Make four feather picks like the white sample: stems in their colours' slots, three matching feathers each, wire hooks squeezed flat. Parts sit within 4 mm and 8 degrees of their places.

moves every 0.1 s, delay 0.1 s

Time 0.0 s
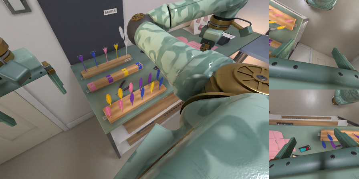C549 R573575357500600500435500424110e506540344 L440563289500600500435500424110e405505225 E450549

hold
B500497499
B502490495
R501500500 L501500500 B504480489
L502500502 B505470483
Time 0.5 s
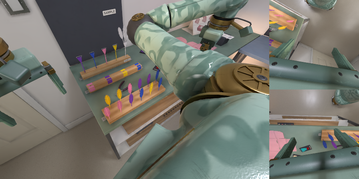C549 R573574357500600501435501424110e506540345 L440563289500600500435500424110e405505226 E450549

B506461479
B508454475
B509448472
B509444469
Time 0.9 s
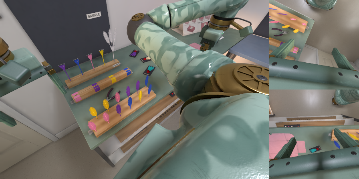C549 R573575356500600500435500424110e506540344 L440563289500600500435500424110e405505226 E450549

B509441468
B509440467
B509442468
B508445470
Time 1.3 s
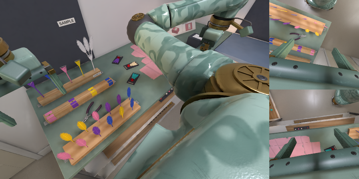C549 R573575356500600500435500424110e503540341 L440563289500600499435499424110e403505221 E450549

B508450473
B507456476
B506464480
B504474486
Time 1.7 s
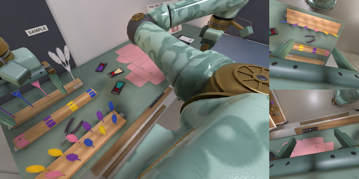C549 R573575356500600500435500424110e505540343 L440563289500600499435499424110e404505225 E450549

B503484491
hold
hold
hold
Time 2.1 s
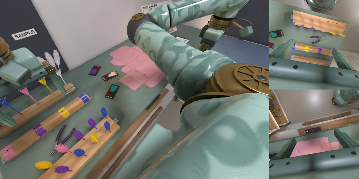C549 R573575356500600500435500424110e506540344 L440563289500600500435500424110e405505226 E450549

hold
hold
hold
R501498499500500499500
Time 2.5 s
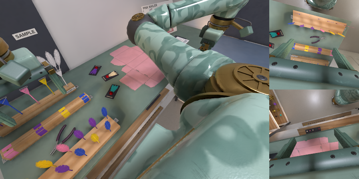C549 R573575356500600500435500424110e505540344 L440563289500600500435500424110e405505225 E450549

R502496499499500498500
R504492499499501496500
R507488499498501494500
R509484499498501491500
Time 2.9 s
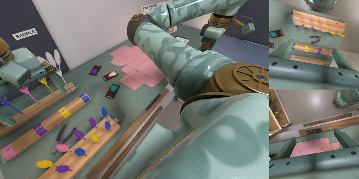C549 R575572356505600498434502425110e505540344 L440563289500600500435500424110e405505225 E450549

R510480499497502489500
R509476498497503486500e499512499
R509471498496503484500e499514499
R508466498496503482500e499514498
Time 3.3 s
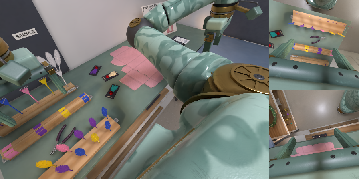C549 R579560356527596492433513427110e505544344 L440563289500600500435500424110e405505225 E450549

R506461498496504479500e499514498
R502457497496504476500e498516497
R497453497497505474500e497518496
R490449498498506472500e499518496
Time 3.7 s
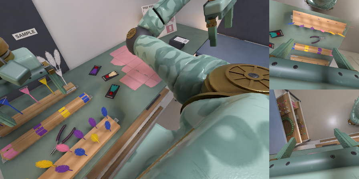C549 R580545355554583486436530429110e504550342 L440563289500600500435500424110e405505225 E450549

R483446497498506470500e499521495
R474445496499506467500e500522495
R463445495501506465500e500524493
R452447494502506463500e501525492
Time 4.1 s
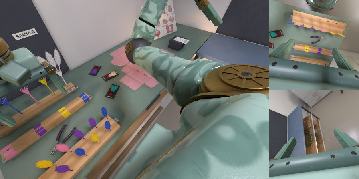C549 R569522354584551480450556434110e504559340 L440563289500600499435499424110e405505225 E450549

R441452492504506461500e502526491
R431458488507505460500e503527491
R423465483510504459500e505526492
R419472477514503458500e510523494
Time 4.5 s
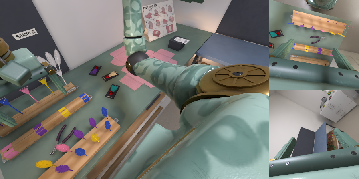C549 R537503348597494475491583445110e505569336 L440563289500600499435499424110e405505225 E450549

R421478470518503458500e516518499
R427484464523504459500e523510506
R434490459526505460500e531501514
R441497455528508462500e537490520
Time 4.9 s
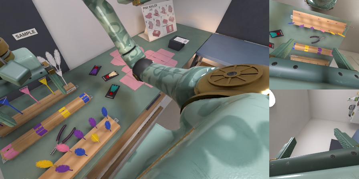C549 R507497334579452462540588473110e513574338 L440563289500600500435500424110e405505225 E450549

R448506450528513467500e540480523
R454516444527522477500e538470524
R461527440526530494500e531462522
R469536443525533514500e522458518
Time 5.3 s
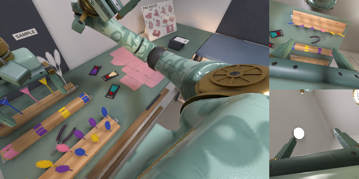C549 R491503314551452428558581487110e527563347 L440563289500600499435500424110e405505225 E450549

R478539453523529529500e515458513
R484540465522522538500e511460509
R487540476522515541500e510462507
R489539487522509543500e508465505
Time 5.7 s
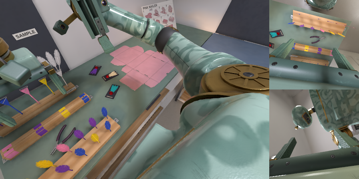C549 R482520298535498406511599503110e531547351 L440563289500600500435500424110e405505226 E450549

R490538497523504543500e509468503
R491536505523499541500e508469501
R492534512523494538500e509469500
R493531519523490536500e509471499
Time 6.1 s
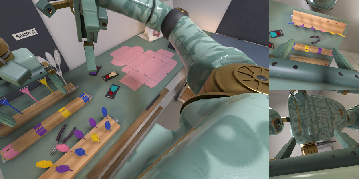C549 R478537301520550416450579535110e535535352 L440564289500600500435500424110e405505226 E450549

R495528525523487533500e512476499
R497524529523484529500e511478498
R498519532523482526500e510478497
R499514533522481522500e512479496 Le501498500
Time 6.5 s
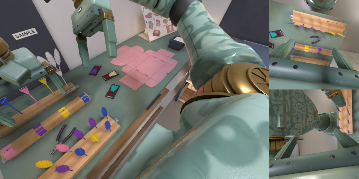C549 R476547313510580441416539538110e540526351 L440564289500600500435500424110e405505225 E450549

R501512534521481519500e513481496
R502509534520481516500
R503504534519482513500
R504502532518483510500
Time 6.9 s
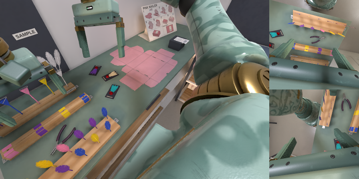C549 R477550325504593464404513523110e545519349 L440564289500600500435500424110e405505225 E450549

R504500529517483508500
R505499527515484506500
R505498524513486504500
R505497521512489502500
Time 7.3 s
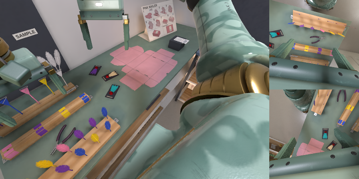C549 R479550338501599487400501500110e549516348 L440564289500600500435500424110e405505225 E450549

R504497518510490502500
R504497515508492501500
R504497511507494501500
R503498507505496500500
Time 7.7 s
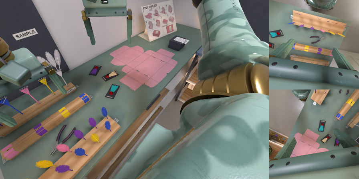C549 R481549344500600499401500489110e551514347 L440564289500600500435500424110e405505225 E450549

R501499504503497500500
R500499502
hold
hold
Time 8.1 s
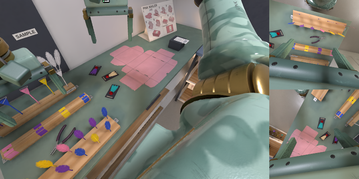C549 R481549345500600500401500488110e551513347 L440564289500600500435500424110e405505225 E450549

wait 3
R501499499
hold
hold
R500499499
hold
R500502499 L500502500
R500509500e500506501 L500508500e498507501
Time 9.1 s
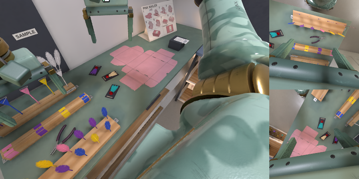C549 R481549345500600500401500488110e551513347 L440564289500600500435500424110e405505226 E450549

R499517501e499514502 L499517500e497514502
R499525501499500499500e498524504 L499525500e495520503
R499528500e498529506 L499528500e494523504
R500526499e499529506 L500525500e494523504
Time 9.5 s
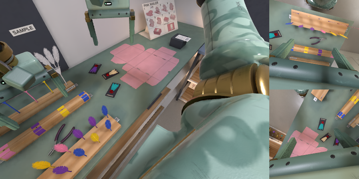C549 R483550343501600499401501487110e553514346 L442565287500600499435499424110e406504224 E450549

R501522499e499527506 L501522499e494521504
R502516499e500523505 L502516498e495517503
R502508499501500501500e500516503 L502508499e497511501
R501501498
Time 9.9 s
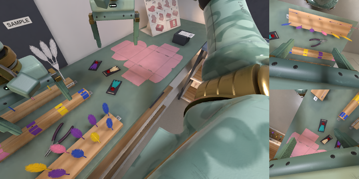C549 R487549340500600500401500488110e556515346 L445564284500600500435500424110e406503223 E450549

L501499499
hold
hold
hold
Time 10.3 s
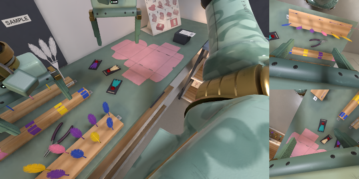C549 R487548340500600500401500488110e556515346 L445563284500600500435500424110e406502223 E450549

E509499
E533498
E567495
E601493
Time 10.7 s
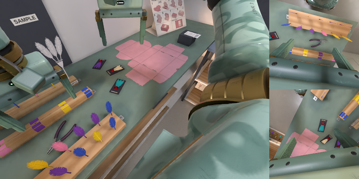C549 R504549340500600500400500503110e574515335 L455563292500600500424500435110e407503237 E459549

E624491
E633491
E626491
E603493
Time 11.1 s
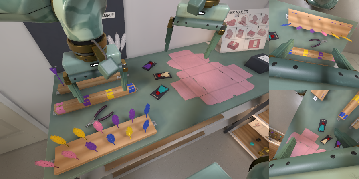C547 R560549322500600500416500554110e617516282 L493564305500600500401500483110e424503283 E490547

E568495
hold
hold
hold
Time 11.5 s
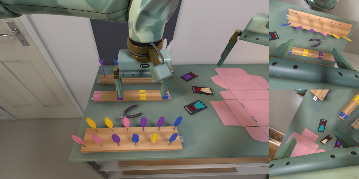C546 R575550310500600500426500567110e625516261 L506565305500600500400500500110e434504295 E500546

hold
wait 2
R506502500500502500489 L496502506502501500496
R513506502500506500460 L491504515505502499484
R525513504500511500500 L485508529510503498500
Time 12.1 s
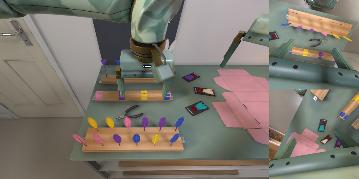C546 R577550310500600500428500569097e626517259 L505565307500600502400500501095e433504295 E500546

R535518506500515500460 L479511540514504498486
R540520506500517500500 L475513547517505498500
R539519506500517500488 L474513550518506498487
R530514505500514500500 L473513551518506497500
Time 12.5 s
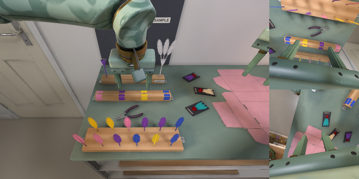C546 R592558312500600500444500583030e631523253 L497570324504598522400502508068e423507295 E500546

R519509503500509499500 L473513552519506497487
R509504501500504499500 L472513552519505497500
L473513551519505497487
L474513551519506497500
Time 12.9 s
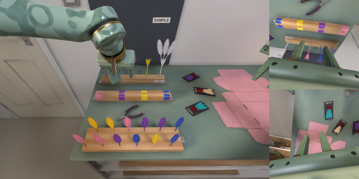C546 R599561314500600500454500589030e632525251 L485576346510589545401503517042e412513295 E500546

L475513551518506497491
L479516550516505498500
L484520548514504498500
L493525543509502498500
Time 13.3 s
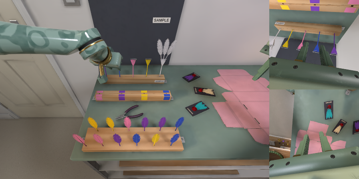C546 R599561314500600500454500589030e632525251 L476584369518574565403500526032e406524295 E500546

L499528539506501499500
L505530536
L508530532501500500497
L507523524
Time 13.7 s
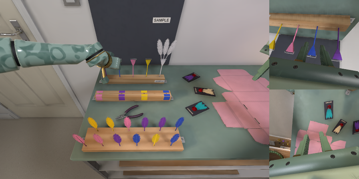C546 R599561314500600500454500589030e632525251 L476595382519571568404500527032e414535300 E500546

L505515516
L503507508
L502502502501500499500
hold
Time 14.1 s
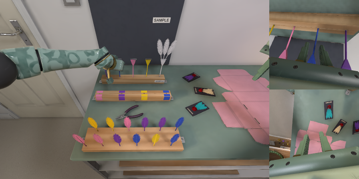C546 R599561314500600500454500589030e632525251 L478601388519571568404500527029e419539301 E500546

hold
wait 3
L499498499
hold
hold
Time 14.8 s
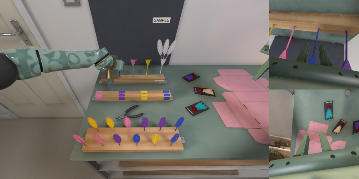C546 R599561314500600500454500589030e632525251 L478601388519571568404500527029e418539301 E500546

hold
L499504503500500500485
L499508506
L500507505
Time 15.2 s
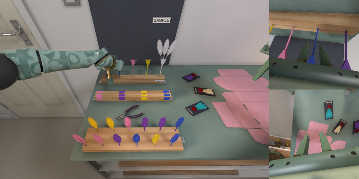C546 R599561314500600500454500589030e632525251 L477602389519571568404500527014e419540302 E500546

hold
hold
L499499499500500500486
hold
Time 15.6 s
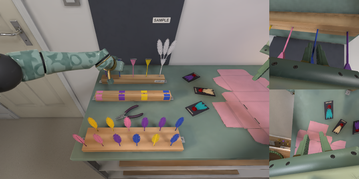C546 R599561314500600500454500589030e632525251 L477603390519571568404500527000e420541302 E500546

L500499499
L501492499
L501483499
L501468498
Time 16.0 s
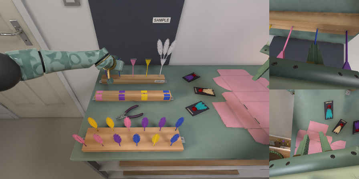C546 R599561314500600500454500589030e632525251 L477599390519571568404500527002e419539301 E500546

L502458493
L508463478
L514476462
L527489459499500500500
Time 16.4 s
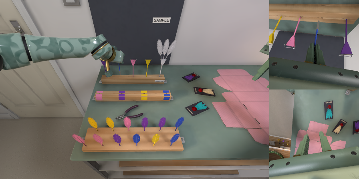C546 R599561314500600500454500589030e632525251 L481586382519571568404500527003e415529300 E500546

L538496466497500501500
L549501476495500501500
L554502485495500500500
L555502489495500500500
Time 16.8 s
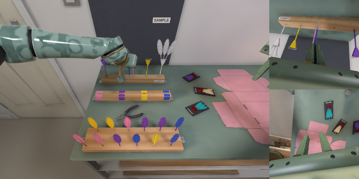C546 R599561314500600500454500589030e632525251 L499586371519574564404501527003e427526302 E500546

L556501489495500500500
L556501489495500500500
L555501489496500500500
L554502488496500500500
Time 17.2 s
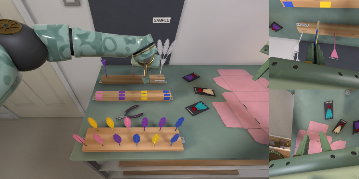C546 R599561314500600500454500589030e632525251 L522586366518579559404503526003e449527302 E500546

L550504486496501500500
L540510482497501500500
L529515479
L517515481500500499500
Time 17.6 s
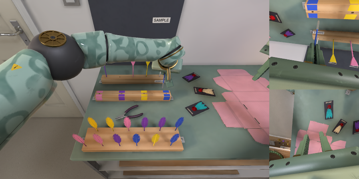C546 R599561314500600500454500589030e632525251 L540590359519581555404504527003e465531299 E500546

L509512486
L503507492
hold
hold
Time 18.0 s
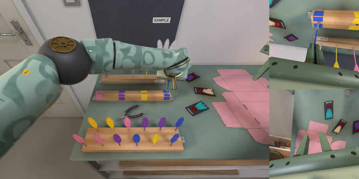C546 R599561314500600500454500589030e632525251 L542594355519581555404505527003e466532299 E500546

hold
L502500502499500501500
L503501504
L503502504499500501500
L501502503
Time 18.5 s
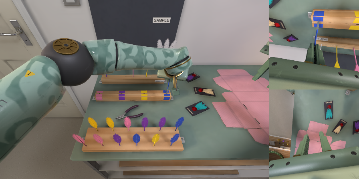C546 R599561314500600500454500589030e632525251 L543595357518582554404504527003e468533298 E500546

L500502502
L500501503
L500501503
L500501504
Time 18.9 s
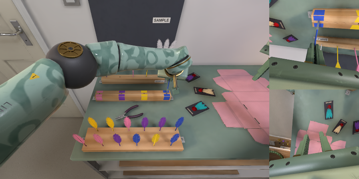C546 R599561314500600500454500589030e632525251 L543595358518583553404504527003e469534298 E500546

L500501505
L500502504502500500500
L499501497506500500500
L499500492510500500500
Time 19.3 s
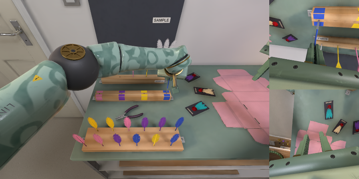C546 R599561314500600500454500589030e632525251 L543596359518582555404504527002e469535298 E500546

L499501489512500500500
L499502488511500501500e497496501
L499501492507500501500
hold
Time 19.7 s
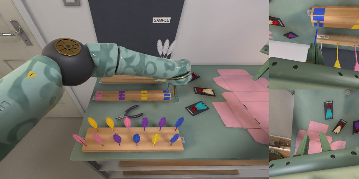C546 R599561314500600500454500589030e632525251 L543596355518571568404499527000e467532298 E500546

L499499499500500500500
hold
hold
L499504499
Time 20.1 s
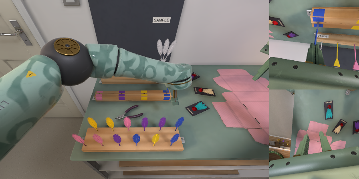C546 R599561314500600500454500589030e632525251 L543596355519571568404499527002e467532298 E500546

L499509499
L500513500499500501500
L500513500
L500510500498500501500
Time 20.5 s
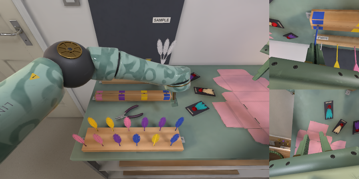C546 R599561314500600500454500589030e632525251 L543600355518571568404499527003e468535298 E500546

L500507500498500501500
hold
L500502500499500501527
hold
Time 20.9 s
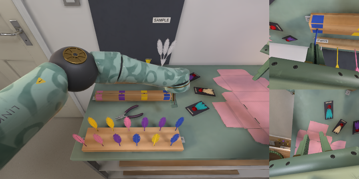C546 R599561314500600500454500589030e632525251 L544602355518572567404499527003e469537298 E500546

hold
hold
L499498498
L498494494
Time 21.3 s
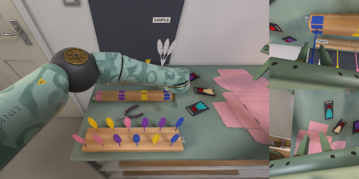C546 R599561314500600500454500589030e632525251 L544603355517573566404498527030e469537298 E500546

L497488489
L495477480
L491468472
L485463470500498500500
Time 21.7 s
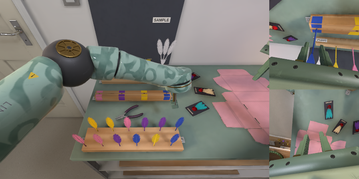C546 R599561313500600500454500589030e632525251 L542596349517573566404498527030e465528298 E500546

L477465474500497500500
L464476490500494500500
L452487508500491500500
L446495518500489500500e463494505
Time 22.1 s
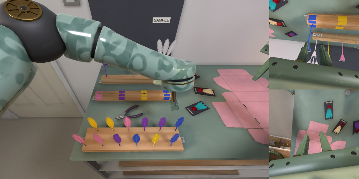C546 R599561314500600500454500589030e632525251 L528584343513573568402499520030e454516299 E500546

L446497521501489500500e463497504
L446498521501490500500
L446497520501490500500
L446498520500489500500
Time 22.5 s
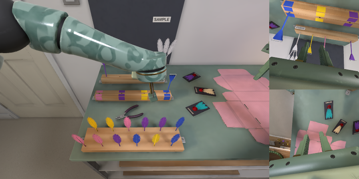C546 R599560313500600500454500589030e632524251 L508582351504572569400499507030e438514299 E500546

L447498520500489500500
L447498520501490500500
L447498520501490500500
L447498521501489500500
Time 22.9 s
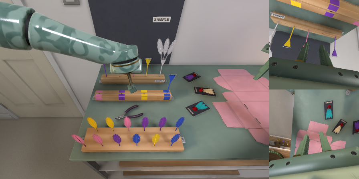C546 R599560313500600500454500589030e632525251 L486582359494571570400500492030e424513298 E500546

L448500521501489500500
L453505524501491500500
L459512527500493500500
L470519530500495500500
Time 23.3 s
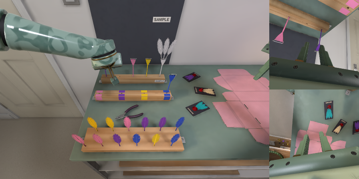C546 R599560313500600500454500589030e632525251 L465583369485571569402500478030e416516297 E500546

L480525531
L488529530501499500500
L492529528
L496522522
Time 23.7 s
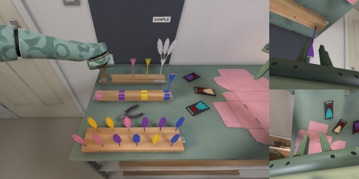C546 R599560313500600500454500589030e632525251 L457594382482571568403500475030e418527300 E500546

L498515515
L500507507
hold
hold
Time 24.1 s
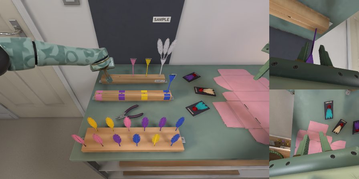C546 R599560313500600500454500589030e632525251 L456600387482571568403500475030e420531301 E500546

hold
L500502504500500500484
L500506507
L501505505
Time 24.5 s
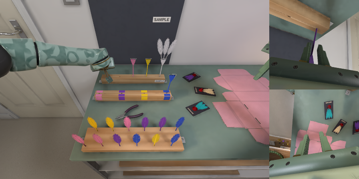C546 R599560313500600500454500589030e632525251 L456602389482571568403500475014e421533301 E500546

hold
hold
L500499499500500500486
hold
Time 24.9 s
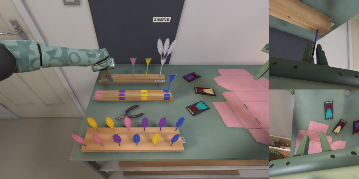C546 R599560313500600500454500589030e632525251 L456601389482570569403500475003e421533302 E500546

L500500500
L500492500
L500483499
L500467497
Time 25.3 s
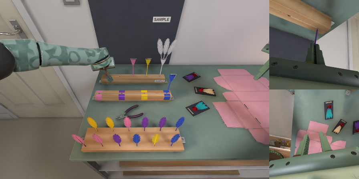C546 R599560313500600500454500589030e632525251 L456599389482571568403500475002e421531301 E500546

L502457493
L504462475
L509477458499500500500
L521491455496500500500
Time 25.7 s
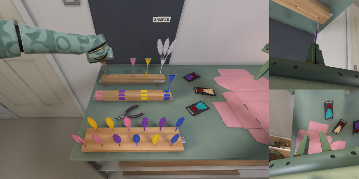C546 R599560313500600500454500589030e632525251 L459584378482571568403500475002e416519298 E500546

L535499461493500500500
L546504468490500500500
L548507472489500501500
L539512473491500500500
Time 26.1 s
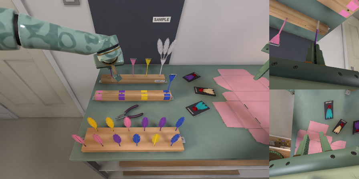C546 R599560313500600500454500589030e632525251 L477586365482579558403496475003e426515299 E500546

L527518473494500500500
L514518477
L506514483
L502507491
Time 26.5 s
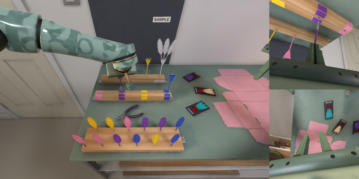C546 R599560313500600500454500589030e632525251 L482592357482581555403495475003e431517300 E500546

hold
hold
hold
L500501501499500500500
L499503503498500500500
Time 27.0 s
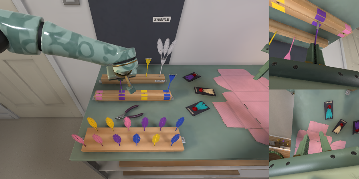C546 R599560313500600500454500589030e632525251 L482593356482582555403495475003e431517300 E500546

L500503503
L500502503
L500501502
L499501504
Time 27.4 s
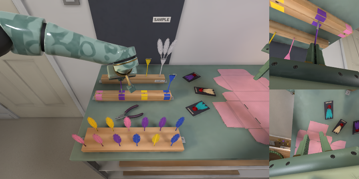C546 R599560313500600500454500589030e632525251 L482594358482583553403495476003e432518301 E500546

L499501505
L500501503501500500500
L500501497505500500500e498502500
L500500493510500500500e496499499
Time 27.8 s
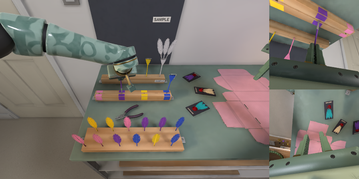C546 R599561313500600500454500589030e632525251 L482595358482580557403496475003e432520301 E500546

L499501489513500500500e499497499
L499503488511500500500e502499500
L500503492506500500500
L500501496502500500500
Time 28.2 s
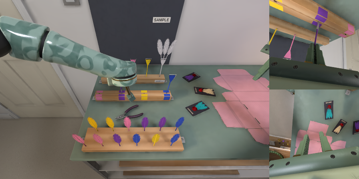C546 R599561313500600500454500589030e632525251 L482595355482571568403499475002e431519301 E500546

hold
hold
L500504499
L500508499
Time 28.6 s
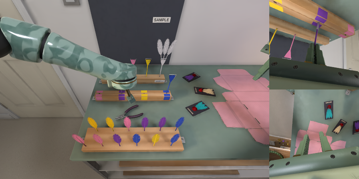C546 R599561313500600500454500589030e632525251 L482596355482571568403499475003e432519301 E500546

L500512499499500500500
L499513500498500499500
L499511500498500499500
L499507500498500499500
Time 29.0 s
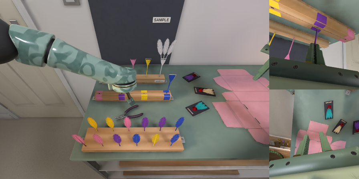C546 R599561313500600500454500589030e632525251 L482601355483572567403500475003e432523302 E500546

hold
L500501500499500499527
hold
L500500499
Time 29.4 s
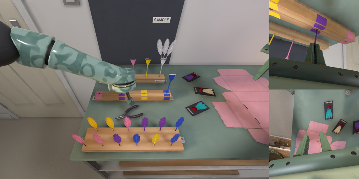C546 R599561313500600500454500589030e632525251 L482602355483574566403500475030e431523302 E500546

hold
L500498499
L501494495
L502488490
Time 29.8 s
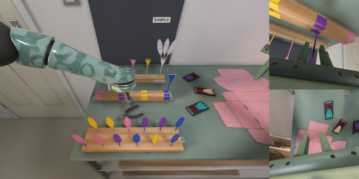C546 R599561313500600500454500589030e632525251 L482601354484574566403500475030e431523302 E500546

L504479481
L507470474
L511463474500500501500
L515463482
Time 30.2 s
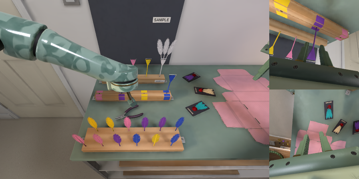C546 R599561313500600500454500589030e632525251 L485590346484573566403500475030e432513299 E500546

L520473507501500501500
L524486532502500501500
L525495546502500500500
L523499549502500500500
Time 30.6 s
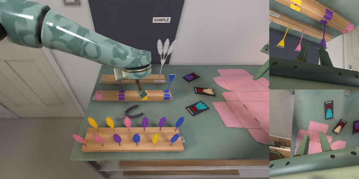C546 R599561313500600500454500589030e632525251 L494583355483572567403500475030e440512299 E500546

L517504548502500500500
L512511546502500500500
L505520542
L499526537
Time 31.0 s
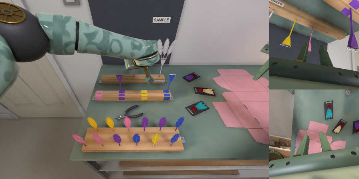C546 R599561313500600500454500589030e632525251 L500587373482571568403500474030e450523301 E500546

L494528533
L493528529
L494522522
L496515515
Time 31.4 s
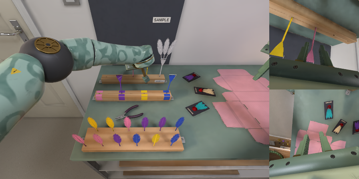C546 R599561313500600500454500589030e632525251 L497598385482571568403500475030e456536302 E500546

L498507507
hold
hold
hold
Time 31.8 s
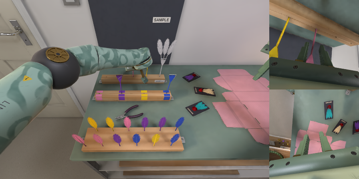C546 R599561313500600500454500589030e632525251 L497600387482571568403500475030e457539302 E500546

hold
L499503505501500500484
L499507509
L500506507
hold
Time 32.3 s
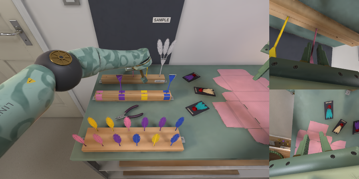C546 R599561313500600500454500589030e632525251 L497602389482571569403500475014e459542301 E500546

hold
L499499499500500500486
hold
L500499500
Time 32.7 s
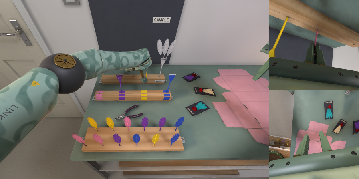C546 R599561313500600500454500589030e632525251 L497602390482570569403500475003e459542301 E500546

L500493500
L500485499
L500471499
L499462495
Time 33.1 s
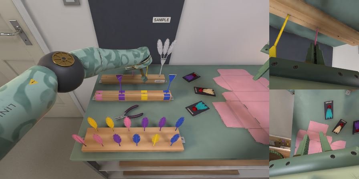C546 R599561313500600500454500589030e632525251 L497598390482570569403500475003e458538301 E500546

L496463482e476468502
L490473467e465464501
L480484460498500500500
L469494460496500500500
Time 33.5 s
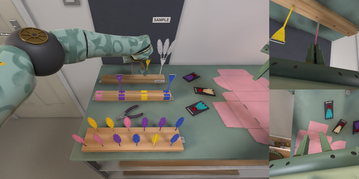C546 R599561313500600500454500589030e632525251 L493585379483571569403500475003e445523302 E500546

L459500469494500500500
L452503479493499500500
L448503485493499500500
L447503485493500500500
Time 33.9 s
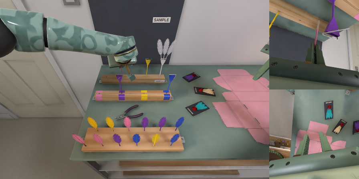C546 R599561313500600500454500589030e632525251 L475585369483576563403498475003e426517299 E500546

L449504484493500500500
L453507483494500501500
L464513480495499501500
L476516478
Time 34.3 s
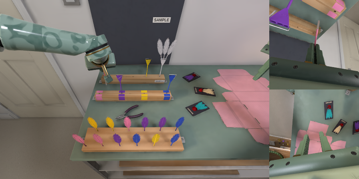C546 R599561313500600500454500589030e632525251 L457587364482580557403496476003e409516294 E500546

L487516481
L494512486
L498507492
L499502497
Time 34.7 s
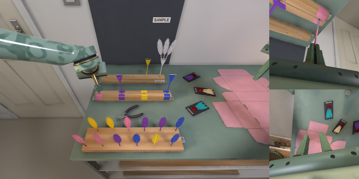C546 R599561313500600500454500589030e632525251 L452593357482581556403495475003e405517293 E500546

hold
hold
L500500500
L499501501499501501500
L499502502
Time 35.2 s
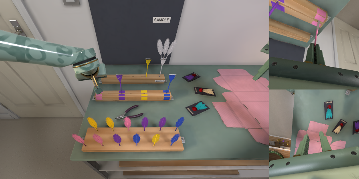C546 R599561313500600500454500589030e632525251 L452593357482581555403495475003e405517293 E500546

L500502502500500500500
L500502502
L500501503
L500500503
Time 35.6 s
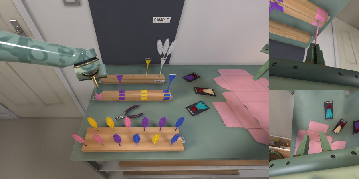C546 R599561313500600500454500589030e632525251 L452594358481581555403495476003e406518293 E500546

L500500503
L500500503
L500500502501500500500
L500500497505500500500
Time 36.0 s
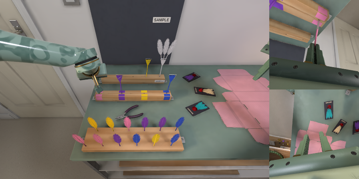C546 R599561313500600500454500589030e632525251 L452595359482581555403495475003e406519294 E500546

L500500492509500500500
L499502488512500500500
L499503488511500500500
L499504491506500500500
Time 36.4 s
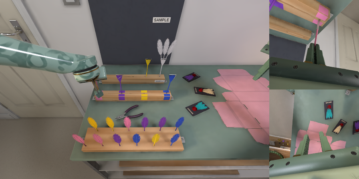C546 R599561313500600500454500589030e632525251 L452594356482571568403499475003e404519293 E500546

hold
hold
hold
L499500499499500500500
L499497500498500500500
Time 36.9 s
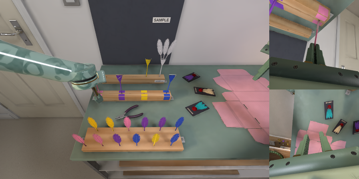C546 R599561313500600500454500589030e632525251 L452594355482569570403499475003e404518293 E500546

L499494504493500500500
L500494508488500500500
L501497505487500500500
L501501501490500500500
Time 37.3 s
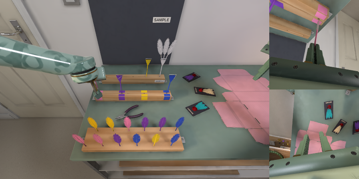C546 R599561313500600500454500589030e632525251 L452592357482577561403496475003e405517293 E500546

L500501499494500500500
hold
hold
hold
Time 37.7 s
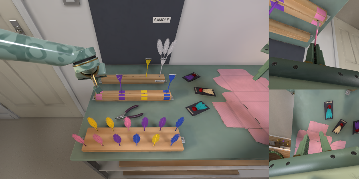C546 R599561313500600500454500589030e632525251 L452593357481582555403494476003e406517293 E500546

L501501498
L501502497
L501503498
L500502501
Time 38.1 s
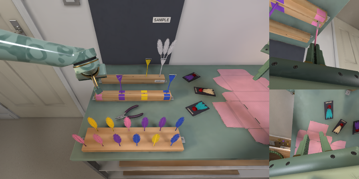C546 R599561313500600500454500589030e632525251 L452594357481581555403494476003e406517293 E500546

L500502502
L500501503
L500501503
L500500503
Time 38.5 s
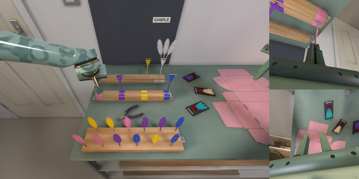C546 R599561313500600500454500589030e632525251 L452595358481581555403494476003e406518293 E500546

L500500503
L500500502
L500500497505500500500
L500500492510500500500
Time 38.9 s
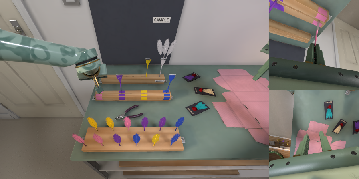C546 R599561313500600500454500589030e632525251 L452595358481580557403495475003e406518294 E500546

L499501489513500500500
L499502489512500500500
L500501492507500500500
hold
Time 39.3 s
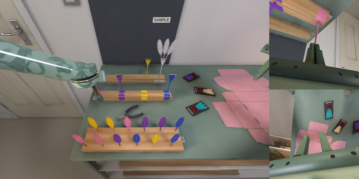C546 R599561313500600500454500589030e632525251 L452595355482570569403499475003e405518293 E500546

hold
hold
R494501503501499499500 L500504499
R487503508503497498500 L500509498
R476506516505493496500 L500513499
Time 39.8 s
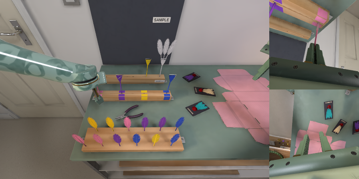C546 R597561314501600501453500588030e631524253 L452596355481570569403499475003e405519294 E500546

R466508522507491494500 L499513500499500499500
R459510525509489493500 L499510501498500499500
R456511528510488493500 L499509501498500498500
R454511529510488493500 L500504500498500499500
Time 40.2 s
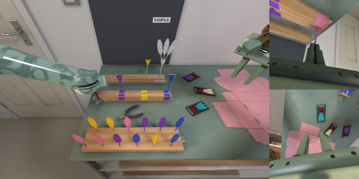C546 R583565324509599512441496581030e624523265 L452601355482572568403499475003e405522294 E500546

R454510529511488493500 L499500500499500500527
R454510528511488492500
R454510528511488492500 L500498498
R453511529510488493500 L501494494
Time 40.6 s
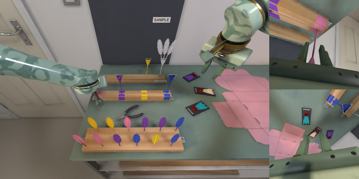C546 R564570336517595527428493569030e612521280 L452602355482572567403499475030e405522294 E500546

R454510530510488493500 L503488489
R454510529510487492500 L506477479
R454509529511487492500 L507468470
R453509529511488493500 L503463464499497498500
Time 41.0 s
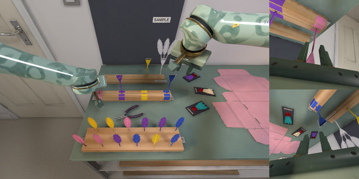C546 R545574348521588543416493554030e596522291 L454595349483572567403499475030e404516291 E500546

R453510529511488493500 L496464464497493497500
R454510529511487492500 L484473470495489495500
R456512530510488492500e454504514 L475483477494486493500
R461515532509489493500e457503510 L470489482494484492500
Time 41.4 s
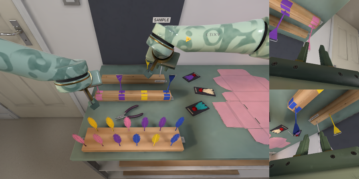C546 R526579360521578559407496538030e577524299 L450583336480576561407504465030e396508284 E500546

R469520534508491495500e461508508 L469491484493483492500
R484525534505494497500 L470492485493484492500
R497528534503497498500 L471492485493484492500
R505529532502498499500 L471492485494484492500
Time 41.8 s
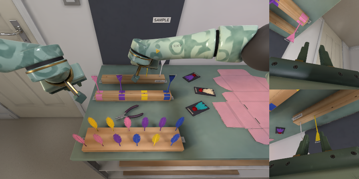C546 R516590376519572567404500528030e565530302 L436579328477585547420510441030e385510274 E500546

R508528529 L471491485494483492497
R508522522 L470492484493483492500
R506514515 L471491485493484492500
R504506508 L471491485493484492500
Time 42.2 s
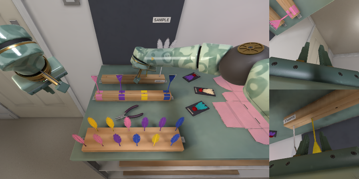C546 R518600385519571568404500527030e561539303 L423575322478592533438513423027e376513264 E500546

L471491485494484492500
L471491485494484492500e483517477
L472491485493484492500e485518479
L471492485493484492500
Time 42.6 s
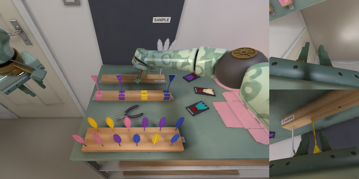C546 R519600386519571568404500527030e561540303 L411572316484597520459511410027e369519254 E500546

L472492485493484492500
L472491485493484492500
L472490486494484493500
L473491486494484493500e493516486
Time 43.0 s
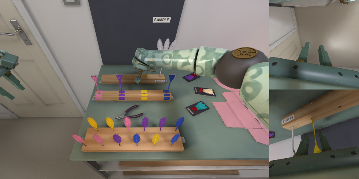C546 R519600386519571568404500527030e561540303 L400568310493599508482506402027e365525245 E500546

L475492487494486494500
L481494490495489495500
L488495494497493497500
L495497497
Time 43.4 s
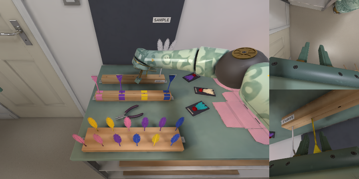C546 R519600386519571568404500527030e561540303 L392566306500600500498500400027e363529241 E500546

hold
hold
hold
R499503504500500500484
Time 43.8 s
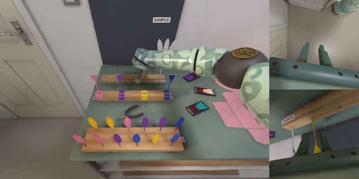C546 R519600386519571568404500527030e561540303 L391565306500600500499500400027e363529241 E500546

R499506507
R500506505
R500502502
R500499500
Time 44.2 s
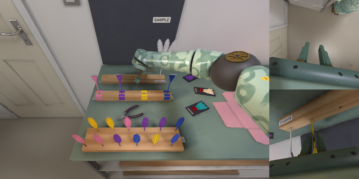C546 R518602388519571568404500527014e558542303 L391565306500600500499500400027e363529241 E500546

hold
R500499499500500500486
hold
hold
hold
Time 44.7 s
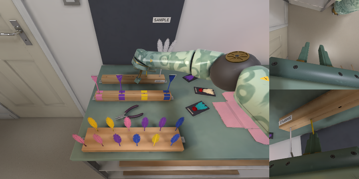C546 R518602388519571568404500527000e558542303 L391565306500600500499500400027e363529241 E500546

R501498500
R501492500
R500484499
R500470498
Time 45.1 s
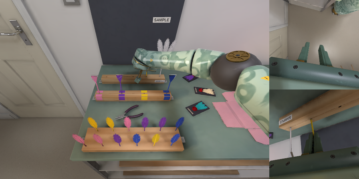C546 R518599388519571568404500527000e559540303 L391565306500600500499500400027e363529241 E500546

R499459493499500500500
R496464476496500500500
R492478458493501500500
R490493448491501500500
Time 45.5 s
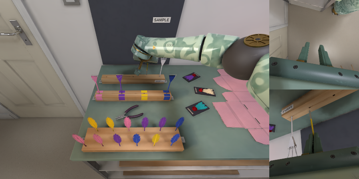C546 R517587382519573565404501526003e563528302 L391566306500600500499500400027e363529241 E500546

R489502446491500500500e511487497
R491510449492500500500
R493514456493500500500
R496517470
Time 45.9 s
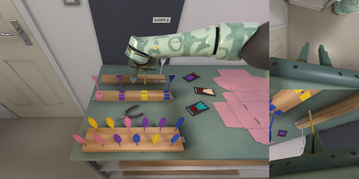C546 R513588361519580557404504526004e567525301 L391566306500600500499500400027e363529241 E500546

R499516483
R500510493
hold
R500500499
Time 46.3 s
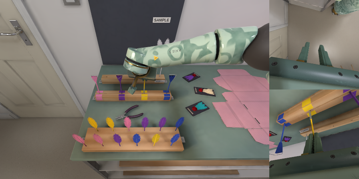C546 R512593355519581555404505526004e567526301 L391566306500600500499500400027e363529241 E500546

hold
hold
R502501500499500500500
R503502501498500501500
R502502502
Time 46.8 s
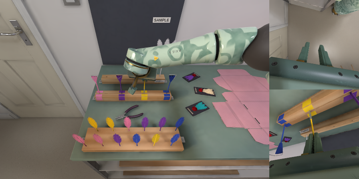C546 R513594355518582554404505526004e568526301 L391566306500600500499500400027e363529241 E500546

R501502502
R500502502
R500502502
R500501503
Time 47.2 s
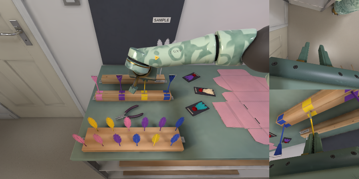C546 R513594356518583553404504526004e568527301 L391566306500600500499500400027e363529241 E500546

R500501504 L500500500
R500502504
R500502503502500500500
R500502499506500500500
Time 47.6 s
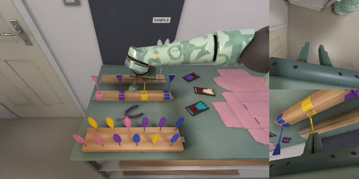C546 R513594357518583553404505526004e567527302 L391566306500600500499500400027e363529241 E500546

R500502494510500500500
R500503489513500501500
R500504488512500501500e497492499
R500506491506500501500e496493499
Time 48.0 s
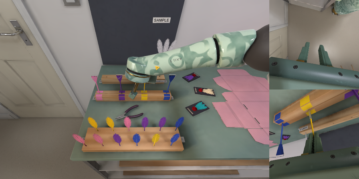C546 R513594354518570569404499526004e567525301 L391566306500600500499500400027e363529242 E500546

hold
hold
hold
R501502499
R501498499497500500500
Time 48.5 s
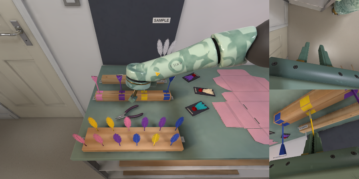C546 R513594354518570569404499527004e567524301 L391566306500600500499500400027e363529242 E500546

R501496504492500500500
R500494508488501500500
R500497505487501500500
R500501500490500500500
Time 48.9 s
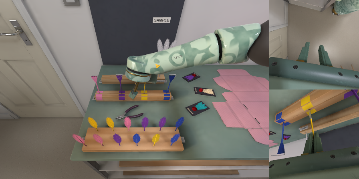C546 R513593355519578559404503527004e567523301 L391566306500600500499500400027e363529241 E500546

R500502499495499500500
hold
hold
R500501501
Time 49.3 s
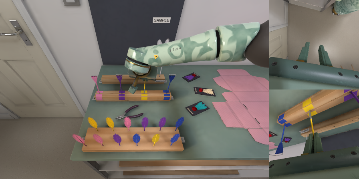C546 R513593355519582554404505526004e567524301 L391566306500600500499500400027e363529241 E500546

R501503502501500500500
R501504503
hold
R500501502
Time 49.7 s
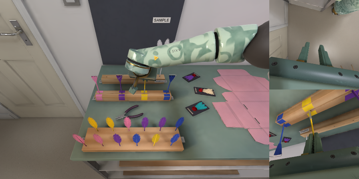C546 R513595356519582555404504526004e567525301 L391566306500600500499500400027e363529241 E500546

R500501503
R500501504
R500501503501500500500
R500501498505500500500
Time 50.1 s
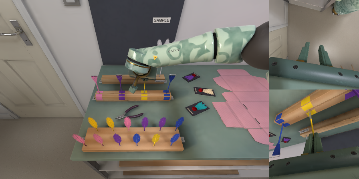C546 R513595358519582555404504526004e566525301 L391566306500600500499500400027e363529241 E500546

R500500492510500500500
R500500488513500500500
R500501488512500500500
R500501492508500500500
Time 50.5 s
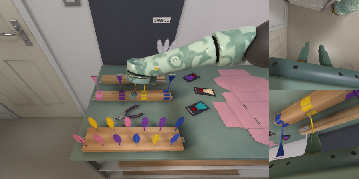C546 R513595354519572567404500527000e566524301 L391566306500600500499500400027e363529241 E500546

hold
hold
hold
hold
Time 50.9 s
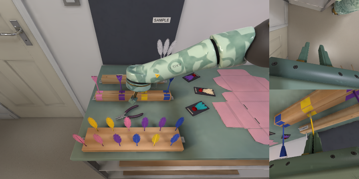C546 R513595353519570569404500527003e566524301 L391566306500600500499500400027e363529241 E500546

hold
hold
R501500500
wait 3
R500504500
R500509500
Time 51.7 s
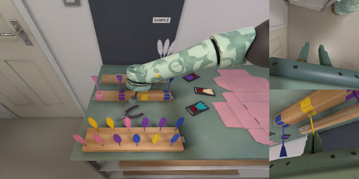C546 R513596353519570569404499527003e566524301 L391566306500600500499500400027e363529241 E500546

R501512500499500500500
R501513500
R501511500498500501500
R501507500498500501500
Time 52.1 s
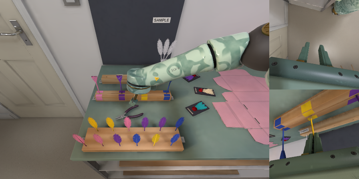C546 R513601354519571568404500527001e566527302 L391566306500600500499500400027e363529241 E500546

R501503500
R501501500499500500527
hold
hold
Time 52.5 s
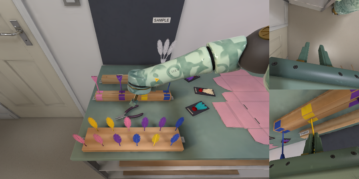C546 R514602354518573566404499527030e566528302 L391566306500600500499500400027e363529241 E500546

hold
R500498498
R499494494
R497487488
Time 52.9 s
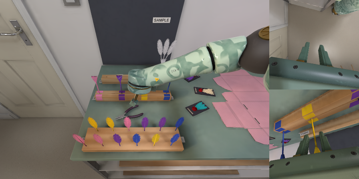C546 R514601353518573566404499527030e566527301 L391566306500600500499500400027e363529241 E500546

R494476478
R492466469500501501500
R493465462499504502500e498473493
R495469460497508504500e499479494
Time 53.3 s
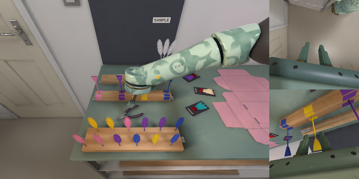C546 R511590342518573566404498529030e566518299 L391566306500600500499500400027e363529241 E500546

R499479464495512506500
R503489470494515507500
R504494473493517508500
R505496474493518509500
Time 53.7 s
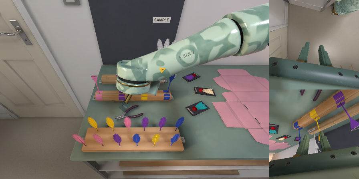C546 R511583329522579558411493544030e567513298 L391566306500600500499500400027e363529241 E500546

R505498475493518509500
R505499476493517508500
R504498476493517508500
R504498476493517508497
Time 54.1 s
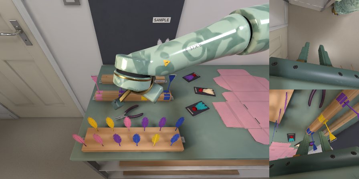C546 R513582319524586544426488566030e570515298 L391566306500600500499500400027e363529241 E500546

R504498476493517508500
R504498476493516508500
R504498475493516509500
R504497475494517509500e513514501
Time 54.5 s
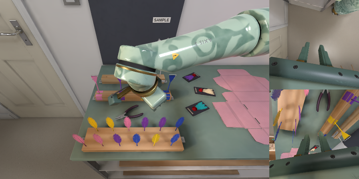C546 R514581309522593530445487583027e574519298 L391566306500600500499500400027e363529241 E500546

R504498476494517508500e512518502
R503498476493517508500e511516501
R503499476493517508500e514518501
R502499476493516508500e513518500
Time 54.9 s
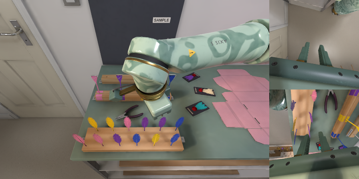C546 R515581298515598515472490595027e580526299 L391566306500600500499500400027e363529241 E500546

R503503476493516508500
R503507477493516508500
R503519479494515508500
R502531483495512506495
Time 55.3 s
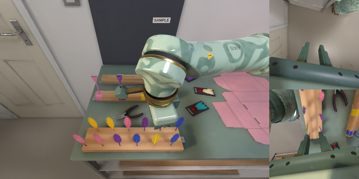C546 R517584289505600503495497600027e585536298 L391566306500600500499500400027e363529241 E500546

R502541490497507503500
R502544496499502501492
R501537499
R501524500
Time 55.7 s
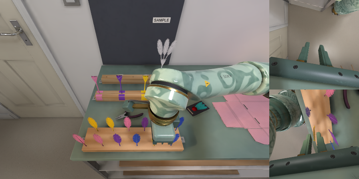C546 R517601286503600500501500600016e588548297 L391566306500600500499500400027e363529241 E500546

R500511500
hold
R500500499
hold
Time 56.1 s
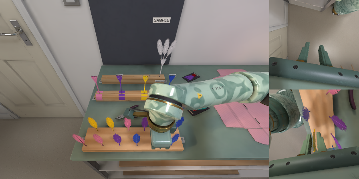C546 R517604286503600500501500600016e588550297 L391566306500600500499500400027e363529241 E500546

hold
R502500500
R503500500500500500496
R503500500
R501499500500500500497
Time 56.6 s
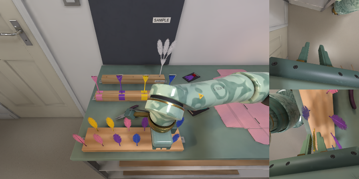C546 R518604286503600500501500600012e589550296 L391566306500600500499500400027e363529241 E500546

hold
R500499500500500500497
hold
R501499499
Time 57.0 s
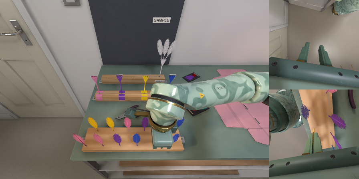C546 R518604287503600500501500600002e589550296 L391566306500600500499500400027e363529241 E500546

R500493499
R500484500
R500470505500500501500
R500460511500500502500e504480500
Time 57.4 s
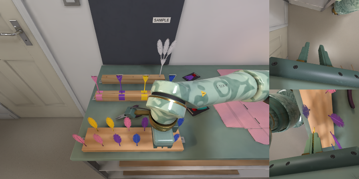C546 R518600287502600500501500600002e589546297 L391566306500600500499500400027e363529241 E500546

R501458524500500504500
R502462535500500506500
R504467544500500508500
R504471547500500509500
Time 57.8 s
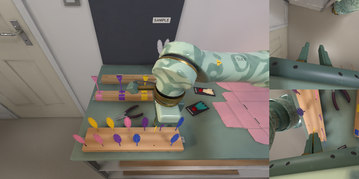C546 R519583298495600500501500600002e594538295 L391566306500600500499500400027e363529241 E500546

R504472549500500509500
R504473549501500509500
R505473549501500509500
R505474548501500509500
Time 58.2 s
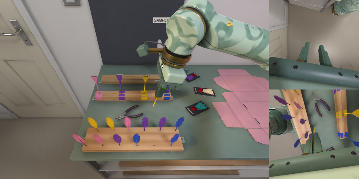C546 R520572318482598500501500600002e596534293 L391566306500600500499500400027e363529241 E500546

R504476548501500508500
R503480547501500507500
R502488545500500506500
R502496541
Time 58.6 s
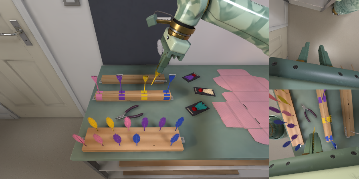C546 R522563338471596500500500600002e592530295 L391566306500600500499500400027e363529241 E500546

R501503531501500501500
R500505521
R500504510501500500500
hold
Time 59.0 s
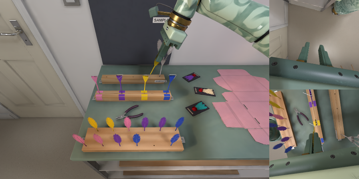C546 R523563350469595500500500600002e586530297 L391566306500600500499500400027e363529241 E500546

hold
hold
hold
R498502500
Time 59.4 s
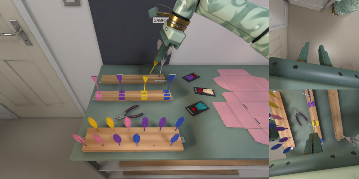C546 R523564350469595500500500600002e586530297 L391566306500600500499500400027e363529241 E500546

R496504500
R496506500e497507502
R497506501
R498505502501500500500
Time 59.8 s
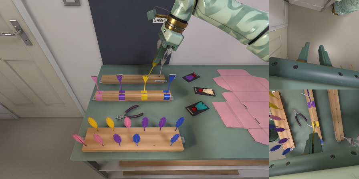C546 R521566351469595500500500600002e585532298 L391566306500600500499500400027e363529241 E500546

R498505503
R497508501
R497510500
R497510499
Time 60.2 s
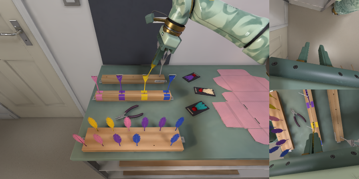C546 R520569352469595501500499600002e585534298 L391566306500600500499500400027e363529241 E500546

R497509499
R498506499
R499502499
hold
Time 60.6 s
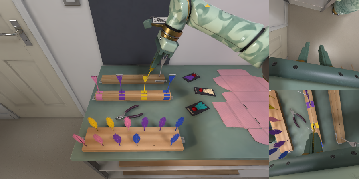C546 R519572352469595501500499600002e584535299 L391566306500600500499500400027e363529241 E500546

hold
R500499500500500500524
hold
hold
hold
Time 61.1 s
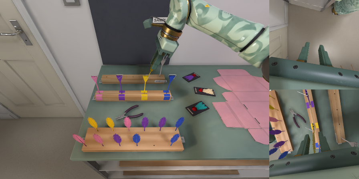C546 R519572352469595501500499600026e584535299 L391566306500600500499500400027e363529241 E500546

R502496499
R504489499
R508475499
R512460499
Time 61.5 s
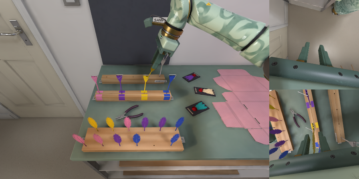C546 R520569351469595501500499600026e585532298 L391566306500600500499500400027e363529241 E500546

R505460491500500498500
R488474476500500496500
R472492464500500494500
R464506460499500494500
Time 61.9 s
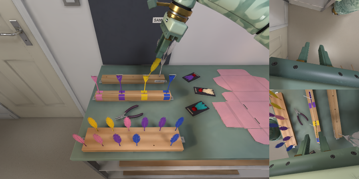C546 R519556346472596501500499600026e584525297 L391566306500600500499500400027e363529241 E500546

R462514460499500494500
R461517460500500493500e479509507
R461519460500500493500
R461520461500500494500
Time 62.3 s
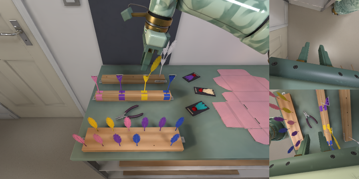C546 R501563327483599501500499600026e575527300 L391566306500600500499500400027e363529241 E500546

R463522461499500494500
R463523461499500494500
R464526463500501494500
R466529465500501495500
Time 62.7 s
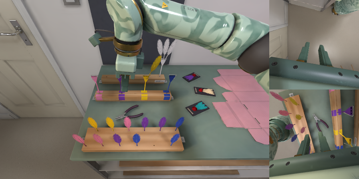C546 R487571313491600500501500600026e561530302 L391566306500600500499500400027e363529241 E500546

R472535470500500496500
R480542479500499497500
R489547488500500498496
R497549495e496535499
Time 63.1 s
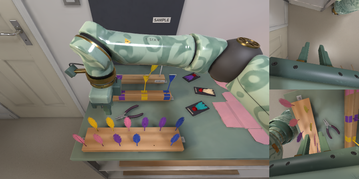C546 R476590302498600501501500600022e550539302 L391566306500600500499500400027e363529241 E500546

R501543498500500500495
R502532500
R501518500
hold
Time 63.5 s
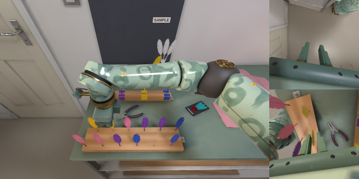C546 R477603302498600500501500600017e550549302 L391566306500600500499500400027e363529241 E500546

hold
hold
hold
R500500498
R500500497500500500496
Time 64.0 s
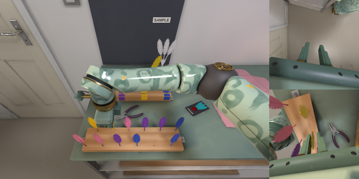C546 R477604302498600500501500600016e551549302 L391566306500600500499500400027e363529241 E500546

hold
R500499499500500500497
hold
R500499500500500500497
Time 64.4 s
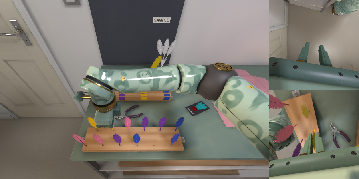C546 R477604301498600500501500600002e550549302 L391566306500600500499500400027e363529241 E500546

hold
R500498499500500500497
R500493499
R500484500
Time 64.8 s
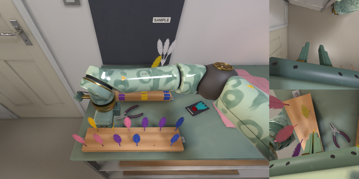C546 R476603301498600500501500600002e550548302 L391566306500600500499500400027e363529241 E500546

R503471503500500501506
R507460507
R516457517
R524461525500500501500
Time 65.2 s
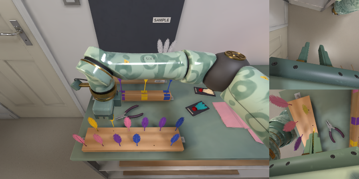C546 R481587306497600501501499600002e554539303 L391566306500600500499500400027e363529241 E500546

R530466531
R533470534499500501500e529483499
R533472535499500501500e526486498
R533473535500500501500e525484496
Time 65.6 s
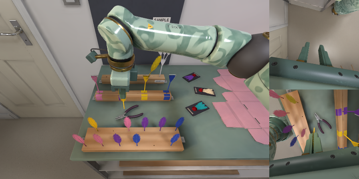C546 R492576318495600499501501600002e566531302 L391566306500600500499500400027e363529241 E500546

R533472535501499501500
R534473535500500501500
R532476536500500501500
R529479537500500501500
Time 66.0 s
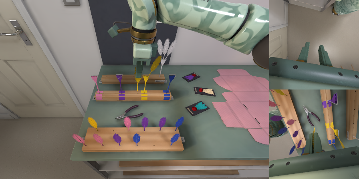C546 R508564335493600499500501600002e573523300 L391566306500600500499500400027e363529241 E500546

R522487537500500501500
R515495536
R507502530
R502504521
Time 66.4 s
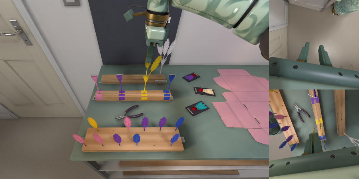C546 R513562348491600498500502600002e570520300 L391566306500600500499500400027e363529241 E500546

R499503510
hold
hold
R500500499
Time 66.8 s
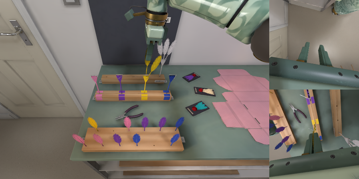C546 R513563351492600499500501600002e568521300 L391566306500600500499500400027e363529241 E500546

hold
R503500498501500502500
R505501497502500503500
R504503499
R501505501
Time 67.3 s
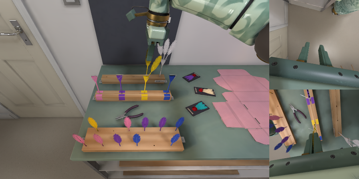C546 R514564350489599501500499600002e572522300 L391566306500600500499500400027e363529241 E500546

R499506503
R500506503
R500507501
R500509500
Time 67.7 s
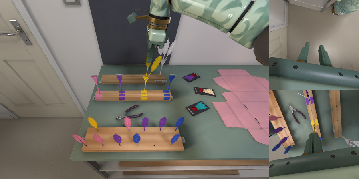C546 R514566351489599501500499600002e571524300 L391566306500600500499500400027e363529241 E500546

R499510499
R500510499
R500506499
hold
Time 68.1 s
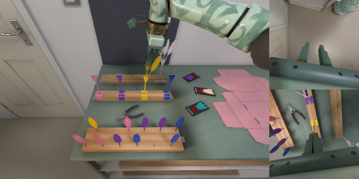C546 R514570351489599501500499600002e572526301 L391566306500600500499500400027e363529241 E500546

hold
R500499499500500500524
hold
hold
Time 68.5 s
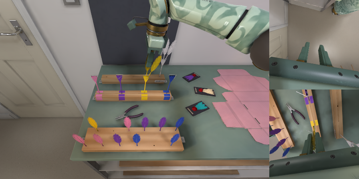C546 R514570351489599501500499600026e572526301 L391566306500600500499500400027e363529241 E500546

hold
hold
R501493500
R502483499
R503468499
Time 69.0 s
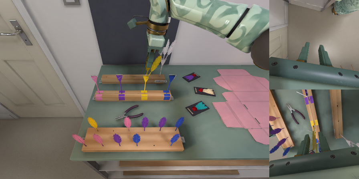C546 R514567351489599501500499600026e572524300 L391566306500600500499500400027e363529241 E500546

R502458497
R491461488
R477474476500500501500e493489498
R466492468e493501501
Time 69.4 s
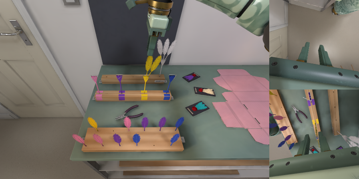C546 R510553346489599501500499600026e569516298 L391566306500600500499500400027e363529241 E500546

R462507465500500501500
R460516465500500502500
R459520464
R460522465
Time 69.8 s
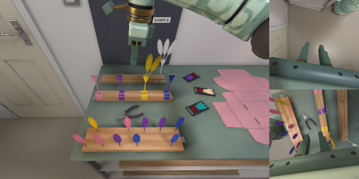C546 R492559330487599501501499600026e565521300 L391566306500600500499500400027e363529241 E500546

R460522465499500502500
R461522466
R461523466
R461523465500500502500e472521501
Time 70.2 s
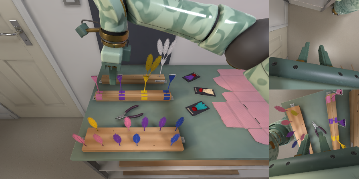C546 R476569316486599501501499600026e555527302 L391566306500600500499500400027e363529241 E500546

R461523465e471522499
R464526467
R467531471500500501500
R476538479
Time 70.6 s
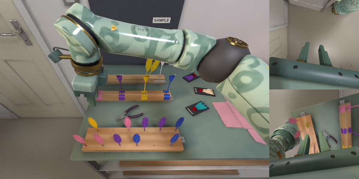C546 R461581304484599501501499600026e543536301 L391566306500600500499500400027e363529241 E500546

R486544487500500501495
R496547494
R501546498500500501496
R502535500
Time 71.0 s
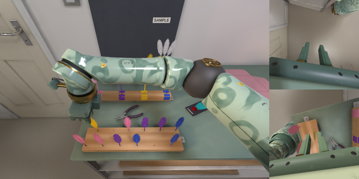C546 R459598301484599501501500600017e541548300 L391566306500600500499500400027e363529241 E500546

R501523500e502518499
R500510500
hold
hold
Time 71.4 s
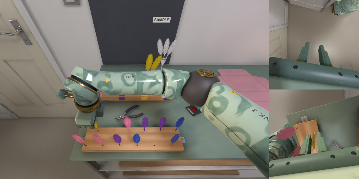C546 R459604301483599501501500600017e541552299 L391565306500600500499500400027e363529241 E500546

R501500499
R501500499500500500496
hold
R500499500500500500497
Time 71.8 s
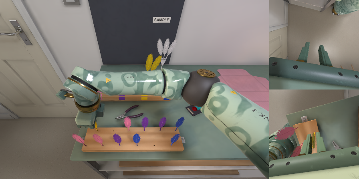C546 R459604301483599501501500600011e541552299 L391565306500600500499500400027e363529241 E500546

R500499500500500500497
R500499499500499500497
hold
R500500499500500500497
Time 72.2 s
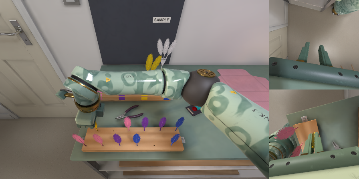C546 R459604301483599500501500600005e541552299 L391565306500600500499500400027e363529241 E500546

R500500500
R500499500
R500493500
R500484500
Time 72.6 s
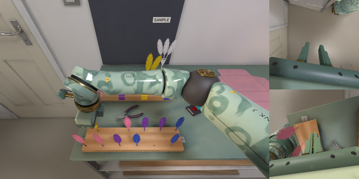C546 R459603301483599500501500600002e541552299 L391565306500600500499500400027e363529241 E500546

R503469503500500499506
R509459508500500498500
R519458517501500496500
R529462525500500495500
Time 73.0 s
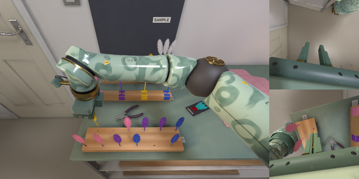C546 R463588305486599501501499600002e543541301 L391565306500600500499500400027e363529241 E500546

R536467531500500494500
R538471534500500493500
R539474534500500492500e518475499
R539474534500500492500e515476498
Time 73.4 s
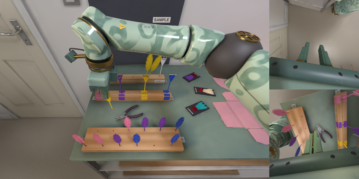C546 R478576318495600500501500600002e551529301 L391566306500600500499500400027e363529241 E500546

R539474534500500492500
R539475534500500492500
R537476535500500493500
R534479536500500494500
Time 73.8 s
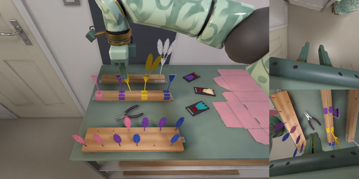C546 R496565335506600499501501600002e555519300 L391566306500600500499500400027e363529241 E500546

R526487537501500495500
R518495536501500496500
R508502530
R502504521
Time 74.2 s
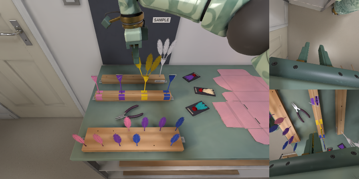C546 R502563347510599499501501600002e550516298 L391566306500600500499500400027e363529241 E500546

R500504510
hold
hold
hold
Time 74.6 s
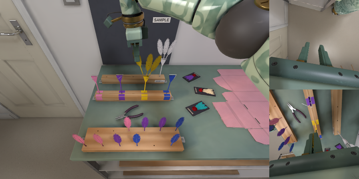C546 R502564350511599500500500600002e547517298 L391566306500600500499500400027e363529241 E500546

hold
R501503500
R503505502
R504506503
R503506503
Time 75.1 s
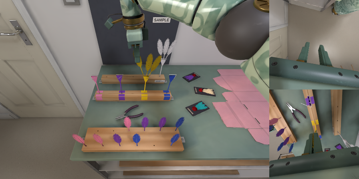C546 R503566351511599500500500600002e548518299 L391566306500600500499500400027e363529241 E500546

R503508501
R503509500
R503510499
R503510499
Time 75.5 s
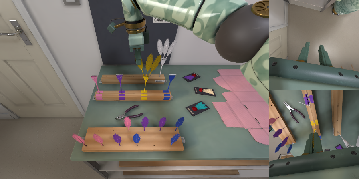C546 R504569351511599500500500600002e549520300 L391566306500600500499500400027e363529241 E500546

R502506499
R501502499
hold
hold
R500499500500500501540
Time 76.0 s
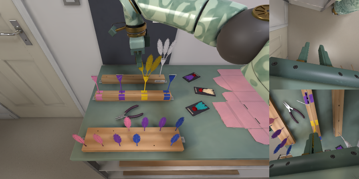C546 R505571351511599500500500600002e551521300 L391566306500600500499500400027e363529241 E500546

R500499500500500501540
R501500499500500500538
hold
hold
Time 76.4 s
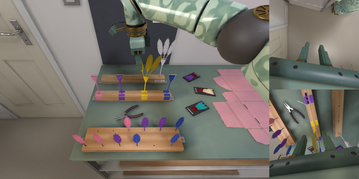C546 R505571351510599500500500600056e551521300 L391566306500600500499500400027e363529241 E500546

R500499500
hold
R505499499500500502500
R511499497500500505500
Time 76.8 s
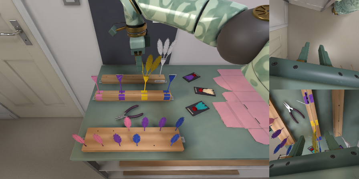C546 R506571351509600500500500600056e552521300 L391566306500600500499500400027e363529241 E500546

R519500495500500510500
R524500495500500515500
R524501495500500518500e557519499
R520501496499500519500e550524496
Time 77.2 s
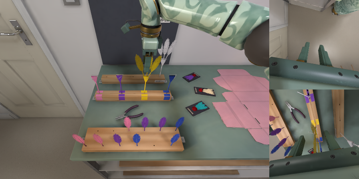C546 R514571349491600501500499600056e572525300 L391566306500600500499500400027e363529241 E500546

R515502498499500519500
R512503499500500519500
R509504499500500518500
R508504499500500518500
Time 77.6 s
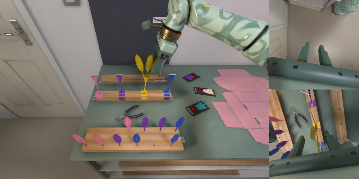C546 R519573349464593500501500600056e588536297 L391566306500600500499500400027e363529241 E500546

R506504499500500519500
R506505500500500519500
R505506499500500519500
R503507499500500519497
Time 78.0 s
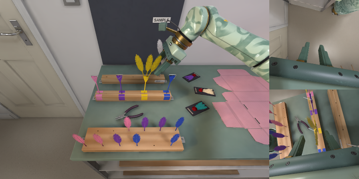C546 R522575349438578501501500600056e598547292 L391566306500600500499500400027e363529241 E500546

R501507499500500519500
R499508498500500519500
R497509498500500519497
R494510498500500518495
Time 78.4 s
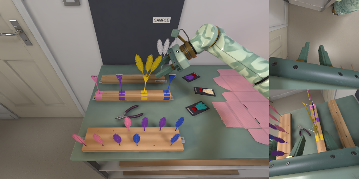C546 R521579349419559501501500600048e602559287 L391566306500600500499500400027e363529241 E500546

R490511498500500516500
R485512498500500513500
R484511498500500508500
R485508499
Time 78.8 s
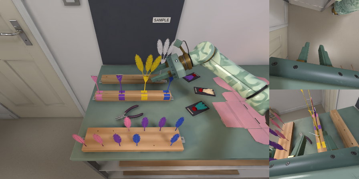C546 R516583348411546501501500600048e600569285 L391566306500600500499500400027e363529241 E500546

R491503499
R497501499
hold
hold
R499499507
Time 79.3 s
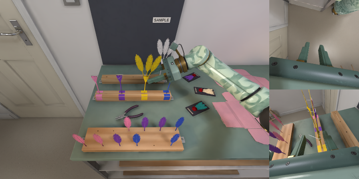C546 R514584348411546501501500600048e599569285 L391566306500600500499500400027e363529241 E500546

R499498513
R498498513
R497500509
R496499505
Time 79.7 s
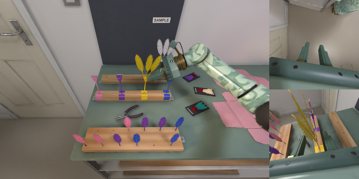C546 R513584353411546501501500600048e595568288 L391566306500600500499500400027e363529241 E500546

R497498503
R496499503
R496500504
R496500505
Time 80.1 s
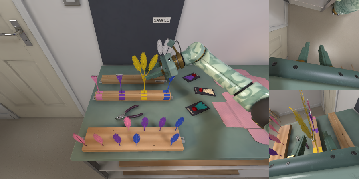C546 R512584354411545501501500600049e593567290 L391566306500600500499500400027e363529241 E500546

R496500506
R497500506
R498500506
R499499506
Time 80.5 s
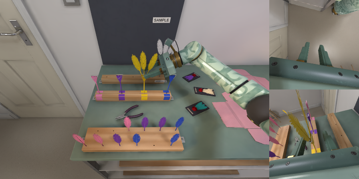C546 R511584356411546500501500600049e591566291 L391566306500600500499500400027e363529241 E500546

hold
R500499497
R500500490500500500481
R500500487
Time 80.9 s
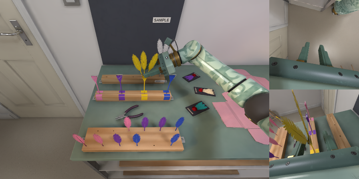C546 R510584356411546500501500600030e591567291 L391566306500600500499500400027e363529241 E500546

R501499488
hold
R500500497
R500500499
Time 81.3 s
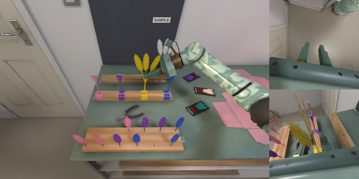C546 R510584353411546501501500600030e594568289 L391566306500600500499500400027e363529241 E500546

R500500499500500500483
hold
hold
hold
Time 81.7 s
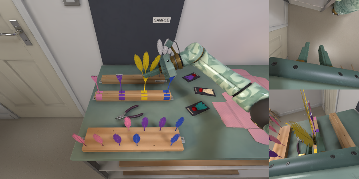C546 R510584353411546501501500600013e594568289 L391566306500600500499500400027e363529241 E500546

hold
hold
R500499500500500500487
hold
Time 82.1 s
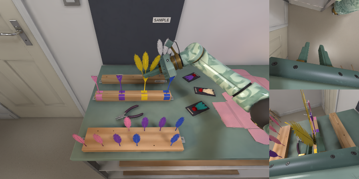C546 R510584353411546501501500600013e594568289 L391566306500600500499500400027e363529241 E500546

hold
hold
hold
hold
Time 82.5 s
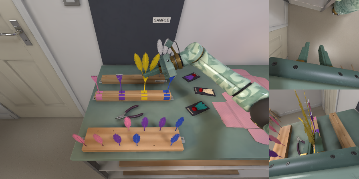C546 R510584353411546500501500600007e594568289 L391566306500600500499500400027e363529241 E500546

R501499499
R501499498
R501499497
R501500496
R501500497500500500500
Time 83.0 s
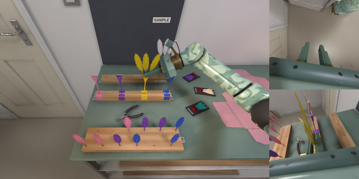C546 R511584352411545501501500600007e595568288 L391566306500600500499500400027e363529241 E500546

R500500499500500500519
hold
R500499499
hold
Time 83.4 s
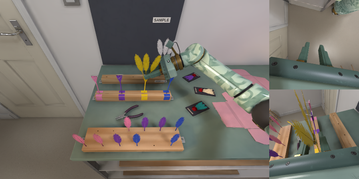C546 R511584352411545501501500600026e595568288 L391566306500600500499500400027e363529241 E500546

hold
hold
R501499500
R506496499
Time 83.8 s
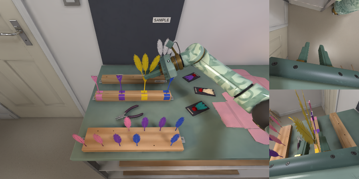C546 R511583352411545501501500600026e595568288 L391566306500600500499500400027e363529241 E500546

R514492499
R527484499
R537479498500500499500
R539480492500500495500
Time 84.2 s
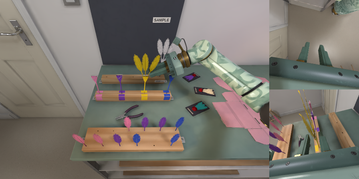C546 R521578351411546501501500600026e601565286 L391566306500600500499500400027e363529241 E500546

R533485484500500490500
R523493477500500486500
R514500472500500483500
R509504470500499481500
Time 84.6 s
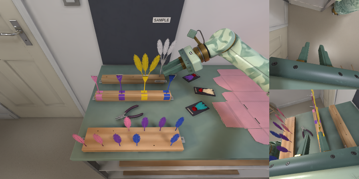C546 R531575343421561502502499600026e611558281 L391566306500600500499500400027e363529241 E500546

R507504469499499481500
R507504470499500481500
R507503470500500481500
R508503470500500480500
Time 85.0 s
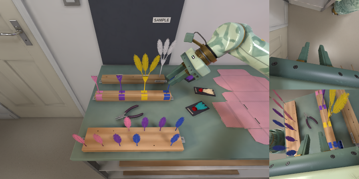C546 R534577329444583501501499600026e615551278 L391566306500600500499500400027e363529241 E500546

R508503470499500481500
R508503470499500481500
R508502470500499481500
R508502470500499481500
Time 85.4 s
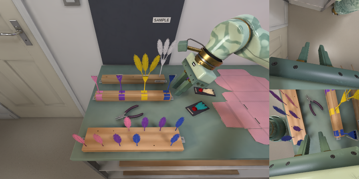C546 R538578318465594501501499600026e616543279 L391566306500600500499500400027e363529241 E500546

R508504470499500481500
R509507470499500481500
R509512471500500481500
R507524476500500484500
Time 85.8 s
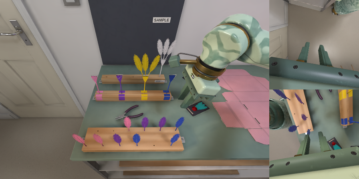C546 R541581306492600501501499600026e614537281 L391566306500600500499500400027e363529241 E500546

R505536482500500489495
R504543490499500494500
R503544496499500498496
R501535499
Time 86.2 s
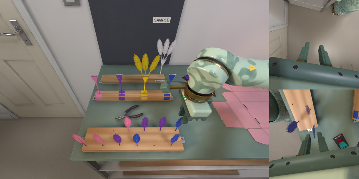C546 R543598301503600500501500600016e612543283 L391566306500600500499500400027e363529241 E500546

R501522500
R500510500
hold
hold
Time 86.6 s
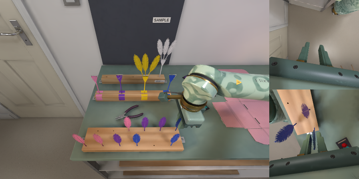C546 R543604301502600500501500600016e612547282 L391566306500600500499500400027e363529241 E500546

hold
R500499499500500500496
hold
R500500500500500500497
R500500500500500500497
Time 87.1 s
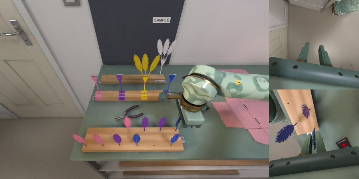C546 R543604301502600500501500600011e612547282 L391566306500600500499500400027e363529241 E500546

R500500499500500500497
hold
R500499500501500500497
hold
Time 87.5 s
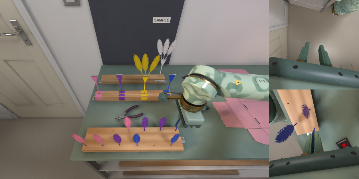C546 R543604301502600501501499600002e612547282 L391566306500600500499500400027e363529241 E500546

R500495499
R500489499
R500477501499500501500
R501464506499500502506
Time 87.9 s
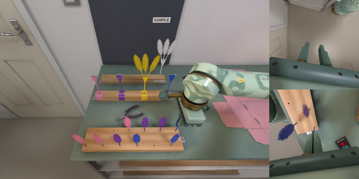C546 R543600301502600501501499600002e612544282 L391566306500600500499500400027e363529241 E500546

R504456515500500504500
R507456527500500507500e507485494
R510461536499500509500
R512465541499500511500
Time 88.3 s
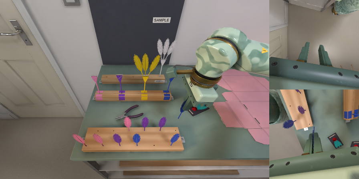C546 R545582311493600500501500600002e614537280 L391566306500600500499500400027e363529241 E500546

R512467544499500512500
R513468545500500512500
R512470544500500511500
R511472544500500510500
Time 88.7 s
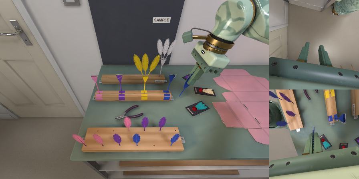C546 R551569330476597498501502600002e614533281 L391566306500600500499500400027e363529241 E500546

R509479544500500508500
R507489543501500506500
R504499536501500503500
R502504526
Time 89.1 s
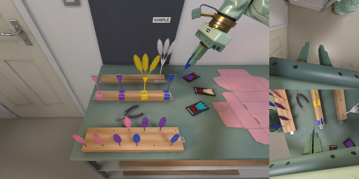C546 R554563347466594497500503600002e606530287 L391566306500600500499500400027e363529241 E500546

R500504515
R500503506
hold
R500500500500500500500
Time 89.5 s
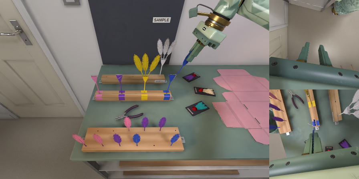C546 R554564351467594498500502600002e603530289 L391566306500600500499500400027e363529241 E500546

hold
hold
R499502501500500501500
R498505503500500503500
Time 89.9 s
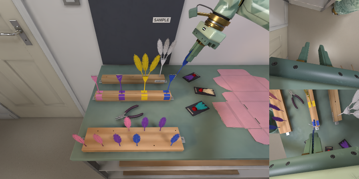C546 R553565352466594498500502600002e603530289 L391566306500600500499500400027e363529241 E500546

R498507504
R498506503
R497507501
R496509500
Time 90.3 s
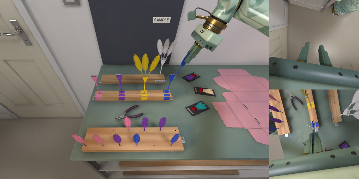C546 R553567353464593498500502600002e602532290 L391566306500600500499500400027e363529241 E500546

R496510499
R496510499
R498506499
hold
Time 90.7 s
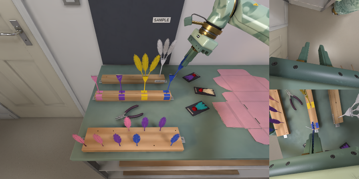C546 R551571353464593498500502600002e602535290 L391566306500600500499500400027e363529241 E500546

hold
R500499499501500500524
hold
R500500499500500500500
hold
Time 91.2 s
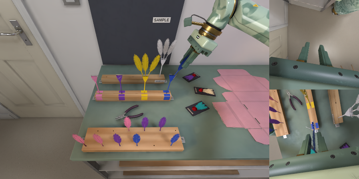C546 R551571353464593499500501600026e603535290 L391566306500600500499500400027e363529241 E500546

R500498500
R503492500
R506483500
R512468500
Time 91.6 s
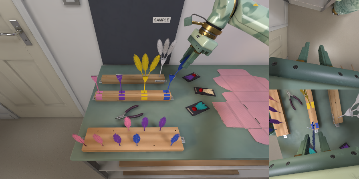C546 R552569353464593498500502600026e603533289 L391566306500600500499500400027e363529241 E500546

R515459496
R507469480500500497500
R497488462500500493500
R488505451500500491500
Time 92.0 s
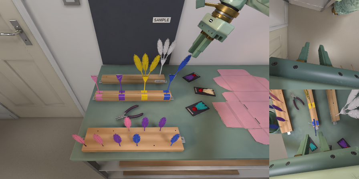C546 R555557348467594498500502600026e607526286 L391566306500600500499500400027e363529241 E500546

R483515448500500491500
R481521447500500492500
R481521447500500492500
R481521447500500492500
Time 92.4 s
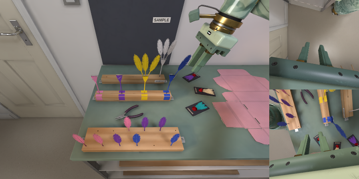C546 R549563327479598500500501600026e613529280 L391566306500600500499500400027e363529241 E500546

R480521447500500491500e500510502
R480521447500500491500
R480521447500500492500
R482523448499500492500
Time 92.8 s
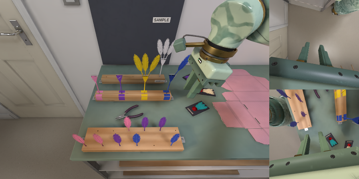C546 R541571305492600501501499600026e612532282 L391565306500600500499500400027e363529241 E500546

R483527452499500493500
R487536463499500494500
R491545475500500496496
R497549487
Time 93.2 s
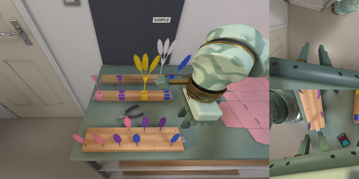C546 R535584288502600500501499600026e606539288 L391565306500600500499500400027e363529241 E500546

R500548495500500500493
R501537499
R501524499
R500511499
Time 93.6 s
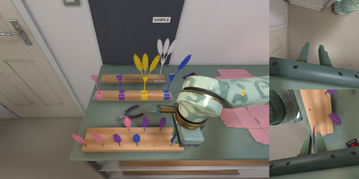C546 R534602286503600501501499600016e606548287 L391565306500600500499500400027e363529241 E500546

hold
R500500500
hold
R500500500500500500496
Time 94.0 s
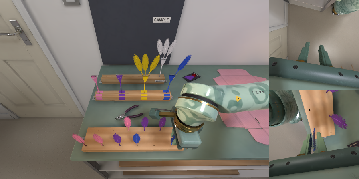C546 R534604286503600501501499600016e606548287 L391565306500600500499500400027e363529241 E500546

hold
R500499499500500500497
hold
R500499500500500500497
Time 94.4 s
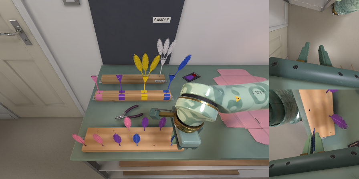C546 R534604286503600501501499600007e606548287 L391565306500600500499500400027e363529241 E500546

hold
R500499500
R500492499
R500483500
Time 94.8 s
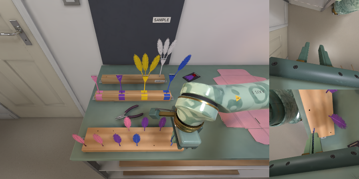C546 R534602286503600501501499600002e606548287 L391565306500600500499500400027e363529241 E500546

R500470505
R501459512500500501500
R504457525499500501500
R507462537499500502500
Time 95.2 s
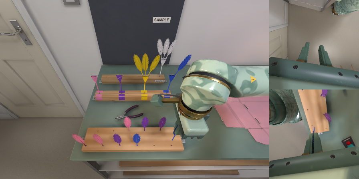C546 R535588292502600500501500600002e607539287 L391565306500600500499500400027e363529241 E500546

R509467545499500502500
R509471549499500502500
R509472550500500502500
R509473550500499502500
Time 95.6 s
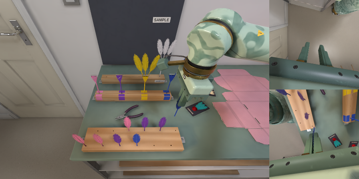C546 R539575311498600498501502600002e607530286 L391565306500600500499500400027e363529241 E500546

R510473549500499502500
R510474549500500502500
R509476549
R508480549500500501500
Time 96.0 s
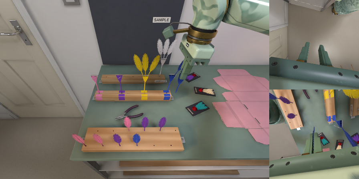C546 R543564332495600497500503600002e601523288 L391565306500600500499500400027e363529241 E500546

R506488547
R504496543
R502502533501500500500
R501505522
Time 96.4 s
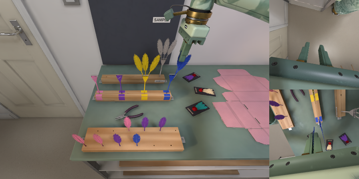C546 R545561349494600496500504600002e591519293 L391565306500600500499500400027e363529241 E500546

R500505511
hold
hold
hold
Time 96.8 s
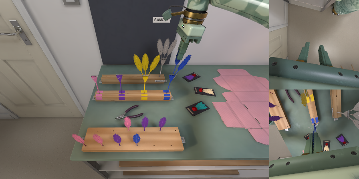C546 R544563352494600497500503600002e589520294 L391565306500600500499500400027e363529241 E500546

R501502500
R501505501
R501507502
R500507502
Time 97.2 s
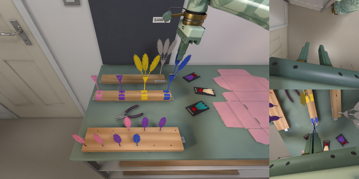C546 R545565353494600497500503600002e589521295 L391565306500600500499500400027e363529241 E500546

R499508501
R499509500e502511501
R500509499e503511501
R500510499500500501500e503509501
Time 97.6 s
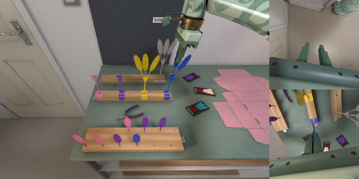C546 R545568353494600497500503600002e589525295 L391566306500600500499500400027e363529241 E500546

Re502503500
hold
R500499499
hold
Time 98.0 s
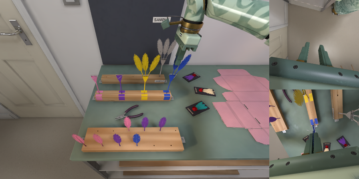C546 R544570353493600497500503600002e590525295 L391565306500600500499500400027e363529241 E500546

R500500500500500500524
hold
hold
hold
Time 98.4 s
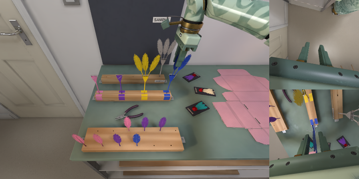C546 R544570353493600497500503600026e590525295 L391565306500600500499500400027e363529241 E500546

R500498499
R501492499
R501482499
R502467500
R501457498
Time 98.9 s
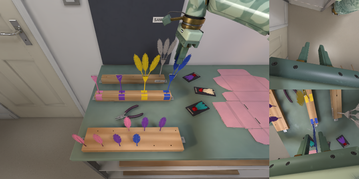C546 R545563353493600497500503600026e588521295 L391565306500600500499500400027e363529241 E500546

R492465484501500499500
R481482468
R474501458500500498500
R471513455500500498500
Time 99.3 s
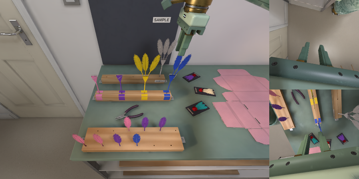C546 R538554342495600498500502600026e590516292 L391565306500600500499500400027e363529241 E500546

R470520454500500498500
R470521454500500499500e501518505
R469520453500500499500
R469520453500500499500
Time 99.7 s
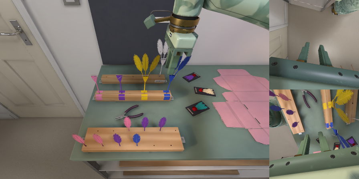C546 R524563322498600499500501600026e592522294 L391566306500600500499500400027e363529241 E500546

R469521453500500499500
R469521453500501499500
R469520453500501499500
R470520454500500498500
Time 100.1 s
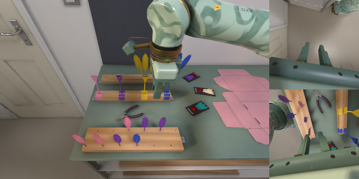C546 R513571305500600500501500600026e585528298 L391566306500600500499500400027e363529241 E500546

R471523455e468520511
R473528458500500499500e468525510
R480536468e475529507
R488544480500500500496e484531503
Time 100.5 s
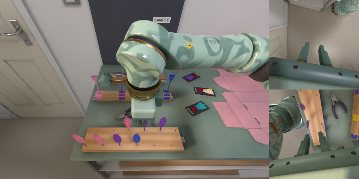C546 R503582289502600501501499600026e572537302 L391566306500600500499500400027e363529241 E500546

R495548490e494533500
R500546496500500500492
R501537499
R501524500
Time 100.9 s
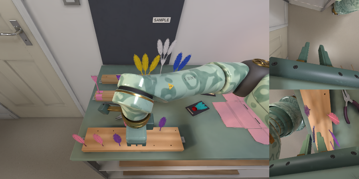C546 R501602286503600501501499600017e571549301 L391566306500600500499500400027e363529241 E500546

R501511500
R501503500
hold
hold
R500499500500500500496
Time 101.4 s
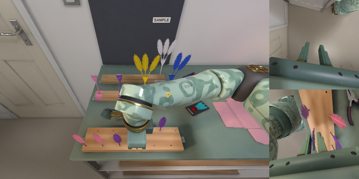C546 R502604286503600501501499600017e571550301 L391566306500600500499500400027e363529241 E500546

hold
R500499499500500500497
R500500499
R500500499500500500497
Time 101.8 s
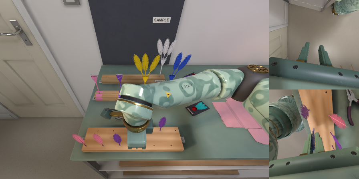C546 R502604286503600501501499600008e571550301 L391566306500600500499500400027e363529241 E500546

hold
R500500500500500500497
hold
R500496500
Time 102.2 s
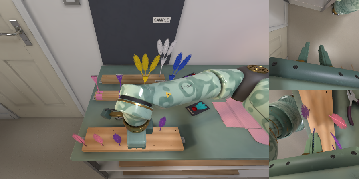C546 R501604286503600500501500600002e571550301 L391566306500600500499500400027e363529241 E500546

R500488500500500500506
R500475500
R500460501
R502450505
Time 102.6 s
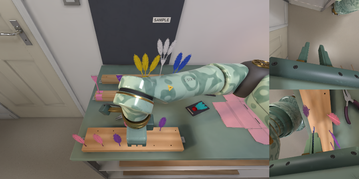C546 R501594287503600500501500600002e571544302 L391566306500600500499500400027e363529241 E500546

R506447511500500498500e504466500
R512451520499500497500
R518458531499500495500
R523468540499500494500
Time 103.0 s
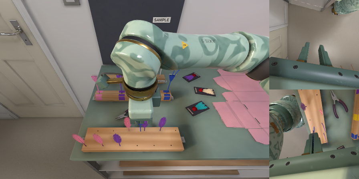C546 R507573297507600499501501600002e574529301 L391565306500600500499500400027e363529241 E500546

R527478546500500493500
R529485548500499493500
R530487549500499493500
R530487549500500493500
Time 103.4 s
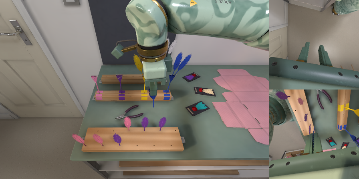C546 R517567314516599498500502600002e579518297 L391565306500600500499500400027e363529241 E500546

R530487550500500493500
R529489549500500493500
R527490549500499493500
R522494547500499494500
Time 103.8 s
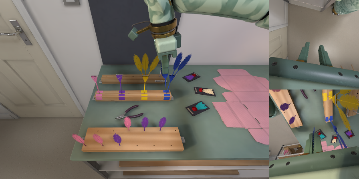C546 R531561337525597496500504600002e576511295 L391565306500600500499500400027e363529241 E500546

R516499545501499495500
R510504537
R504507527501500498500
R501506516
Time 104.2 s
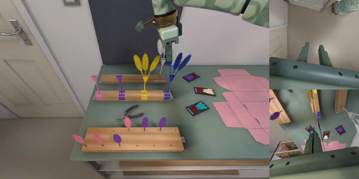C546 R534563351529596496501504600002e566512297 L391565306500600500499500400027e363529241 E500546

R500503507
hold
hold
hold
hold
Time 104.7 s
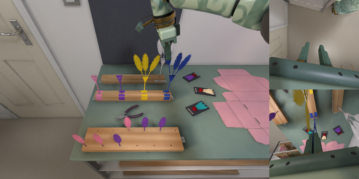C546 R534563352529596497500503600002e565512298 L391565306500600500499500400027e363529241 E500546

R501503501
R502506502500500501500
R503507502
R503507502
R502507501
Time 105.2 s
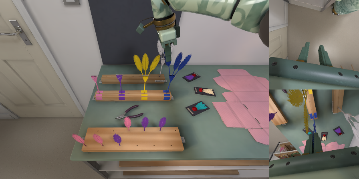C546 R535566353528596497500503600002e565514298 L391565306500600500499500400027e363529241 E500546

R502509500
R503510499e506508502
R504510499e507509502
R503506499
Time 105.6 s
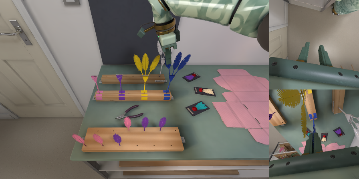C546 R536570353528596497500503600002e567517299 L391566306500600500499500400027e363529241 E500546

hold
hold
hold
R500500499500500500540
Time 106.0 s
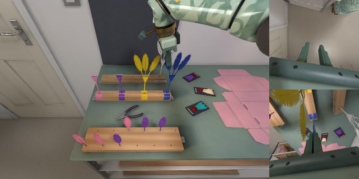C546 R536571353528596497500503600002e568518299 L391566306500600500499500400027e363529241 E500546

R500500499500500500540
R500499500500500500532
R500499500
hold
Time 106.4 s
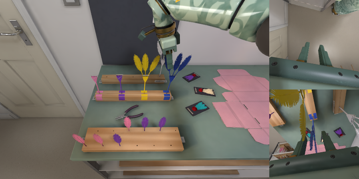C546 R536571353528596497500503600053e568518299 L391566306500600500499500400027e363529241 E500546

hold
R501499499500500501500
R503500498500500503500
R506500497501500506500
R510500496501500511500
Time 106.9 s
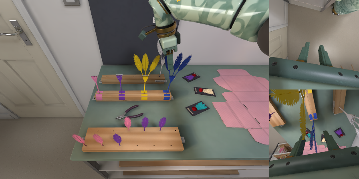C546 R537571353526597497500503600053e572518299 L391566306500600500499500400027e363529241 E500546

R514500495501501515500
R516500494501501518500
R516500494501501519500
R515501495501501520500
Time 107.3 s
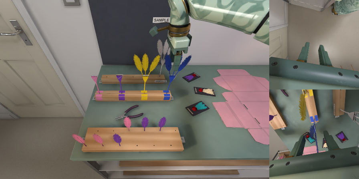C546 R543571351504600499500501600053e589523295 L391566306500600500499500400027e363529241 E500546

R513501496501500519500
R512502497501500519500
R511502498500500519500
R510503499500500520500
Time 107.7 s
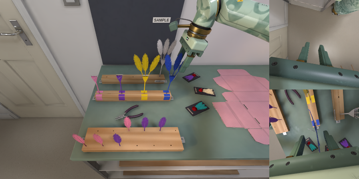C546 R548572350477597500501500600053e603531289 L391566306500600500499500400027e363529241 E500546

R509504500500500520500
R507505500500500519500
R506505499500500519500
R504506499500500519500
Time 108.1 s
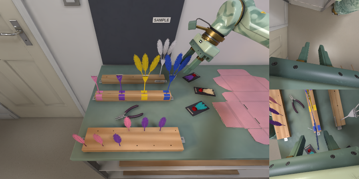C546 R551574350450587500501500600053e610540284 L391566306500600500499500400027e363529241 E500546

R503506499500500519497
R501507499500500519500
R499508499500500520497
R497510498500500520500
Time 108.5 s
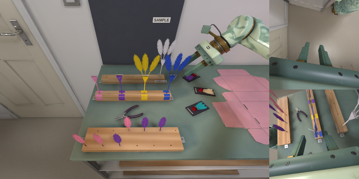C546 R552577349426567500501500600047e614549280 L391566306500600500499500400027e363529241 E500546

R494510497500500519500
R490512497500500517500
R486512498500500514500
R484511499500500508500
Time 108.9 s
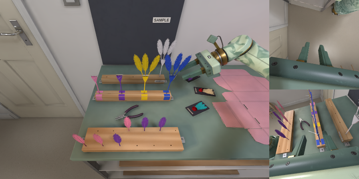C546 R549581349413549500501500600047e614558278 L391566306500600500499500400027e363529241 E500546

R485508499500500503497
R491503499
R497501499
hold
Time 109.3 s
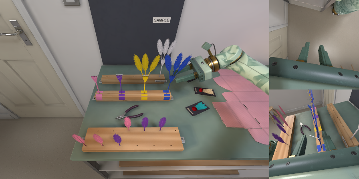C546 R545584349411545500501500600044e613561278 L391566306500600500499500400027e363529241 E500546

hold
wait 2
R499498505
R498497510
R498497510
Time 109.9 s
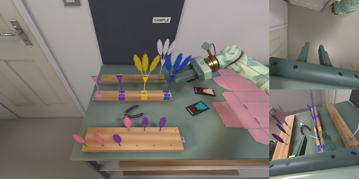C546 R544584350411545500501500600044e611560280 L391566306500600500499500400027e363529241 E500546

R498498506
R498499503
R498500502
R497500501
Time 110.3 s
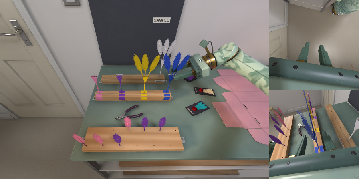C546 R543583353411545500501500600044e609560282 L391566306500600500499500400027e363529241 E500546

R497500501
R496499502
R495500504
R494500506
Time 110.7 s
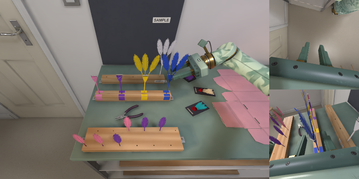C546 R542583354411545500500500600045e608560283 L391566306500600500499500400027e363529241 E500546

R496500507
R497499507
R498499507
R499499506
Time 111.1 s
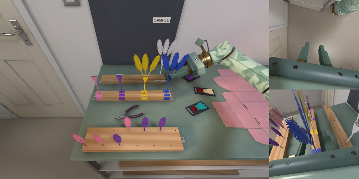C546 R540583356411545500500500600045e605559285 L391566306500600500499500400027e363529241 E500546

hold
R500500497
R500500491501501500483
R501500488
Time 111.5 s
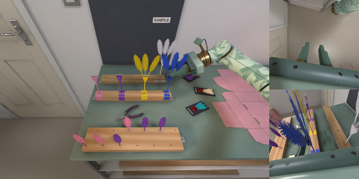C546 R540584356411545501501500600044e606560284 L391566306500600500499500400027e363529241 E500546

R501499489500500500500
R500499493
hold
hold
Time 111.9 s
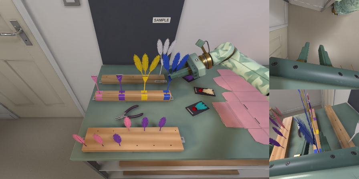C546 R540583353411545501501500600028e608560282 L391566306500600500499500400027e363529241 E500546

R500499499500500500485
hold
hold
hold
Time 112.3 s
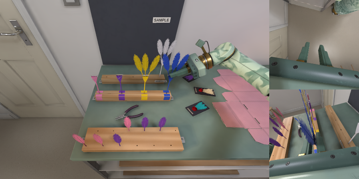C546 R540583353411545501501500600013e608560282 L391566306500600500499500400027e363529241 E500546

R500500500500500500487
hold
hold
hold
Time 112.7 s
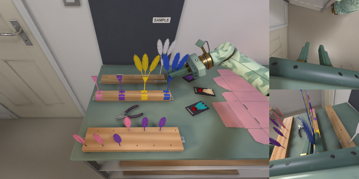C546 R540583353411545500501500600007e608560282 L391566306500600500499500400027e363529241 E500546

hold
hold
R501500499
R501500498
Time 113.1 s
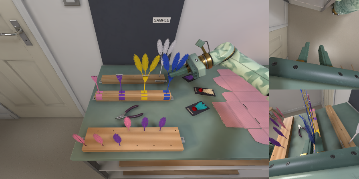C546 R540583353411545500501500600007e609560282 L391566306500600500499500400027e363529241 E500546

R501500497
R501500497
hold
R501500499500500500519
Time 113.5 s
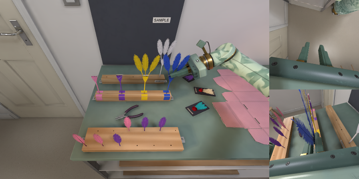C546 R541583352411545501501500600007e609561281 L391566306500600500499500400027e363529241 E500546

hold
hold
hold
hold
hold
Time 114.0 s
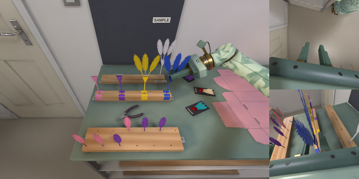C546 R541584352411545501501500600026e610561281 L391566306500600500499500400027e363529241 E500546

R506496500 L506501498
R514491500 L515502496
R527484499 L529503494
R538479499 L541505492
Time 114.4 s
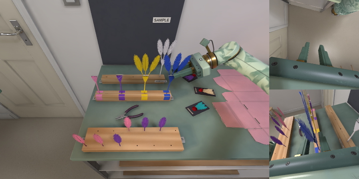C546 R546580352411545501501500600026e612559280 L397567305500600500499500400027e363528243 E500546

R543476499 L549506489500500499500
R542477499 L552507488
R532482499 L552508488
R520488500 L553508489
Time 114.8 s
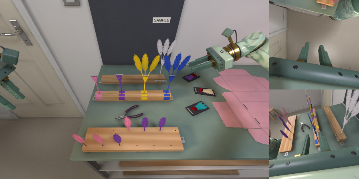C546 R563571352411545501501500600026e615552278 L418570301500600500499500400027e366525250 E500546

R509494500 L554507489e516486532
L554507489500500498500e520485534
L553507488e524486536
L553507489
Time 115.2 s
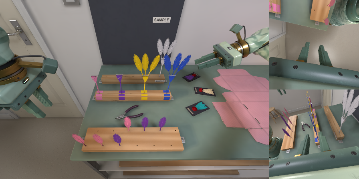C546 R565570351411545501501500600026e615551278 L440573296500600500499500400027e374518264 E500546

L553507489
L554508489
L554508489500499498500
L553508489
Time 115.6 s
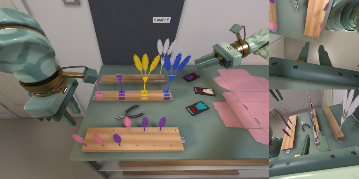C546 R565570351411545501501500600026e615551278 L465576291501600501499501400027e390515282 E500546

L551512490
L547519491
L535530494
L521539496500500499493
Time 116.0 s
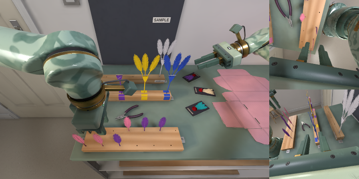C546 R565570351411545501501500600026e615551278 L482586288501600501499501400027e408518294 E500546

L510544499
L504543500500500499492
L501533500
L501522500
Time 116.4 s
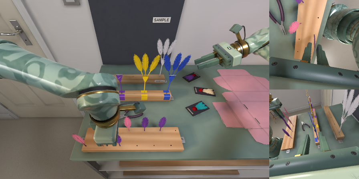C546 R565570351411545501501500600026e615551278 L483601287502600500499500400015e413528299 E500546

L501510500500500499500
L500503499
hold
hold
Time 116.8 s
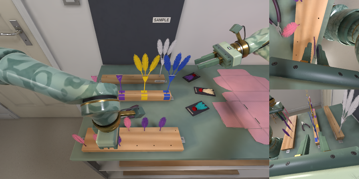C546 R565570351411545501501500600026e615551278 L484604287503600500499500400015e413530299 E500546

L503500500
L506500500500500500496
L505500500
L502499500500500500497
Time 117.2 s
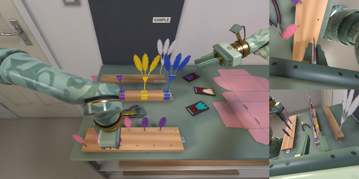C546 R565570351411545501501500600026e615551278 L485604288503600500499500400011e414531299 E500546

hold
L500499499500500500497
hold
L500499499
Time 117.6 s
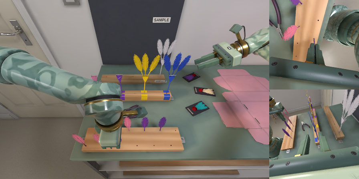C546 R565570351411545501501500600026e615551278 L485604288502600500499500400001e414531299 E500546

L500493499
L499483500
L498469505500500499500
L496459512500500498500
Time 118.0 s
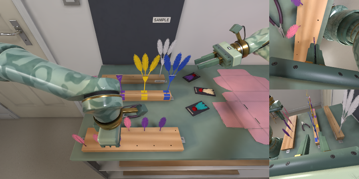C546 R565570351411545501501500600026e615551278 L485597288503600500499500400002e413527298 E500546

L492458525500500496500
L490463536500500494500
L488468544499500493500
L488471548499500492500
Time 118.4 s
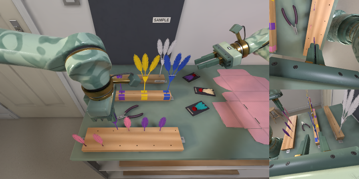C546 R565570351411545501501500600026e615551278 L481581302511599499499499400002e403520293 E500546

L488473549500500492500
L488474549500500492500
L488473549500499492500
L488473549500499492500
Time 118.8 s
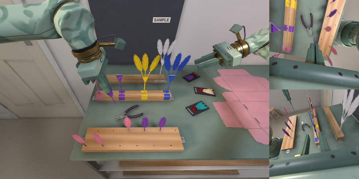C546 R565570351411545501501500600026e615551278 L476571323523597498500498400002e399519290 E500546

L489476548500500493500
L490480547500500494500
L492488546500500495500
L495496542501500497500
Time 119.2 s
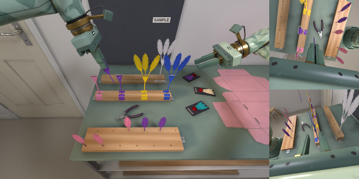C546 R565570351411545501501500600026e615551278 L472562345532595497500497400002e404519292 E500546

L498502532501500499500
L500504522
L500504511
L500502503
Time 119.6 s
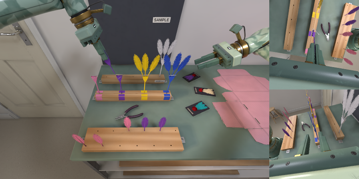C546 R565570351411545501501500600026e615551278 L471563353533594497499497400002e410520296 E500546

hold
hold
L503504500
L505508502500500501500
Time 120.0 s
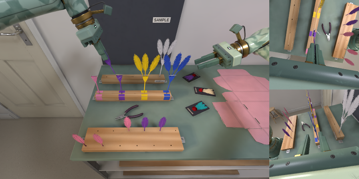C546 R565570351411545501501500600026e615551278 L472564353533594498500497400002e411520296 E500546

L505508503
L503507503
L503508501
L503509500
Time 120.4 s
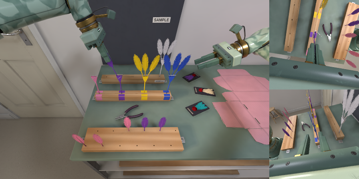C546 R565570351411545501501500600026e615551278 L474568354532595497499497400002e413522297 E500546

L504510499
L504509499
L502506499
hold
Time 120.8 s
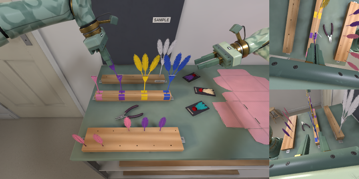C546 R565570351411545501501500600026e615551278 L475572354532595497500497400002e413524298 E500546

L500500499
hold
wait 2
L500500499500500500524
hold
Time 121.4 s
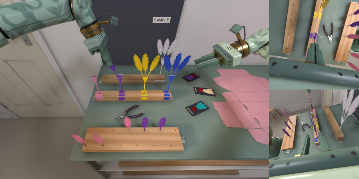C546 R565570351411545501501500600026e615551278 L475572354532595497500497400002e413524298 E500546

hold
hold
L498495500
L496488500
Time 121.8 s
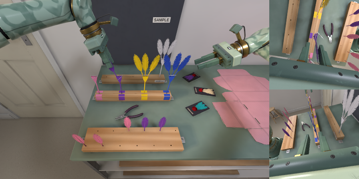C546 R565570351411545501501500600026e615551278 L475571354532595497500497400026e413524298 E500546

L492476500
L488462500
L492460492500500502500
L506470477501500504500
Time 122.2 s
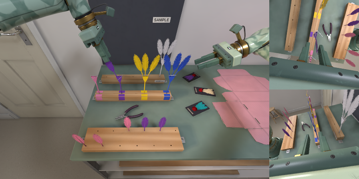C546 R565570351411545501501500600026e615551278 L471560354532595498500497400026e412516296 E500546

L520488464501500506500e496483492
L529504458500500506500
L532516457500500507500
L533521458500500507500
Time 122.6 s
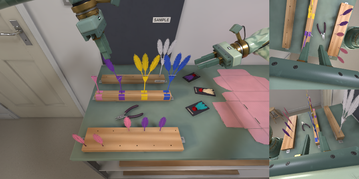C546 R565570351411545501501500600026e615551278 L480557340524597498500498400026e412512294 E500546

L533523458500501506500
L532524458500501506500
L531524458500500506500
L532524459500500506500
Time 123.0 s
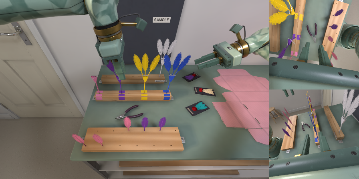C546 R565570351411545501501500600026e615551278 L493567322514599499499499400026e419513296 E500546

L531526460500500506500
L529529462501500506500
L524534469500500504500
L518541479500501503500
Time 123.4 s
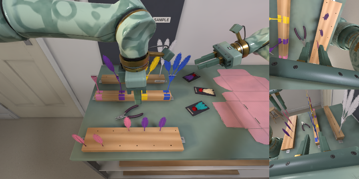C546 R565570351411545501501500600026e615551278 L506578306505600501499501400026e432516300 E500546

L511547488500500501496
L505548495500500500500
L501541498500500500492
L500530500
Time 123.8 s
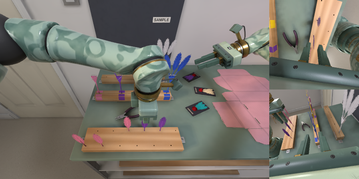C546 R565570351411545501501500600026e615551278 L510597302503600500499500400016e438526303 E500546

L501517500
hold
hold
hold
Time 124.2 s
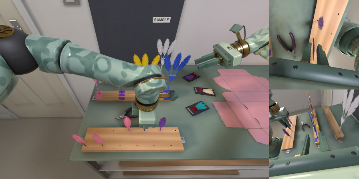C546 R565570351411545501501500600026e615551278 L510604302503600501499501400016e438529303 E500546

L500499500500500499496
hold
L499500499500500500497
hold
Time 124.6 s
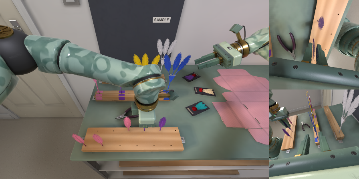C546 R565570351411545501501500600026e615551278 L510604302504600500499500400008e438529303 E500546

L500500499500500500497
L500499500
L500499499500500500497
hold
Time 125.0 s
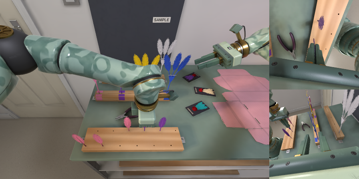C546 R565570351411545501501500600026e615551278 L510604302504600501499501400001e438529303 E500546

L500496499
L500490499499500500506
L498478500
L495466503
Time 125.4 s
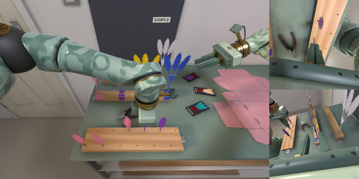C546 R565570351411545501501500600026e615551278 L510598302504600500499500400002e437526303 E500546

L490459511
L483459521
L477463529
L474467534499500499500
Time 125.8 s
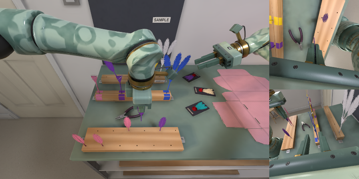C546 R565570351411545501501500600026e615551278 L502582312504600500499500400002e430517300 E500546

L473470536
L473472537
L473472537500500500500
L473472537
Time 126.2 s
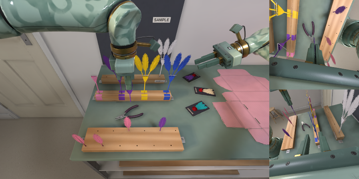C546 R565570351411545501501500600026e615551278 L491570328505600498499498400002e423512297 E500546

L473473537499499500500
L475476538
L480483538500500500500
L487492538
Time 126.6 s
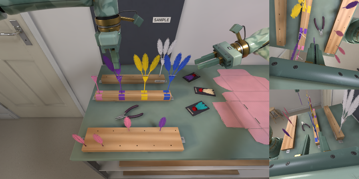C546 R565570351411545501501500600026e615551278 L482562342506600497500497400002e424508296 E500546

L493499533
L497504525501500500500
L500504514
hold
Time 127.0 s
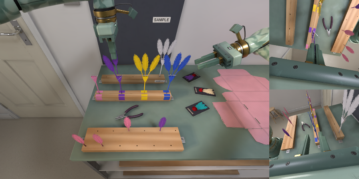C546 R565570351411545501501500600026e615551278 L480562353506600497500497400002e430511298 E500546

L500500501
L500500499500500500500
hold
hold
L501500495502500500500
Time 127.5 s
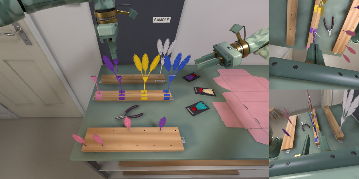C546 R565570351411545501501500600026e615551278 L480562353506600497500497400002e431511298 E500546

L502501492504500500500
L501502494
L501504498
L501506502
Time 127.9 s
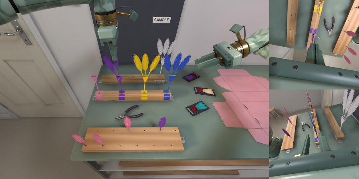C546 R565570351411545501501500600026e615551278 L481564351506600501500501400002e428511298 E500546

L500506503
L500507502
L500509500
L501510499
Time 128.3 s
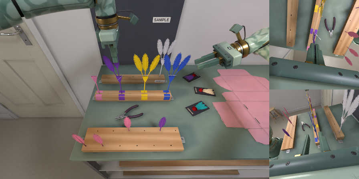C546 R565570351411545501501500600026e615551278 L481567352506600500500500400002e428513298 E500546

L501510499
hold
hold
hold
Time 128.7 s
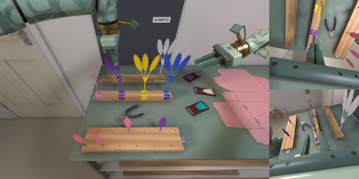C546 R565570351411545501501500600026e615551278 L481570352506600501500501400002e428514299 E500546

hold
L500500499500500500524
hold
hold
hold
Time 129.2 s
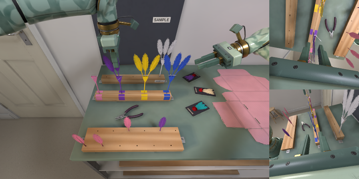C546 R565570351411545501501500600026e615551278 L481570352506600501500501400026e428514299 E500546

L499495500
L499488500
L498475499
L497460498
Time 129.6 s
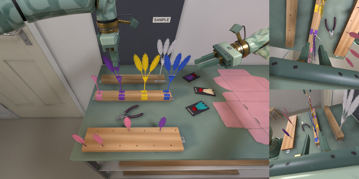C546 R565570351411545501501500600026e615551278 L481567352506600500500500400026e428512298 E500546

L504460490
L518475477
L530496466500500499500
L535511462
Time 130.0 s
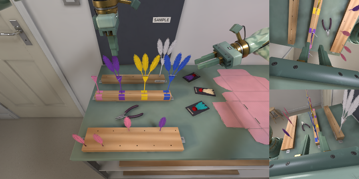C546 R565570351411545501501500600026e615551278 L487555344506600501500501400026e429505295 E500546

L536520461500500499500
L536523460
L537523460499500498500
L537523460
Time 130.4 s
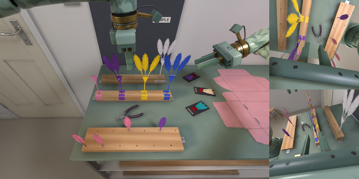C546 R565570351411545501501500600026e615551278 L500562330507600501500501400026e432508297 E500546

L537523460499501498500
L536523461
L535524462500500498500
L534527463
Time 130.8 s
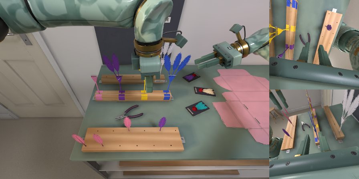C546 R565570351411545501501500600026e615551278 L518573312510600501499501400026e441513299 E500546

L528534470
L520541479
L511547489499500499496
L505548495
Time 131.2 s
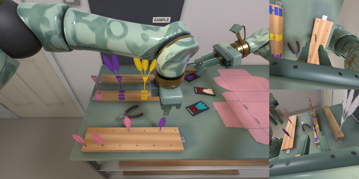C546 R565570351411545501501500600026e615551278 L527590302510599500499500400021e449522301 E500546

L502542499500500499495
L501529500
L500516500
hold
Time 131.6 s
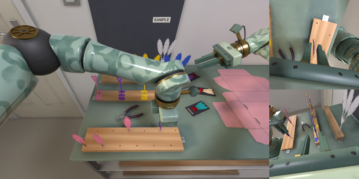C546 R565570351411545501501500600026e615551278 L527603302511599500499500400016e451530302 E500546

L499501500
hold
hold
L500500499500500500496
hold
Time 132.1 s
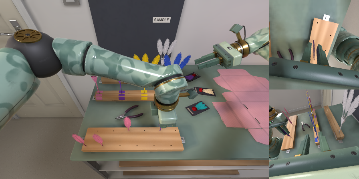C546 R565570351411545501501500600026e615551278 L527604302511599500499501400016e451531302 E500546

hold
L500499500500500500497
hold
L500499499500500500497
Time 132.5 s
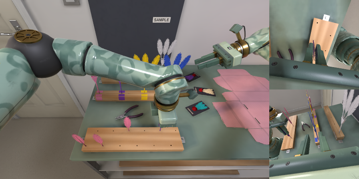C546 R565570351411545501501500600026e615551278 L527604302511599500499500400009e451531302 E500546

hold
L500499499500500500497
hold
hold
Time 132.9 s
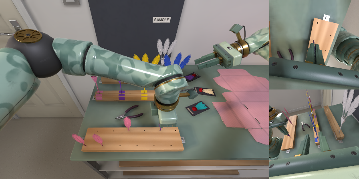C546 R565570351411545501501500600026e615551278 L527604302511599501499501400001e451530302 E500546

L499496499500500500506
L499490499
L498479500
L495466503500500501500
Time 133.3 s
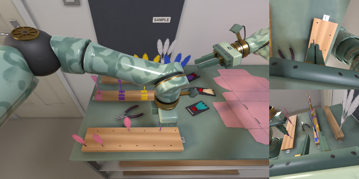C546 R565570351411545501501500600026e615551278 L527598302511599501500501400002e450528302 E500546

L488459510500500503500
L480459519500500505500
L474464527500500507500
L470468532500500509500
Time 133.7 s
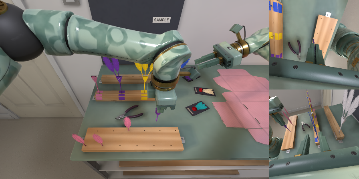C546 R565570351411545501501500600026e615551278 L518582311503600501499501400002e446517300 E500546

L468471534501500509500
L467472534501500509500
L467473534501500509500
L467473534501499510500
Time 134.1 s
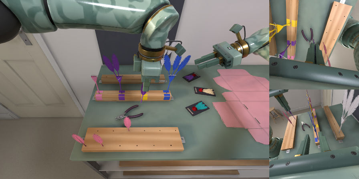C546 R565570351411545501501500600026e615551278 L505570326491600501499501400002e443508297 E500546

L468474535501499509500
L470476536501500509500
L476483537501500507500
L484492538501500505500
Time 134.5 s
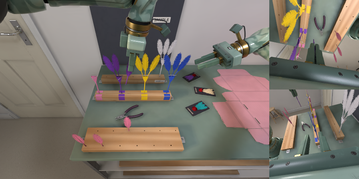C546 R565570351411545501501500600026e615551278 L494562339481598501500501400002e446503295 E500546

L491501533500500503500
L496505524
L499504514
L500502506
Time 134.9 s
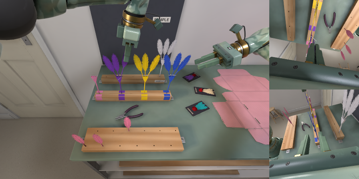C546 R565570351411545501501500600026e615551278 L492563350479598501500501400002e454508296 E500546

hold
hold
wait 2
L500503500501500501500
L500506501502500501500
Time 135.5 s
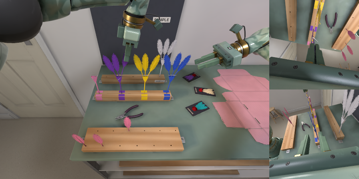C546 R565570351411545501501500600026e615551278 L492563350479598502500502400002e454509296 E500546

L500507502
L498506503
L497507502
L497509501
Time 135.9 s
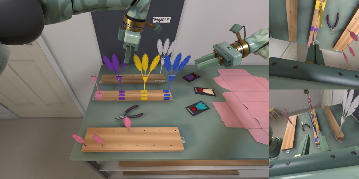C546 R565570351411545501501500600026e615551278 L491567351478597503500503400002e454510297 E500546

L497510500
L497510499
L498506499
hold
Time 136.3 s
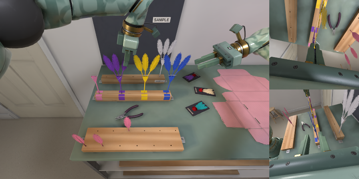C546 R565570351411545501501500600026e615551278 L490571351478597503500503400002e452512297 E500546

hold
L500499499500500500540
L499499499500500500540
L499499499500500500540
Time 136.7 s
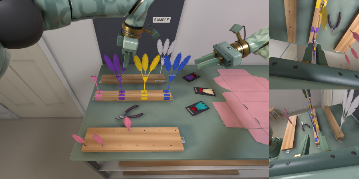C546 R565570351411545501501500600026e615551278 L490571351478597503500503400043e452512297 E500546

L500500499500500500517
hold
hold
L499499500
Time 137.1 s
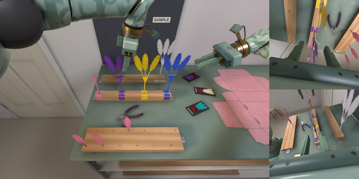C546 R565570351411545501501500600026e615551278 L490571351478597503500503400059e452512298 E500546

L498499499500500498500
L495499499500500495500
L491499498499500490500
L489499497498501486500
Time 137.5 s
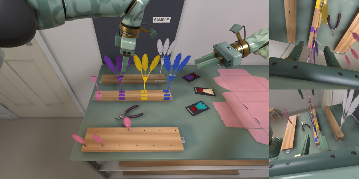C546 R565570351411545501501500600026e615551278 L488571351484599502500502400059e445511298 E500546

L487499496498501483500
L487499496499501482500
L487500497499500481500
L488501498499500481500
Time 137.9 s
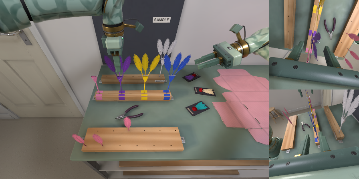C546 R565570351411545501501500600026e615551278 L483571350509600500499500400059e426514298 E500546

L490501498499500481500
L491501498500500481500
L491502499500500481500
L492503500500500481500
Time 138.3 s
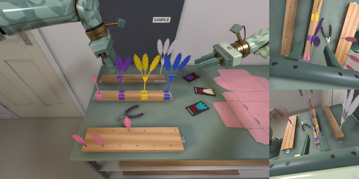C546 R565570351411545501501500600026e615551278 L479572350536593500499500400059e410522296 E500546

L493504500500500481500
L494504499500500481500
L496505499500500481500
L497506499500500482497
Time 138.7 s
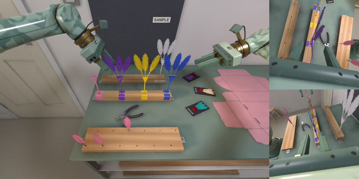C546 R565570351411545501501500600026e615551278 L477575350562578500499500400058e399532293 E500546

L499507499500500482500
L501507499500501481497
L503508498500501481500
L505509498500500481500
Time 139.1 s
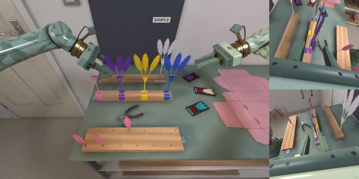C546 R565570351411545501501500600026e615551278 L477578349581559499499500400052e394544289 E500546

L510511498500499483500
L514512498500499487500
L516510498500500492500
L515507499500501497497
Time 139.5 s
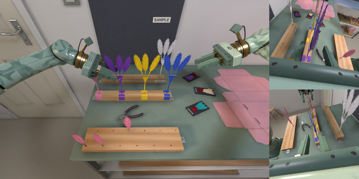C546 R565570351411545501501500600026e615551278 L483583349589545499499500400052e394554288 E500546

L509503500
hold
L500500499
hold
hold
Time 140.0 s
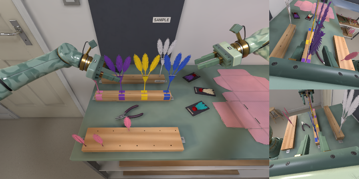C546 R565570351411545501501500600026e615551278 L484584349589546499499500400049e395555289 E500546

hold
L502502501
L504505503
L503505505
L501502506
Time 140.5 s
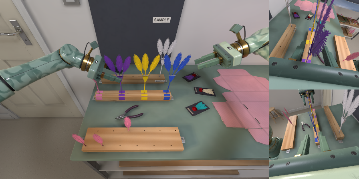C546 R565570351411545501501500600026e615551278 L485585350589546499498500400049e397556290 E500546

L500499505
L499498504
L496499504
L494499505
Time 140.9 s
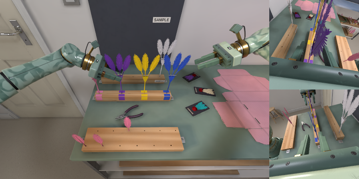C546 R565570351411545501501500600026e615551278 L485585352589546498498500400050e398556291 E500546

L494500506500499500500
L495499507
L496499507
L497499508
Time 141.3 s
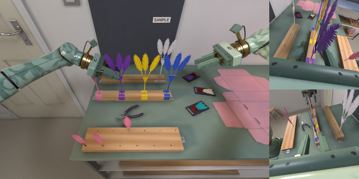C546 R565570351411545501501500600026e615551278 L483585355589546499499500400050e399555291 E500546

L498500508
L499500508
L499500506
L500500503
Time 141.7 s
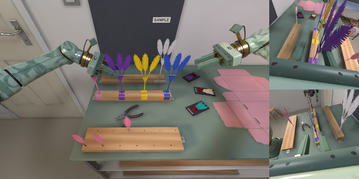C546 R565570351411545501501500600026e615551278 L482585358589546499499500400050e402555293 E500546

L503499496
L505499490500500500481
L506499487
L505499487
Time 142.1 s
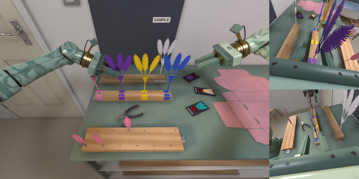C546 R565570351411545501501500600026e615551278 L484585355589546499499500400031e400555292 E500546

L503499491
hold
hold
L500500499500500500482
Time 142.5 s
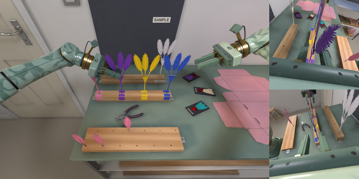C546 R565570351411545501501500600026e615551278 L484585353589546499499500400031e399556291 E500546

hold
hold
hold
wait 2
L500499500500500500487
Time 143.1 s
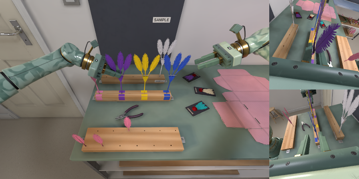C546 R565570351411545501501500600026e615551278 L485585353589546499499500400009e399556291 E500546

hold
hold
hold
hold
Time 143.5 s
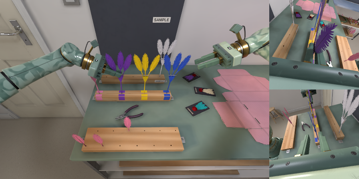C546 R565570351411545501501500600026e615551278 L485585353589546499499499400007e399556291 E500546

hold
L500500500500500500519
hold
hold
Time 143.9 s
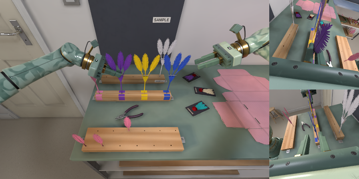C546 R565570351411545501501500600026e615551278 L484585353589546499499499400026e399556291 E500546

L500499499
L501498498501500499500
L502497499501500497500
L504494499500500494500
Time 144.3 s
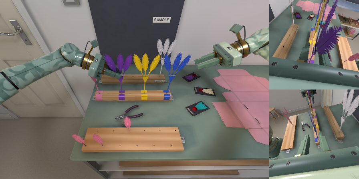C546 R565570351411545501501500600026e615551278 L485585353590544499499500400026e399556291 E500546

L507491498500500490500
L509488497500500487497
L509488497500500486500
L508489498500500488500
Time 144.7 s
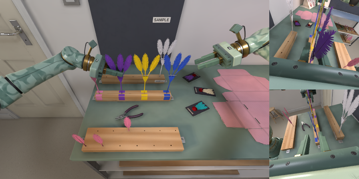C546 R565570351411545501501500600026e615551278 L489580352596527499499500400023e400561290 E500546

L506492498500500492500
L503495499500500495500
hold
hold
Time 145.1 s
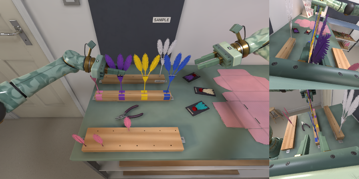C546 R565570351411545501501500600026e615551278 L490579352598521499499500400023e400564289 E500546

L500499499
L500499499500500500493
hold
hold
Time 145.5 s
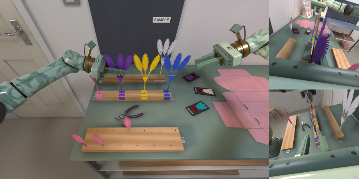C546 R565570351411545501501500600026e615551278 L490579352598521499499500400016e400564289 E500546

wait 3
L500499499500500500496
hold
L500499499500500500497
L500499500500500500497
L500500500500500500497
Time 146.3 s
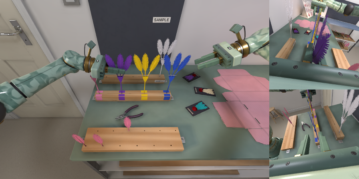C546 R565570351411545501501500600026e615551278 L490579352598521499499499400007e400564289 E500546

hold
L500500499500500500497
hold
hold
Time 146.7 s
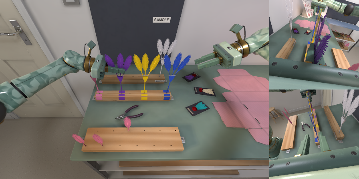C546 R565570351411545501501500600026e615551278 L490579352598521499499499400002e400564289 E500546

L500499499500500500506
hold
hold
hold
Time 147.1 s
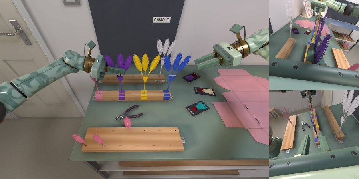C546 R565570351411545501501500600026e615551278 L490579352598521499499499400003e400564289 E500546

hold
L498499500501500500490
L497500500
L498500500500500500500
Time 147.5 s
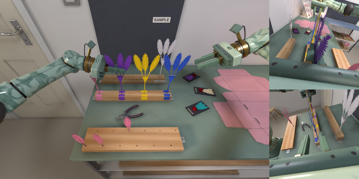C546 R565570351411545501501500600026e615551278 L489579352598520499499500400002e400564289 E500546

L499500499500500500524
hold
hold
hold
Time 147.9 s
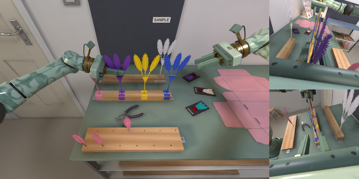C546 R565570351411545501501500600026e615551278 L489579352598520499499500400026e400564289 E500546

L499499500
L493496500
L484493499
L469487499
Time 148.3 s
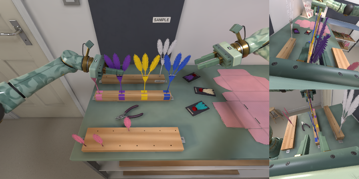C546 R565570351411545501501500600026e615551278 L485577352598521499499500400026e398564288 E500546

L456483499
L449481498500500501500
L450482494500501503500
L464489484500501510500e475478484
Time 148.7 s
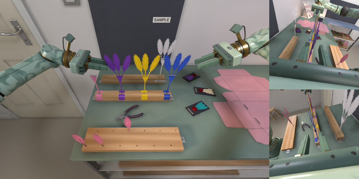C546 R565570351411545501501500600026e615551278 L467570351597522499499500400026e389558283 E500546

L480498474500500516500e474476481
L491504467500500519500
L495507466500500520500
L496508467500500521500
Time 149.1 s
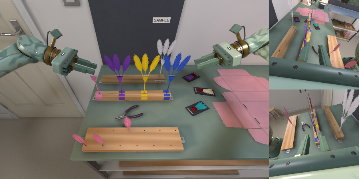C546 R565570352411545501501500600026e615551279 L460572338587549500500500400026e379550275 E500546

L496507467500500521500
L496506467500501520500
L495506467500501520500
L495506468500500520500
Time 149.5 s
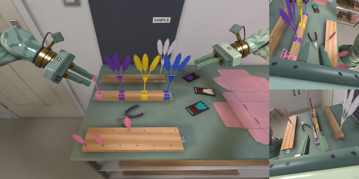C546 R565570352411545501501500600026e615551278 L458574325569572500499501400026e374543270 E500546

L495506467500500520500
L494505467499500520500
L494505467499500520500
L494505468500500520500
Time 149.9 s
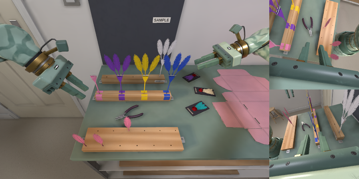C546 R565570352411545501501500600026e615551278 L456577312546589500500500400026e373537268 E500546

L494505467500501521500
L494505467500501521500
L494505468500500520500e509482510
L493507468499500520500
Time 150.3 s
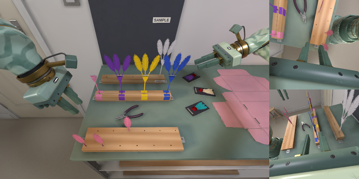C546 R565570351411545501501500600026e615551278 L454578300522597501499501400026e375531270 E500546

L493512468499500520500
L495523472500500517500
L497535479500500513495
L499544488499500507500
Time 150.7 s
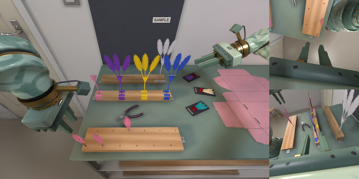C546 R565570351411545501501500600026e615551278 L451587289498600501500501400021e381529277 E500546

L500545495499500503495
L501536499
L501524500
L501511500
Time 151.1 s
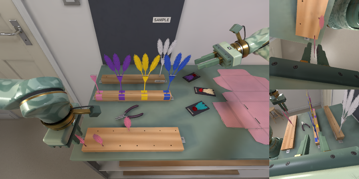C546 R565570351411545501501500600026e615551278 L451604288495600500499500400016e383536280 E500546

hold
L500500499
hold
R500500499 L500500499500500499496
L500499500
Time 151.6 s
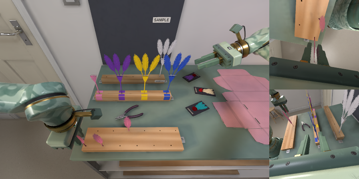C546 R565570351411545501501500600026e615551278 L452604288496600500499500400012e383537280 E500546

L500499500500500500497
hold
L500500499500500500497
hold
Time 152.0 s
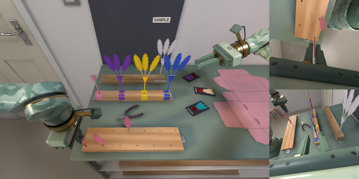C546 R565570351411545501501500600026e615551278 L452604288496600500499500400001e383537280 E500546

L500498499500500500497
L500492500
L499484501
L498471505500500499506
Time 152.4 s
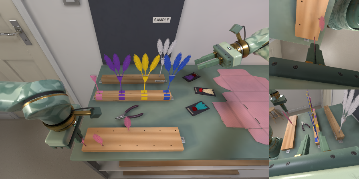C546 R565570351411545501501500600026e615551278 L452601288496600500499500400001e382535280 E500546

L496460511501500498500
L494458524501500497500
L493462535500500495500
L492467544499500493500
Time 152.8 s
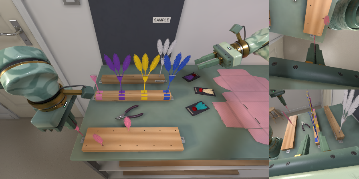C546 R565570351411545501501500600026e615551278 L450585297501600500500500400002e380528276 E500546

L491471547499500492500
L490473549500500492500
L491473549501500492500
L491472549501500492500
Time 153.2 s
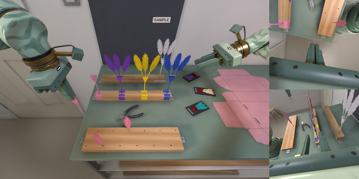C546 R565570351411545501501500600026e615551278 L446573317513599499500499400002e380525275 E500546

L491473549501500492500
L491476549500500493500
L492480548500500494500
L495488546501499496500
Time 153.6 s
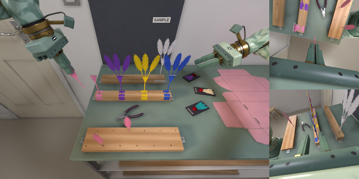C546 R565570351411545501501500600026e615551278 L442563337523597497499498400002e386522281 E500546

L497496542501499497500
L499503532
L500505521
L500504510
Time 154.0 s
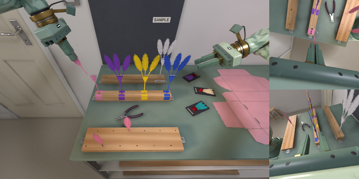C546 R565570351411545501501500600026e615551278 L441563351526596498500498400002e395522288 E500546

L500502503
hold
hold
L502504500500500501500
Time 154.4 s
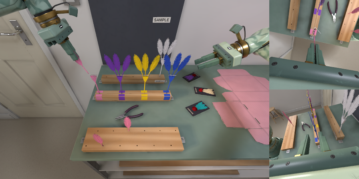C546 R565570351411545501501500600026e615551278 L441564352526597498500498400002e395522288 E500546

L504508501
L504509503500500501500
L503507503
L503508501
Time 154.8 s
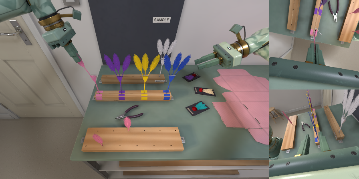C546 R565570351411545501501500600026e615551278 L443567353525597498500498400002e397523290 E500546

L503509500
L503510499
L504509499
L503506499
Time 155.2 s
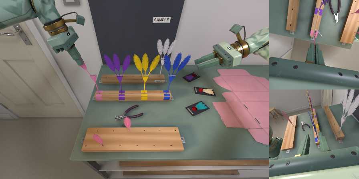C546 R565570351411545501501500600026e615551278 L444571353525597498500498400002e397525290 E500546

L501502499
hold
hold
L500500500500500500524
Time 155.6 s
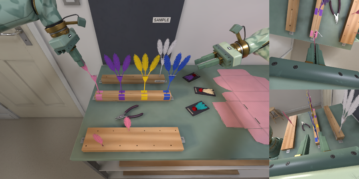C546 R565570351411545501501500600026e615551278 L445571353525597498500498400002e397526290 E500546

hold
hold
hold
L499498499
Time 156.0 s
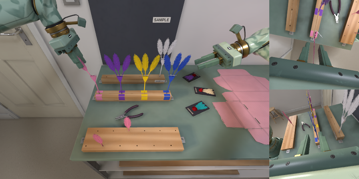C546 R565570351411545501501500600026e615551278 L445572353525597498500498400026e397526290 E500546

L498493499
L496485499
L492470500
L490460497500500501500
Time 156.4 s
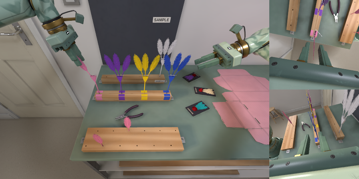C546 R565570351411545501501500600026e615551278 L443565353525597499500498400026e397522289 E500546

L496461485500500502500
L505472471501500503500
L513489459501501504500
L518505452500501505500e481499484
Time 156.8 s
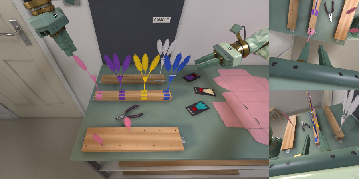C546 R565570351411545501501500600026e615551278 L445554341520598500499500400026e393516285 E500546

L520515450499500505500e483504487
L521518450499500505500e487506491
L521519451500500504500e491506494
L521520451500500504500
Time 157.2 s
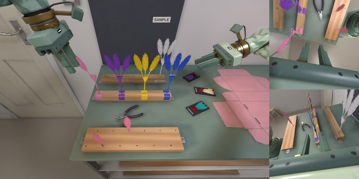C546 R565570351411545501501500600026e615551278 L452560324514599500500500400026e387518280 E500546

L521522450499500504500
L521521451499500504500
L520522452500500504500
L520525453500500504500
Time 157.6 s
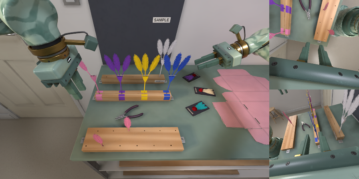C546 R565570351411545501501500600026e615551278 L461569304508600501500501400026e387520281 E500546

L519529456499500504500
L517535462499500503500
L512541474499501502500
L507546486500501501495
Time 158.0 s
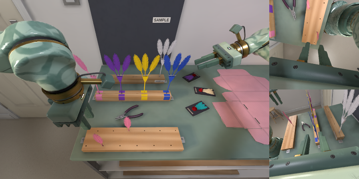C546 R565570351411545501501500600026e615551278 L467583289502600501499501400026e393526288 E500546

L503547494500500500500
L502544498500500499495
L501534499
L501522499
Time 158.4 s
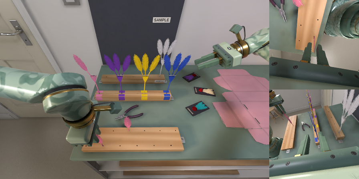C546 R565570351411545501501500600026e615551278 L468601287502600501499501400016e395536290 E500546

L501510499500500500500
L500503500
hold
hold
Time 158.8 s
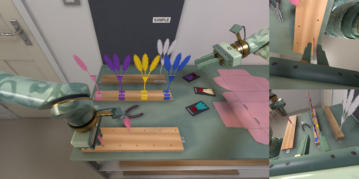C546 R565570351411545501501500600026e615551278 L468604288502600501499501400016e395538291 E500546

L500499499500500500496
hold
L500499499500500500497
L500500500500500500497
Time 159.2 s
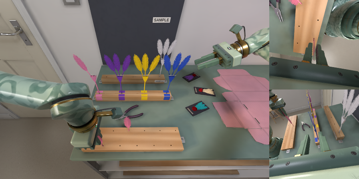C546 R565570351411545501501500600026e615551278 L468604287502600500499500400009e395538291 E500546

L500500500500500500497
hold
L500498499500500500497
L500492499
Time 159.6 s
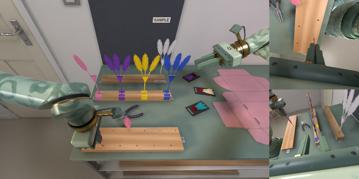C546 R565570351411545501501500600026e615551278 L469604288502600500499501400001e395538291 E500546

L499483500
L497469505
L494459512
L491457525500500500506
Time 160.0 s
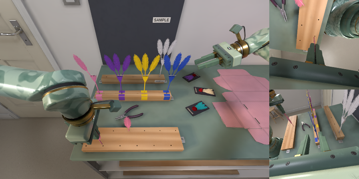C546 R565570351411545501501500600026e615551278 L467590291503600500499500400001e394531289 E500546

L488462537
L486467544499499499500
L484471547
L484472548
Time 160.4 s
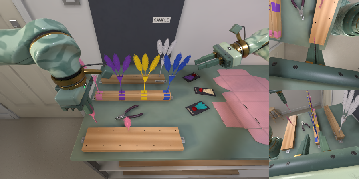C546 R565570351411545501501500600026e615551278 L462578307504600499500499400002e391523285 E500546

L484473549500500500500
L484473549
L484474549500500500500
L485475549500500500500
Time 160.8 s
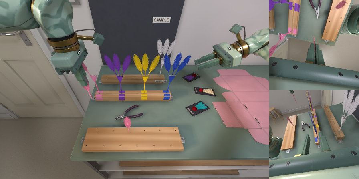C546 R565570351411545501501500600026e615551278 L455567328505600498500498400002e394517286 E500546

L487479549
L490487547
L493496543
L497503533
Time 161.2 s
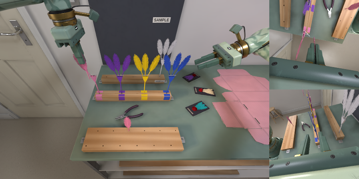C546 R565570351411545501501500600026e615551278 L451561349505600497500497400002e404514291 E500546

L499505522
L500504511
L500502504500500500500
hold
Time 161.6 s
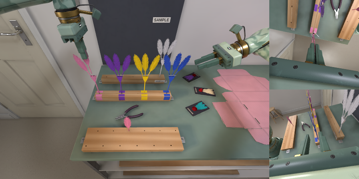C546 R565570351411545501501500600026e615551278 L451562353504600497500498400002e409515293 E500546

hold
L500503500
L501506501
L501508502
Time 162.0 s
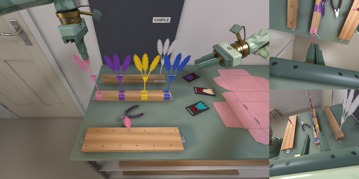C546 R565570351411545501501500600026e615551278 L451564353505600497500497400002e409515294 E500546

L501507502
L500508501
L500508500
L500509499
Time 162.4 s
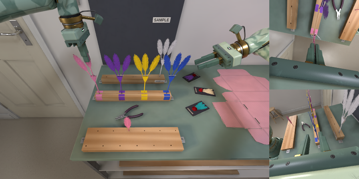C546 R565570351411545501501500600026e615551278 L451568354504600497500497400002e409517294 E500546

L501510499
hold
L500502499
hold
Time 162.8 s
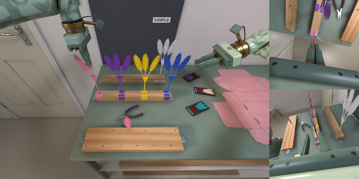C546 R565570351411545501501500600026e615551278 L451570354504600497500497400002e408519295 E500546

hold
hold
L500499500500500500524
hold
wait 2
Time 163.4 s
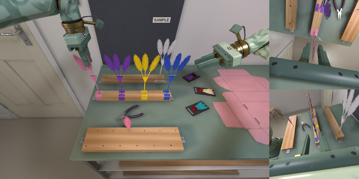C546 R565570351411545501501500600026e615551278 L451570354504600497500497400026e408519295 E500546

L500496499
L499489499
L499475500
L498460500
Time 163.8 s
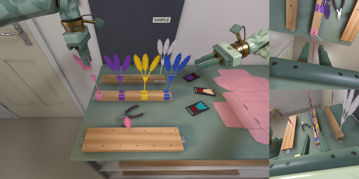C546 R565570351411545501501500600026e615551278 L451567354504600497500497400026e409516294 E500546

L505460492500500501500
L517475477
L527495465
L531511460501500500500
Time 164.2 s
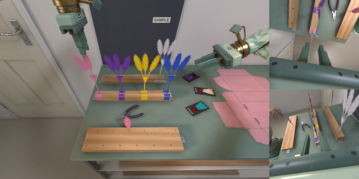C546 R565570351411545501501500600026e615551278 L455555349504600497500497400026e409510292 E500546

L533521458
L534523458
L534523458500500500500
L534523458
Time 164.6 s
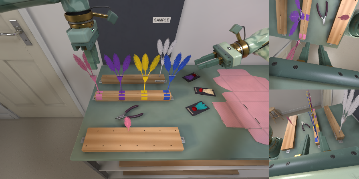C546 R565570351411545501501500600026e615551278 L469562332503600499500499400026e407514292 E500546

L534524458500500500500
L534524458
L533525459501500500500
L531528461
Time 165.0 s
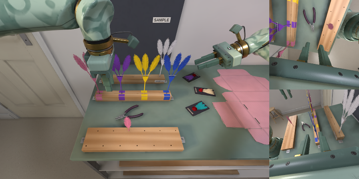C546 R565570351411545501501500600026e615551278 L483572315502600500500500400026e412519296 E500546

L527534467
L519541477
L511546488500501499496
L505548495
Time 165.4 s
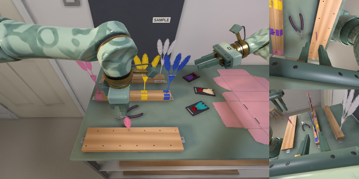C546 R565570351411545501501500600026e615551278 L493590303502600501499501400022e419528301 E500546

L502542498500500499494
L501530499
L500516500500500500500
L500506500
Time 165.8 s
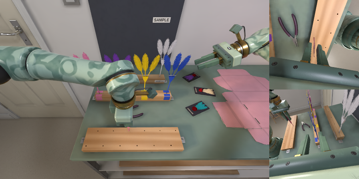C546 R565570351411545501501500600026e615551278 L494604302503600501499501400016e420537302 E500546

hold
hold
hold
L500499500500500500496
hold
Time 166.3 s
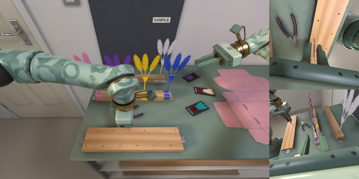C546 R565570351411545501501500600026e615551278 L494604303502600501499501400012e420537302 E500546

L500500499500500500497
hold
L500500499500500500497
hold
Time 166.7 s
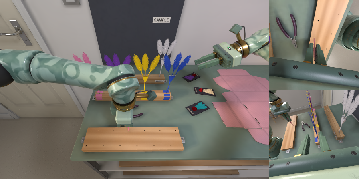C546 R565570351411545501501500600026e615551278 L494604302502600501499501400001e420537302 E500546

hold
hold
L499496500500500500497
L499490500
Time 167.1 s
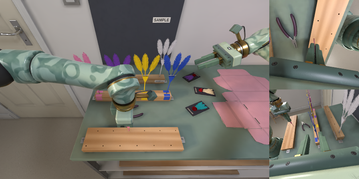C546 R565570351411545501501500600026e615551278 L493603303502600500499500400001e420537302 E500546

L498478501
L495466503500500501506
L489459511500500503500
L482460520500500506500
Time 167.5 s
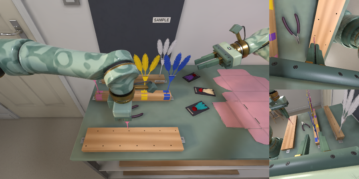C546 R565570351411545501501500600026e615551278 L490589306500600500499500400001e419528301 E500546

L476463529499500507500
L473468533499500508500
L471471535499500509500
L470472536500500509500
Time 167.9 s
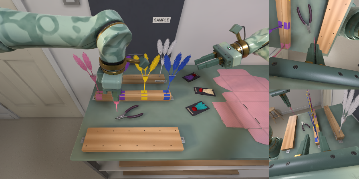C546 R565570351411545501501500600026e615551278 L481578318490600499499499400002e417516297 E500546

L470472537500500510500
L470473537500500510500
L471474537500500509500
L473477538500500508500
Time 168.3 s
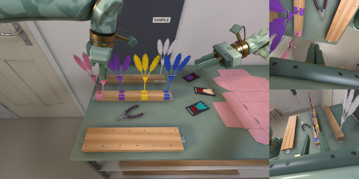C546 R565570351411545501501500600026e615551278 L468566333478598498499497400002e420507294 E500546

L478484539500500507500
L485493539501500506500
L491500534501500504500
L496504525
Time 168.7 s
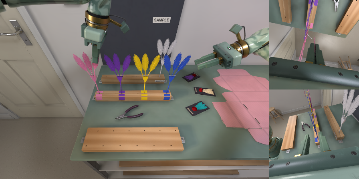C546 R565570351411545501501500600026e615551278 L461562350471596497500497400002e429506296 E500546

L499504514
L500503506
L500501501
hold
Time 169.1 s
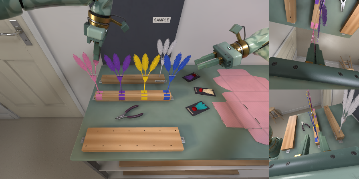C546 R565570351411545501501500600026e615551278 L461563353470595498500498400002e432508297 E500546

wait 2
L500503501
L500506502501500501500
L499507503
L498506502
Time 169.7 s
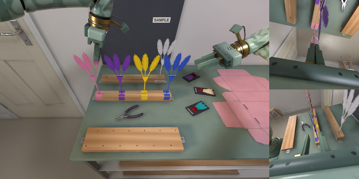C546 R565570351411545501501500600026e615551278 L461565354469595498500498400002e433509297 E500546

L497507501
L497509500
L497510499
L497510499
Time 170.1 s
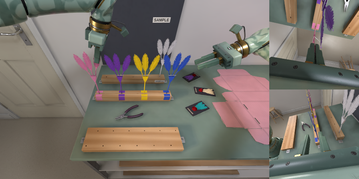C546 R565570351411545501501500600026e615551278 L460568354469595498500498400002e431511298 E500546

L498506499
hold
hold
L500500499500500500540
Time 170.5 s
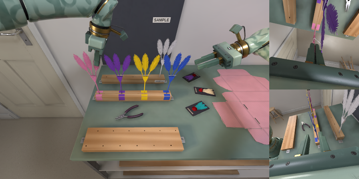C546 R565570351411545501501500600026e615551278 L460571354469595499500498400002e431511298 E500546

L500500499500500500540
L500499499500500500540
L500499500500500500517
hold
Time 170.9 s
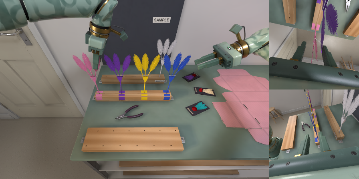C546 R565570351411545501501500600026e615551278 L460571354469595498500498400053e431511298 E500546

hold
hold
L498499498500500497500
L496499497500500494500
L492499496501500489500
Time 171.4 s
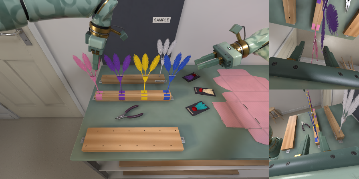C546 R565570351411545501501500600026e615551278 L459571353473596498500498400053e428512298 E500546

L490499495501500485500
L489499495501500482500
L489500495501500481500
L489500495501500480500
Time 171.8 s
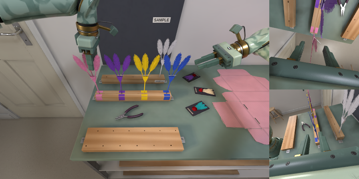C546 R565570351411545501501500600026e615551278 L455571352496600500499500400053e412515295 E500546

L489500496500500480500
L489500497500500480500
L489501498500500480500
L490502499500500480500
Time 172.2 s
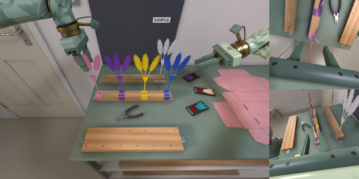C546 R565570351411545501501500600026e615551278 L450571351525597500499500400053e397522290 E500546

L491503499500500481500
L492504499500500481500
L493504500500500480500
L495505500500500480500
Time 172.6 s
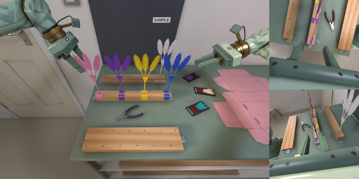C546 R565570351411545501501500600026e615551278 L447573351551586500499500400053e388531285 E500546

L496506500500501480497
L499507499500501480500
L500508498500500480497
L503509498500500481500
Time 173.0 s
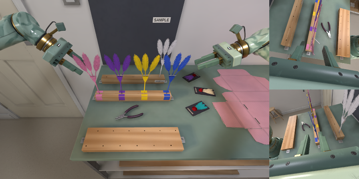C546 R565570351411545501501500600026e615551278 L446577351573568499499500400047e384541282 E500546

L505509498500500481497
L510511498500500482500
L514512497500500485500
L516511498500500491500
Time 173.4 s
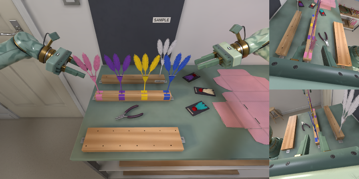C546 R565570351411545501501500600026e615551278 L449581350586550499499500400044e383550280 E500546

L515508499
L510504499
hold
hold
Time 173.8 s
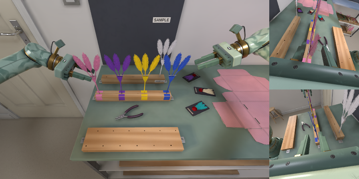C546 R565570351411545501501500600026e615551278 L454584350589546499499500400044e384553280 E500546

hold
hold
L501502500
L501505500
L501505502
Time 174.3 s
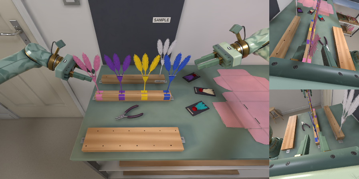C546 R565570351411545501501500600026e615551278 L454584350589546499499500400044e385553281 E500546

L501502504
L500500504
L499499502
L497499503
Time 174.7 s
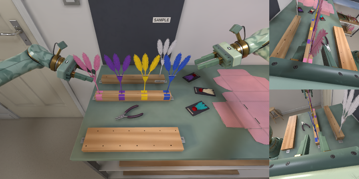C546 R565570351411545501501500600026e615551278 L454586351589546499499500400044e386553282 E500546

L495499505
L495499506
L495499507
L496499508
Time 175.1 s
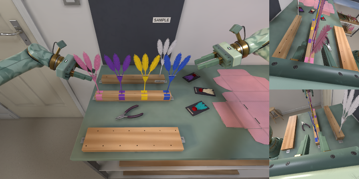C546 R565570351411545501501500600026e615551278 L452585354589546499499500400045e388553283 E500546

L497499508
L498499508
L499500507
L499500506
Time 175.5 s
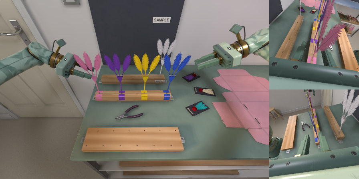C546 R565570351411545501501500600026e615551278 L451585356589546499499500400045e391553286 E500546

L500500503
L503500497
L505500491500500500483
L506499488
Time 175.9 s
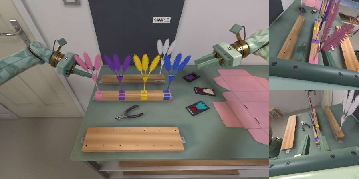C546 R565570351411545501501500600026e615551278 L452586356589546499499500400043e390553286 E500546

L505499489
L503499493
hold
hold
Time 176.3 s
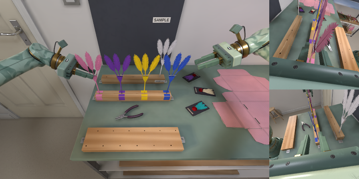C546 R565570351411545501501500600026e615551278 L454585353589546499499500400028e388553283 E500546

L500499499500500500485
hold
hold
hold
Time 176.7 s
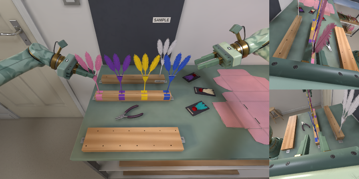C546 R565570351411545501501500600026e615551278 L454585353589546499499500400013e388553283 E500546

hold
hold
L500500499500500500487
hold
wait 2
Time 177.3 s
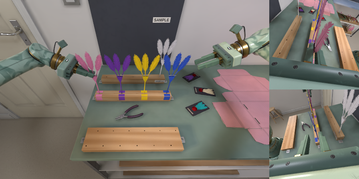C546 R565570351411545501501500600026e615551278 L454585353589546499499500400007e388553283 E500546

hold
hold
L500500499
L500500498
L499500497
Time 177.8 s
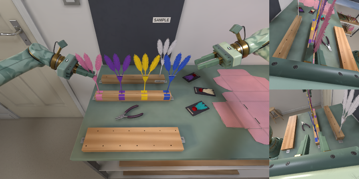C546 R565570351411545501501500600026e615551278 L454585353589546499499500400007e387553283 E500546

L499500496
hold
L500499499500500500519
hold
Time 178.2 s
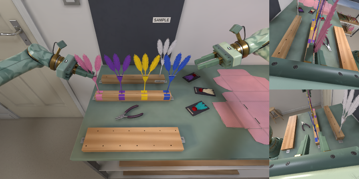C546 R565570351411545501501500600026e615551278 L453585352589546499499500400007e387554282 E500546

hold
hold
hold
L500500499
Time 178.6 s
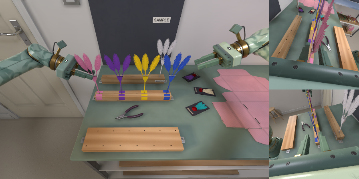C546 R565570351411545501501500600026e615551278 L453585352589545499499500400026e387553282 E500546

hold
hold
hold
L501497499500500498500
L503495500500500496500
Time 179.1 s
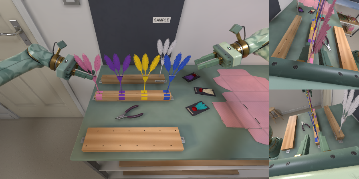C546 R565570351411545501501500600026e615551278 L454585352590544499499500400026e387554282 E500546

L506492500500500492500
L508489499500500489497
L509487499500500486500
L509488499500500486500
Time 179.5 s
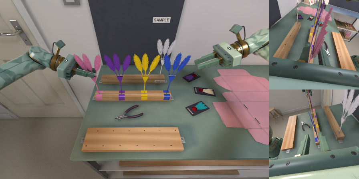C546 R565570351411545501501500600026e615551278 L456581352595531499499500400023e387557282 E500546

L507491499500500490500
L504493499500500494500
L502496499500500497500
hold
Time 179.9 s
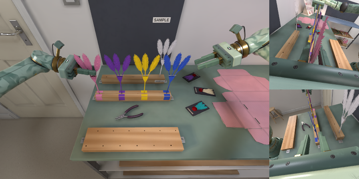C546 R565570351411545501501500600026e615551278 L459579352598521499499500400023e388559282 E500546

hold
L500500500500500500493
hold
hold
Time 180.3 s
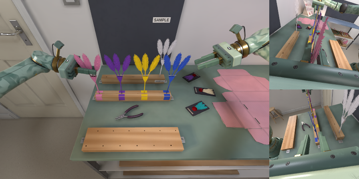C546 R565570351411545501501500600026e615551278 L459579352598521499499500400016e388560282 E500546

hold
L500499499500500500496
hold
L500499499500500500497
hold
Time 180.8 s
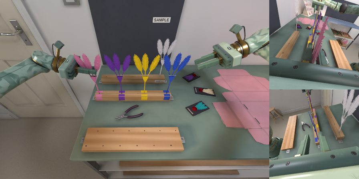C546 R565570351411545501501500600026e615551278 L459579352598521499499499400007e388559282 E500546

L500500500500500500497
hold
hold
L500500499
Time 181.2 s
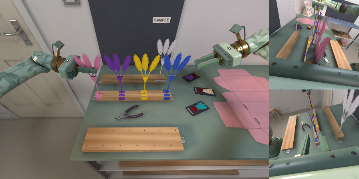C546 R565570351411545501501500600026e615551278 L459579352598521499499499400003e389560282 E500546

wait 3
L501500500
hold
L501499500500500500523
hold
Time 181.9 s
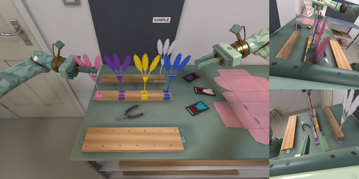C546 R565570351411545501501500600026e615551278 L459579352598521499499499400026e389560282 E500546

hold
hold
L499499499
L494498499
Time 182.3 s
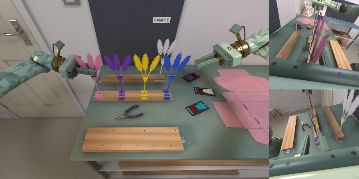C546 R565570351411545501501500600026e615551278 L459579352598521499499499400026e389560282 E500546

L487495500
L475490500
L464487499
L455485499
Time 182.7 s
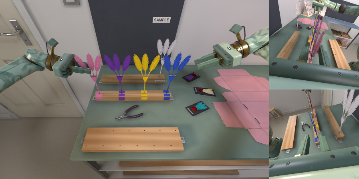C546 R565570351411545501501500600026e615551278 L449575352598521499499499400026e386557281 E500546

L452483499
L454483500
L459485500
L470489500
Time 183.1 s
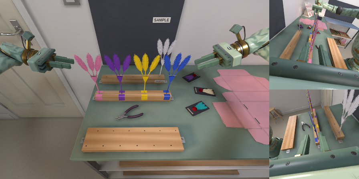C546 R565570351411545501501500600026e615551278 L430569353598521499499499400026e385552281 E500546

L481493499
L492497499
hold
hold
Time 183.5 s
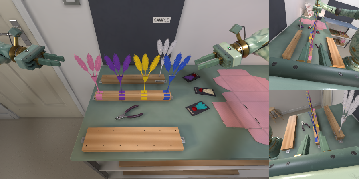C546 R565570351411545501501500600026e615551278 L425567353598521499499499400026e385551282 E500546

L500499500501500500500
hold
L500499499
hold
hold
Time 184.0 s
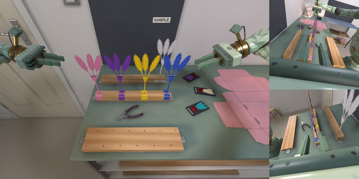C546 R565570351411545501501500600026e615551278 L425567353598521499499500400026e385551282 E500546

hold
hold
hold
hold
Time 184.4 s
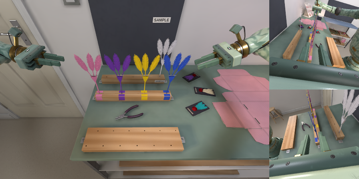C546 R565570351411545501501500600026e615551278 L425567353598521499499500400026e385551282 E500546

hold
hold
hold
hold
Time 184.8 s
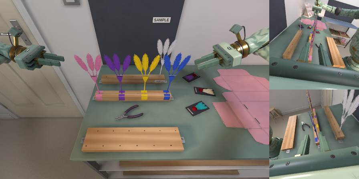C546 R565570351411545501501500600026e615551278 L425567353598521499499500400026e385551282 E500546

done
